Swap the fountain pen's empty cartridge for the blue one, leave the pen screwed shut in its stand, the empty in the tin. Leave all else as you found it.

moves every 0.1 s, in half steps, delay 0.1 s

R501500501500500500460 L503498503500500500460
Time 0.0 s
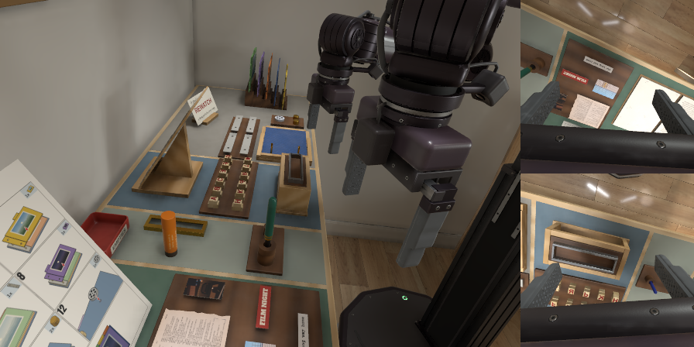C532 R538587420500600500526500404110e620544455 L536566325500600500526500403110e598468295

R499496499499500504460 L503498506501506501460
R494490492495498511460 L503498508506516503460
R483476478486494523500 L505496518514536508500
R471460461480492539460 L508496530522558515460
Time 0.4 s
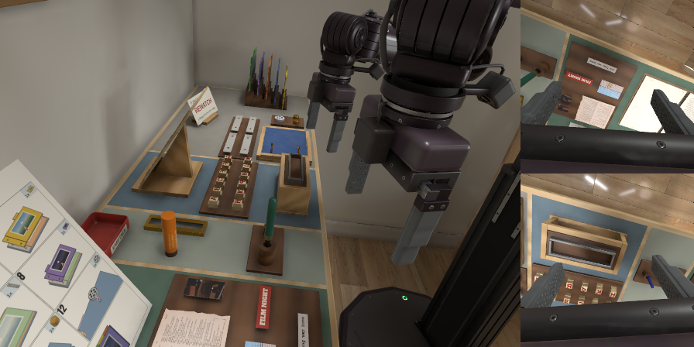C532 R537585418494600497528499404096e621544456 L536566326499600504517504401099e599468294

R466448448473490549460 L512496537523572522460
R469442443467486552460 L512494542526578528461e539498474
R475436440464484552500 L509492542525580535500
R483432437461480549500 L508490544519580543500
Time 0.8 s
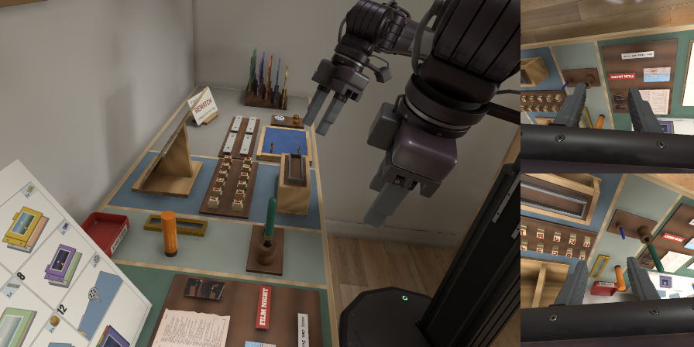C532 R529573406460588475538491408038e623544468 L539565334489596526460520411041e607468288

R494430436460474545500 L511490546512578551500
R504430435460468542500 L512488548510574556500
R516434437464464535500 L512486548504570562500
R526438441468462528500e492496517 L512484548502566568500e542508485
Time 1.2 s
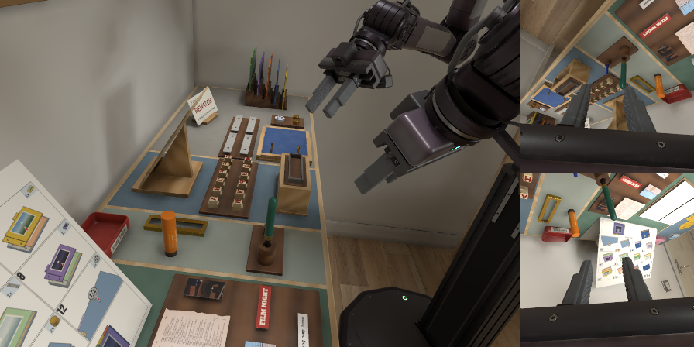C532 R528558392444560442561482423034e625541482 L541563344474585546413500451038e619470283

R534446447474458522500 L511484549499562571500
R540456455482454516500 L511482549493558574500
R544468465493454507500 L511484549486552575500
R549478472506454500500 L512484551481546578500
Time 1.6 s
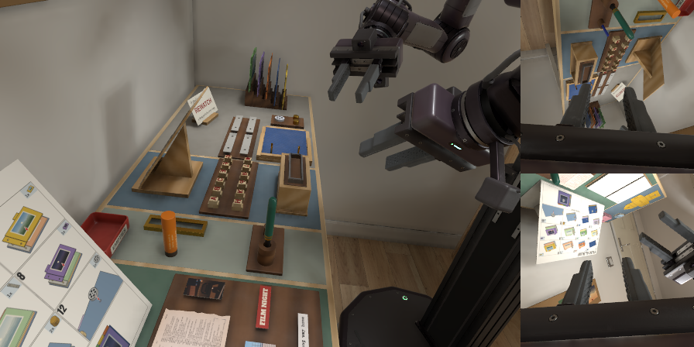C532 R536547380461541418585482450034e621540486 L543559355457567560414449494038e628473279

R546488483520458491500 L514486552468536580500
R538498498534466485500 L514488552454526580500
R527500512541476484500e365468485 L514490552451516575500
R515500522546488483500e360452485 L515490548451510566500
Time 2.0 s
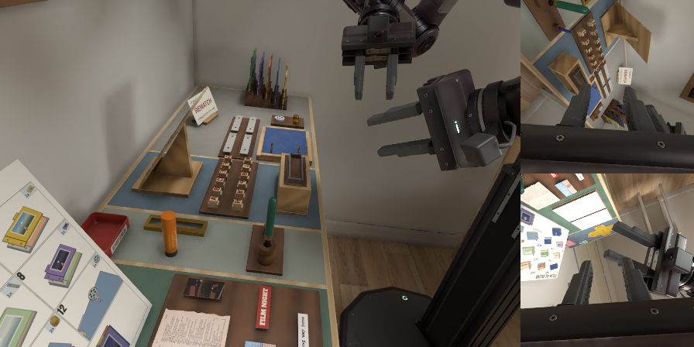C532 R546545377489557419594481473034e600538486 L546556366436551558460414532038e632477279

R505498527546496483500e357430485 L512490542452508559500
R499492527544504486500e360402502 L511490538457506550500
R496490527538510489500e373378511 L511492532460502545500
R495490528535512489500e391368507 L512492531461502540500
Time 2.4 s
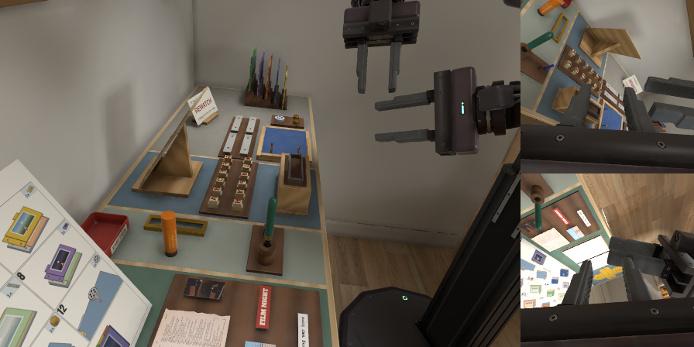C532 R547545382498581441592479468034e570523485 L548555374420538546498422562038e627486282

R495488531535516489500e408364492 L512490534461502540500
R492482531535520489500e425362480 L512490534460498542500
R492478531534524491500e443362470 L512490531458496541500
R494474530534526491500e458364460 L512488534456496541500e483574553
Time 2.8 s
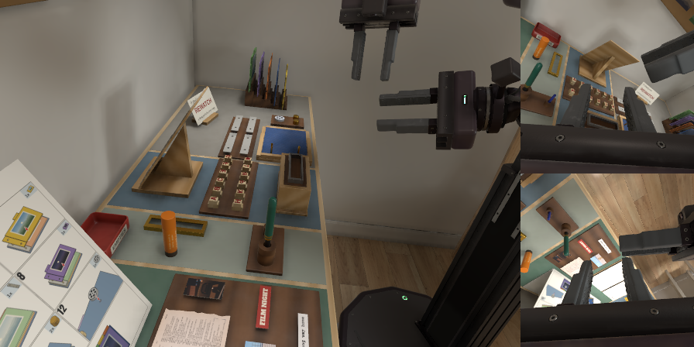C532 R545542388499594465585482450034e550493484 L551554382410525536518447583038e619500290

R492468534538532492500e472358448 L514488538450494544500e510590559
R490462540541538492500e487356441 L516488541444492546500e534598566
R492464534532534495500e500388450 L516488532454492539500e539576554
R496474521521524498500e505432466 L513492521471494525500e532546536
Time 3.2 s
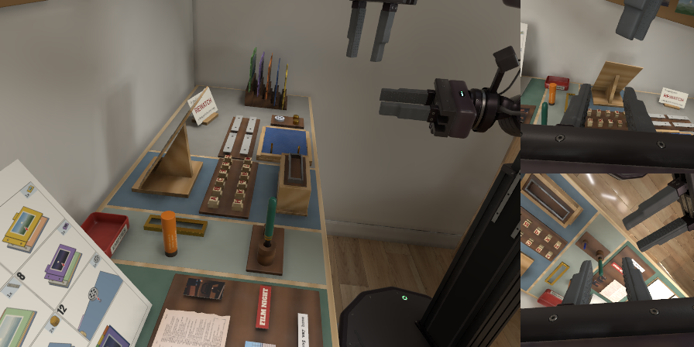C532 R543535396500600493568495427034e543462474 L553551390404506526525488596038e620519303

R499488513511512500500e504468482 L506496511485496513500e517522517
Re501490493
hold
hold
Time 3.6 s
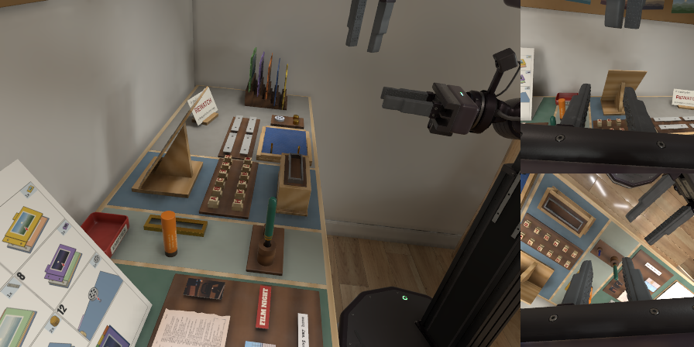C532 R543533398500600500562500422034e544453470 L554551392403500523523500597038e625526308

hold
hold
L504498501
R507498501 L506498503
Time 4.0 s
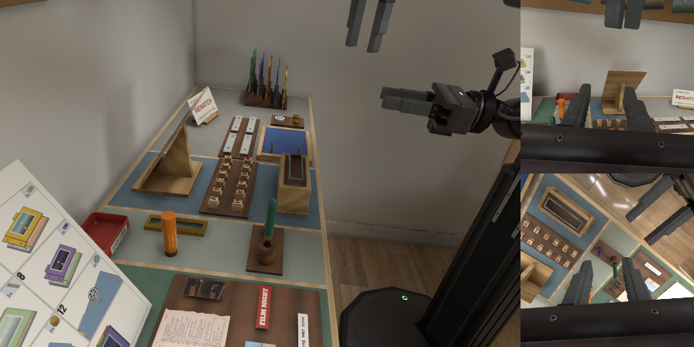C532 R543533398500600500562500422034e544453470 L554550392403500523523500597038e625526308

hold
hold
hold
B503503499
B511510495
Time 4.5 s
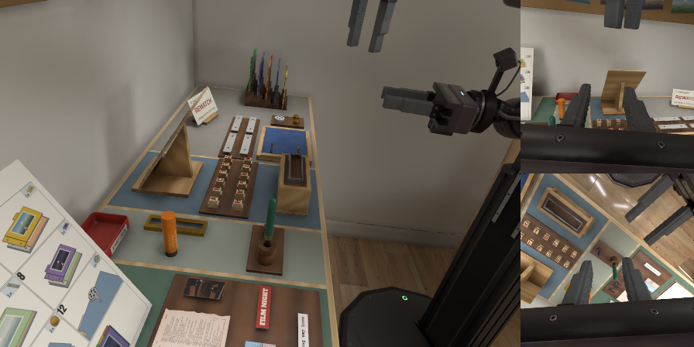C532 R543533398500600500562500422034e544453470 L555550392403500523523500597038e625526308

B521520490
B531529485
B538535482
R497500489 B542538481
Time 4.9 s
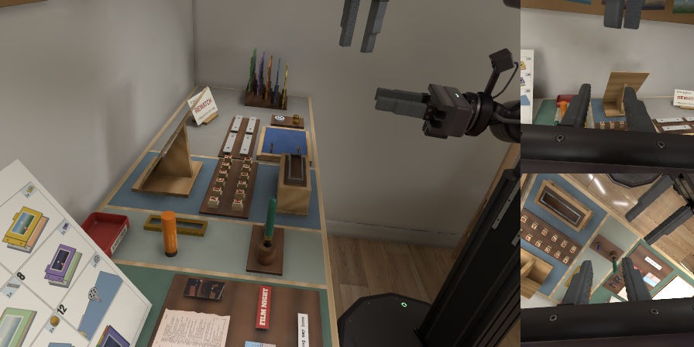C532 R537533393500600500560500420034e540453463 L549550386403500526526500597038e616526299

B543539481
B541538481
B536533483
B529526486
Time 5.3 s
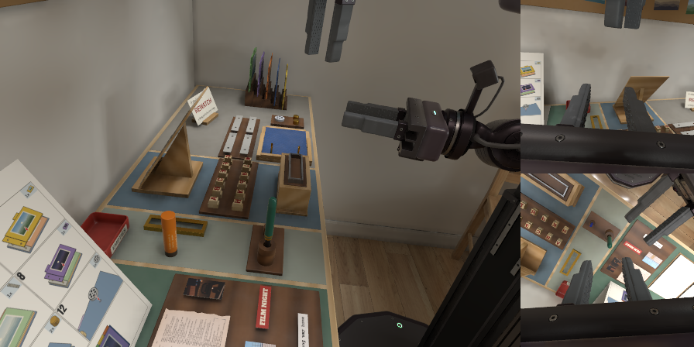C532 R521533375500600500555500417034e529453448 L532551368405500532532500595038e595526279

B519517491
B509508495
hold
hold
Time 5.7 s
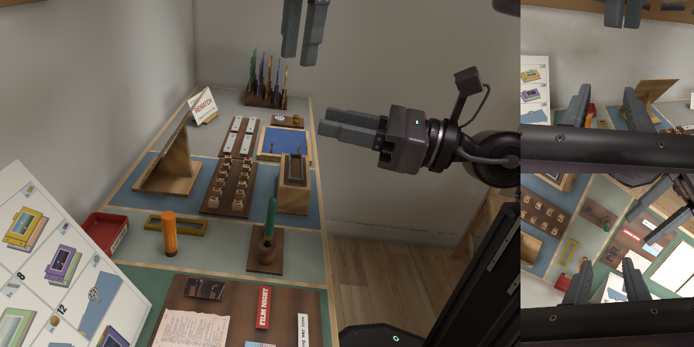C532 R513533369500600500553500415034e524453442 L524551361406500535535500594038e585526271

hold
hold
hold
hold
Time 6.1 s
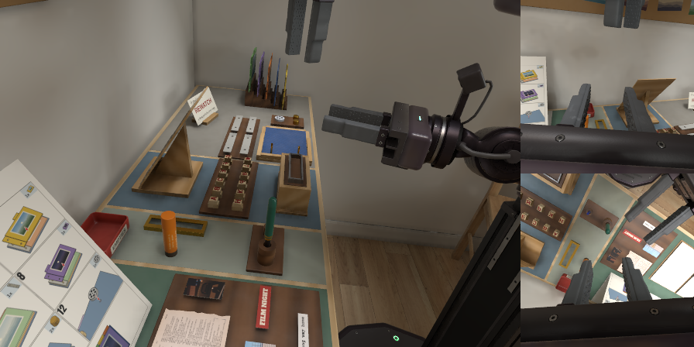C532 R515533371500600500553500415034e524453442 L525550363406500535535500594038e585526271

hold
hold
hold
hold
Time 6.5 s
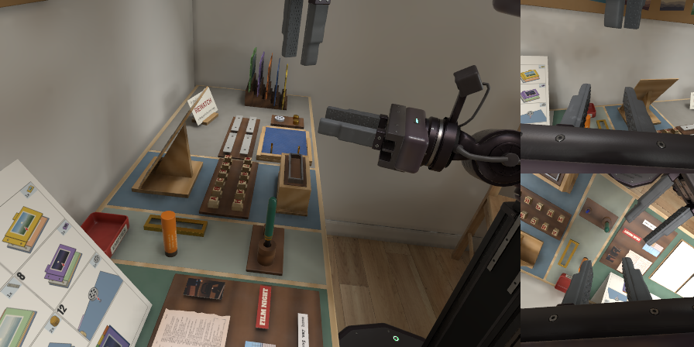C532 R514533370500600500553500415034e524453441 L524550362406500535535500594038e585526271

R501504501 L501502501
R500512500e500514497 L500512500e497510500
R501522499e500524497 L500522500e499524499
R503532500e500534497 L503532500e499534499
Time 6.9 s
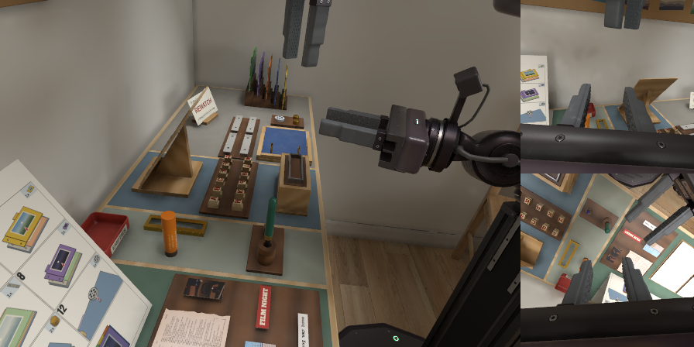C532 R514534370500600500553500415034e524454441 L525552362406500535535500594038e585527271

R504540501e499542499 L503540500e499538499
R504548501e499548499 L503548500e499542501
R501548501e499546499 L501548501e500544503
R501544501e499544499 L501544501e500542500
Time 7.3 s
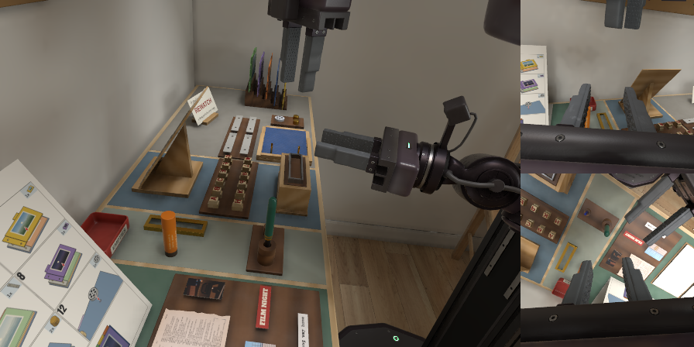C532 R514544370500600500553500415034e524463441 L525561362406500535535500594038e585536271

R503538500e499542499 L501540501e499540499
R503538500e499542499 L503538500e499540499
R503540500e499542499 L503540500e499540499
R501540501e499542499 L503540500e497540500
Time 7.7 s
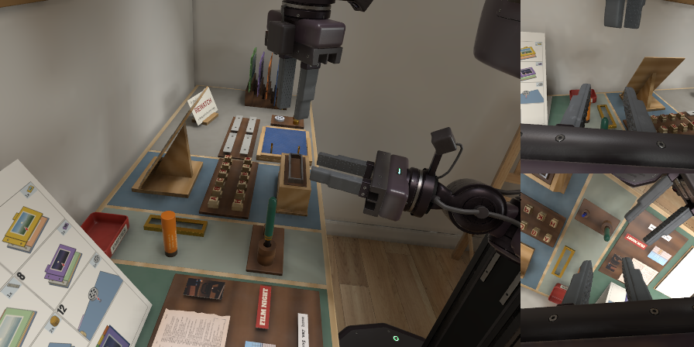C532 R514553370500600500553500415034e524472441 L524571362406500535535500594038e585545271

R501540501e499542499 L501540501e497540500
R503538503e499540499 L501538501e499540499
R504538501e499540499 L503538500e499540499
R503540500e499542499 L503540500e500540500
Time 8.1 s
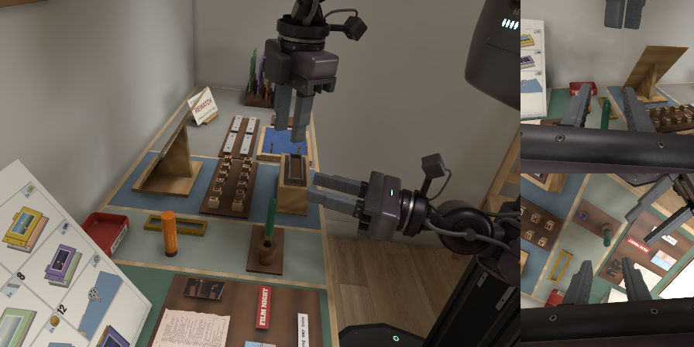C532 R514563370500600500553500415034e524482441 L524580362406500535535500594038e585555271

R503540500e500542497 L501540501e499540501
R503538500e500540497 L501538501e497538500
R501536501e500540497 L503536500e497538500
R501538501e499540499 L503538500e499538499
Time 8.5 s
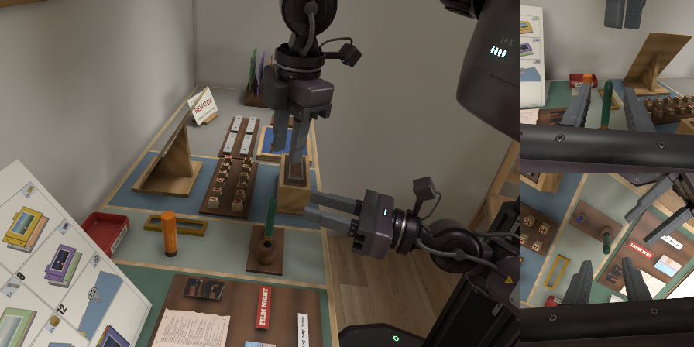C532 R514572370500600500553500415034e524491441 L524589362406500535535500594038e585564271

R503536500e499540499 L501538501e499538499
R503536500e500538497 L501536501e499538499
R501530501e501536499 L503530500e497538497
R501520501e501528499 L503520500e496530496
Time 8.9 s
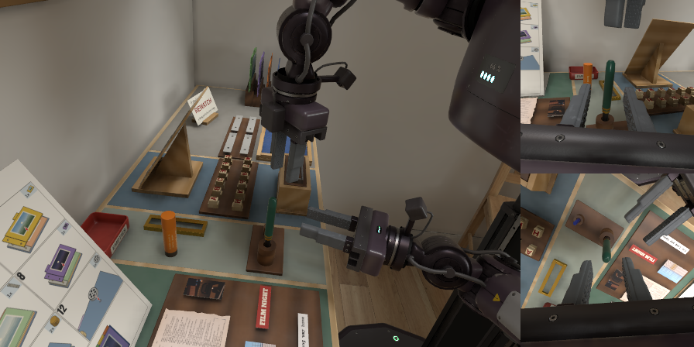C532 R514580370500600500553500415034e524500441 L525598362406500535535500594038e585572271

R503510500 L501510501
hold
hold
L503500500
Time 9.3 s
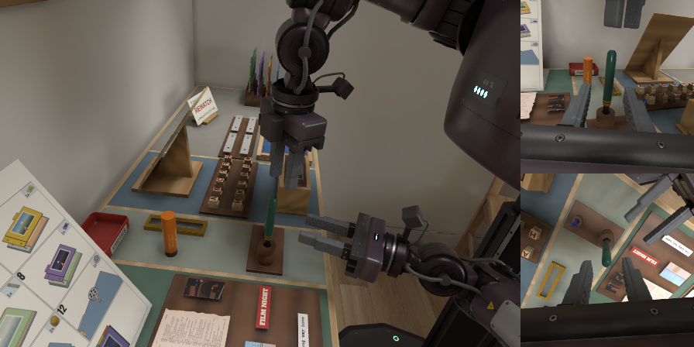C532 R514583370500600500553500415034e524503441 L524601362406500535535500594038e585576271

R501500501
hold
R500504500 L501502501
R496510499e500498494 Le507504498
R491524497500502500500e500494489 L499506501
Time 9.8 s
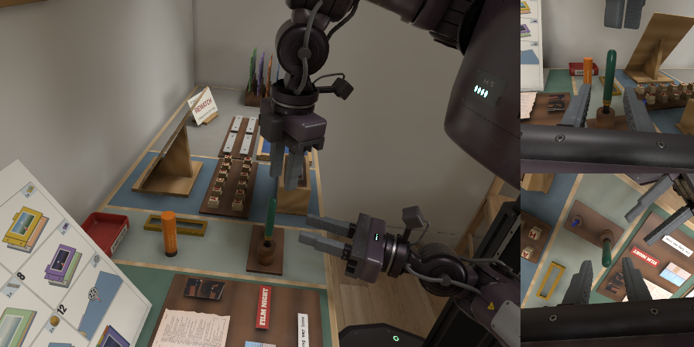C532 R514584370500600500553500415034e524503441 L525601362406500535535500594038e585576271

R486538495500504500494e498494484 L496510502e514506500
R486544495e498496482 L496510502e517506500
R493544496e497496483 L497508500e514504500
R499540499e497502486 Le508502500
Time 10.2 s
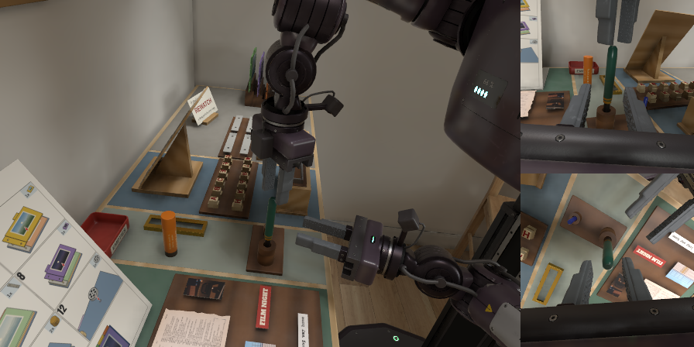C532 R511591369500600500551500414034e523502438 L523603363406500535535500594038e588578271

R500536500e496512493
R501528501e496514496 L501500501
R501516501
R501508501
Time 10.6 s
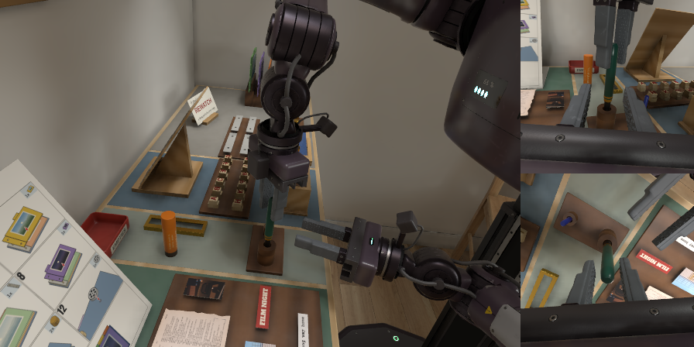C532 R510599368500600500551500414028e523503436 L523604363406500535535500594038e589578271

hold
hold
R503500500499500501493
hold
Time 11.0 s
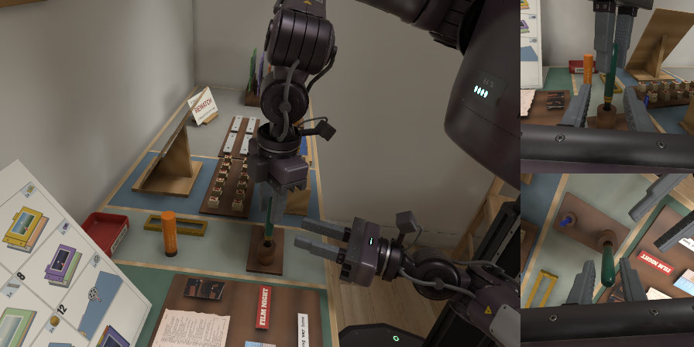C532 R510601369500600500551500414028e522504436 L523604363406500535535500594038e589578271

hold
hold
R501498501500500500493
R501498501500500500493
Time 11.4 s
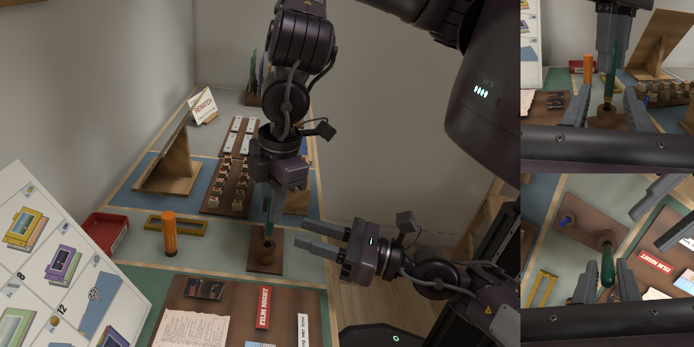C532 R510601368500600500551500414021e523504436 L523604363406500535535500594038e589578271

R501498501500500500493
hold
hold
R503498500500500500495
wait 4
R501500501
hold
R500500503
hold
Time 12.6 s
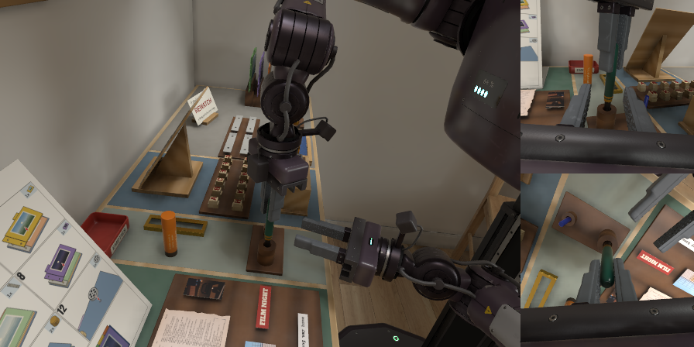C532 R510601369500600500551500414014e523504436 L523604363406500535535500594038e589578271

hold
R500494500
R500490500
R501482501
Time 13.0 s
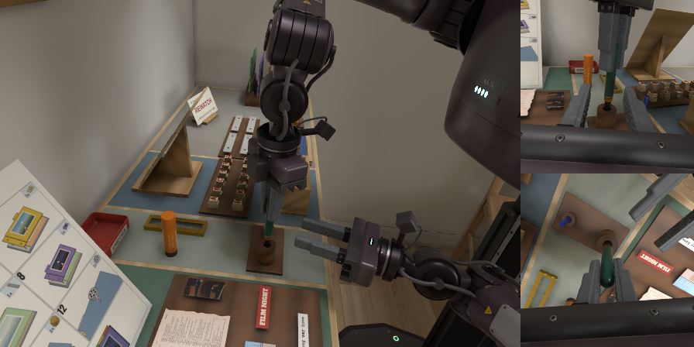C532 R510600369500600499551499414014e523504436 L523604363406500535535500594038e589578271

R501474501
R501466501
R503462500e508468497 L501500501
R506458500500502500500e513456493
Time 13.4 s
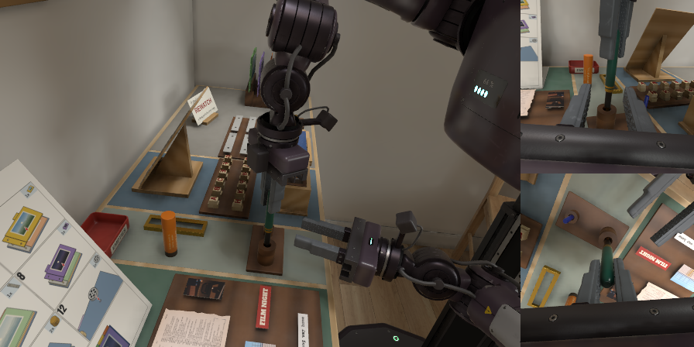C532 R510595369500600500551500414014e523502437 L523604363406500535535500594038e589578271

R508456497500504500500e511464494
R520468491500510500500 L499498501
R532486484500514500500 L496498502e508502500
R539496482500514500500 L492498503e511504500
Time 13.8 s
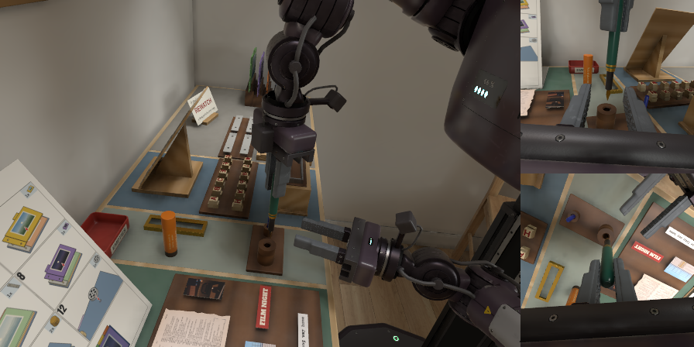C532 R512587368500600500547500412014e526494437 L523604363406500535535500594038e589578271

R542500482501512499500 L489500506e507504501
R542500482 L487498507
R541500486 L487498507
R530500492 L490500504
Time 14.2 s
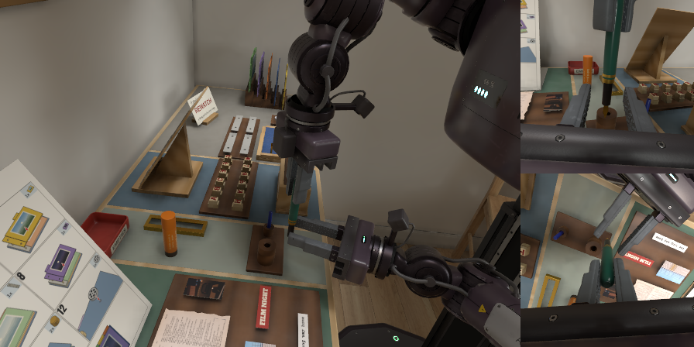C532 R521587363500600500540500408014e525495433 L520604364406500535535500594038e590579271

R518500495 L494500503
R510498498
hold
L501498501
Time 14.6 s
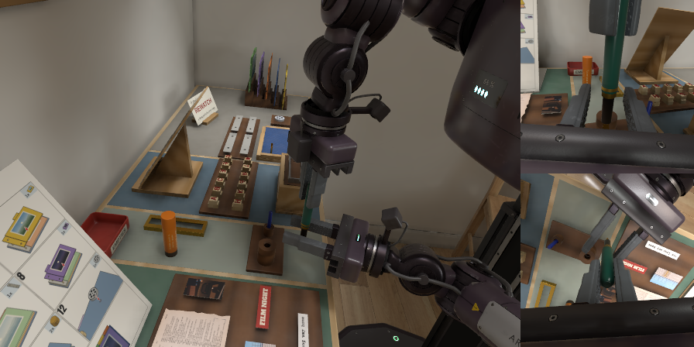C532 R525587362500600500540500408014e524495432 L518604364406500535535500594038e590580272

hold
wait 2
L503498503499500499462
hold
hold
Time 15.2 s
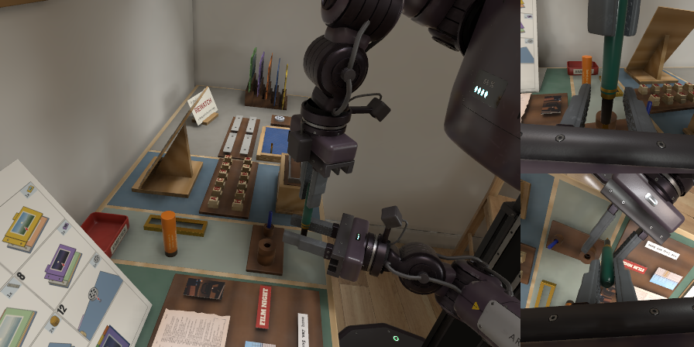C532 R525587362500600500540500408014e525495432 L518603365406501535535500594038e590579272

hold
hold
hold
hold
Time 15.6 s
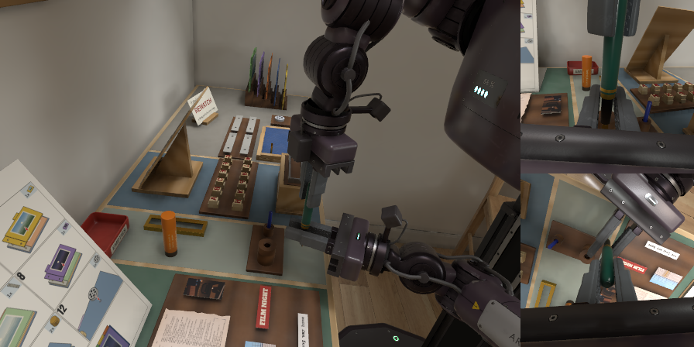C532 R525587362500600500540500408014e525495432 L518603365406501535535500594010e590579272

R503500500499500501500
hold
hold
R503498500500474500500
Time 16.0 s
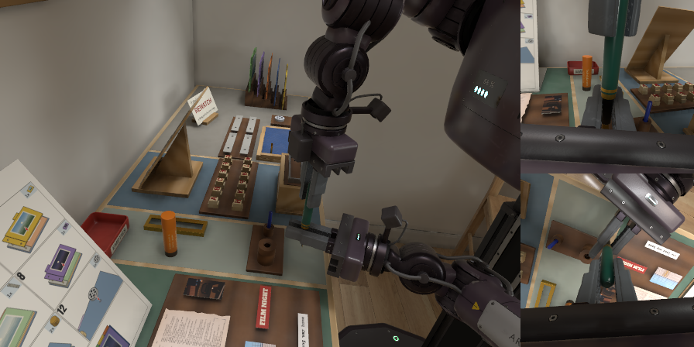C532 R525587362500600500540500408014e525495432 L518604365406501535535500594010e590579272

R503498500500446500500 L501498501500502500500
R503498500500418500500e507480493 L503498503500504500500
R503498500500396500500 L503498503500506500500
R503498500499386501500e511474491 L503498503500508500500
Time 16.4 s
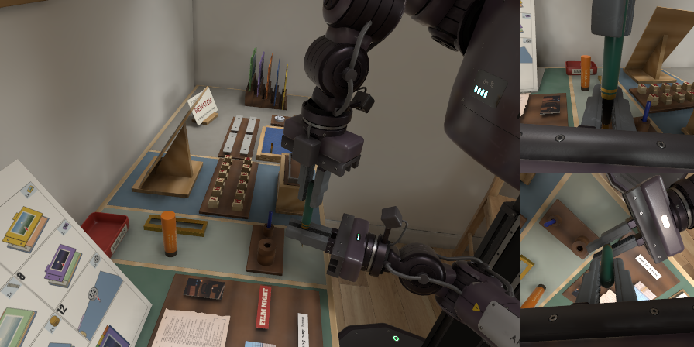C532 R525587362500600500579500438014e525493431 L518603365407500536536500593010e589579271

R503498500499384501500 L503498503499508501500
R501498501501384501500 L503498503500510500500
R501498501501384501500e511474488 L504500504500512500500
R501498501501384501500 L504500504500512500500
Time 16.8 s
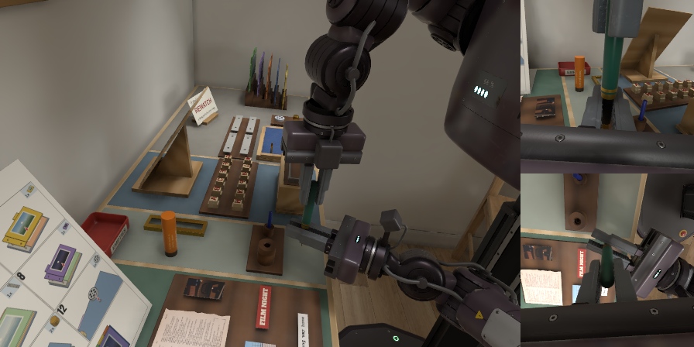C532 R525586362500600500597500522014e528487430 L519603365410500543543500590010e589576268

R501498501501384501500e514472488 L504498504500512500500
R501498501499384501500 L504498504497514500500
R500498503499384501500e517472488 L504498504497516500500
R500498503500384503500 L506500506500516500500
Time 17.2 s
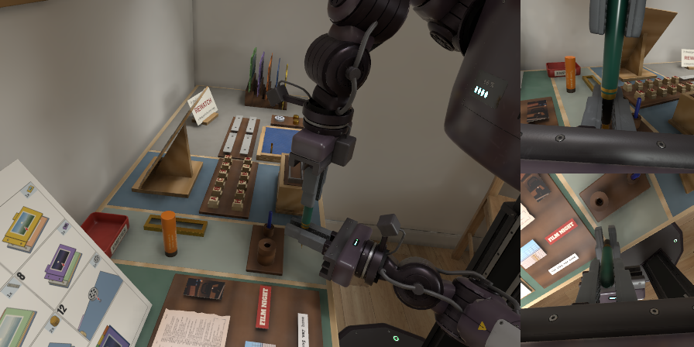C532 R526586362501600500544500590014e531481428 L519603366415500552552500585010e587573264

R500498503500384503500 L506500506500514500500
R500498500500384503500e518474484 L504500504500514500500
R499496501500384503500 L506498506500516500500
R500496500499384501500e522474483 L506500506500514500500
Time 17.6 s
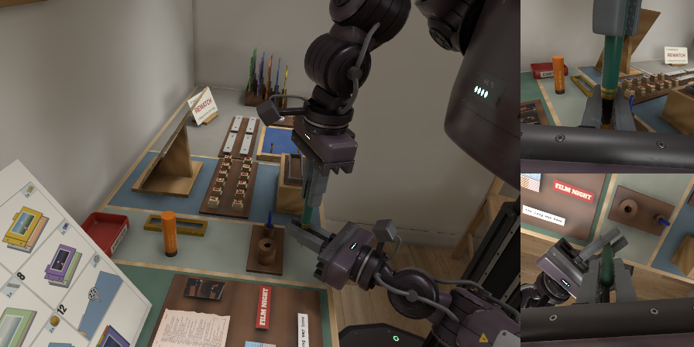C532 R525586362500600500457500590014e534475425 L519603367421500561561500579010e586568261

R499498501499384501500 L506500506499514499500
R500496500499384501500 L506500503497514500500
R500496500500384503500e522474477 L506500503499514501500
R499496501500384503500 L504500504500512500500
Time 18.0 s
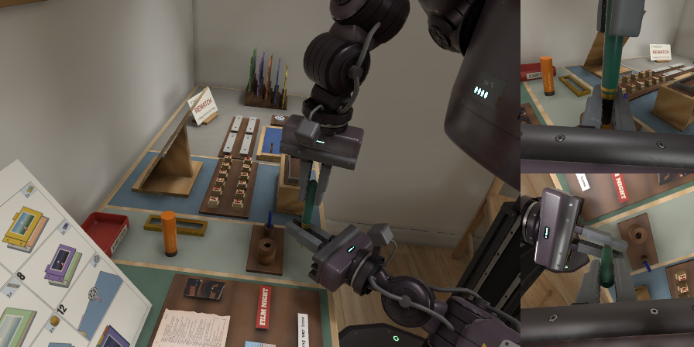C532 R525586362500600500403500523014e539470422 L520603367428500570570500572010e585564257

R499496501501384501500e517486483 L504500504499512499500
R499496501501386501500 L506502503499510499500
R499496501500386503500e501498496 L504502504500508500500
R499496501500384503500 L504502504497508500500
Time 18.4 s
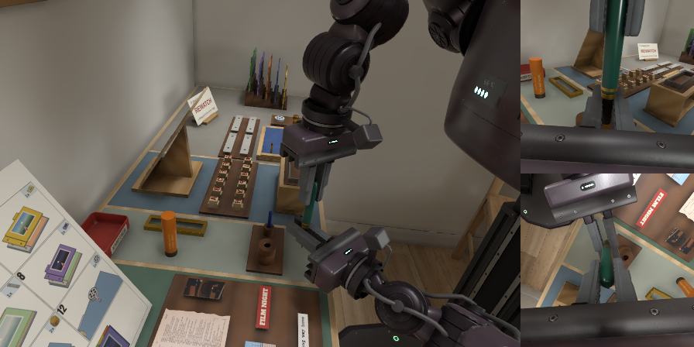C532 R525586362500600500421500439014e543466418 L520603368434500575575500566010e584561256

R499496501501388501500e499502499 L503502503497506500500
R500496500501408501500 L504500501500504500500
R500496500499434501500
R499496501499466501500
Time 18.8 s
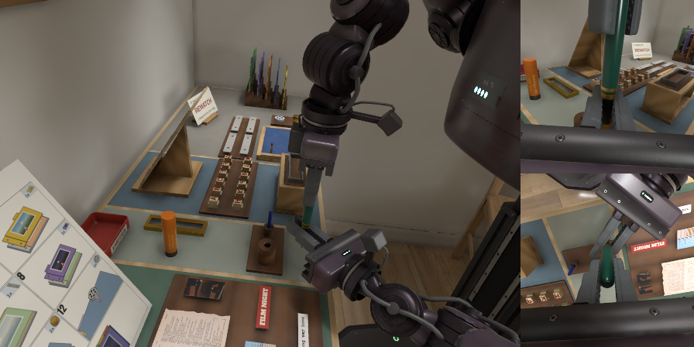C532 R525586362500600500485500401014e543466418 L521603368438500578578500562010e583560255

R500496503500490503500 L503502503
hold
hold
R500496500500500500511
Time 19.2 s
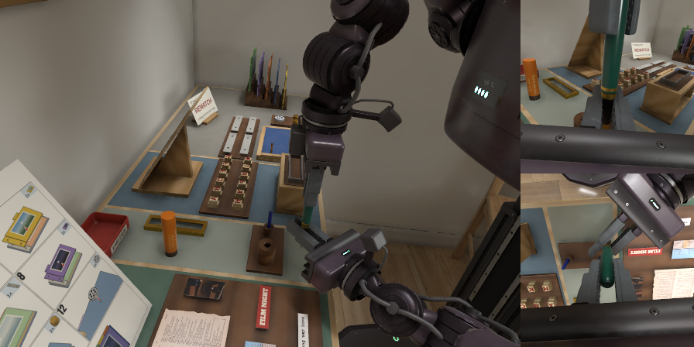C532 R525586362500600500495500400014e544465417 L521603368438500578578500562010e583560255

hold
hold
hold
R503498503499504501500
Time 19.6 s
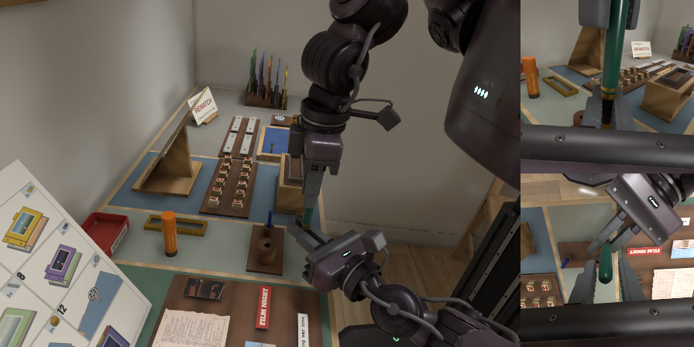C532 R524586362500600500495500400025e544465417 L521604368438500578578500562010e583560255

R503500503499524501500
R503500503500550500500 L500496503500498500500
R503500503500578500500 L500498500500496500500
R503500503500600500500 L500498500500494500500
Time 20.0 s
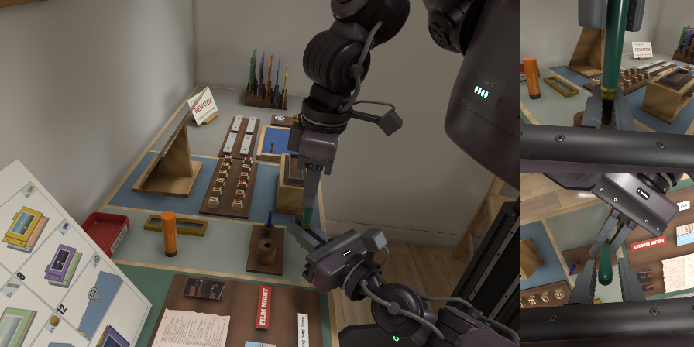C532 R525586362500600500468500405025e543466418 L521603368437500578578500563010e583560255

R503500503500608500500 L500498500500494500500
R503500503500610500500e479522516 L501498501500492500500
R503500503500610500500 L500498500500490500500
R501498501499610501500 L500500500499488501500
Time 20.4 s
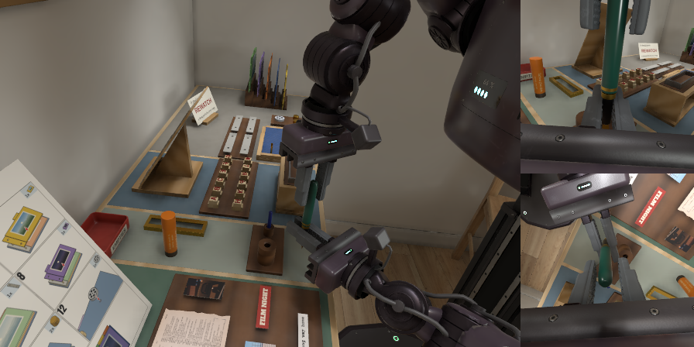C532 R525586362500600500409500459025e538471422 L520603367433500574574500567010e584562256

R501500501499610501500 L500500500499488501500
R503500503500610500500e482524510 L499500499500488500500
R501500501500610500500 L499498499500486500500
R501500501500610500500 L499498499500484500500
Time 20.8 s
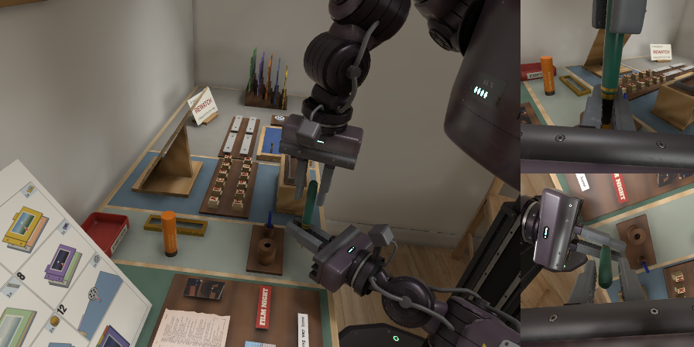C532 R525586362500600500409500542025e534476426 L520604367426500567567500574010e585565258

R503500503500610500500e485524510 L500498500500486500500
R503498503499610501500 L500498500500486500500
R503498500499610501500 L500498500500484500500
R501500501500610500500e486524506 L499498499500484500500
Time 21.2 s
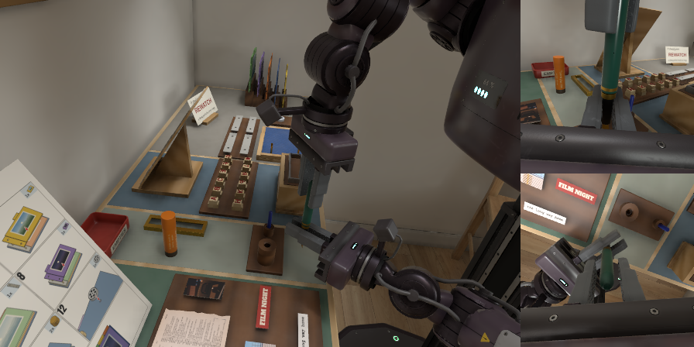C532 R525586362499600500471500596025e530482429 L519603366419500558558500581010e586569261

R501500501500610500500 L500500497500486500500
R503500500500610500500 L500500497500486500500
R503500503500610500500e489524506 L500498497499486501500e498518520
R503500503500610500500 L501498499500486500500
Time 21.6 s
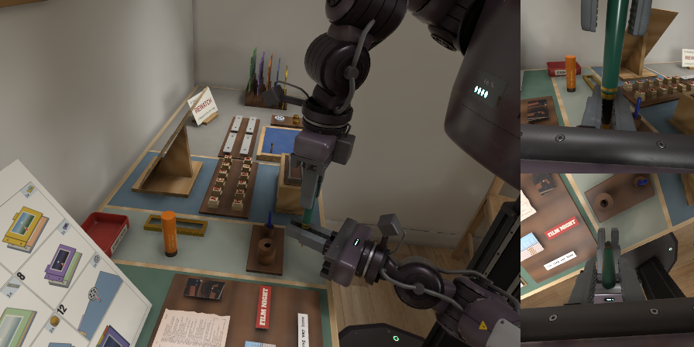C532 R525586362500600500553500585025e527488430 L519603366413500549549500587010e588573264

R501500501500610500500e490522504 L500500497500488500500
R501500501500610500500e497506500 L500500497500488500500
R503498500500610500500e501496499 L501500499500490500500
R503498500500610500500 L501498501500490500500
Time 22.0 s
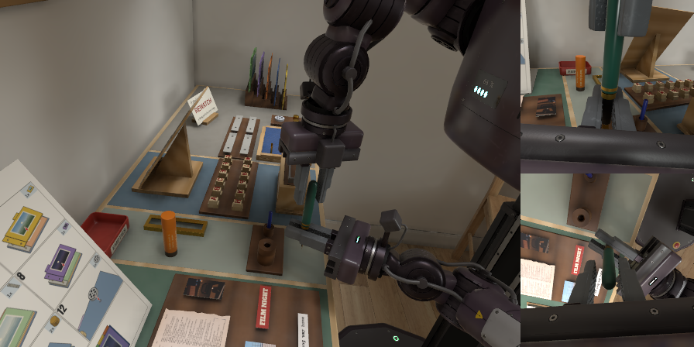C532 R525586362500600500599500516025e526491431 L518604365409500540540500591010e588577268

R503498500499610501500e500498500 L500498500500492500500
R501500501500606500500e501494499 L500498500500494500500
R503500503500586500500 L501498499
R503500500500562500493 L503500500500498500500
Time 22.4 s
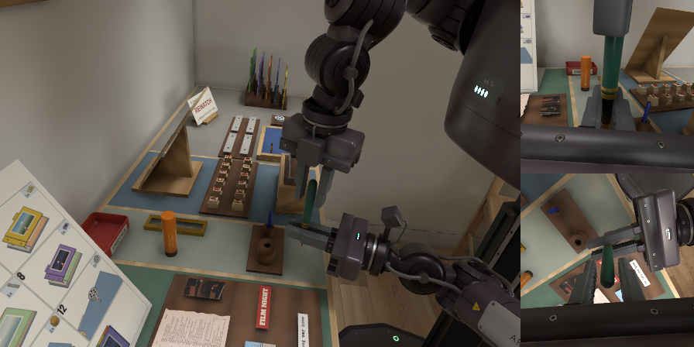C532 R525586362500600500580500440025e526491431 L518603365406500535535500594010e589579271

R501500501500534500500
L501498501
hold
R503498500
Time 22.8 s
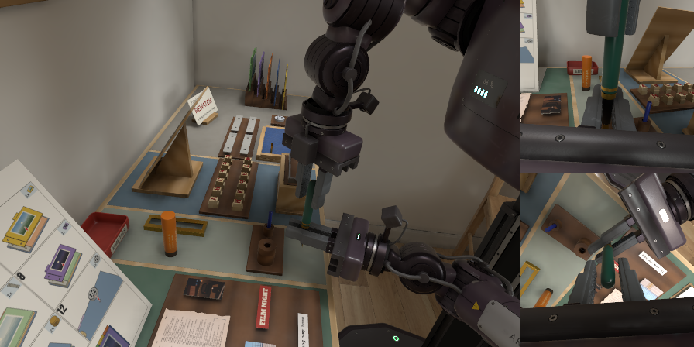C532 R525586362500600500565500424025e525493432 L518603365406501535535500594010e590579272

hold
hold
hold
R501498501500500500493
hold
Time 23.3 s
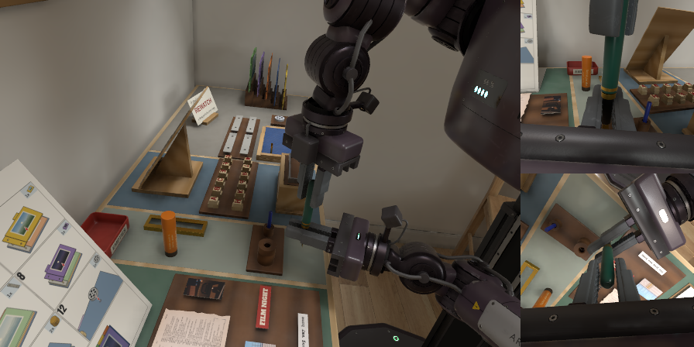C532 R525586362500600500565500424018e525493432 L518603365406500535535500594010e590579272

R501500501500500500495
hold
R503498500500496500495
R504498501500476500500
R504498501500450500500e506486497 L501498501499502501500
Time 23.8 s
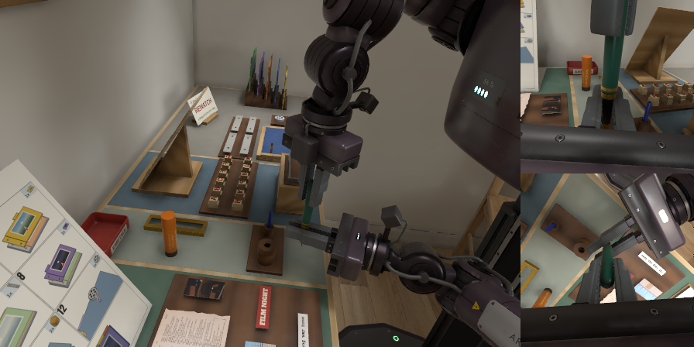C532 R525586362500600500566500425014e525493432 L518603365406501535535500594010e589579272

R501498501500418500500 L501500501499504501500
R501498501500394500500e510476493 L503500503500506500500
R501498501500386500500 L503500503500506500500
R501498501501386501500 L504500501500508500500
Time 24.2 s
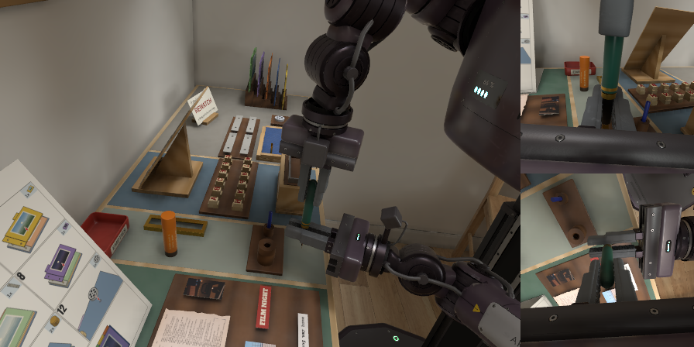C532 R525586362500600500597500474014e527489431 L518603365407500537537500593010e589578271

R501498501501384501500e512472487 L506500503500510500500
R500496503501384501500 L504498501499512501500
R500496503500384503500 L504498504500512500500
R500498503500384503500e517472485 L506500506500512500500
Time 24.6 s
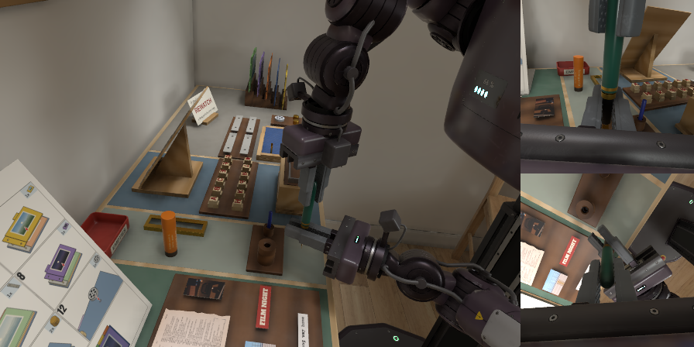C532 R525586362501600499581500559014e529484429 L518603365410500544544500590010e588575267

R499498501500384503500 L506500506500514500500
R500496500500384503500 L507498504500516500500
R500496500500384503500e518470481 L507498504499516501500
R500496500500384503500 L506500506499516501500
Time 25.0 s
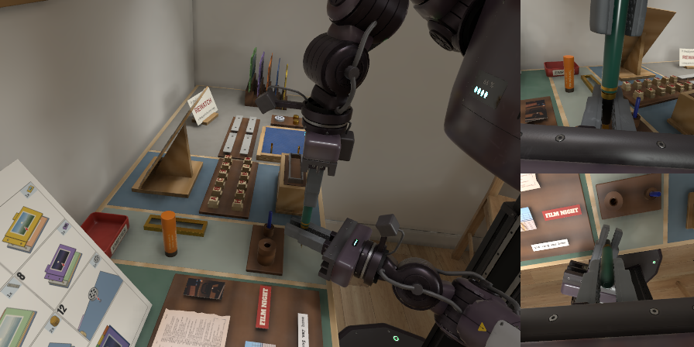C532 R525586362501600500505500600014e533478427 L519603366415500553553500585010e587571263

R499496501500384503500 L506500506500516500500
R500496500500384503500e522474480 L507500507500516500500
R500496500499384501500 L506500506500514500500
R500496500499384501500e525474480 L506500506497514500500
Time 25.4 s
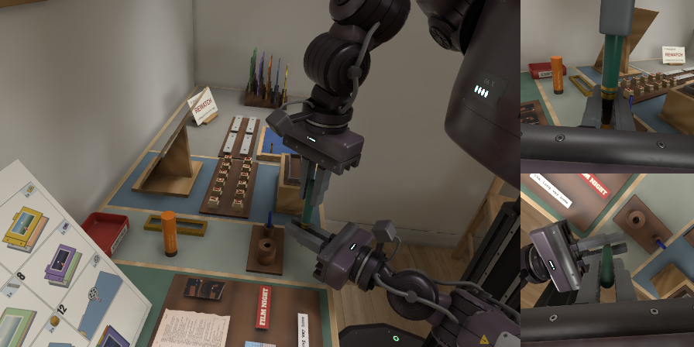C532 R525586362500600500425500566014e537472423 L519603367422500563563500578010e585567260

R500496500499384501500 L506500506497514500500
R501496499499384501500 L507500504500514500500
R501496499500382503500e515486484 L504500504500512500500
R500496500500382503500 L504502504497512500500
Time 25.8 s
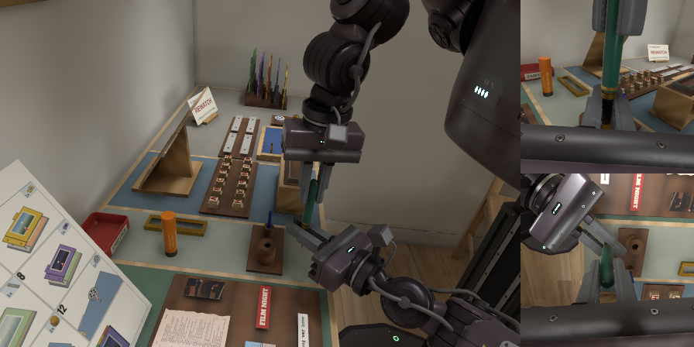C532 R525586362500600500401500483014e542467419 L520603367429500571571500571010e584563257

R500496500499384501500e501498499 L504502504499510499500
R500496500500384500500 L504502504499508499500
R499496501500384500500 L502502504499508499500
R500494500499388501500 L503500503499506499500
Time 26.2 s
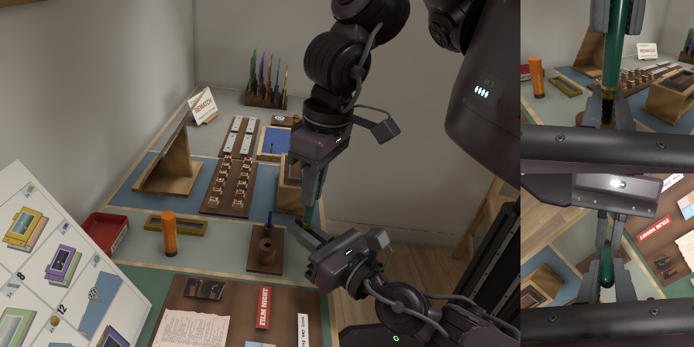C532 R525586362500600500452500412014e544465417 L521603368435500576576500565010e584561256

R503494500500408503500 L503500503499504501500
R501494501500436503500
R501496501499466501500
L503502503499500499500
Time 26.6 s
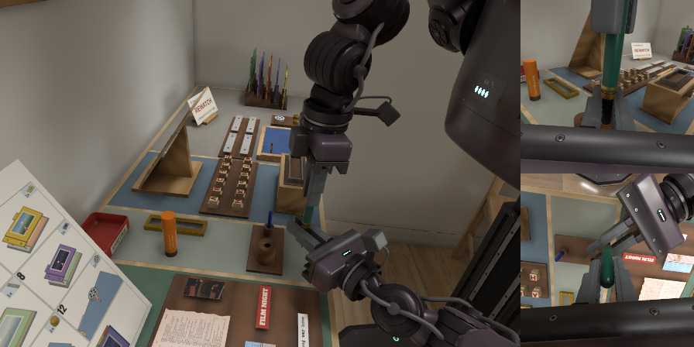C532 R525586362500600500519500402014e548462413 L521603368438499578578500562010e583560255

hold
L501502501
R501496501499500501511
hold
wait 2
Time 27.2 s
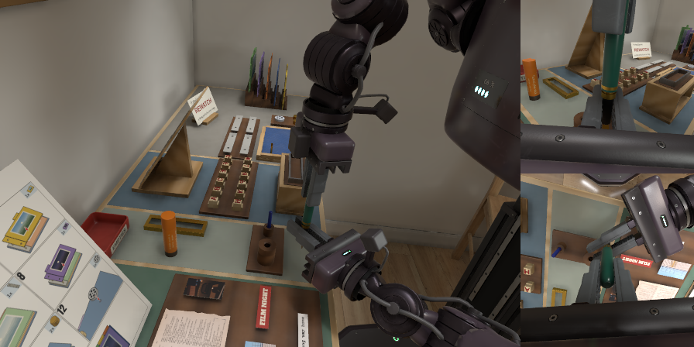C532 R525586362500600500524500403014e549462413 L521603368438500578578500562010e583560255

hold
R503498503
R503500503500504500500
R503500503500524500500
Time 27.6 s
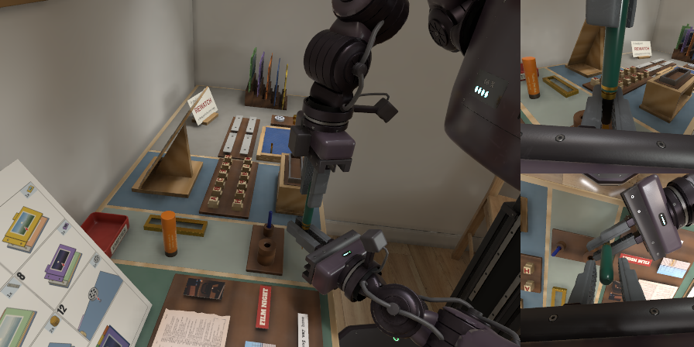C532 R525585362500600500524500403025e549461413 L521604368438500578578500562010e583560255

R501500501500550500500 L500498503500498500500
R500500503500580500500 L500498503500496500500
R502498504500604500500 L501498501500494500500
R502498504500614500500e475520520 L500498500500492500500
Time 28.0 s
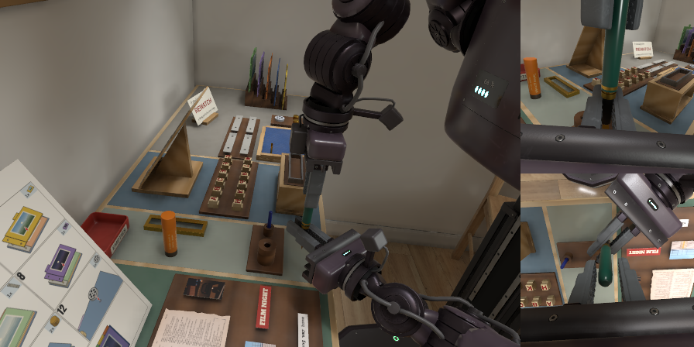C532 R525586362500600500487500401025e546463416 L521603368437500577577500563010e583560255

R503500503500614500500 L500498500500492500500
R503500500500614500500 L500498500500490500500
R501500501500614500500 L500500500500490500500
R501500501500614500500e478524517 L500500500500488500500
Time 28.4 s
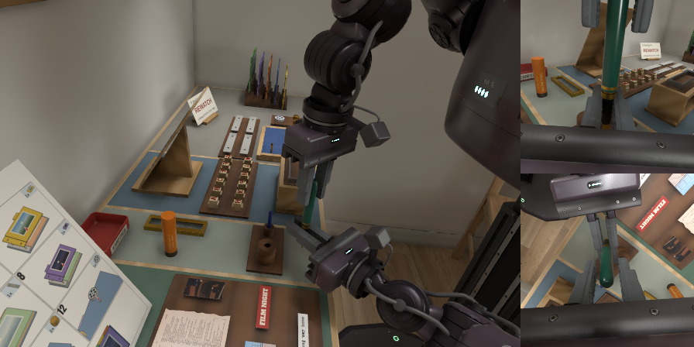C532 R525585362500600500415500447025e540468420 L520603367432500573573500568010e584562256

R503500503499614501500 L499500499500486500500
R503498503499616501500 L499498499499486501500
R503498503500616500500e480524512 L500496500499486501500
R501500501500614500500 L500498500500486500500
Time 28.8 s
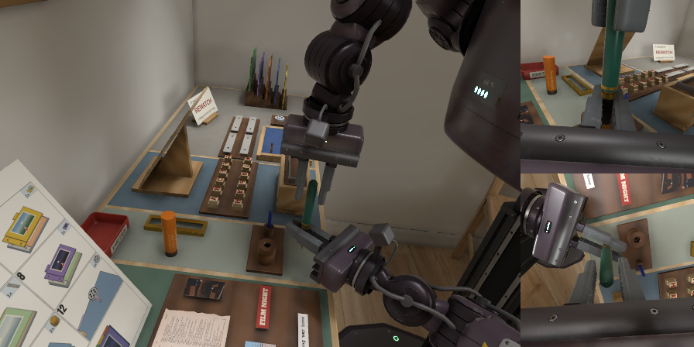C532 R525585362500600500405500533025e535474425 L520603367425500566566500575010e585566258

R501500501500614500500 L499500499500486500500e498516517
R501500501500616500500 L499500499500484500500
R501500501500616500500e485526510 L499498499500484500500
R501498501500614500500 L501498499500486500500
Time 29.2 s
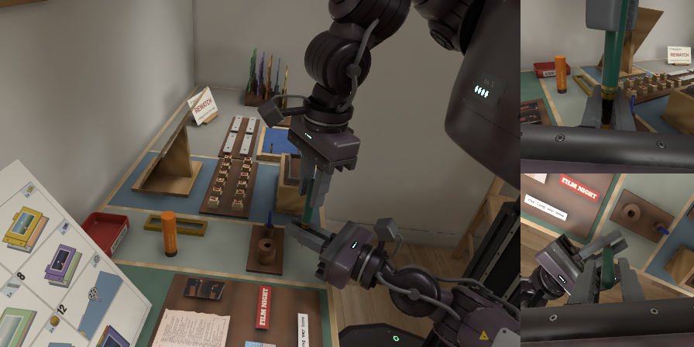C532 R525586362500600500465500594025e531480428 L519603366418500557557500582010e586569262

R501498501500614500500 L501498499500486500500
R504500501500614500500e487524507 L500500497500486500500
R501500501500614500500 L500500497500486500500
R501500501500614500500 L501498499500488500500
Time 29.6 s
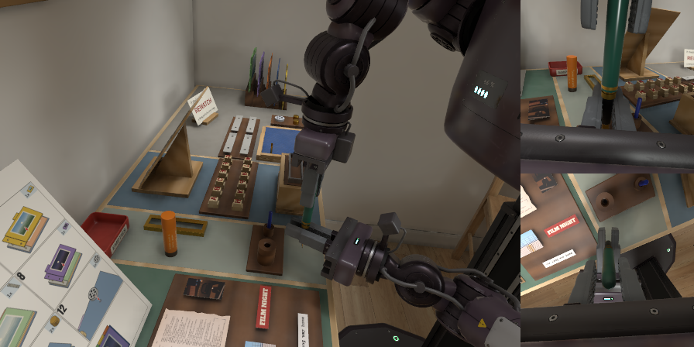C532 R525586362500600500551500586025e528486430 L519603366412501548548500588010e587574265

R503500500500616500500e490520504 L501498499500488500500
R501498501500616500500 L501500499499490501500
R501498501500614500500e496510502 L500498500499492501500
R503500503500614500500e499502499 L500498500500492500500
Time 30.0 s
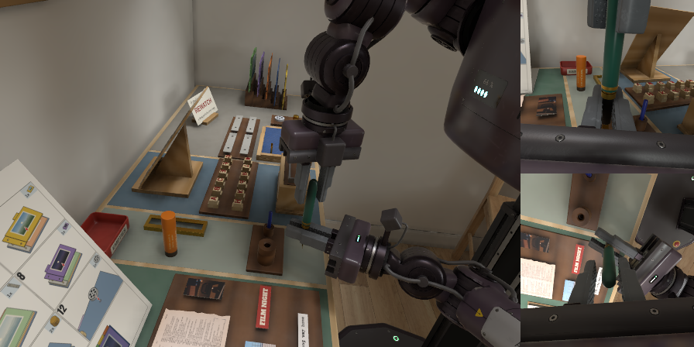C532 R525586362500600500599500515025e526490431 L519603365408500540540500592010e589577269

R503500500500610500500 L501500499500494500500
R503500500500592500500e494514500 L501500499500496500500
R501500501500566500493
R501498501500534500500 L501498501501498501500
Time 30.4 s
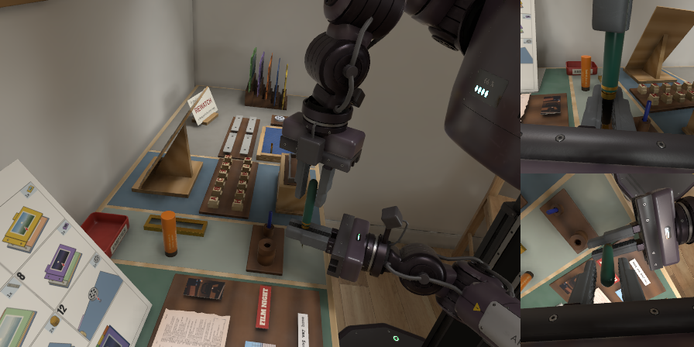C532 R525586362500600500579500439025e525492432 L518603365406501535535500594010e589579271

hold
L501498501500500500500
hold
R503500500500500500493
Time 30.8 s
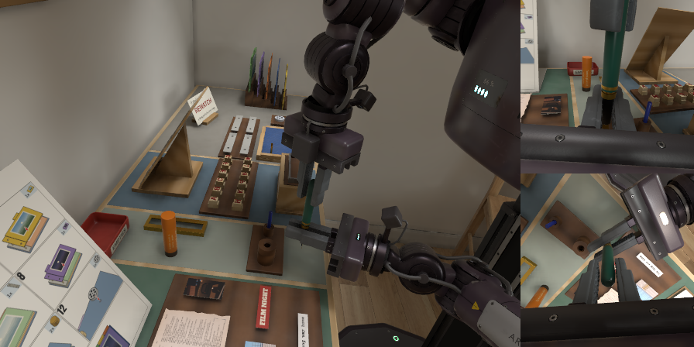C532 R525586362500600500569500428018e525493432 L518603365406500535535500594010e590579272

hold
R501498501500500500495
hold
R503498503500500500495
R504500501500496500500
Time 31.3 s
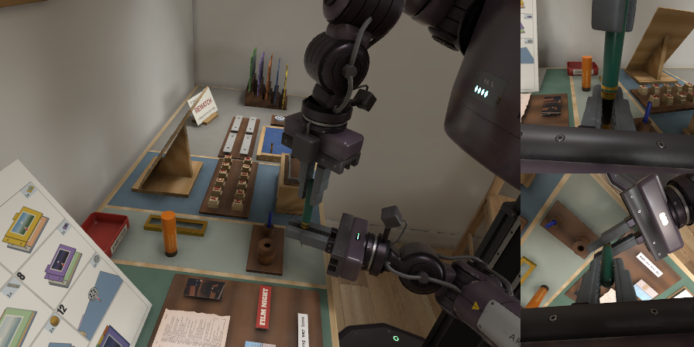C532 R525586362500600500569500428014e525493432 L518603365406500535535500594010e590579272

R503500500500474500500
R501498501500448500500 L503498500500502500500
R501498501500420500500e507482496 L503498503500504500500
R501498501501396501500 L503500503500506500500
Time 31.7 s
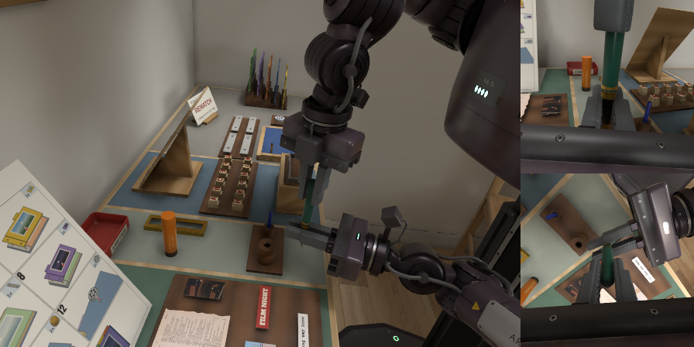C532 R525586362500600500582500443014e525492432 L518603365406500535535500594010e589579272

R501498501500386503500 L504500501500506500500
R501498501499384501500e513474493 L504500501499508501500
R500498503501384501500 L504500504500510500500
R501496501501384501500 L504498504500512500500
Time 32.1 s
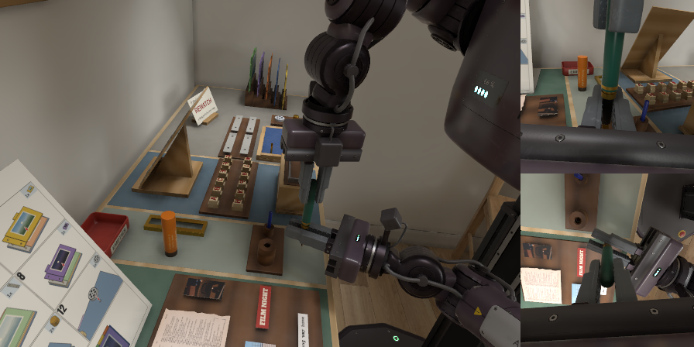C532 R525586362500600499597500524014e528487431 L518603365408500540540500592010e589577269

R500498500500384503500e512474487 L506498503500512500500
R500498500500384503500 L504500504500514500500
R500498503500384503500 L506498506499514501500
R501496501500384503500e518472484 L507500504499514501500
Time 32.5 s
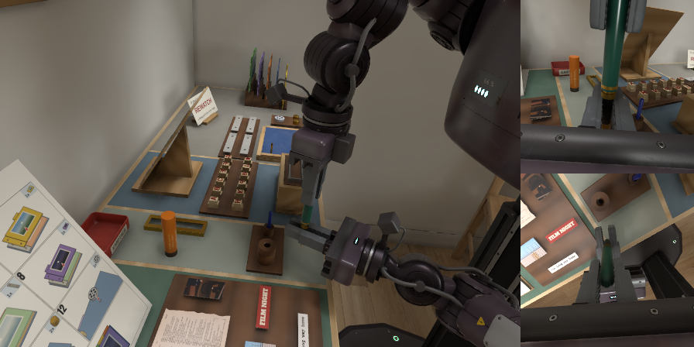C532 R525586362501600500542500591014e530481429 L518603366412500548548500588010e587573265

R500496500500384503500 L506498506500516500500
R500496500500384503500e521472481 L506500506500516500500
R500496500500384503500 L506500506500516500500
R500496500499384501500 L506500506500516500500
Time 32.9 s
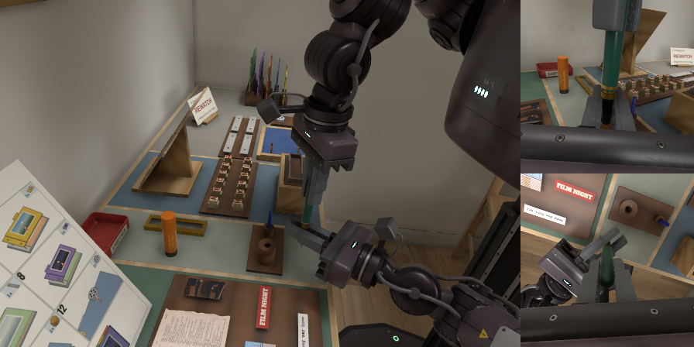C532 R525585362500600500456500590014e534475426 L519603366418500558558500582010e586569261

R500496500499384501500e521474481 L506500506497514500500
R500496500499384501500 L506500506497514500500
R501496499499384501500 L507500504500514500500
R501496499500382503500e526476475 L507502504499514499500
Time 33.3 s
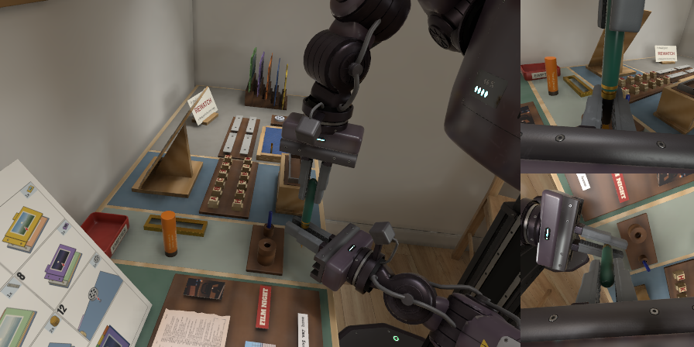C532 R525585362500600500402500522014e539470422 L520603367426500567567500574010e585565258

R500496500500384503500 L504500504497512500500
R500496500499384501500e514488486 L504500504499510501500
R500496500501384501500e507494490 L504500504499510499500
R500496500500384503500e501498496 L503502506499510499500
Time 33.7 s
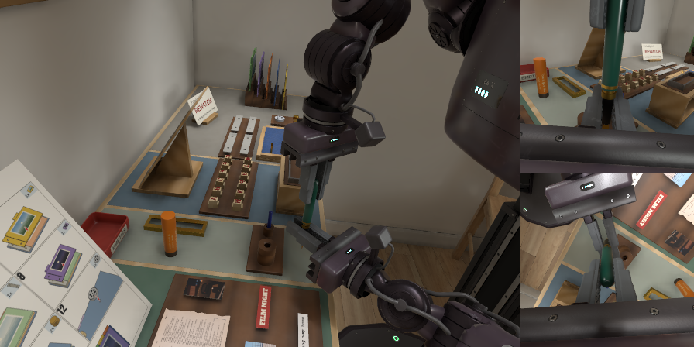C532 R525585362500600500422500437014e544465418 L520603367432500574574500568010e584562256

R500496500499384501500 L502502504499508499500
R500496500500388500500 L503502503499506499500
R501494501499410501500 L503500503
R501494501499436501500 L503500503500502500500
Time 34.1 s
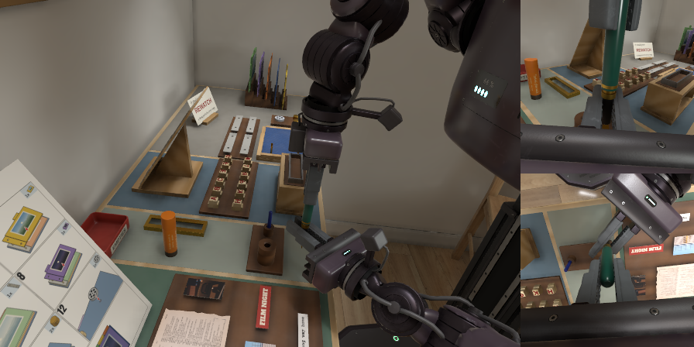C532 R525585362501600500499500400014e546463416 L521603368437500578578500563010e583560255

R501498501501464501500
L500498503499500501500
hold
hold
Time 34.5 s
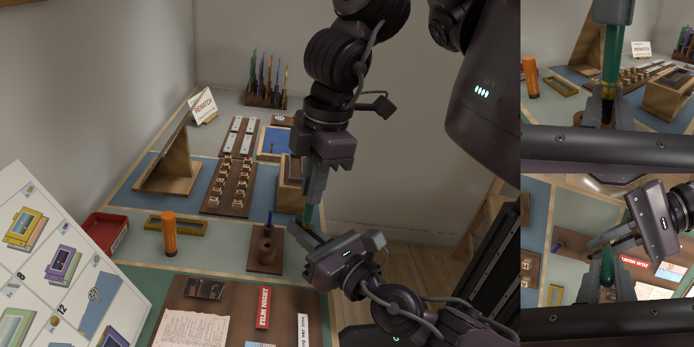C532 R525585362500600501530501405014e548462414 L521604368438500578578500562010e583560255

R503494503
R503488503
R503476503499504501500
R503464503500510500500
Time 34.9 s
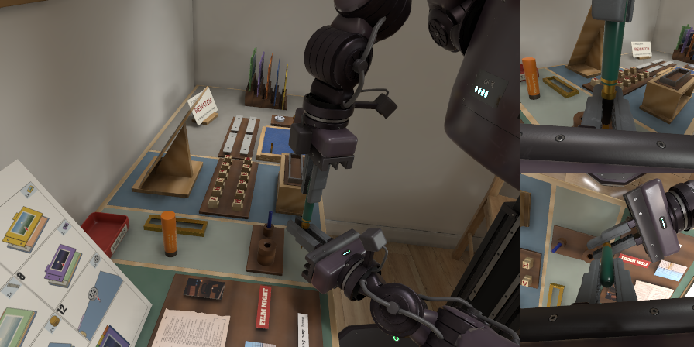C532 R525584362500600500530500405014e549461414 L521603368438500578578500562010e583560255

R503448503499518499500
R500440503499526499500
R493442507500530500500
R480452512500536500500
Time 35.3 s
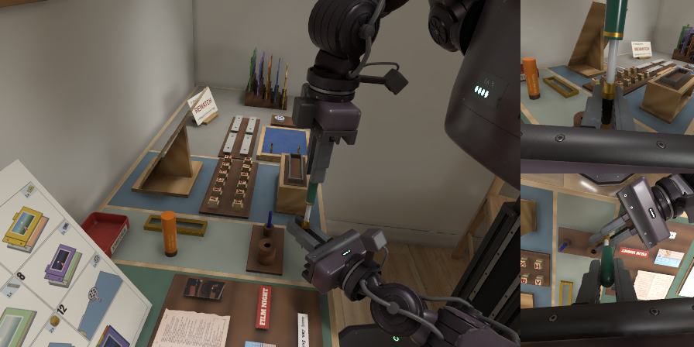C532 R525573362500600499517499401014e553457420 L521603368438500578578500562010e583560255

R455474521500546500500
R433502530500550500500
R429538531500546500500
R434564528500536500500e438550499
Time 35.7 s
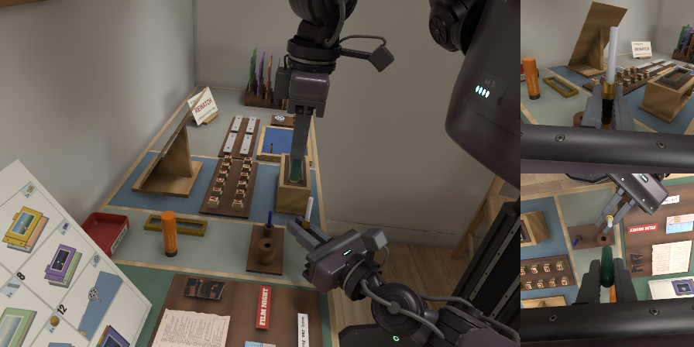C532 R516567366500600500484500401014e552458425 L521603368438500578578500562010e583560255

R443584525499528501500e424570507
R448594522500524503500e422584512
R454596522501520501500e429588507
R462594519500516500500e441590507
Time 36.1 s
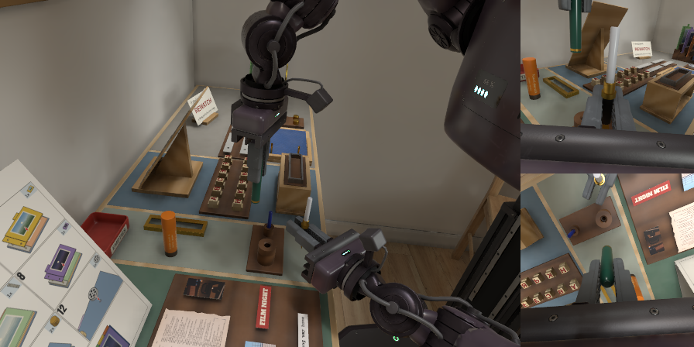C532 R501585371500600500460500408014e537472426 L521603368438500578578500562010e583560255

R478590512499512501500e456576500
R492582506e469560487
R499560501e480542486 L503498500
R503538500e486536495
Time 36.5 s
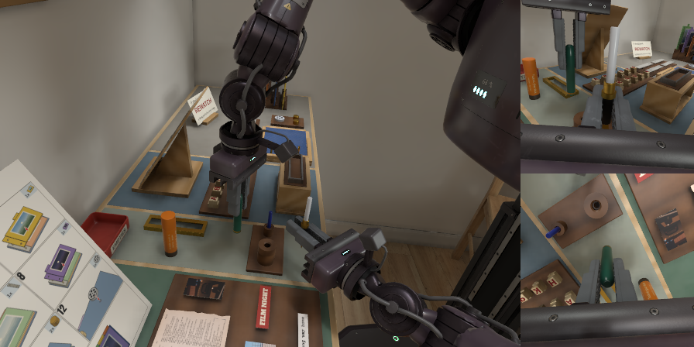C532 R495606374500600500452500412014e526489426 L520603368438500578578500562010e583560255

R503516500e492522500
hold
R501498501
hold
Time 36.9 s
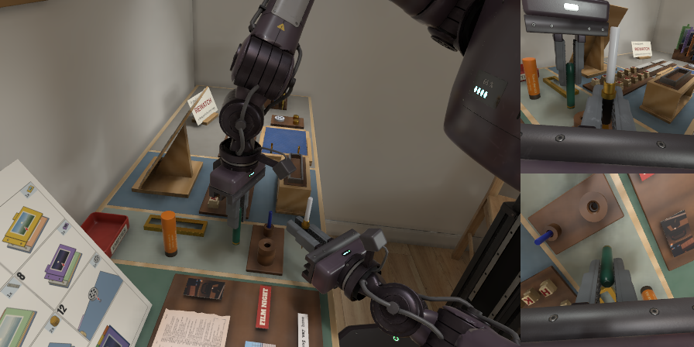C532 R495611374500600499452499412014e525493426 L521603368438500578578500562010e583560255

hold
R501504501
R503512503
R503522503
R501526501
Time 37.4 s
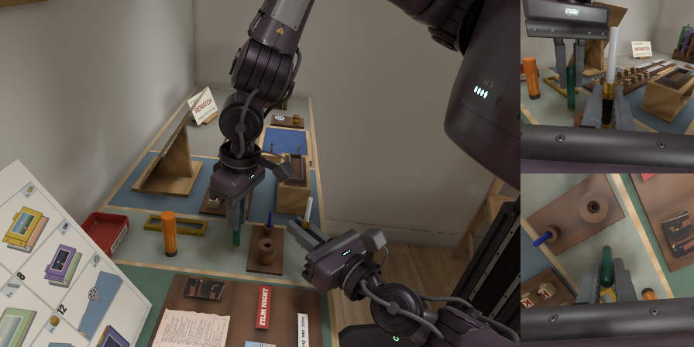C532 R496613374500600500452500412014e524494426 L521603368438500578578500562010e583560255

R500522500
R503516500
R503508500
R501504501500500500516
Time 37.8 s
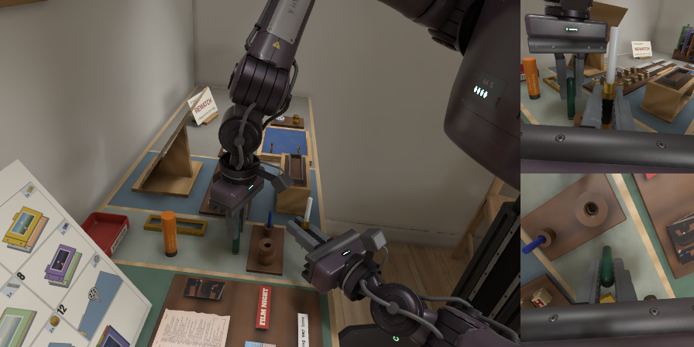C532 R496618374500600499452499412014e523498424 L521603368438500578578500562010e583560255

hold
hold
hold
hold
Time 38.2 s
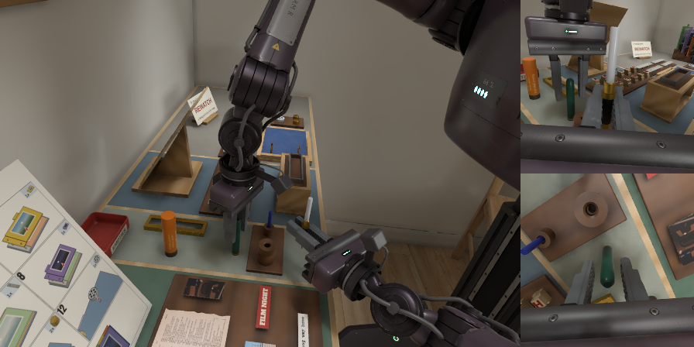C532 R495618374500600499452500412030e523498424 L521603368438500578578500562010e583560255

hold
hold
hold
hold
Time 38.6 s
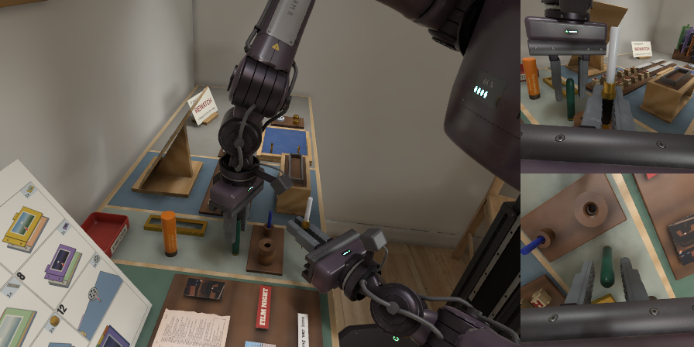C532 R495618374500600499452500412030e523498424 L521603368438500578578500562010e583560255

hold
hold
hold
hold
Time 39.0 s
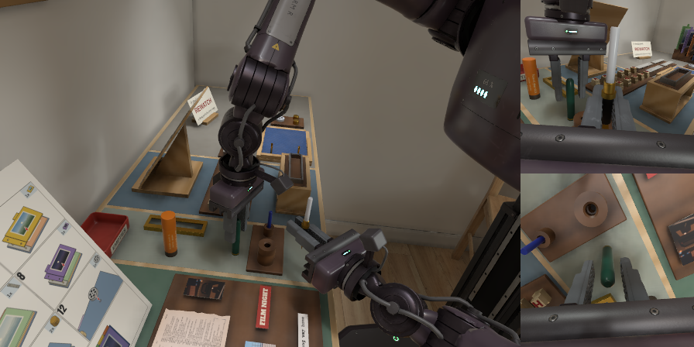C532 R495618374500600499452500412030e523498424 L521603368438500578578500562010e583560255

R503488503
R503476503
R501456501
R503438500
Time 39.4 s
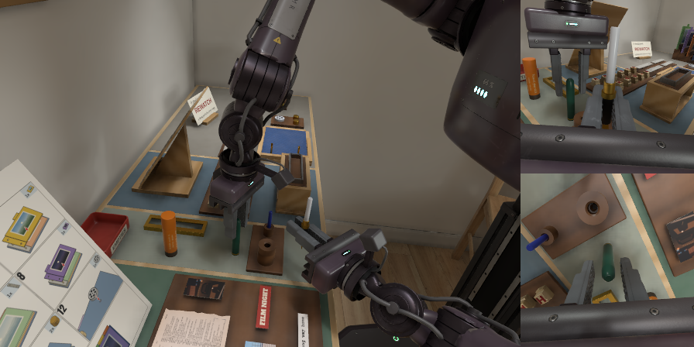C532 R496615374500600500452500412030e524496425 L521603368438500578578500562010e583560255

R503422500
R504410501500502500500
R513406498500508500500
R528410491501516499494
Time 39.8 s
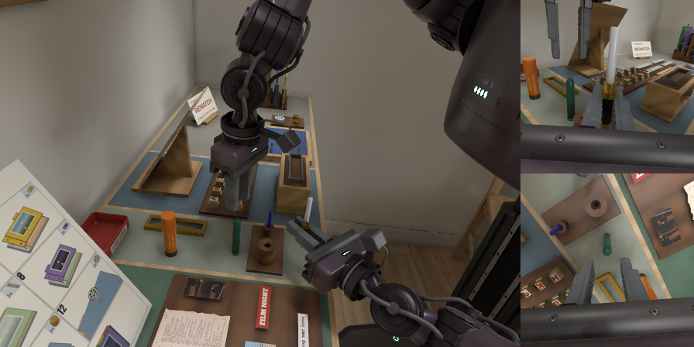C532 R496597374500600499451499413030e528486429 L521603368438500578578500562010e583560255

R551426482501532499500
R569444474500546500500
R576464473500550500500
R573480473500550500500
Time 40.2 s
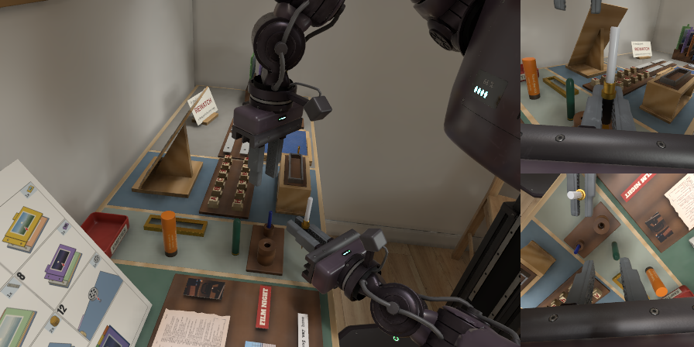C532 R508582369499600500429499429024e533478433 L521603368438500578578500562010e583560255

R570496473500548500500
R566506474500542500500
R551506482500532497500
R532504489499522499500
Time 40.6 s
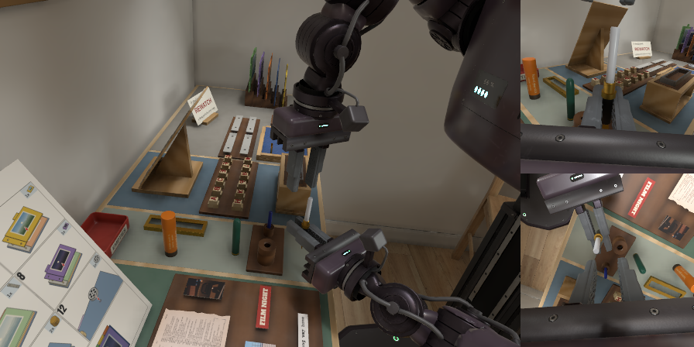C532 R522581363499600500410499457024e532479431 L521603368438500578578500562010e583560255

R517502497500512500500
hold
hold
hold
hold
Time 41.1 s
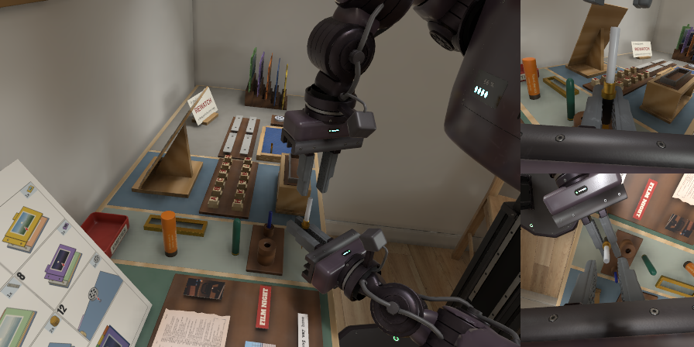C532 R525582362500600500407500464024e531480430 L521603368438500578578500562010e583560255

R503504503
R503510503
R503522503
R501532501
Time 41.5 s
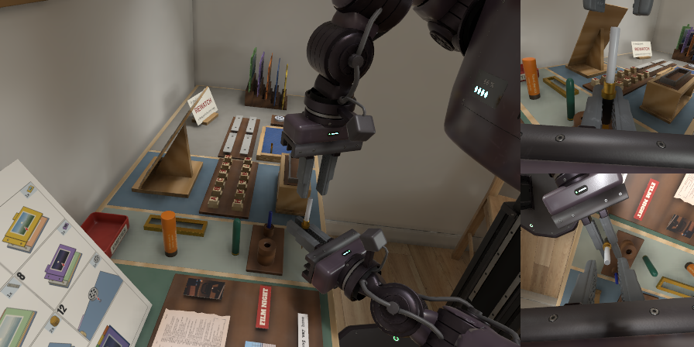C532 R525583362500600500407500464024e531481430 L521603368438500578578500562010e583560255

R501536501e491514489
R503534503
R503524503
R503514503
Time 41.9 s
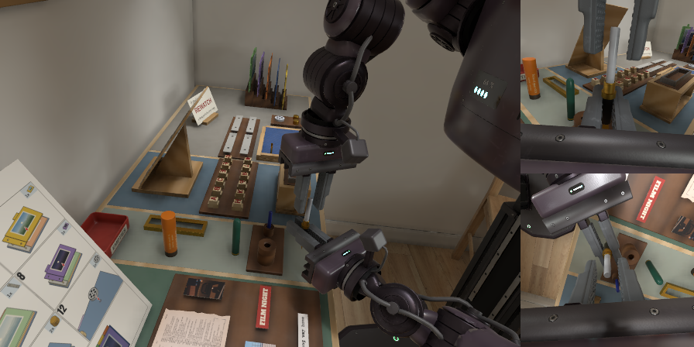C532 R525591362500600500407500464024e529484427 L521603368438500578578500562010e583560255

R503506503
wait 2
R501498501500500500493
hold
R501498501500498500493
hold
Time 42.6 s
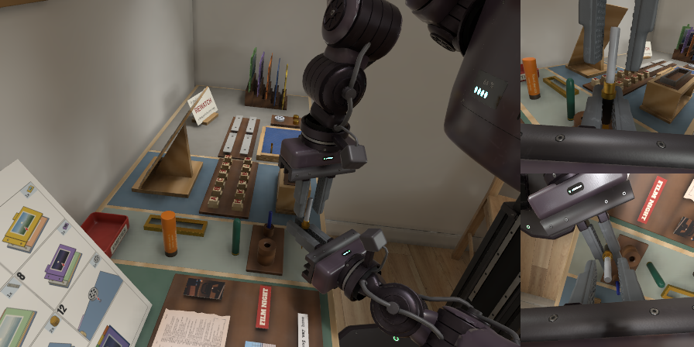C532 R525592362500600500407500464024e528485427 L521603368438500578578500562010e583560255

R501500501499500501493
R501500501499502501493
hold
R503498503500500500493
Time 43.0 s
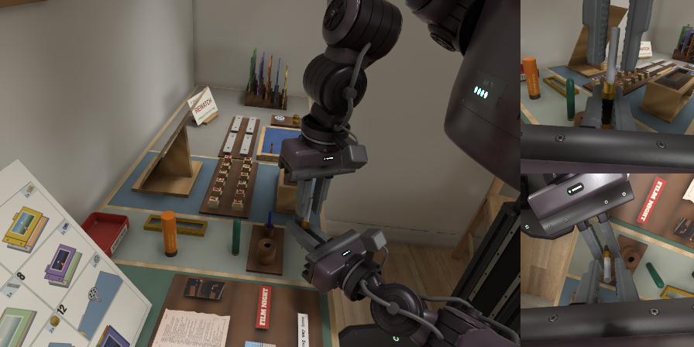C532 R525593362499600500407499464017e528485427 L521603368438500578578500562010e583560255

R503498503500500500496
hold
hold
R501500501500500500496
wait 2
R501498501
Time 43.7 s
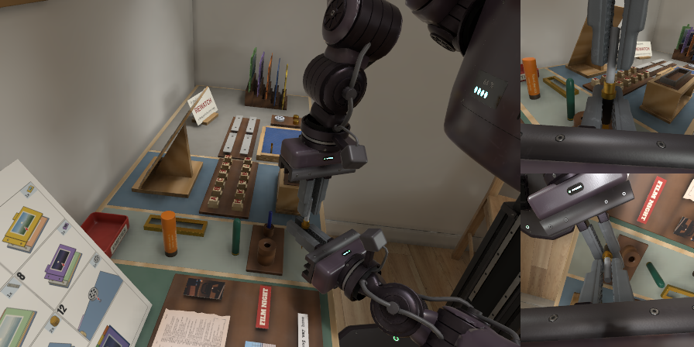C532 R525593362500600500407500464010e528485427 L521603368438500578578500562010e583560255

hold
hold
R501498501500500500497
hold
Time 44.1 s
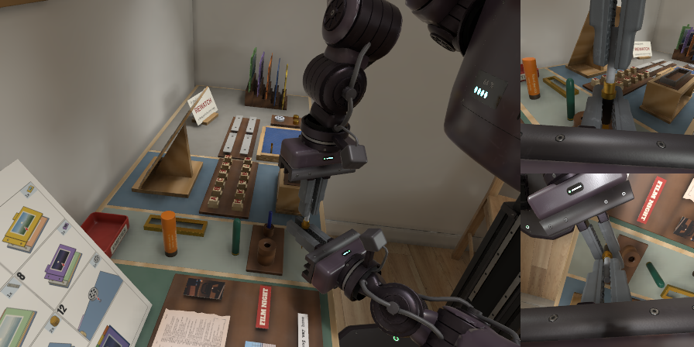C532 R525593362500600500407500464007e528485427 L521603368438500578578500562010e583560255

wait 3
R503496503
R503492503
R501486501
R501478501
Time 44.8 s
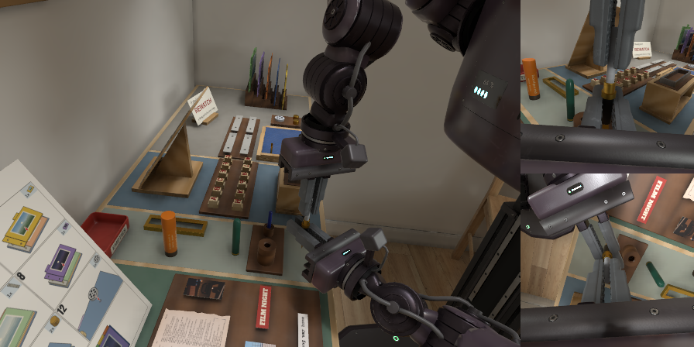C532 R525592362500600500407500464006e528485427 L521603368438500578578500562010e583560255

R503472500
R503468500
R503460500
R497462503500502500500
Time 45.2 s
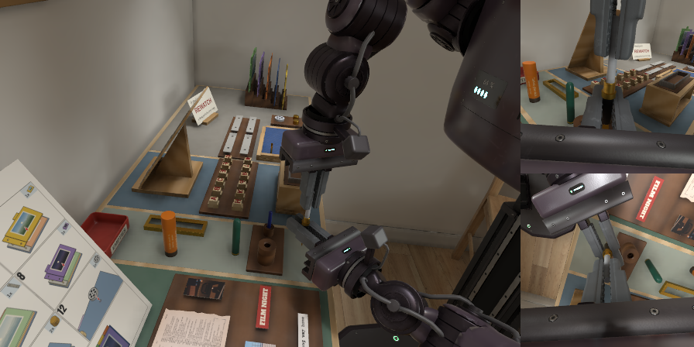C532 R525588362500600500407500464006e530483428 L521603368438500578578500562010e583560255

R478474506499512504500
R451482508497528509500
R417500515495546514500
R390516517492560520500
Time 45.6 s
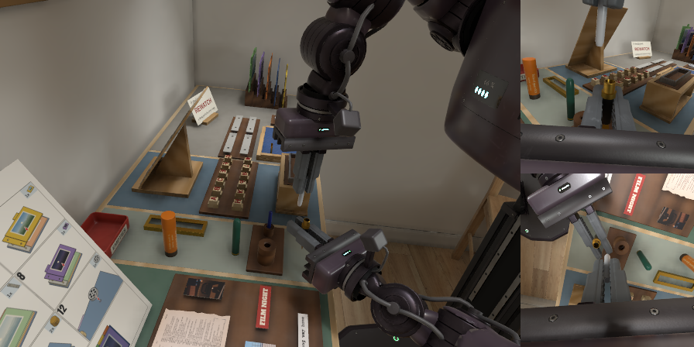C532 R520581363496600499403496474006e531481431 L521603368438500578578500562010e583560255

R377524518488568521500e485526505
R373526520485570522500
R372524521482570524500
R370524520479570525500
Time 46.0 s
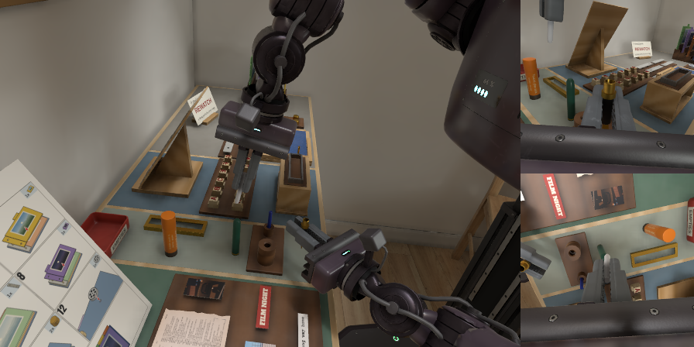C532 R493586367480598497405482524006e528486433 L520603368438500578578500562010e583560255

R372524518475570523500
R373526520471568522500
R377526518469562520500
R384528517469558520500e484552485
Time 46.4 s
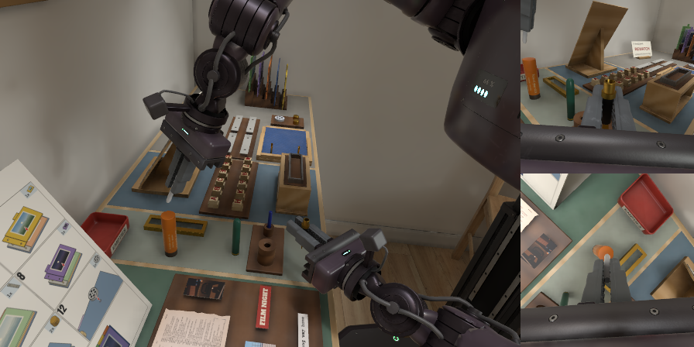C532 R464592371462592495435477572006e524497434 L521603368438500578578500562010e583560255

R400534515472550518500
R417540512475542515500
R428540509476536513500
R438538510478530512500
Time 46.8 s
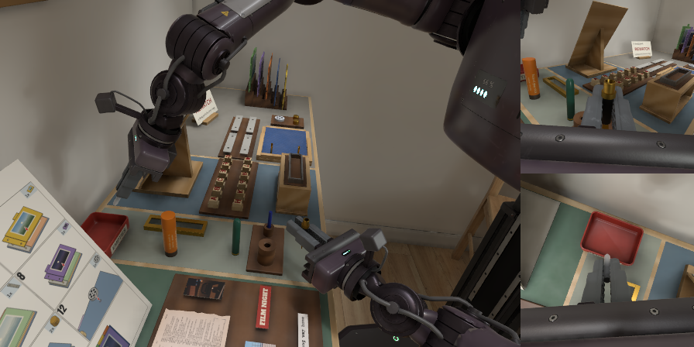C532 R441600374449586494471489595006e521509431 L521603368438500578578500562010e583560255

R458528507483520509500
R476516502490512507500
hold
R501500499
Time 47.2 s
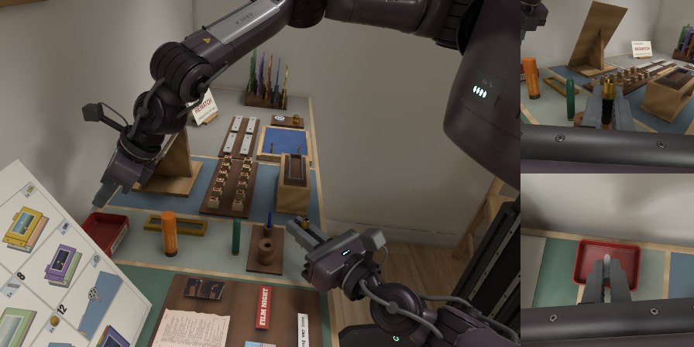C532 R430606376442581493488500599006e520517428 L521603368438500578578500562010e583560255

hold
hold
R500510500
R496520499
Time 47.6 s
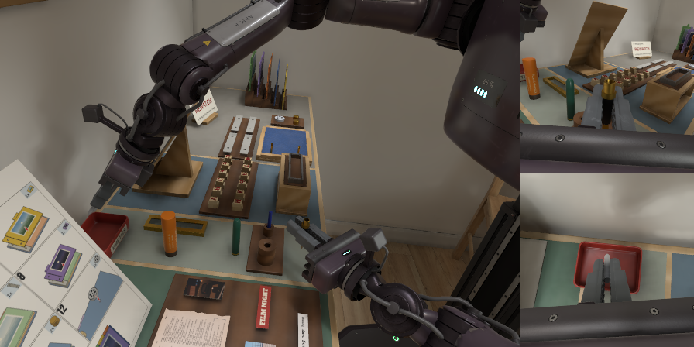C532 R430606376442581493488500599006e520518428 L521603368438500578578500562010e583560255

R493534496
R491544495
R493546499
R494540500
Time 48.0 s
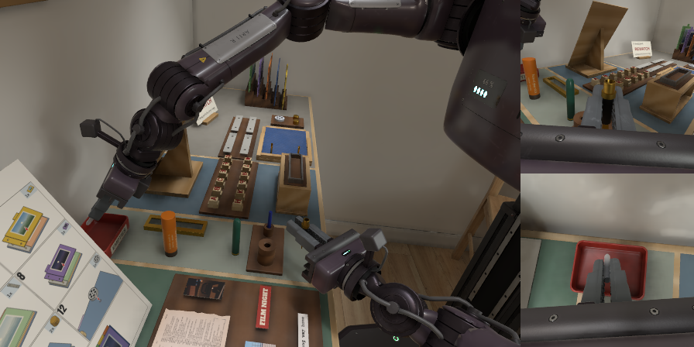C532 R428614375442581493488500599006e520524424 L521603368438500578578500562010e583560255

R499532501
R500522500
R501512501
R504506501499500499516
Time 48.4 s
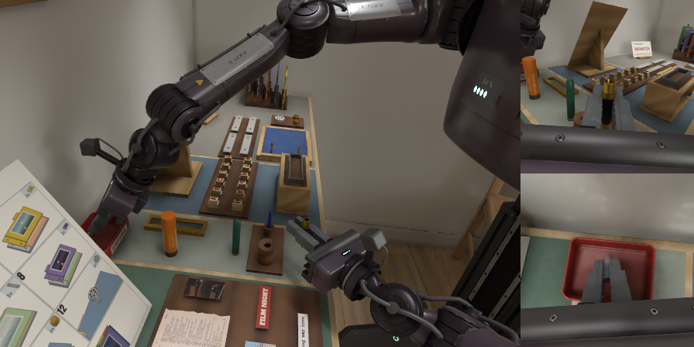C532 R427622375442581493488500599006e520530420 L521603368438500578578500562010e583560255

hold
R501498501
hold
hold
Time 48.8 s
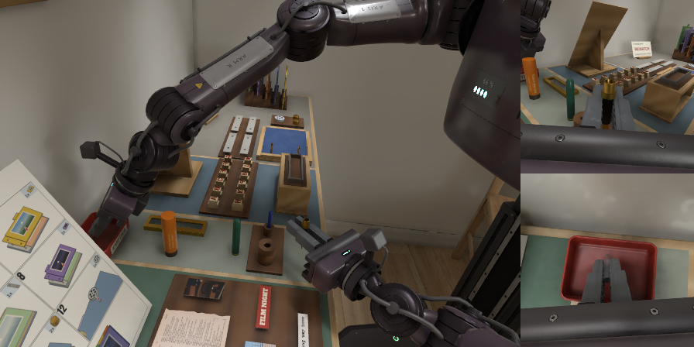C532 R427623375443582493488500599006e521530420 L521603368438500578578500562010e583560255

hold
hold
hold
hold
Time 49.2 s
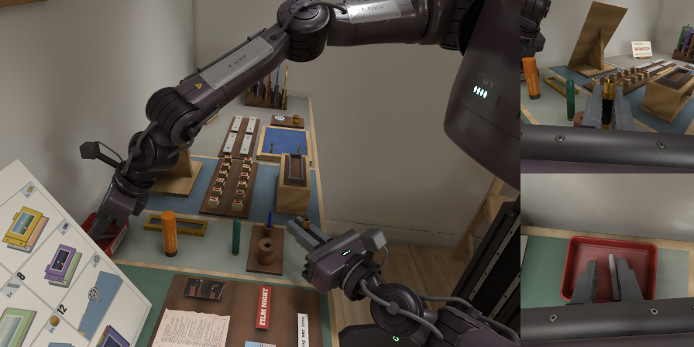C532 R427623374443582493488500599022e521530420 L521603368438500578578500562010e583560255

hold
R504496504
hold
hold
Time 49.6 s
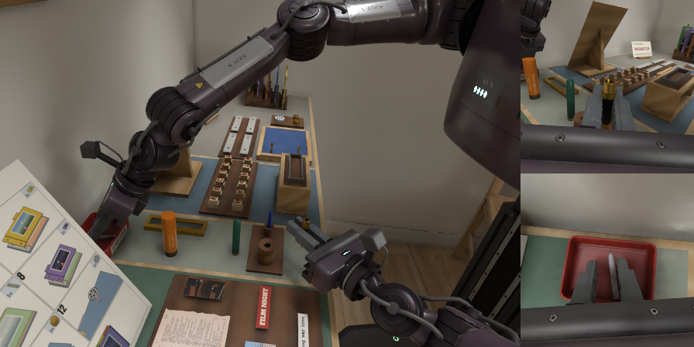C532 R427623375442581493488500599022e521530420 L521603368438500578578500562010e583560255

hold
R504490501
R507478501
R511460503
R520444505
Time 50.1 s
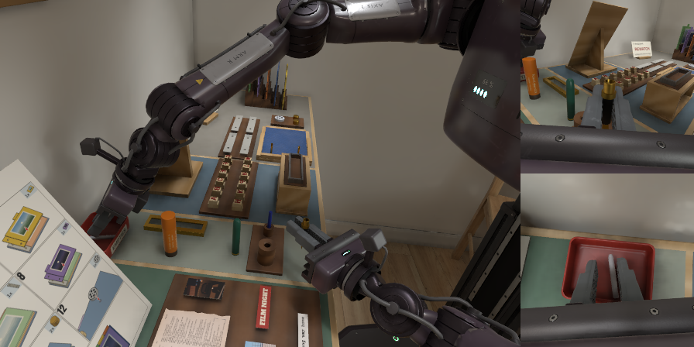C532 R427620375442581493488500599022e520528421 L521603368438500578578500562010e583560255

R533432506503498497500
R550428509505494491500e501438531
R571428513510488487500
R589434516511486483500
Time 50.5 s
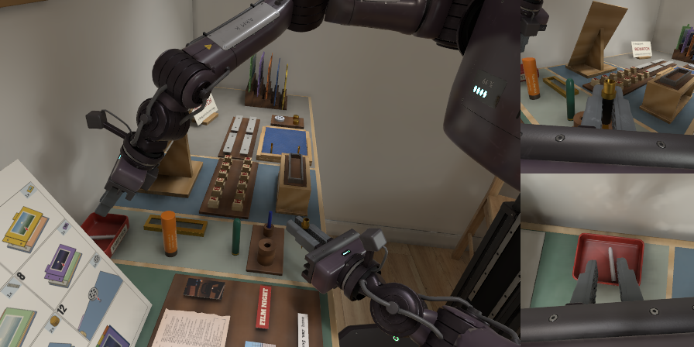C532 R434607376445583493486499599022e520516430 L521603368438500578578500562010e583560255

R607452519512482479500
R618470519514480474500
R626488518514478471500
R632498521514476471500e515474531
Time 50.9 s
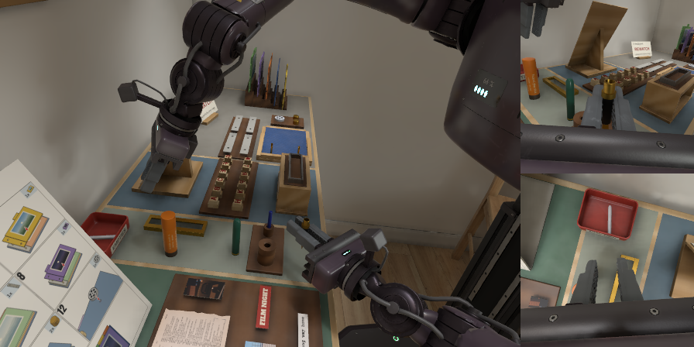C532 R456596379459591495472493596022e523504441 L521603368438500578578500562010e583560255

R633502523512476470500e513480527
R635504521511476471500e512486525
R632506521508476472500e512490525
R625508520508476472500
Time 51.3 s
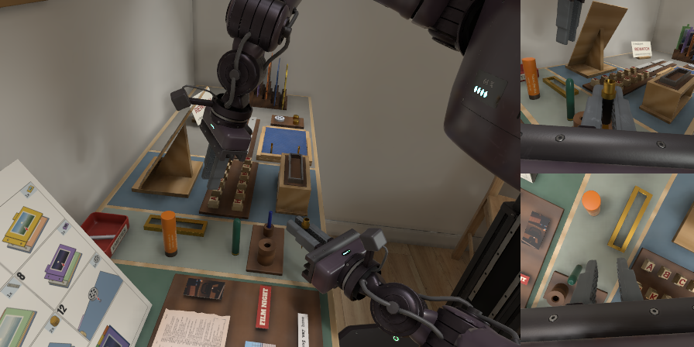C532 R485596383479598497454493588022e527499448 L521603368438500578578500562010e583560255

R602522518507480476500
R574534510502486483500
R550546509503492489500
R533548506503494491500
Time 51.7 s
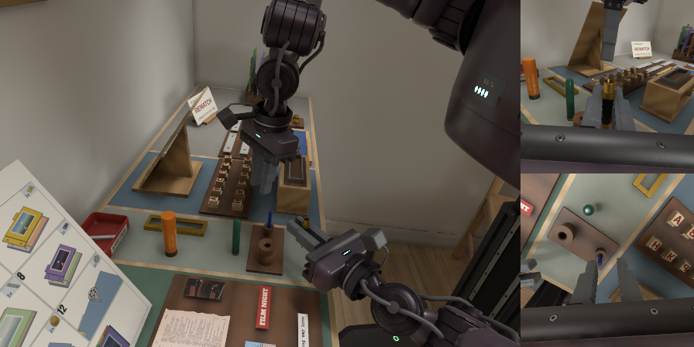C532 R507600387495600499440498580022e528501452 L521603368438500578578500562010e583560255

R520536502
R513520501500498497500
R507508501
hold
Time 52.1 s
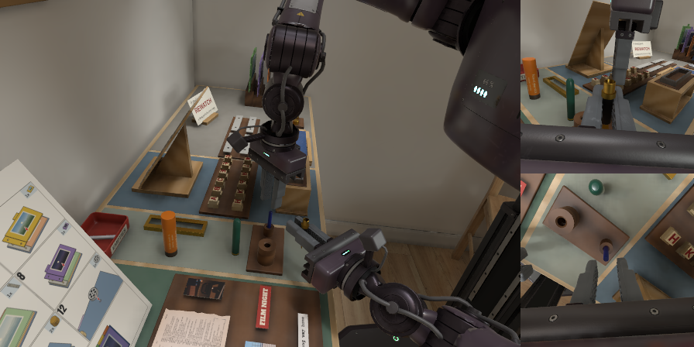C532 R512608387500600500438500578022e527505451 L521603368438500578578500562010e583560255

hold
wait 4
R501500499
hold
hold
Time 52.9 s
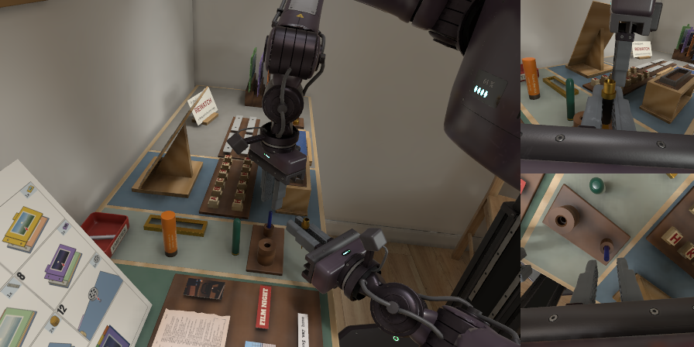C532 R512608387500600500438500578022e527505451 L521603368438500578578500562010e583560255

R501498501
R503502503
R504508501
R504520501
R504530501
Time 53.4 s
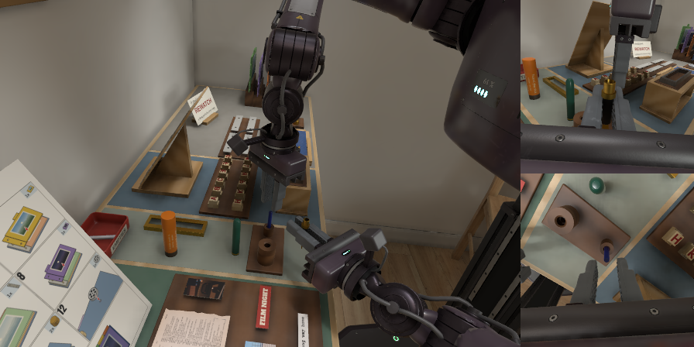C532 R512609387500600500438500578022e526506451 L521603368438500578578500562010e583560255

R504538501
R503538500
R503532500e494514492
R501522501e496508490
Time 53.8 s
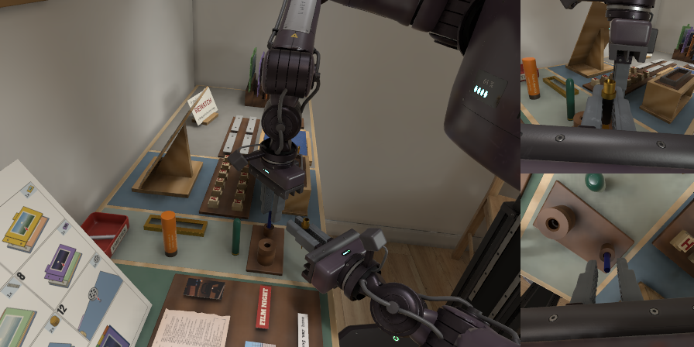C532 R512617387500600500438500578022e525510449 L521603368438500578578500562010e583560255

R501512501
hold
hold
R501498501499500501478
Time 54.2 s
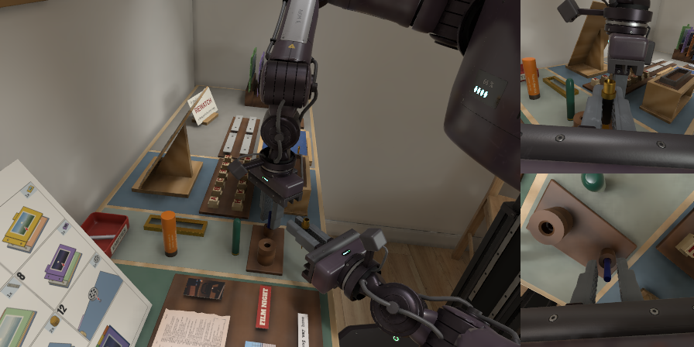C532 R512621387500600500438500578022e525511448 L521603368438500578578500562010e583560255

hold
hold
hold
hold
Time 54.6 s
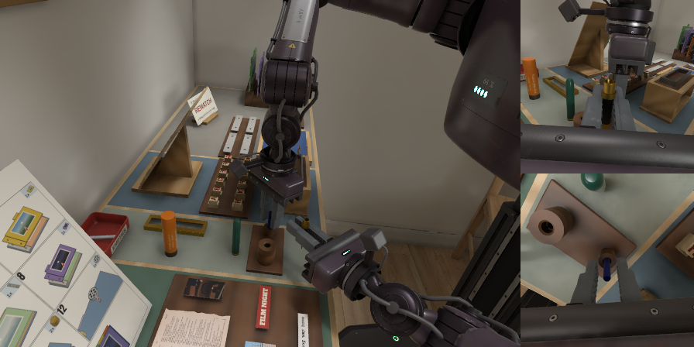C532 R512621387500600500438500578015e525511449 L521603368438500578578500562010e583560255

hold
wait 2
R503494500
R503488500
R500476500
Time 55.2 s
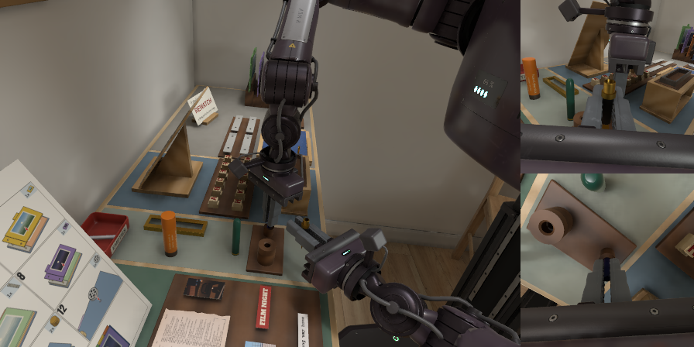C532 R512620387500600500438500578006e525511449 L521603368438500578578500562010e583560255

R501462501
R503440500
R503422500
R504412498
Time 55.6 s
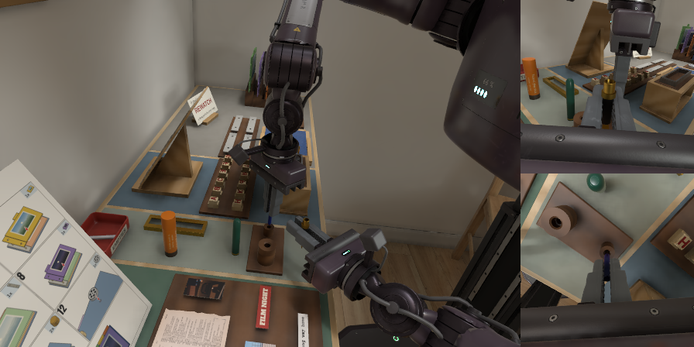C532 R512612387499600499438500578006e526507451 L521603368438500578578500562010e583560255

R506410494e516452504
R512416481
R520428467
R527440451e503450456
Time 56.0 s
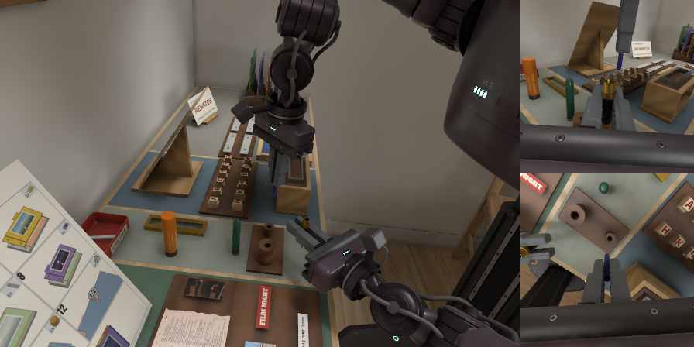C532 R513593385499600499438500578006e530497453 L521603368438500578578500562010e583560255

R531452441e500452442
R535472437e492476442
R535490437e487494444
R530502446e488502447
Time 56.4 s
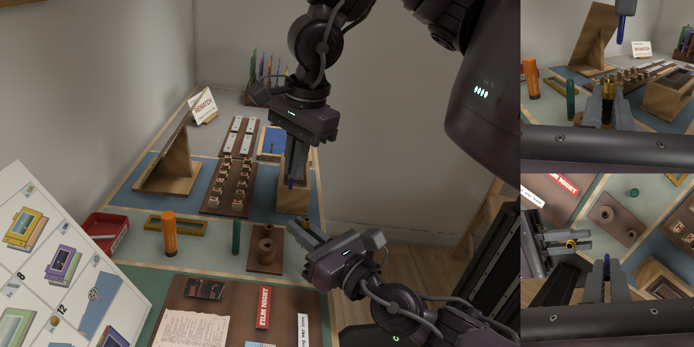C532 R520582373499600500438500578006e530488442 L521603368438500578578500562010e583560255

R526508456
R518508470
R510506487
R504502498
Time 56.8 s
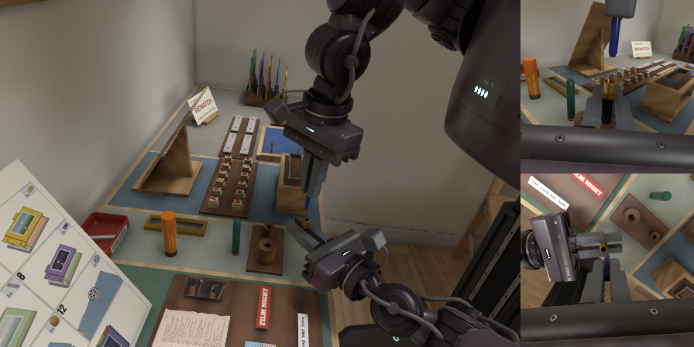C532 R525584363500600500438500578006e527488432 L521603368438500578578500562010e583560255

hold
hold
hold
R504502501506500494500
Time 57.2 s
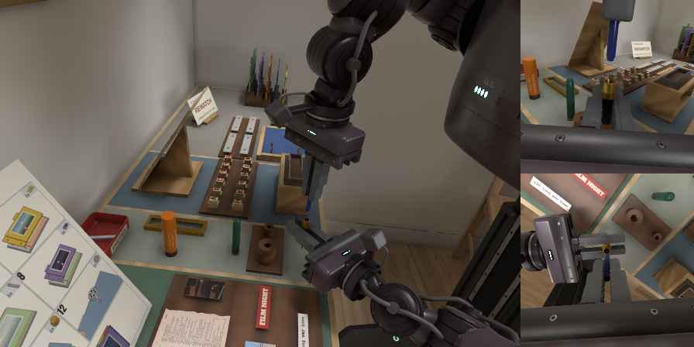C532 R525584362500600500438500578006e527489432 L521603368438500578578500562010e583560255

R504504501511500488500
R501506501512500487500e501492465
R501506501511500488500e508482463
R503502503507500493500
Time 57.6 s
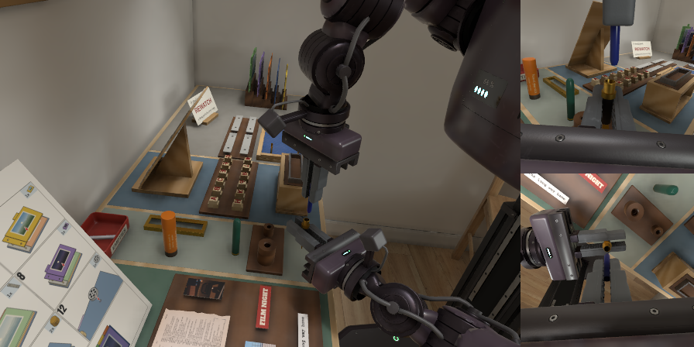C532 R526585362507600506438499578006e527488427 L521603368438500578578500562010e583560255

hold
hold
hold
hold
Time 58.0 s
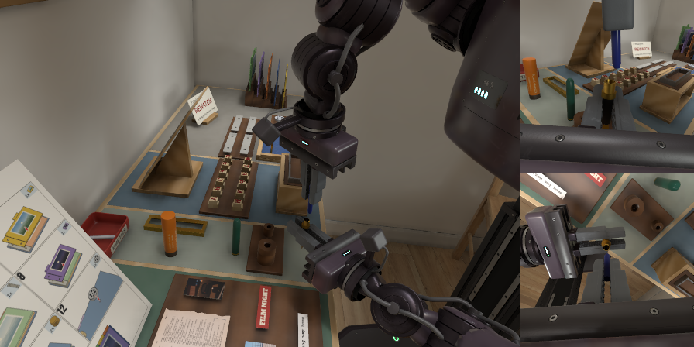C532 R526585362510599509438499578006e528487424 L521603368438500578578500562010e583560255

hold
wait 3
R500504503
R500508500
R500512497
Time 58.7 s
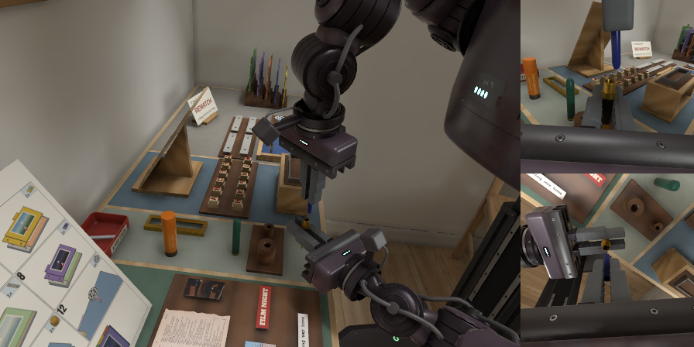C532 R525586362510599509438499578006e527487424 L521603368438500578578500562010e583560255

R500516497
R500516500
R501512501
R501512501
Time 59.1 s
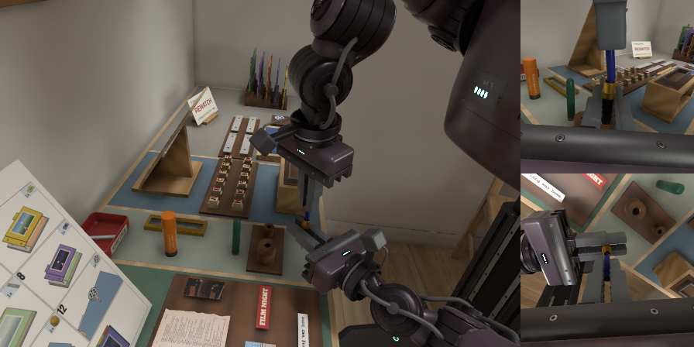C532 R525589362510599510438499578006e526489423 L521603368438500578578500562010e583560255

R501514501
R501518501
R503522503
R502524504
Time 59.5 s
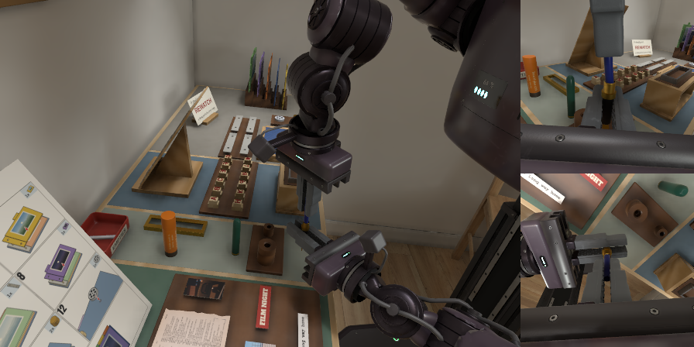C532 R525591361510599509438499578006e526490422 L521605368438501578578500562010e583560255

R502528504
R502530504
R503532506
R503532506
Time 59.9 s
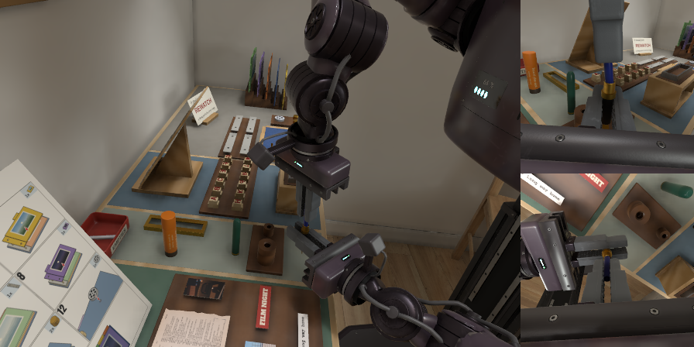C532 R525594361511599509438500578006e525492422 L521606367438502578578499562010e583560255

R502530507
R502528507
hold
hold
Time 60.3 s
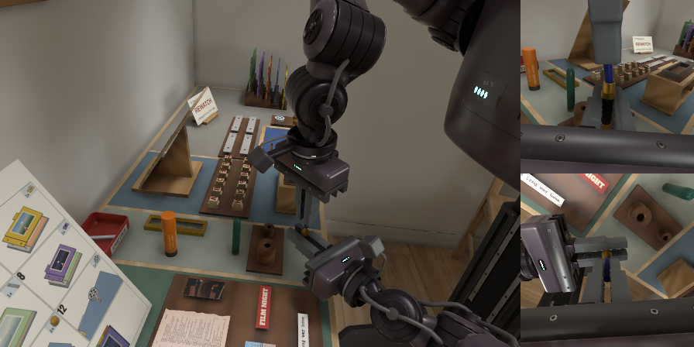C532 R525595361510599509438500578006e525493421 L521607367438503578578498562010e583561255

R503528508
R503530508
R503532508
R503532508
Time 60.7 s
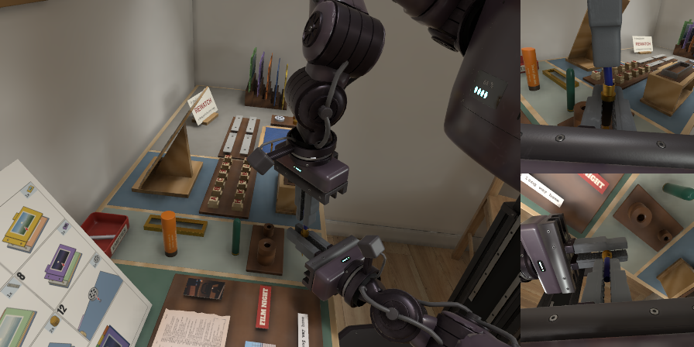C532 R525596361510599509438500578007e525493421 L521607367438503578578499562010e583561255

hold
R503528508
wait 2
R503522508
R503516508
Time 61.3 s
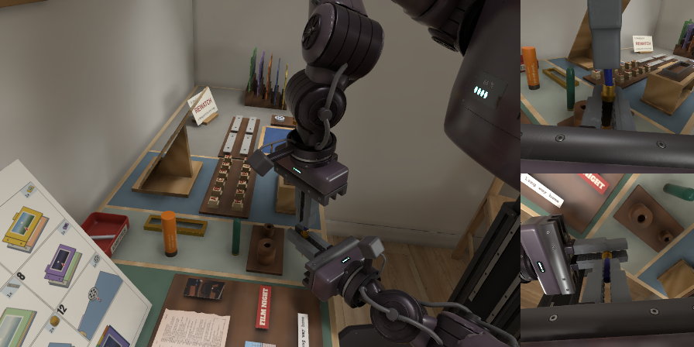C532 R525596361510599508438500578006e525493421 L521607367438503578578498562010e583561256

R503508508
R504500507
R503494506e503492497
R504490504
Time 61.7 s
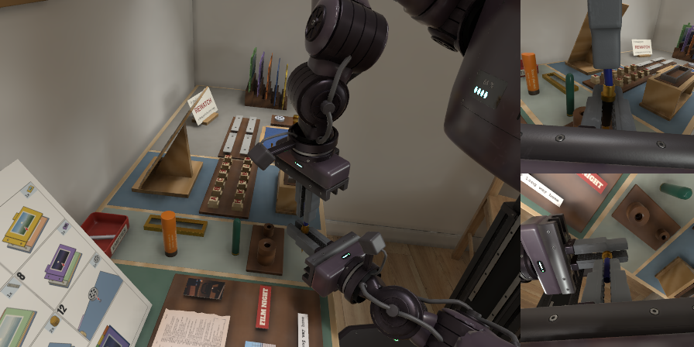C532 R525594361509599509438499578006e525492422 L521605368438501578578499562010e583560255

R504490504
R506492503
hold
hold
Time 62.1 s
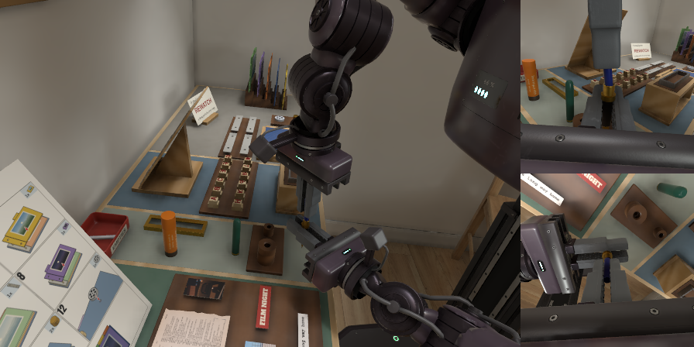C532 R525592361509599509438498578006e526490422 L521602368438499578578499562010e583560255

R504498504497500500500
R504496504494500503500
R504496504492500506500
R504494504489500512500
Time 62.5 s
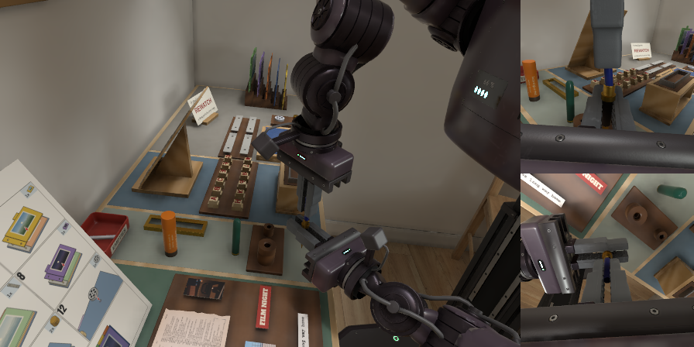C532 R525592362507600506438499578006e526490424 L521603368438499578578500562010e583560255

R504494504490500510500
R504494504494500506500
R504496501497500503500
R503496500
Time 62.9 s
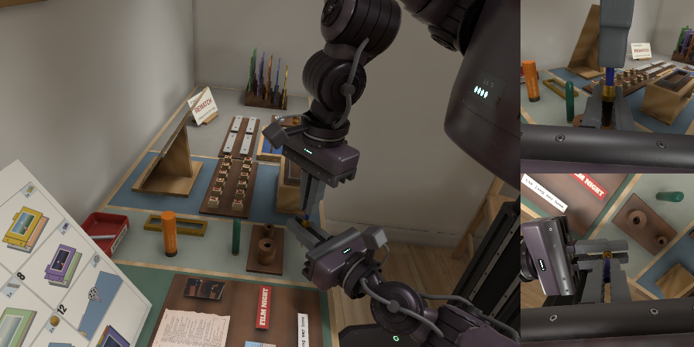C532 R525591362500600500438500578006e526489429 L521602368438499578578500562010e583560255

hold
hold
R503498503
R503502503
R503510503
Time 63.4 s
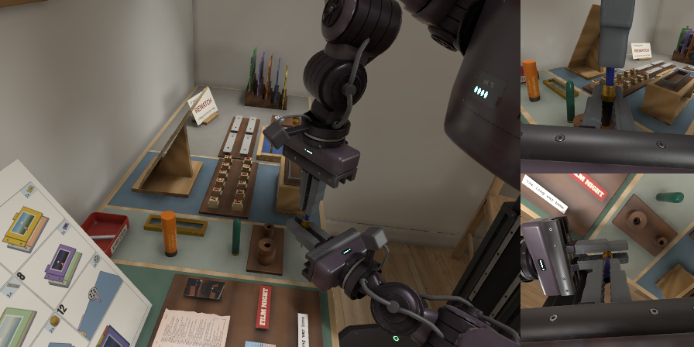C532 R525592362499600500438500578006e526489429 L521603368438500578578500562010e583560255

R503514503
R503516503
R503520503
R502524504
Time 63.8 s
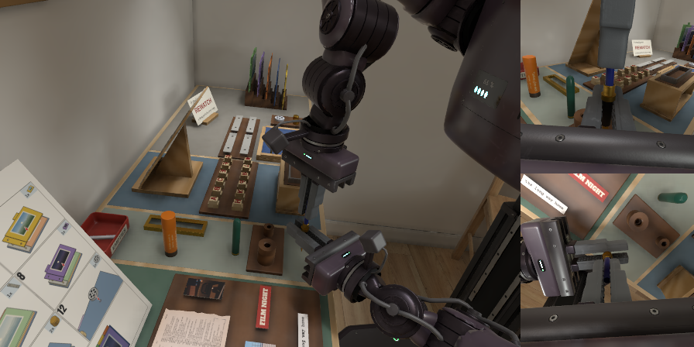C532 R525594362500600499438500578006e526491429 L521605368438501578578500562010e583560255

R502526504
R503526506
R503526506
hold
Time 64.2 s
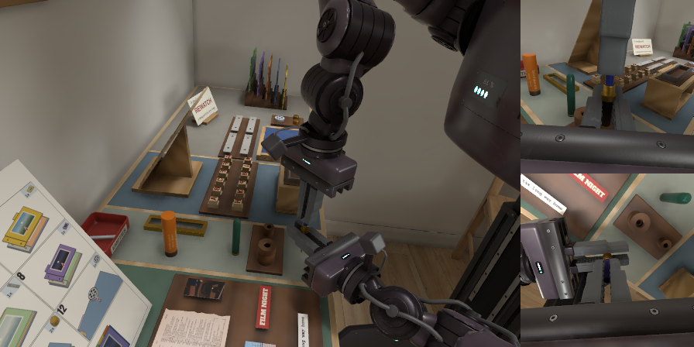C532 R525596362500600499438500578006e525492428 L521605368438501578578500562010e583560255

hold
R503516506
R503512506
R503504506
R502496504
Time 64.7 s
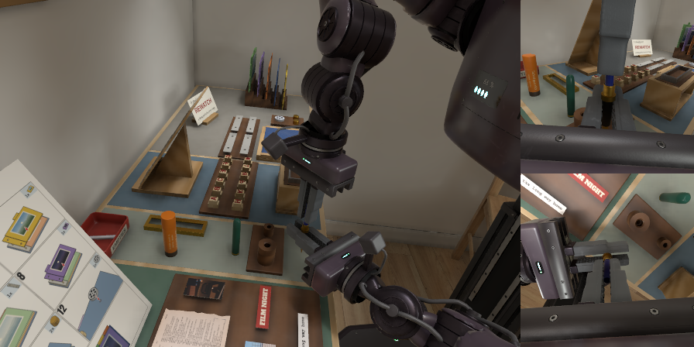C532 R525595362500600500438500578006e525492428 L521605368438501578578500562010e583560255

R503492503
R503490503
R503490503
R503490503
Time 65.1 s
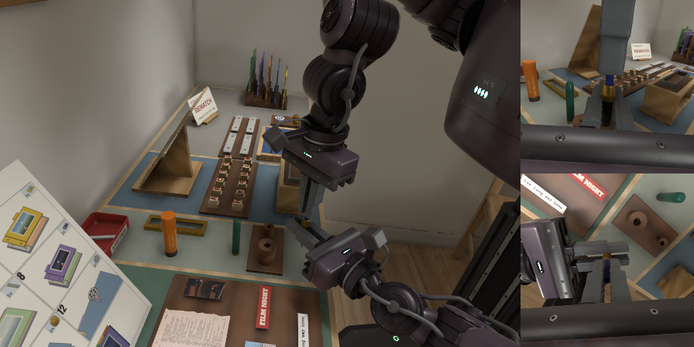C532 R525593362499600500438500578006e526491429 L521602368438499578578500562010e583560255

R503492500
R503494500
hold
hold
R504494501500500497518
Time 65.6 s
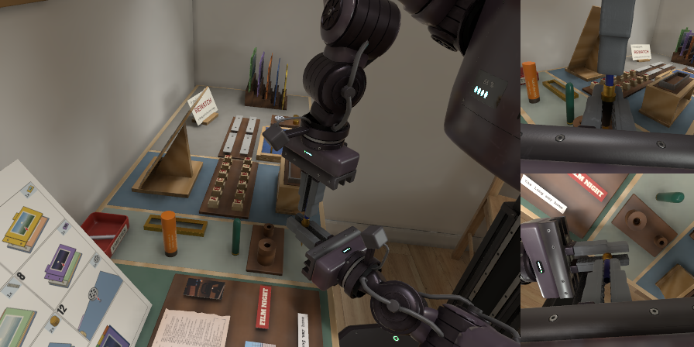C532 R525592362499600500438500578006e526490429 L521602368438499578578500562010e583560255

hold
R503494500500500500500
hold
hold
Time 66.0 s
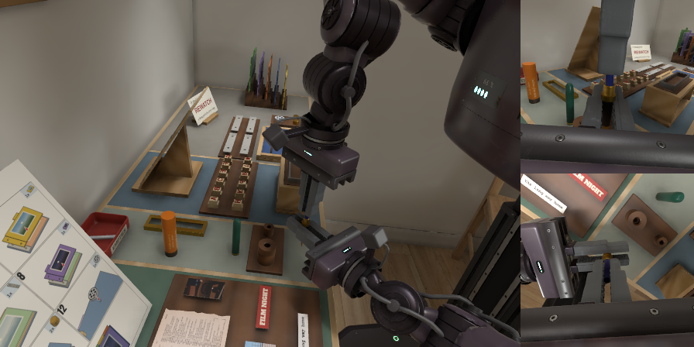C532 R525592362499600500438499578009e526490429 L521602368438499578578500562010e583560255

hold
R502500504
hold
R501496501
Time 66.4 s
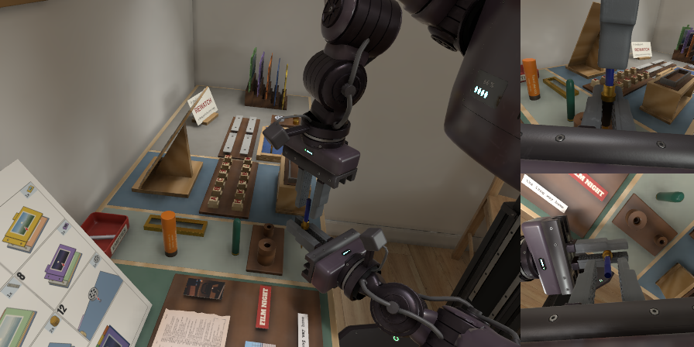C532 R525591362500600500438500578024e526490429 L521603368438500578578500562010e583560255

R501486501e506488500
R501472501
R503456503
R499452504500488500508
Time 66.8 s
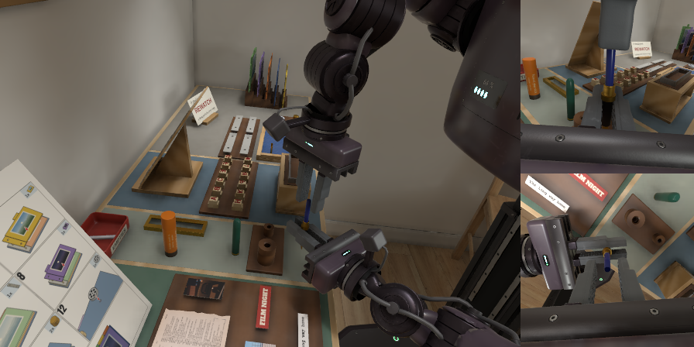C532 R525587362500600500438500578024e527488430 L521603368438500578578500562010e583560255

R490458507500468500500
R479472510500446500500
R469490515500422500500
R465502516500406500500e511480500
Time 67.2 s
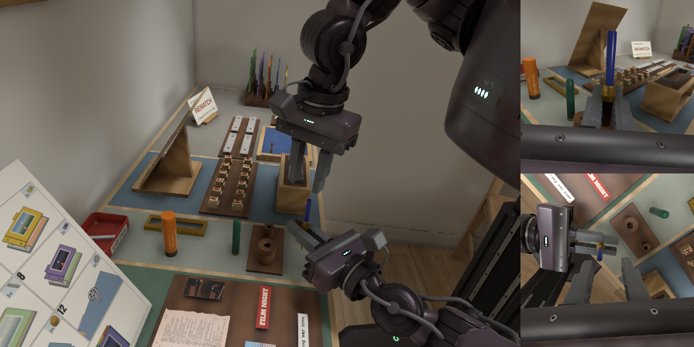C532 R522580363500600500416500555032e530482432 L521603368438500578578500562010e583560255

R464506518500400500500e511480497
R462504516500400500500e510482496
R462504516500400500500e510484493
R462504516500400500500e510484490
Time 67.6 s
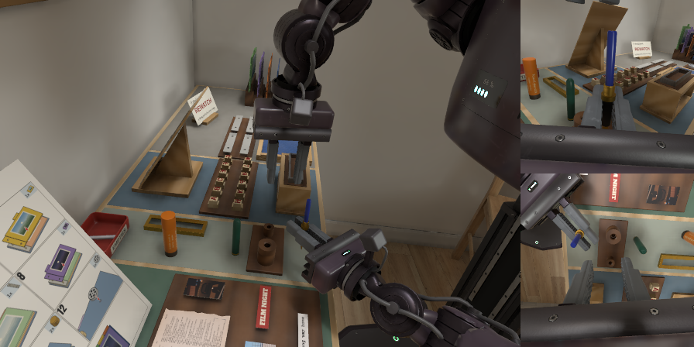C532 R513581367500600500402500482032e533478432 L521603368438500578578500562010e583560255

R465504516500400500500
R462508516499410501500
R458520518499424501500
R457538519500448500500
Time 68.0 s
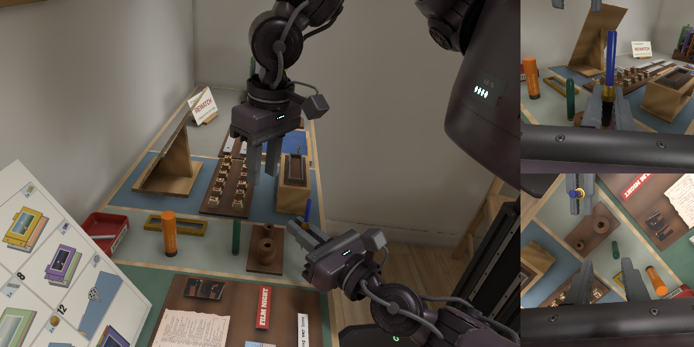C532 R504583370500600500437500422032e535475430 L521603368438500578578500562010e583560255

R459556519500476500500
R469568515
R486572509e466558495
R496560504e472552498
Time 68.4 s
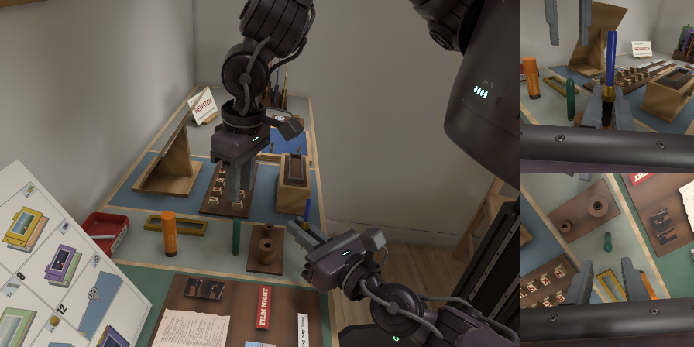C532 R496596374500600500452500412032e531481427 L521603368438500578578500562010e583560255

R500542503
R501522501
R504508501500498500500
hold
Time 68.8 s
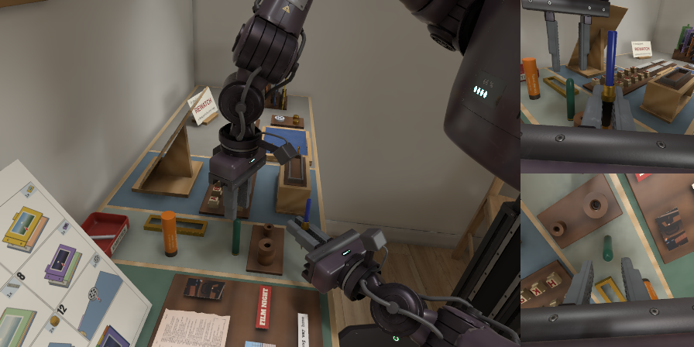C532 R495605374500600500452500412032e527489427 L521603368438500578578500562010e583560255

hold
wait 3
R503496500
hold
hold
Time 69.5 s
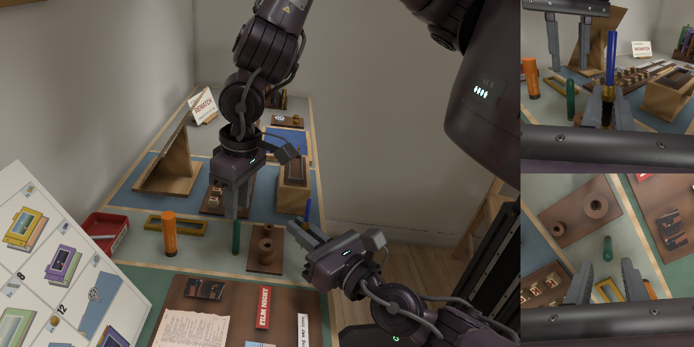C532 R495604374500600500452500412032e527488426 L521603368438500578578500562010e583560255

hold
R501504501
R501510501
R501520501
R503528500
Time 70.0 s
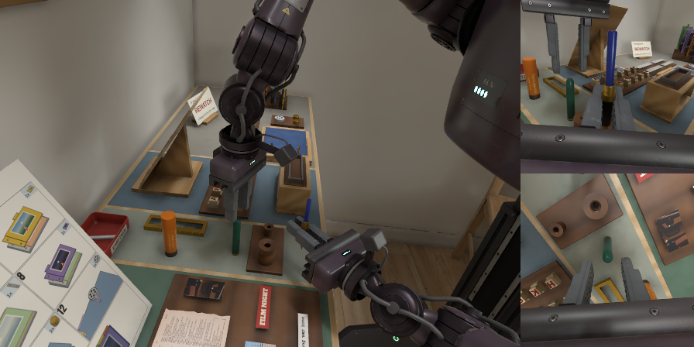C532 R496605374500600500452500412032e526489426 L521603368438500578578500562010e583560255

R504532501
R503534503e487532499
R501532501e486540503
R501530501e489534500
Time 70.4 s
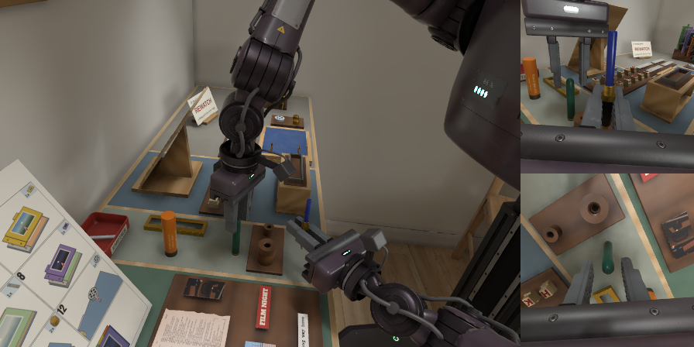C532 R496613374500600500452500412032e524494425 L521603368438500578578500562010e583560255

R501522501e493524496
R501512501
R501504501
hold
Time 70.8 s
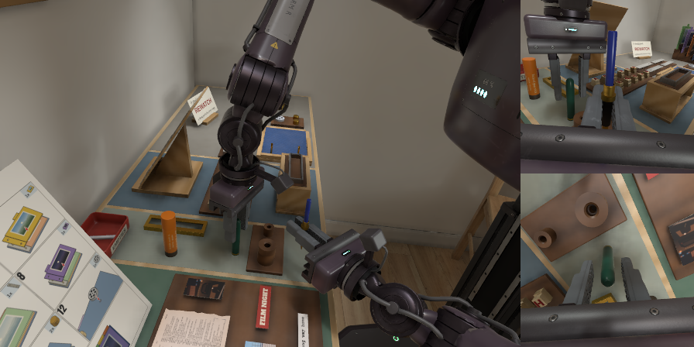C532 R496618374501600500452500412032e523499425 L521603368438500578578500562010e583560255

R503498500500500503493
hold
R501498501500500500500
hold
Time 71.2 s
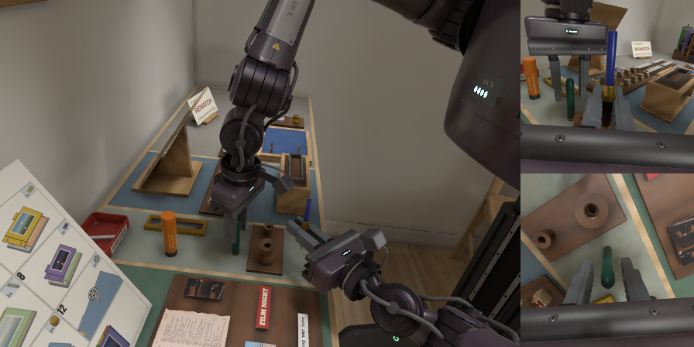C532 R496618374499600500452500412032e523499425 L521603368438500578578500562010e583560255

hold
R503500503500500500493
hold
R501498501500500500493
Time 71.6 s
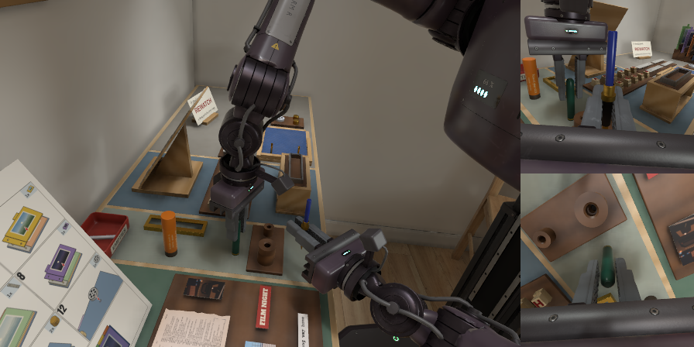C532 R496618374500600500452500412018e523499425 L521603368438500578578500562010e583560255

hold
R503498500500500500495
hold
R501500501500500500495
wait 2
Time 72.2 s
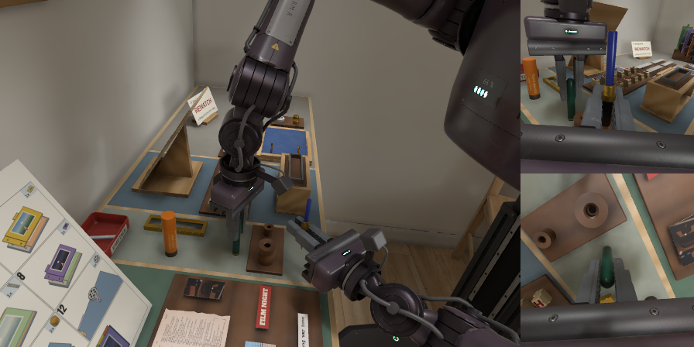C532 R496618374500600500452500412014e523500425 L521603368438500578578500562010e583560255

R501492501
R501482501
R501458501
R503434503
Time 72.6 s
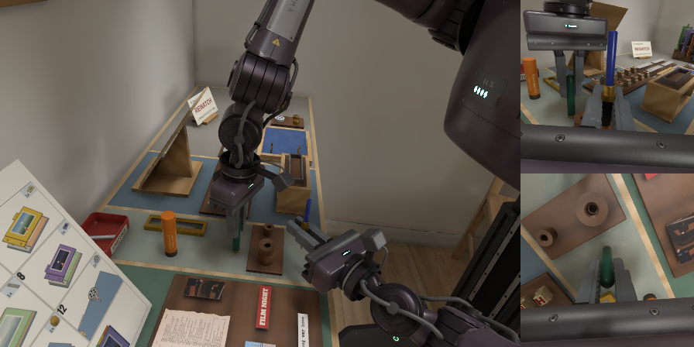C532 R496615374500600500452500412014e523498425 L521603368438500578578500562010e583560255

R504408501
R503390500
R504384501
R510388498500496500500
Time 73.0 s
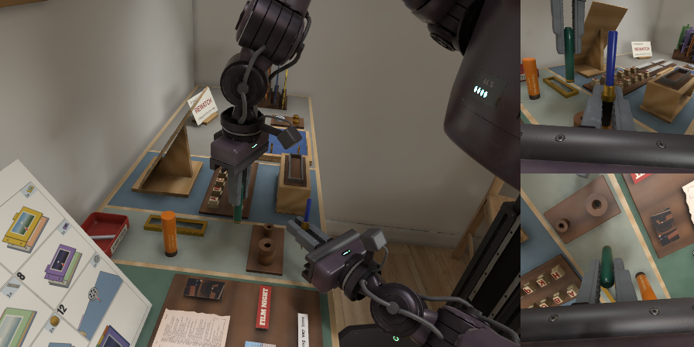C532 R496594374500600500452500412014e528487430 L521603368438500578578500562010e583560255

R527400492500482500500
R546414483500470500500
R563428477501462499500
R572444474501456499500
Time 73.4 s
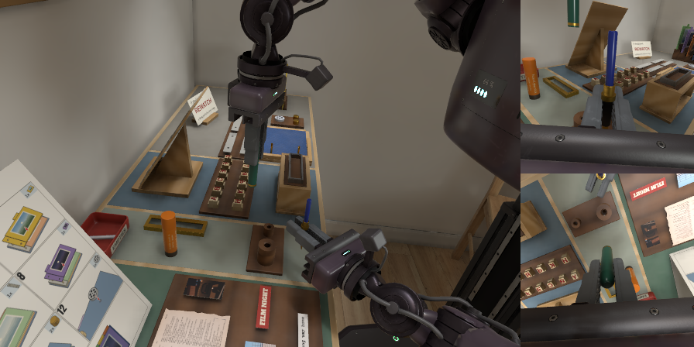C532 R503573371499600500467500405014e536474433 L521603368438500578578500562010e583560255

R572466474500458500500
R569486474499464499500e518480490
R563498477499470499500e511486486
R558504480500476500500e503494486
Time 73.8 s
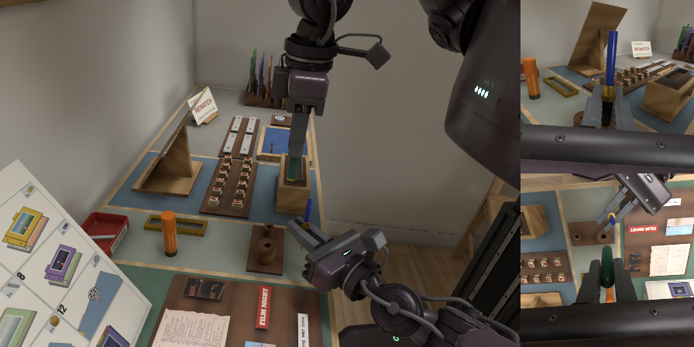C532 R518567365500600500497500400014e542467432 L521603368438500578578500562010e583560255

R539506488500484500500
R520504494500492500500
R507502498499496499500
hold
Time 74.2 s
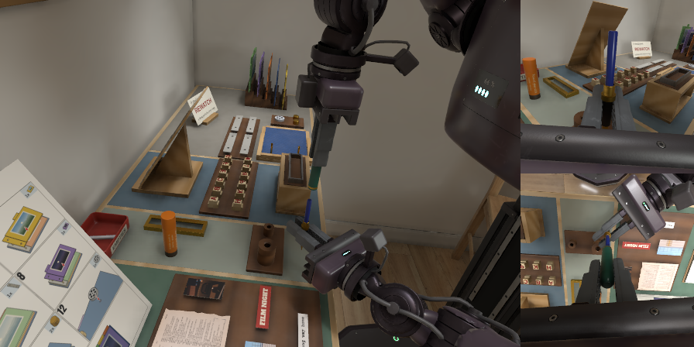C532 R525568362500600500508500400014e542466430 L521603368438500578578500562010e583560255

hold
R503498503
hold
hold
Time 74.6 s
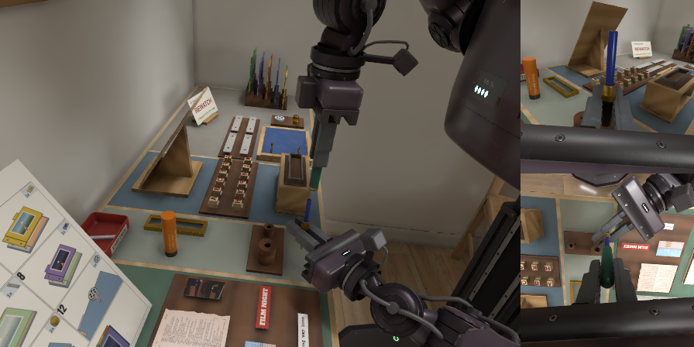C532 R525568362500600500509500400014e542467431 L521603368438500578578500562010e583560255

R501506501
R500514503
R500520503
R500524503
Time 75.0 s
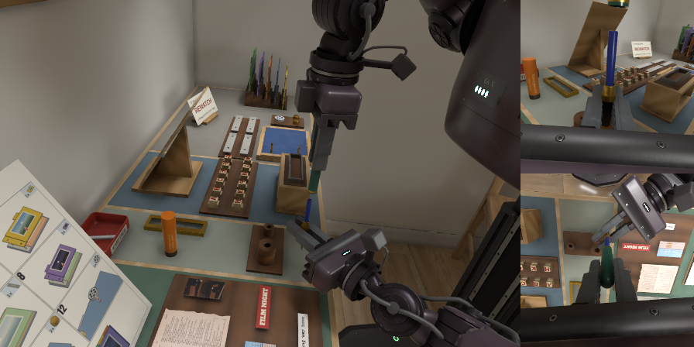C532 R525570362500600500508500400014e542467430 L521603368438500578578500562010e583560255

R501526501
R504526501
R503534503
R501540501
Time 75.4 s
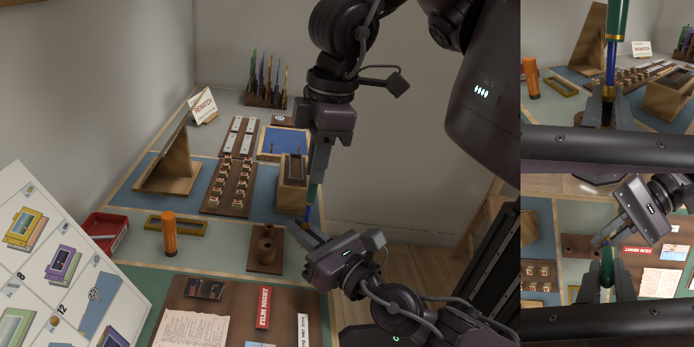C532 R525576362500600500509500400014e539470429 L521603368438500578578500562010e583560255

R501534501
R501524501
R503512503
hold
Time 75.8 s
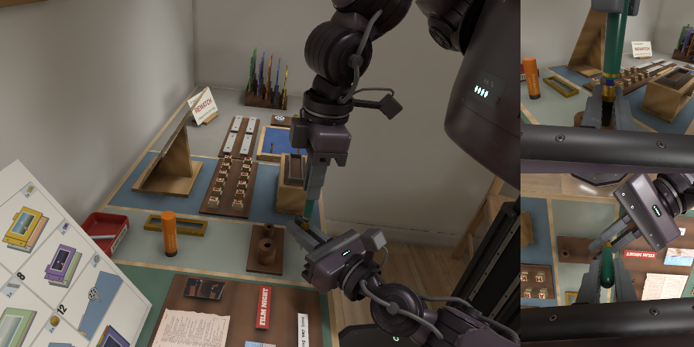C532 R525583362500600500508500400014e536473426 L521603368438500578578500562010e583560255

hold
R501500501
R501502501
R501504501
R501506501500498500500
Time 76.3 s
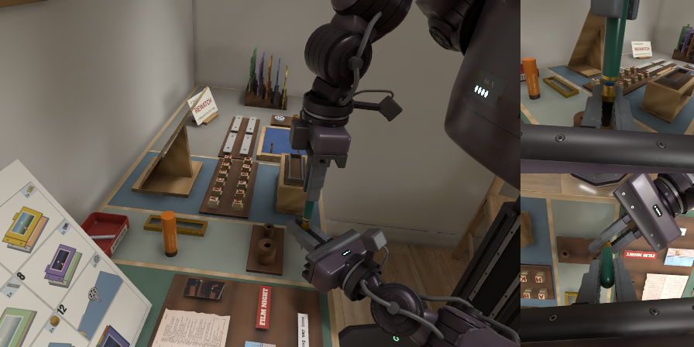C532 R525584362500600500508500400014e535474426 L521603368438500578578500562010e583560255

R503510503500494500500
R503512503500492500500
R501510501
R501506501
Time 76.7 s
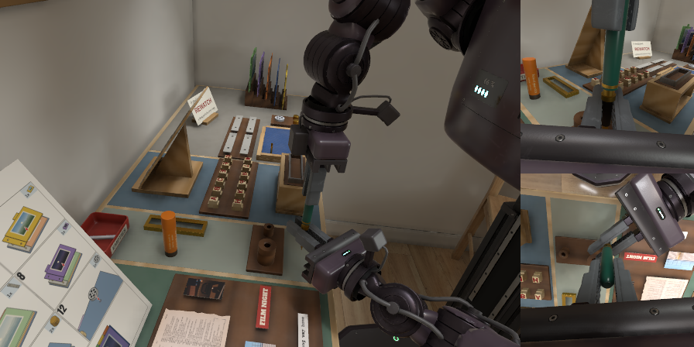C532 R525586362500600500512500401014e535475425 L521603368438500578578500562010e583560255

hold
hold
R503500503501524501500
R501502501501554501500 L501496501500498500500
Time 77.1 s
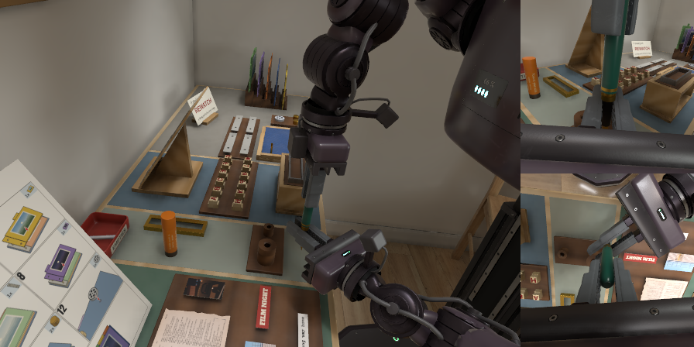C532 R525587362500600500513500401014e534475425 L521604368438500578578500562010e583560255

R501502501500584500500 L500496500500494500500
R502502504500606500500e485524510 L501496501500492500500
R502502504500614500500 L500498503500492500500
R500502503499618501500 L500498500500490500500
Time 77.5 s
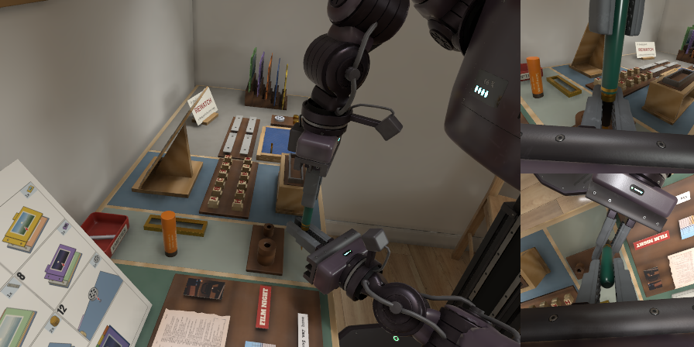C532 R525587362500600500455500411014e532479427 L521604368435500576576500565010e584561256

R501502501499618501500 L499498499499488501500e497510509
R501502501500618500500 L500496500500486500500
R501502501500618500500e487526505 L500496500500484500500
R501502501500618503500 L499496499499484501500
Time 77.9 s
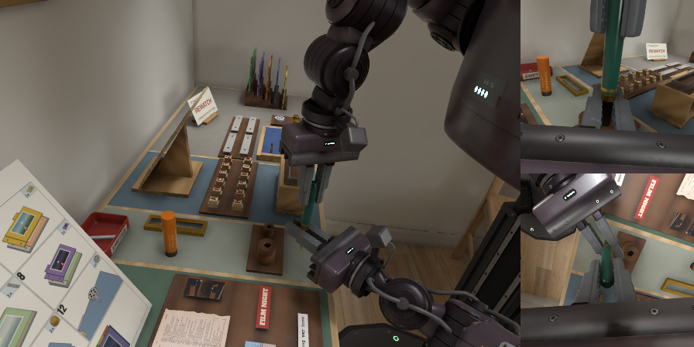C532 R525587362501600500402501479014e529485430 L520604367428500570570500572010e584563257

R501502501500618503500 L500498500500482500500
R501504501499618501500 L500498497500482500500
R500504503499618501500e490526504 L500498497500482500500
R500502503499618501500e497508500 L499498499500480500500
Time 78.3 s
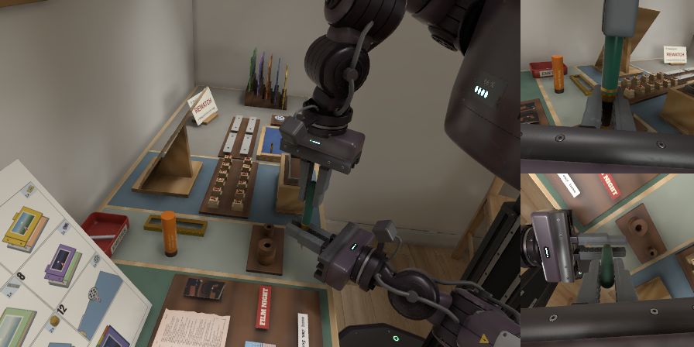C532 R525587362500600500422500563014e526491431 L519604366420500559559500580010e586568261

R500502503501618501500e500500497 L500496497500480500500
R501502501500618503500e499504499 L501496496500480500500
R501502501500618503500e500500497 L501496496500480500500
R500502503501618501500 L500498497499482501500
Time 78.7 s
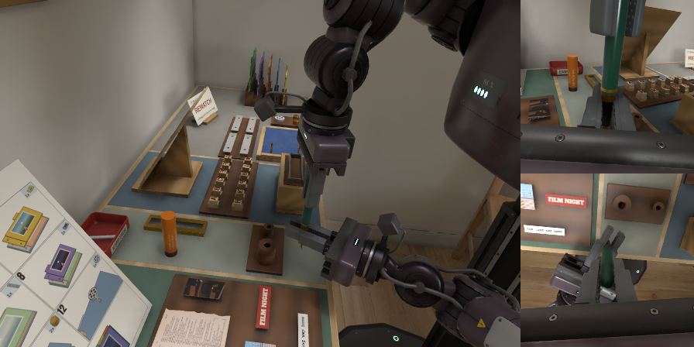C532 R525587362500600500501500600014e526492432 L519604365412500547547500588010e588574266

R499504501501618501500e499500499 L500498497499482501500
R500504503499618501500e501496499 L500498497500484500500
R500502503500618503500 L501496499500484500500
R501502501501618501500e500500497 L503496497500484500500e516522527
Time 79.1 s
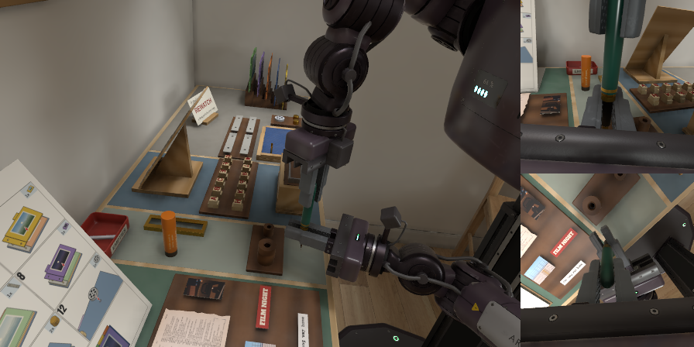C532 R525587362500600500579500562014e526491432 L518604365406500534534500594010e589580272

R501504501500618500500 L503498497500488500500
R501502501500618503500e500500500 L503496497500490500500e520518519
R500502503501618501500e501496499 L501498499500490500500e523518519
R500502503500614500500 L503496500500492500500e520514517
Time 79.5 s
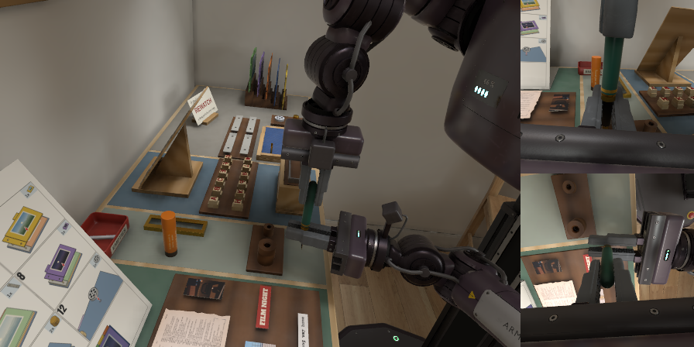C532 R525587362500600500597500478014e526492431 L518604364403500524524500597010e593584277

R501502501499594501500 L503498500500494500500e516508510
R501504501501568501500 L503498500e513506507
R501502501501536501500 Le509502503
hold
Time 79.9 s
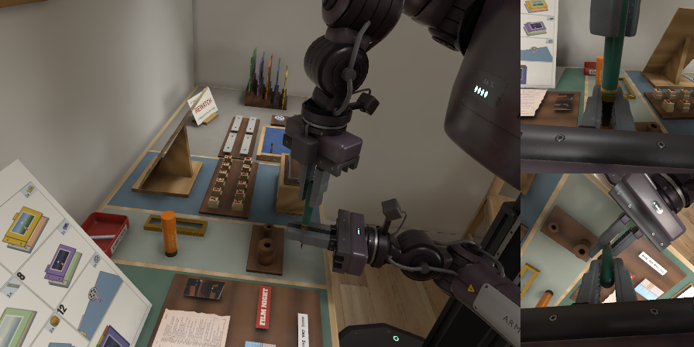C532 R525587362500600500560500420014e525494432 L518604364402500520520500598010e597586280

hold
hold
R500502503499500501511
hold
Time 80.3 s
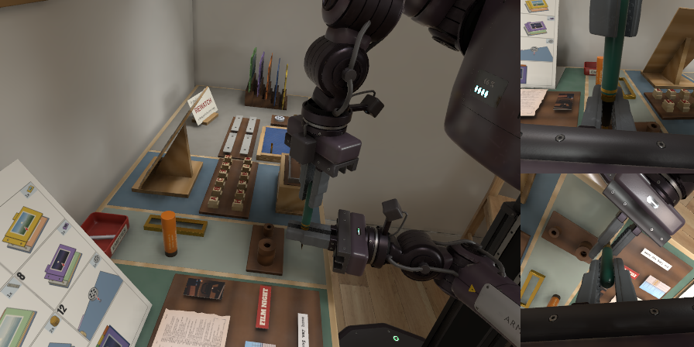C532 R525587362500600500556500417014e525494432 L518604364402500520520500598010e598586280

hold
R501502501
hold
hold
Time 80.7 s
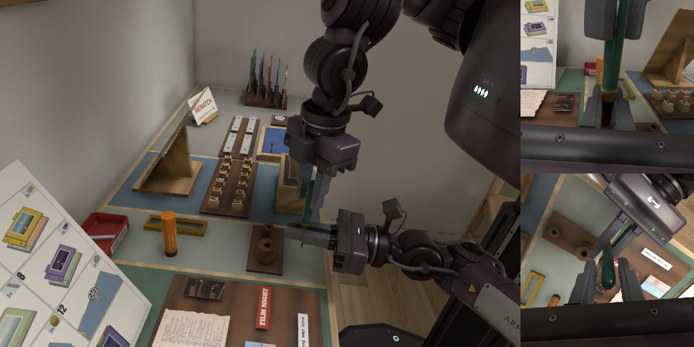C532 R525587362500600500556500417025e525495432 L518603364402500520520500598010e598586280

R503498500501488501500 L501500501
R503498500501464501500
R501498501500436500500e506484497 L501498501500504500500
R501498501500408500500 L503498503500508500500
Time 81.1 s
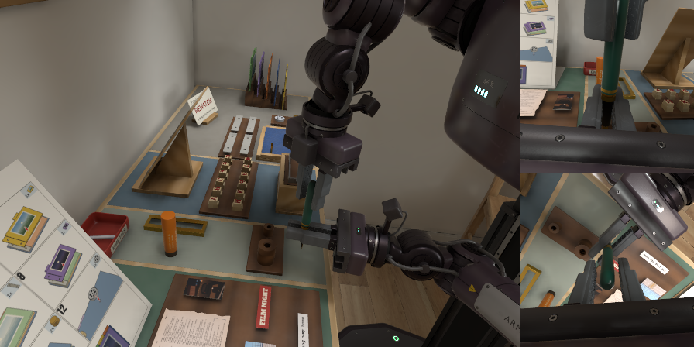C532 R525587362500600500566501425025e525494432 L518603364402500520520500598010e598586280

R503498500500392500500 L503500503500510500500
R503500500500386500500e510476493 L503500503500510500500
R501498501500386500500 L503500503500514500500
R501498501500386500500 L504498504500516500500
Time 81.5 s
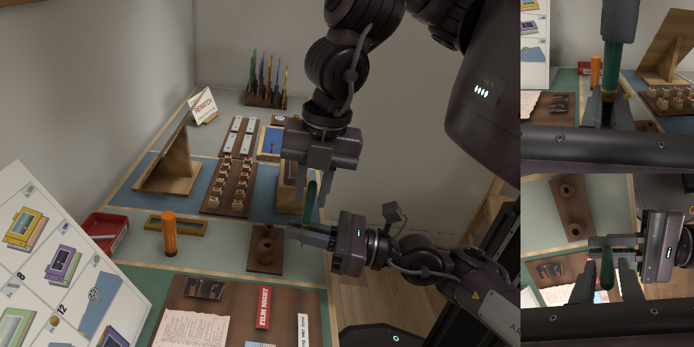C532 R525587362500600500600500493025e527489431 L518603364404500527527500596010e597584276

R503498500500386500500e513474490 L503498506500516500500
R503498500500386500500 L503500506500518500500
R501498501500388500500 L504498504500520500500
R501500501500386500500e514474488 L504498504500520500500
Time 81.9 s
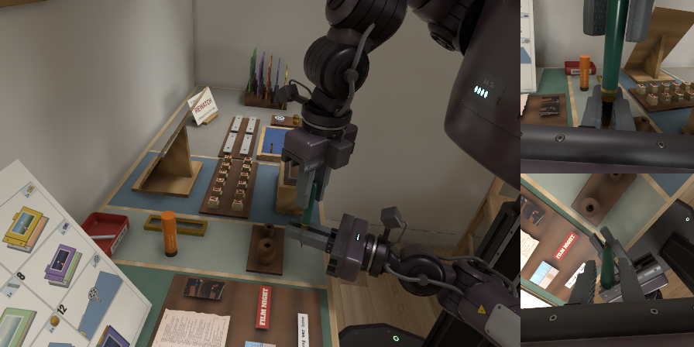C532 R525587362500600500569500572025e529483429 L518603365408501539539500592010e595580270

R501498501499386501500 L504500507500520500500
R503498500499388501500 L504498507499522501500
R501498501500386500500e518474484 L504498507499522501500
R501498501500386500500 L504498504500522500500
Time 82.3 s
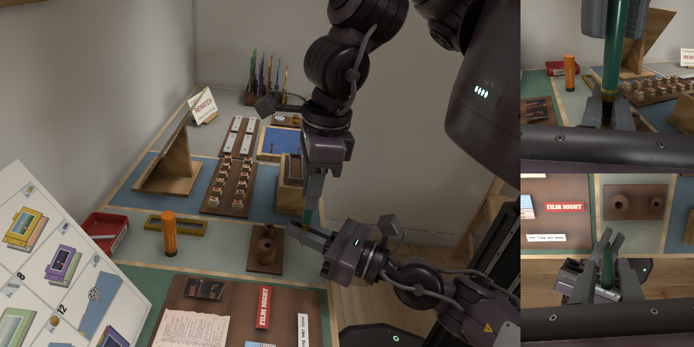C532 R525587362500600500489500599025e533478426 L519603366415500553553500585010e593574263

R501498501500386500500 L504500504500522500500
R501498501500386500500e519474480 L506500506500522500500
R501498501500388500500 L506500506500520500500
R503498503500388500500 L506498506500520500500
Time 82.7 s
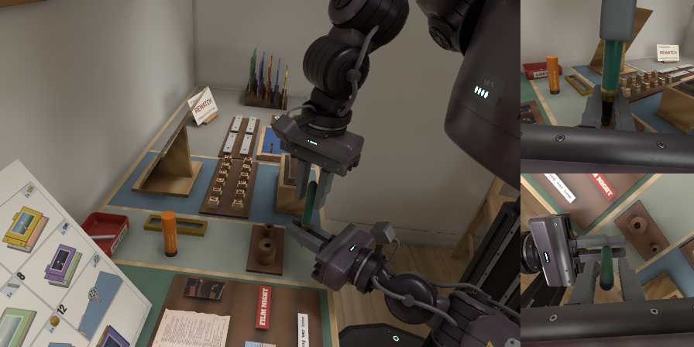C532 R525587362500600500416500555025e537472422 L520603367425500566566500575010e591568258

R503500503500386500500e522478480 L506498506500520500500
R501500501500386500500 L503498506500518500500
R501498501500386500500e510492490 L504498504500516500500
R503498503499386499500e500500500 L504498504500514500500
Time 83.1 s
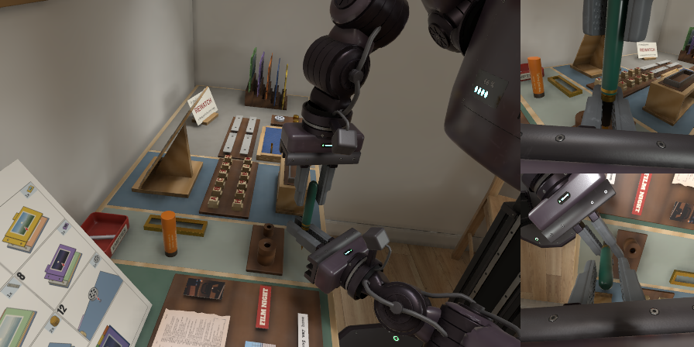C532 R525587362500600501404500471025e542467418 L521603368436500577577500564010e589563255

R503498503499388499500e500500500 L503500503500510500500
R500498503499386501500 L503500503499510501500
R501498501499398501500 L504498504499508501500
R501498501500424500500 L503498503500504500500
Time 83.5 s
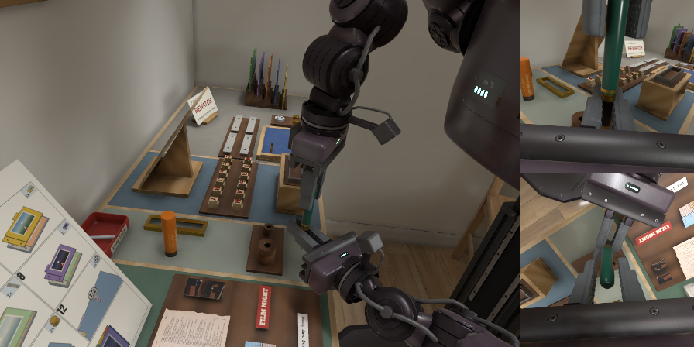C532 R525587362500600500461500408025e544465417 L521603368443500582582500557010e587561254

R501498501500452500493
R503500503500480500500
R503500503
hold
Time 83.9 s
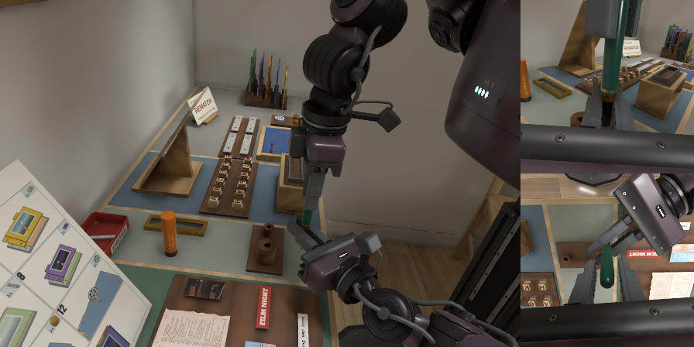C532 R525587362500600500500500400025e546463415 L521603368445500583583500555010e587560254

hold
R501498501500500500493
hold
R501498501500500500495
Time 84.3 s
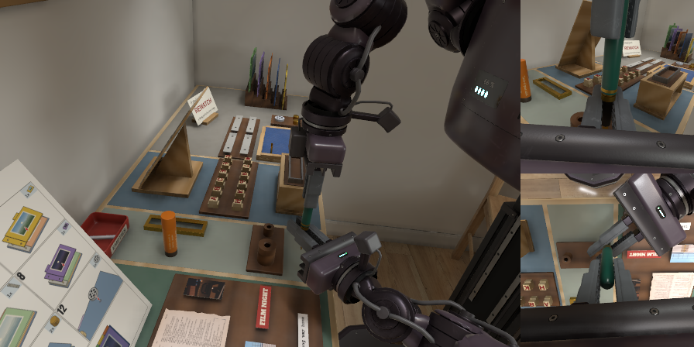C532 R525587362500600500500500400015e546464415 L521603368445500583583500555010e587560254

hold
R503500503499500501495
R503500503499514501500
R501498501500536500500
R501498501500566500500 L501498501500498500500
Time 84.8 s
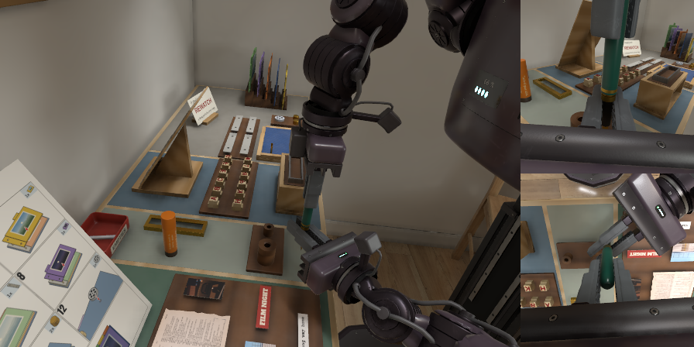C532 R525587362500600500496500400014e546464415 L521603368445500583583500555010e587560254

R501500501500596500500 L501500501500494500500
R500500503500610500500 L499500501500490500500
R500500503499614501500e476522519 L499498501500490500500
R503498503499616501500 L500498500500488500500
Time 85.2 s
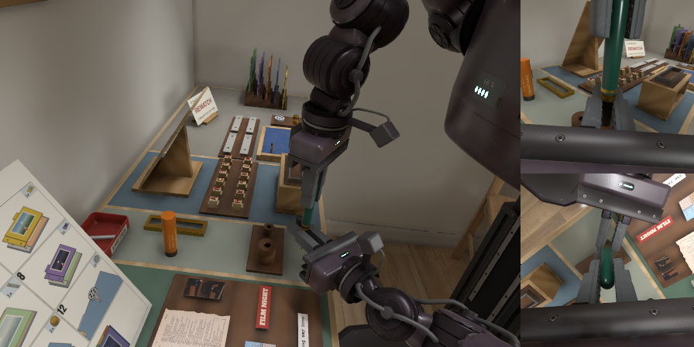C532 R525587362500600501435501424014e541468419 L521603368441500581581500559010e588562254

R503498503499616501500 L500498500500486500500
R501500501499616501500 L500498500499486501500
R500500503500616500500e481526515 L500498500500484500500
R500500503500616500500 L499498499500482500500
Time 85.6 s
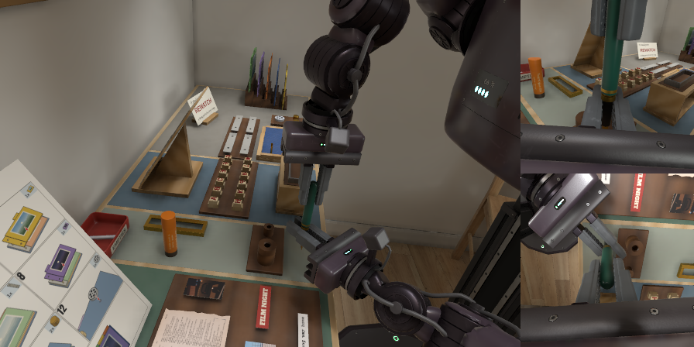C532 R525587362500600500400500503014e536473424 L520603367433500575575500567010e589564256

R501500501500616503500 L499500499500482500500
R501500501500616503500e482526510 L499498499500482500500
R501500501499616501500 L500498497500482500500
R501500501499616501500 L500498497500482500500e502520518
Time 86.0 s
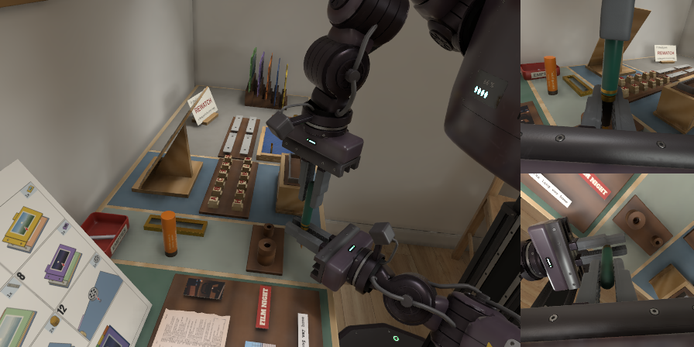C532 R525587362500600500440500580014e532479427 L519603367424500565565500576010e591569259

R500500503501616501500 L500498497500480500500
R499502501501616501500e486524506 L500500497500480500500
R500502503500616503500 L500500497500482500500
R500500503500616503500 L500498497499482501500
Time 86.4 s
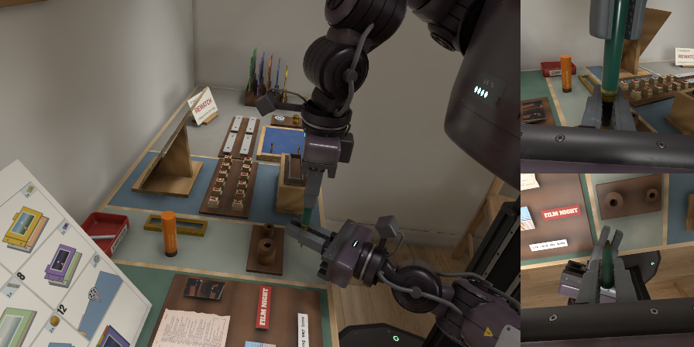C532 R525587362501600500525499597014e528485429 L519604366415500553553500585010e593574263

R501500501500616503500e489524509 L501498496499482501500
R501500501499616501500 L500498497500484500500
R501500501500616500500e492522503 L501498499500484500500
R501502501500616500500e497508497 L503498497500486500500
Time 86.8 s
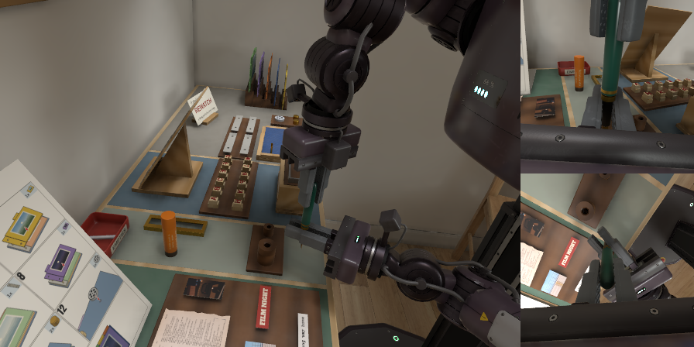C532 R525587362500600500591500541014e526491431 L518603365409500541541500591010e595579269

R501500501499616501500e501500496 L503498497500488500500
R501500501500616503500 L501496499501490501500
R501500501501616501500e493516502 L501498499501492501500
R500502500500604500500e500498497 L501498499500494500500
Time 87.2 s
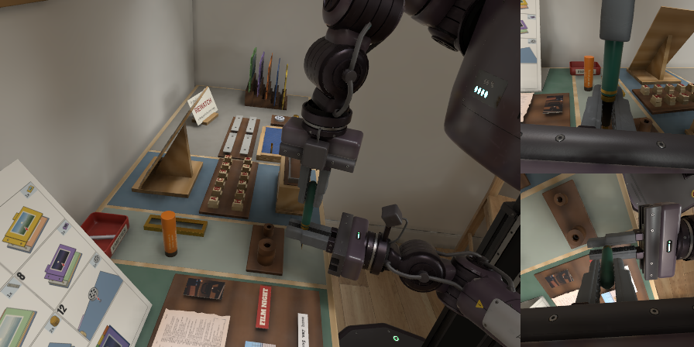C532 R525587362500600500589500455014e525493432 L518603365405500532532500595010e596582273

R500500500499580501500 L501498499500494500500
R501500501500550503500e500500500
hold
R501500501500504500500
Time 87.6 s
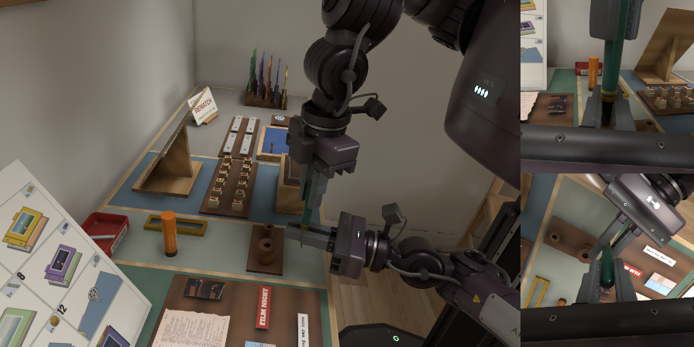C532 R525587362500600500546500411014e525493432 L518604364404500528528500596010e597584276

hold
hold
R501500501500500503511
hold
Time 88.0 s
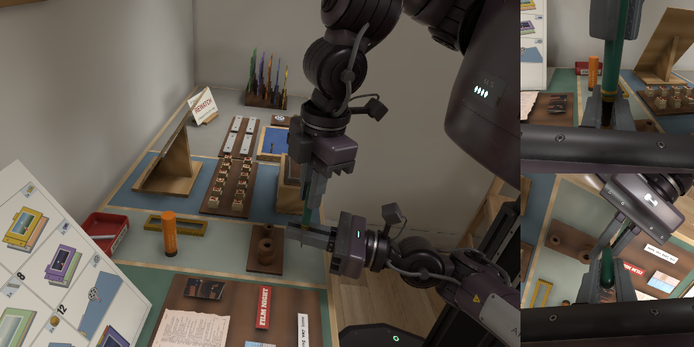C532 R525587362501600500545500410014e525493432 L518604364404500528528500596010e597584275

hold
hold
hold
hold
R503498500500488500500
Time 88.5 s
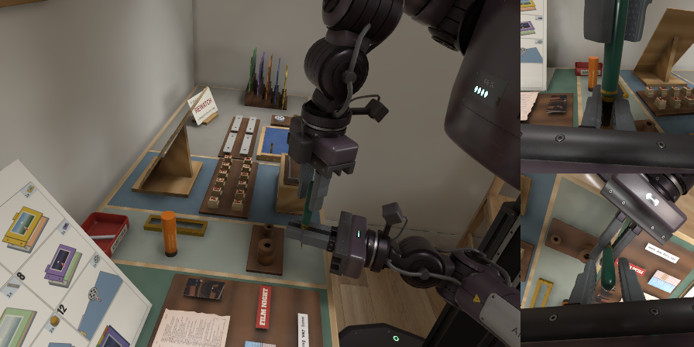C532 R525588362500600500544500410025e525493432 L518603364404500528528500596010e597584275

R503498500500466500500 L501498501500502500500
R501500501500438500500 L501498501500504500500
R501500501500412500500e508480494 L503500503500506500500
R503498500500396500500 L503500503500506500500
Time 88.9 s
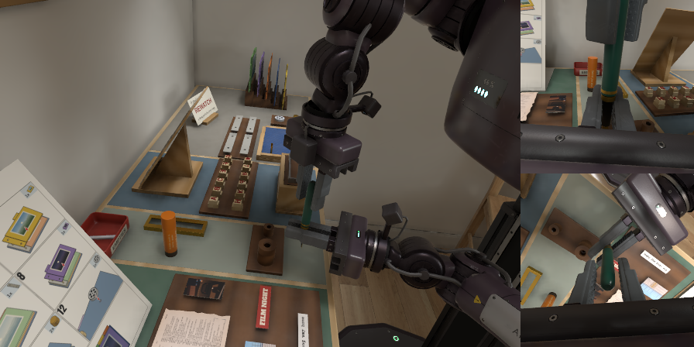C532 R525588362500600500566500425025e525492431 L518603364404500529529500596010e597583275

R503496500500392500500 L504498501500508500500
R501498501500392500500e511474491 L503498503500510500500
R501498501500392500500 L502500504500512500500
R503498500500392500500 L503498503500514500500
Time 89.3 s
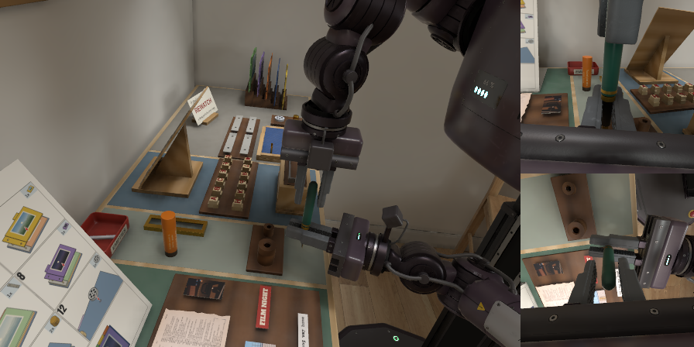C532 R525587362500600500600500497025e528487430 L518603365406500535535500594010e596581271

R503498500500392500500e513476490 L504498504500516500500
R501498501500392500500 L503498506500516500500
R501498501500392500500e514474488 L503500506499516501500
R501498501500394500500 L503498506499518501500
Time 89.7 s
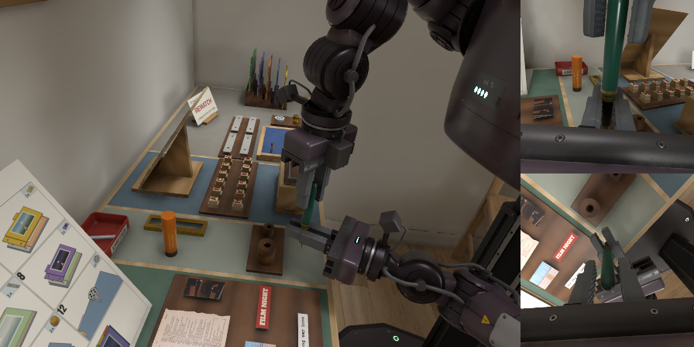C532 R525587362500600500569500572025e531481428 L519603365411500546546500589010e594577266

R501498501499394501500 L504500504500518500500
R501500501499392501500e517476485 L504498504500518500500
R501498501500392500500 L506498506500518500500
R504498501500392500500 L506498506500518500500
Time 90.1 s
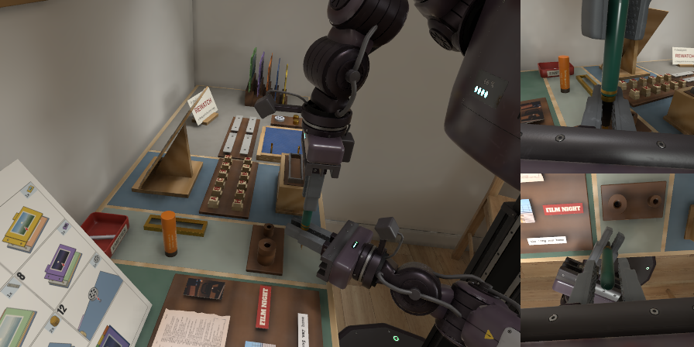C532 R525587362500600500494500600025e534476425 L519603366418500557557500582010e592572261

R504498501500392500500e519476483 L504498504500518500500
R501498501500392500500 L504500504500518500500
R501498501500394500500 L506500506500518500500
R501498501500394500500e522478480 L504498504500516500500
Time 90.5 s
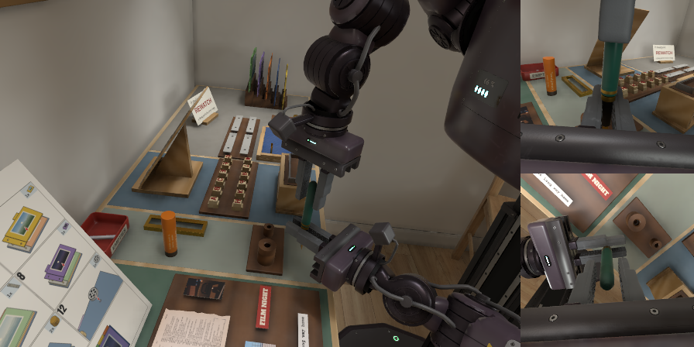C532 R525587362500600500422500562025e539470421 L520603367427500568568500573010e590567258

R500498503500392500500e518484484 L504498504500516500500
R503498503500392500500e507494493 L504500504499514501500
R503498503500392500500e497502503 L504500504499514499500
R500498503500392500500 L503498503499512499500
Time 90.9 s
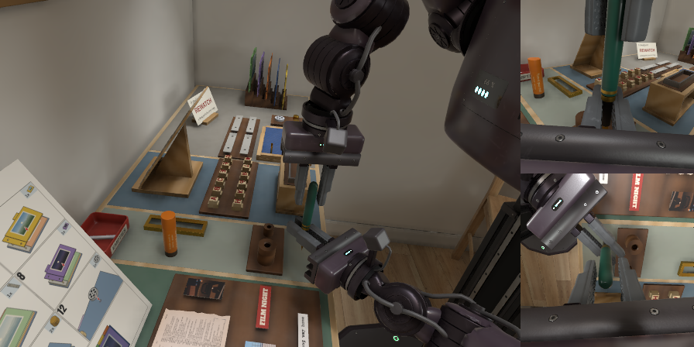C532 R525587362500600501401500484025e542467418 L521603368435500576576500565010e589563255

R501500501499392499500e499500499 L503498503500510500500
R501498501500392500500e497502500 L504500504500510500500
R501498501500392500500e496504502 L503500503500508500500
R501498501500404500500 L503498503500506500500
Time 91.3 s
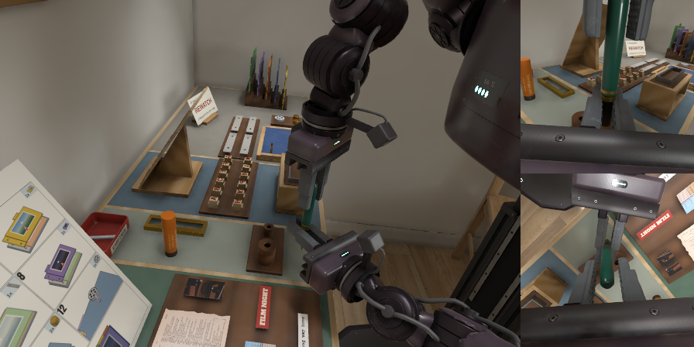C532 R525587362500600500445500417025e542466418 L521603368442501582582500558010e587561254

R503498503500426500500
R503498503500454500493 L503498503499502501500
R503500503500482500500
hold
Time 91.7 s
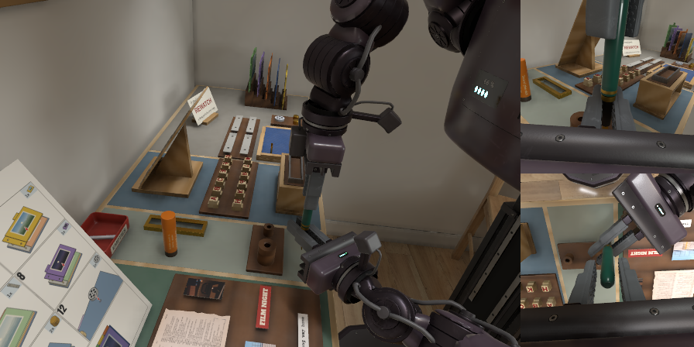C532 R525587362500600500499500400025e544465417 L521603368445501583583500555010e587560254

hold
R501498501500500500493
R501498501
R501498501499500501495
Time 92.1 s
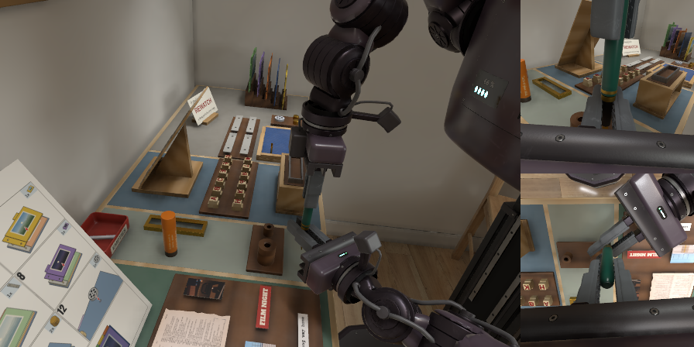C532 R525587362500600500500500400015e544465416 L521603368445501584584500555010e587560254

hold
R501498501500514500495
R501498501500538500500 L501500501500498500500
R501500501500566500500 L501500501500496500500
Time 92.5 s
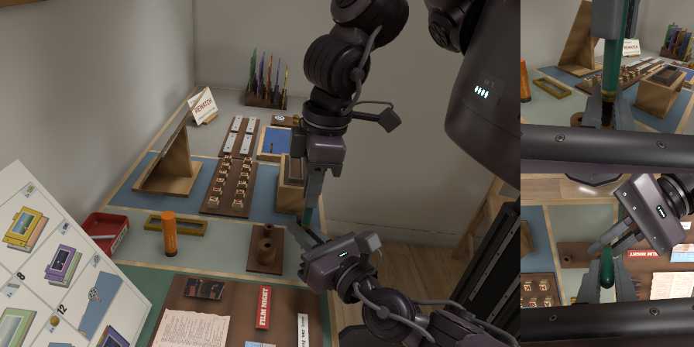C532 R525587362500600500496500400014e544465417 L521603368445500584584500555010e587560254

R500500503500594500500 L500500503500494500500
R500498503499610501500 L500500503500492500500
R501498501499614501500 L500500500500490500500
R501498501499616501500 L500500500500488500500
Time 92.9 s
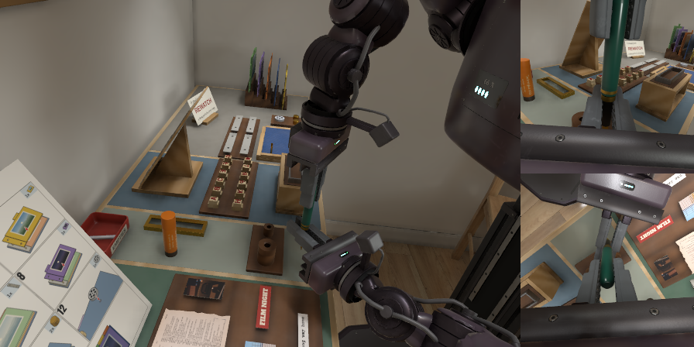C532 R525587362500600501435501424014e539470421 L521603368441500581581500559010e588561254

R501498501499616501500e481524517 L500500500499486501500
R501498501499616501500 L500500500499486501500e499512510
R501498501499616501500 L500498500500484500500
R500498503499616501500 L499500499500482500500
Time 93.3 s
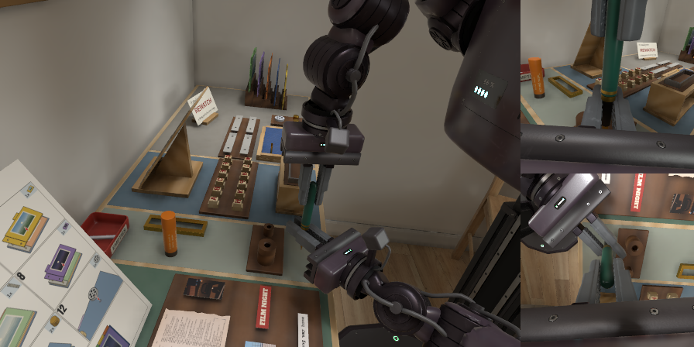C532 R525587362500600500400500503014e534475425 L520603367433500575575500567010e589564256

R500500503499616501500e483526512 L499500499500482500500
R501500501499616501500 L501500499500482500500
R501498501501616501500 L500498497500482500500
R500498500501616501500e486526506 L500500497500480500500
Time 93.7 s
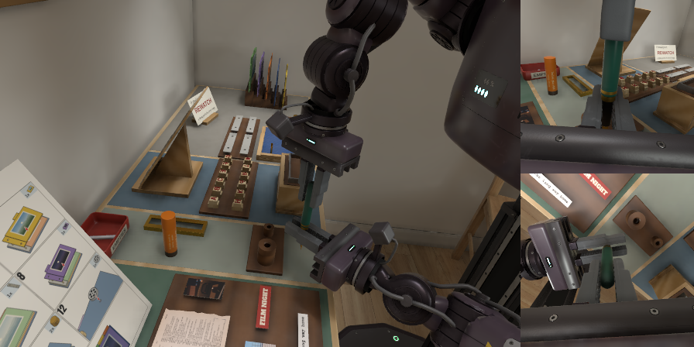C532 R525587362501600500440500580014e530481428 L519603367424500565565500576010e590568259

R500500503500616503500 L500500497500480500500
R500500503500616503500 L500500497499480501500
R500498503500616503500e490522507 L500498497499482501500
R501498501500616503500 L500498497500482500500
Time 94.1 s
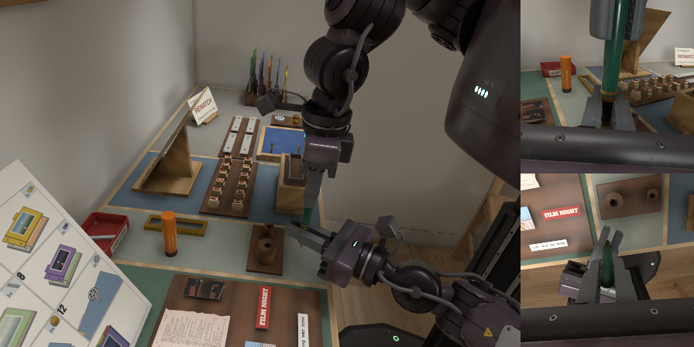C532 R525587362501600500525500597014e527488430 L519603366415500553553500585010e592574263

R501498501500616500500 L501498496500482500500
R501500501499616501500e493516504 L501500496500484500500
R500500503500616503500e501496499 L500500497500484500500
R501500501501616501500e500500497 L503500497500486500500
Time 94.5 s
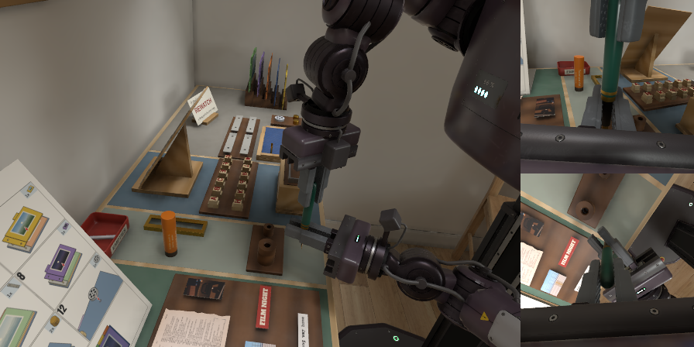C532 R525587362500600500591500541014e525492432 L518603365409501541541500591010e594579268

R501498501500616500500e501498496 L503498497500488500500
R501498501500616503500e501496499 L501498496500488500500
R501498501500616503500 L503500497500490500500
R501500501499602501500e494518503 L501500499500494500500
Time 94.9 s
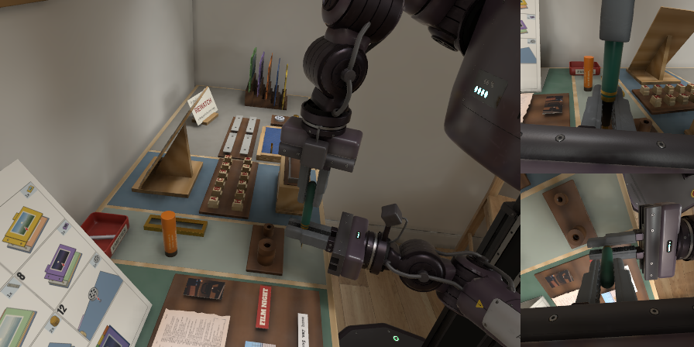C532 R525587362500600500589500455014e526492431 L518603365405501532532500595010e596582273

R501500501500580500500 L500500500500494500500
R503498500500552500500
R503498500500522500500 L503498500
L503498500
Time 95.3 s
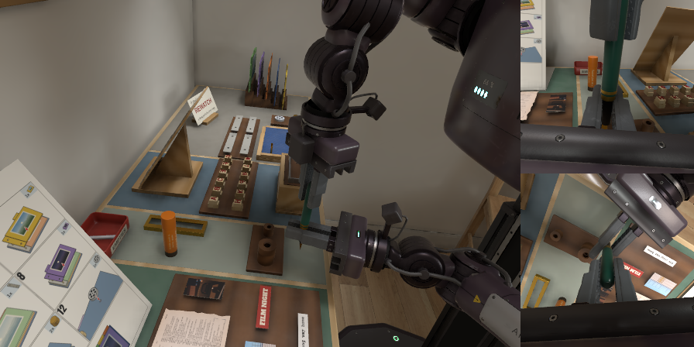C532 R525587362500600500547500412014e525495432 L518603364404501528528500596009e597584275

hold
hold
L501498501501500501531
hold
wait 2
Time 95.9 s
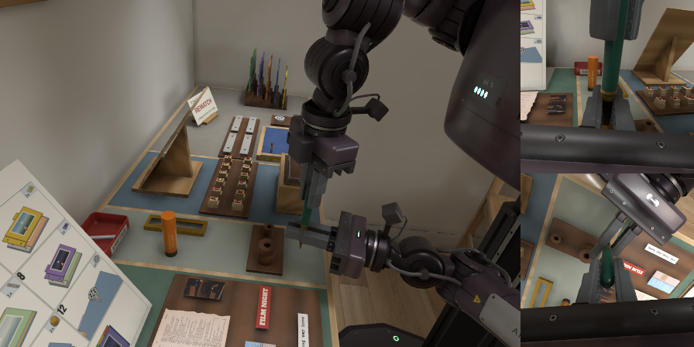C532 R525587362500600501545501411014e525495432 L518603364404500528528500596009e597584275

hold
hold
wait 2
R500500503 L504498498
R494500503 L510498498
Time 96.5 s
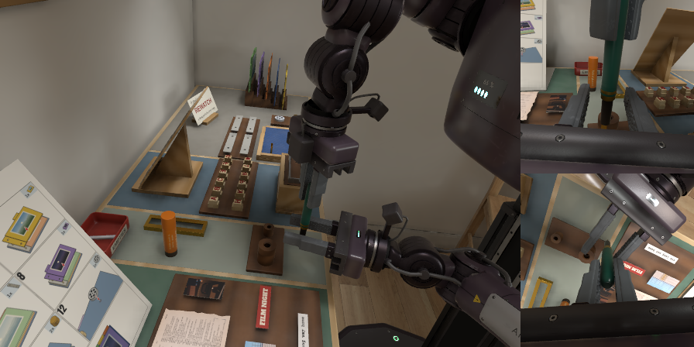C532 R525587362500600500545500411014e525495432 L518603364404500528528500596040e597584275

R486498506 L520496497
R475498509500498500500 L530492492
R466498512500488500500 L538490489
R464498515500470500500 L542488491
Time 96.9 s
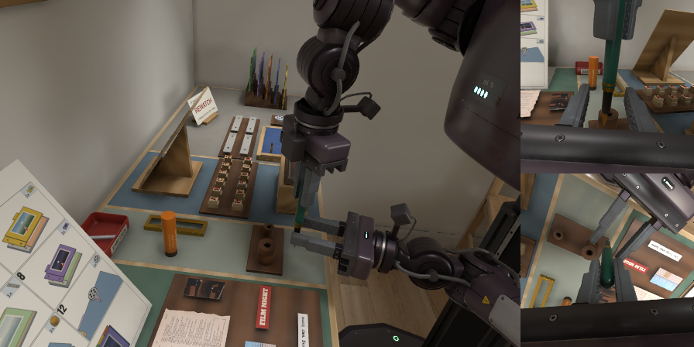C532 R521587363500600500546500411014e525495433 L522602363404500528528500596040e599583274

R465496519499452501500e507484513 L542490491
R468496522499438501500 L541490489e531494488
R473496516500442500500 L534490491e532496489
R485498510500462500500 L521494495
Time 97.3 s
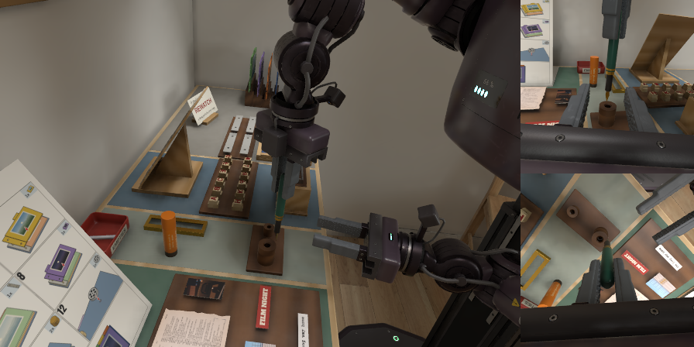C532 R513587367500600500573500432014e526492436 L531600360404500528528500596040e604582271

R492498506501480501500 L511496497
R497498503501492501500
hold
L501500501
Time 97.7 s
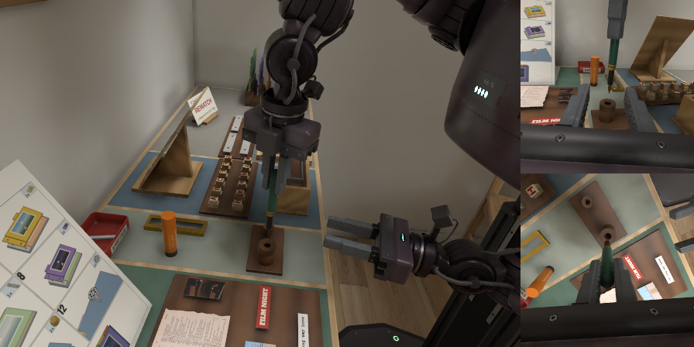C532 R510587369500600500585500448014e527491436 L534600360404500528528500596040e607582270

hold
R503502503
R501508501
R503514500
R503520500
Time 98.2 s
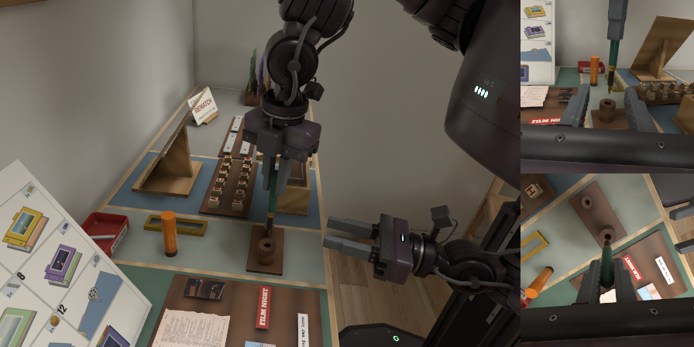C532 R511588369500600500585500448014e526492436 L534600360404500528528500596040e607582270

R503526503
R503528503
R503526500
R503524500
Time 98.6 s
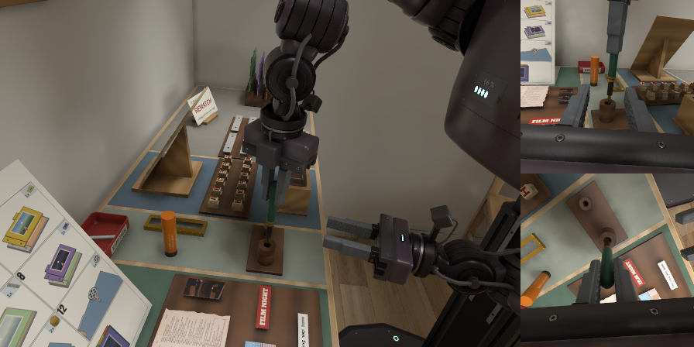C532 R511593369500600500585500447014e525495435 L534600360404500528528500596040e607582270

R501520501
R501516501
R503514500
R501514501
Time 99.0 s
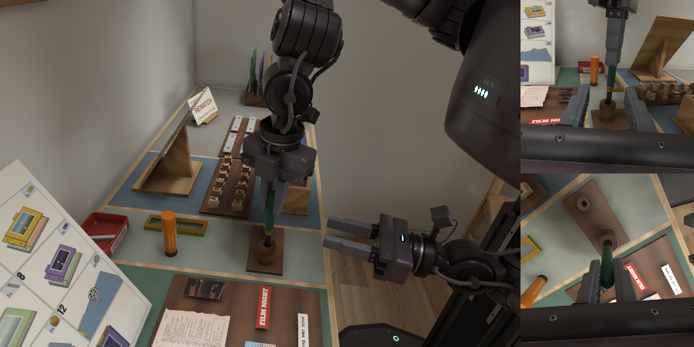C532 R511598369500600500585500448014e524498435 L534600360404500528528500596040e607582270

R501510501
R501506501
R501504501
hold
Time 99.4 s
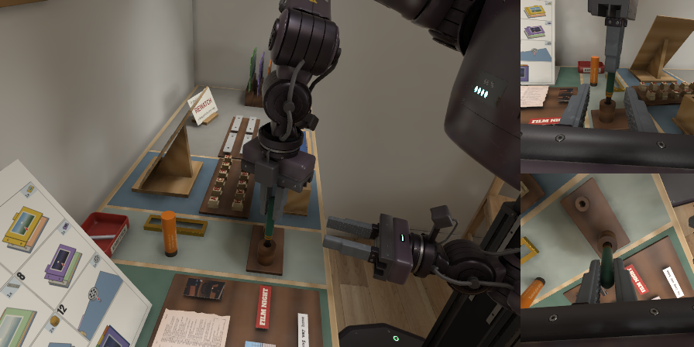C532 R511601369500600500585500448014e523499434 L534600360404500528528500596040e607582270

hold
R503502503500500500518
hold
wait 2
R503498500
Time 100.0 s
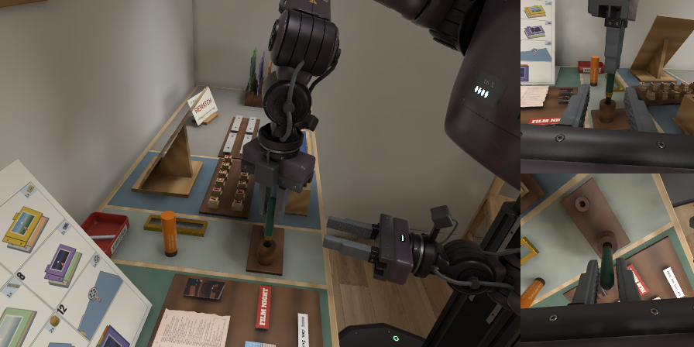C532 R511601369500600500585500448027e523500434 L534600360404500528528500596040e607582270

hold
R503494500500500500528
R501488501
R501474501
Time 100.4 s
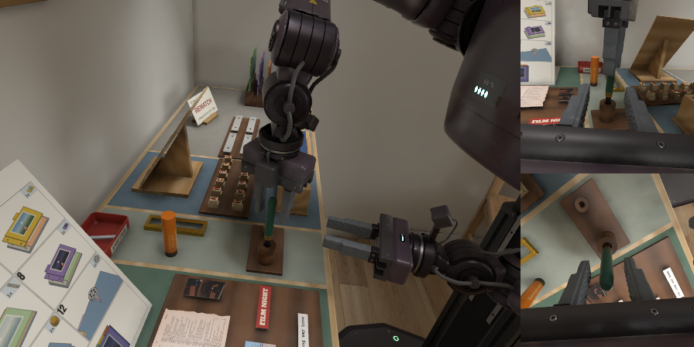C532 R511601369500600500585500448046e523499434 L534600360404500528528500596040e607582270

R501458501e509474505
R506446503e513466507
R511440505
R517440508
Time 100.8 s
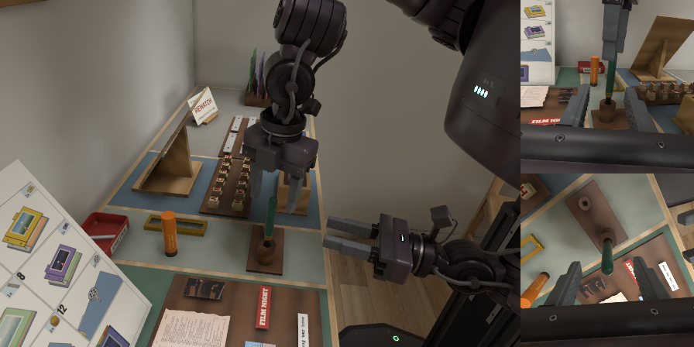C532 R511592369500600500585500448060e525494436 L534600360404500528528500596040e607582270

R524444512e517468519
R524454512e520464514
R517470508e517468508
R510486504e510482501
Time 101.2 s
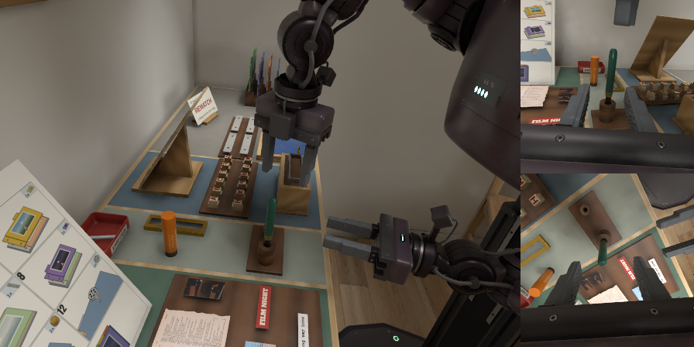C532 R515580371500600500585500447060e530487440 L534600360404500528528500596040e607582270

R504494501
hold
hold
hold
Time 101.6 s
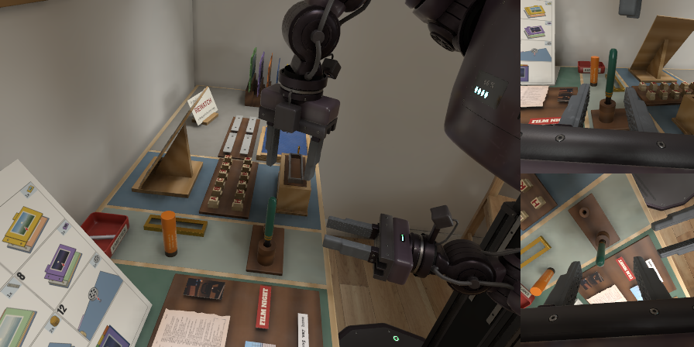C532 R516578371500600500585500447060e531484440 L534600360404500528528500596040e607582270

hold
hold
hold
hold
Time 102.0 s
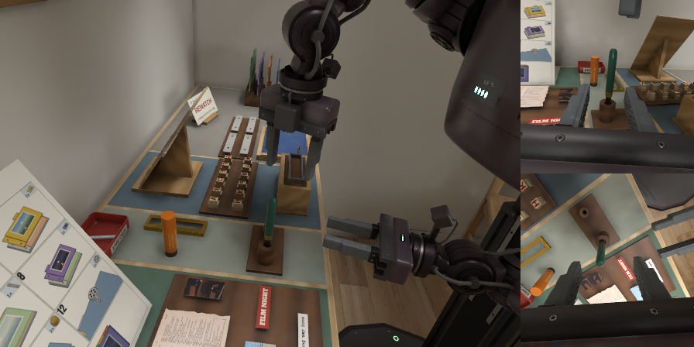C532 R516578372500600500585500447060e531484440 L534600360404500528528500596040e607582270

hold
hold
hold
hold
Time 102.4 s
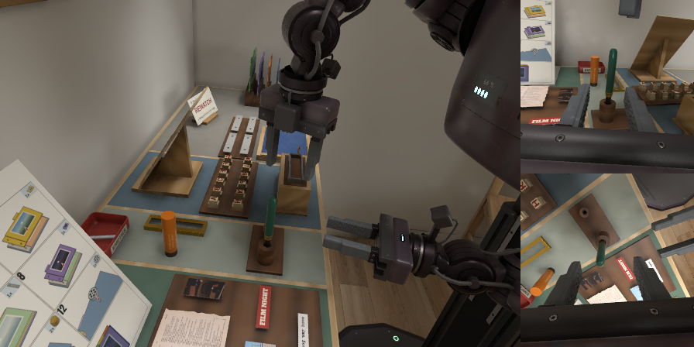C532 R516579372500600500585500447060e531484440 L534600360404500528528500596040e607582270

done
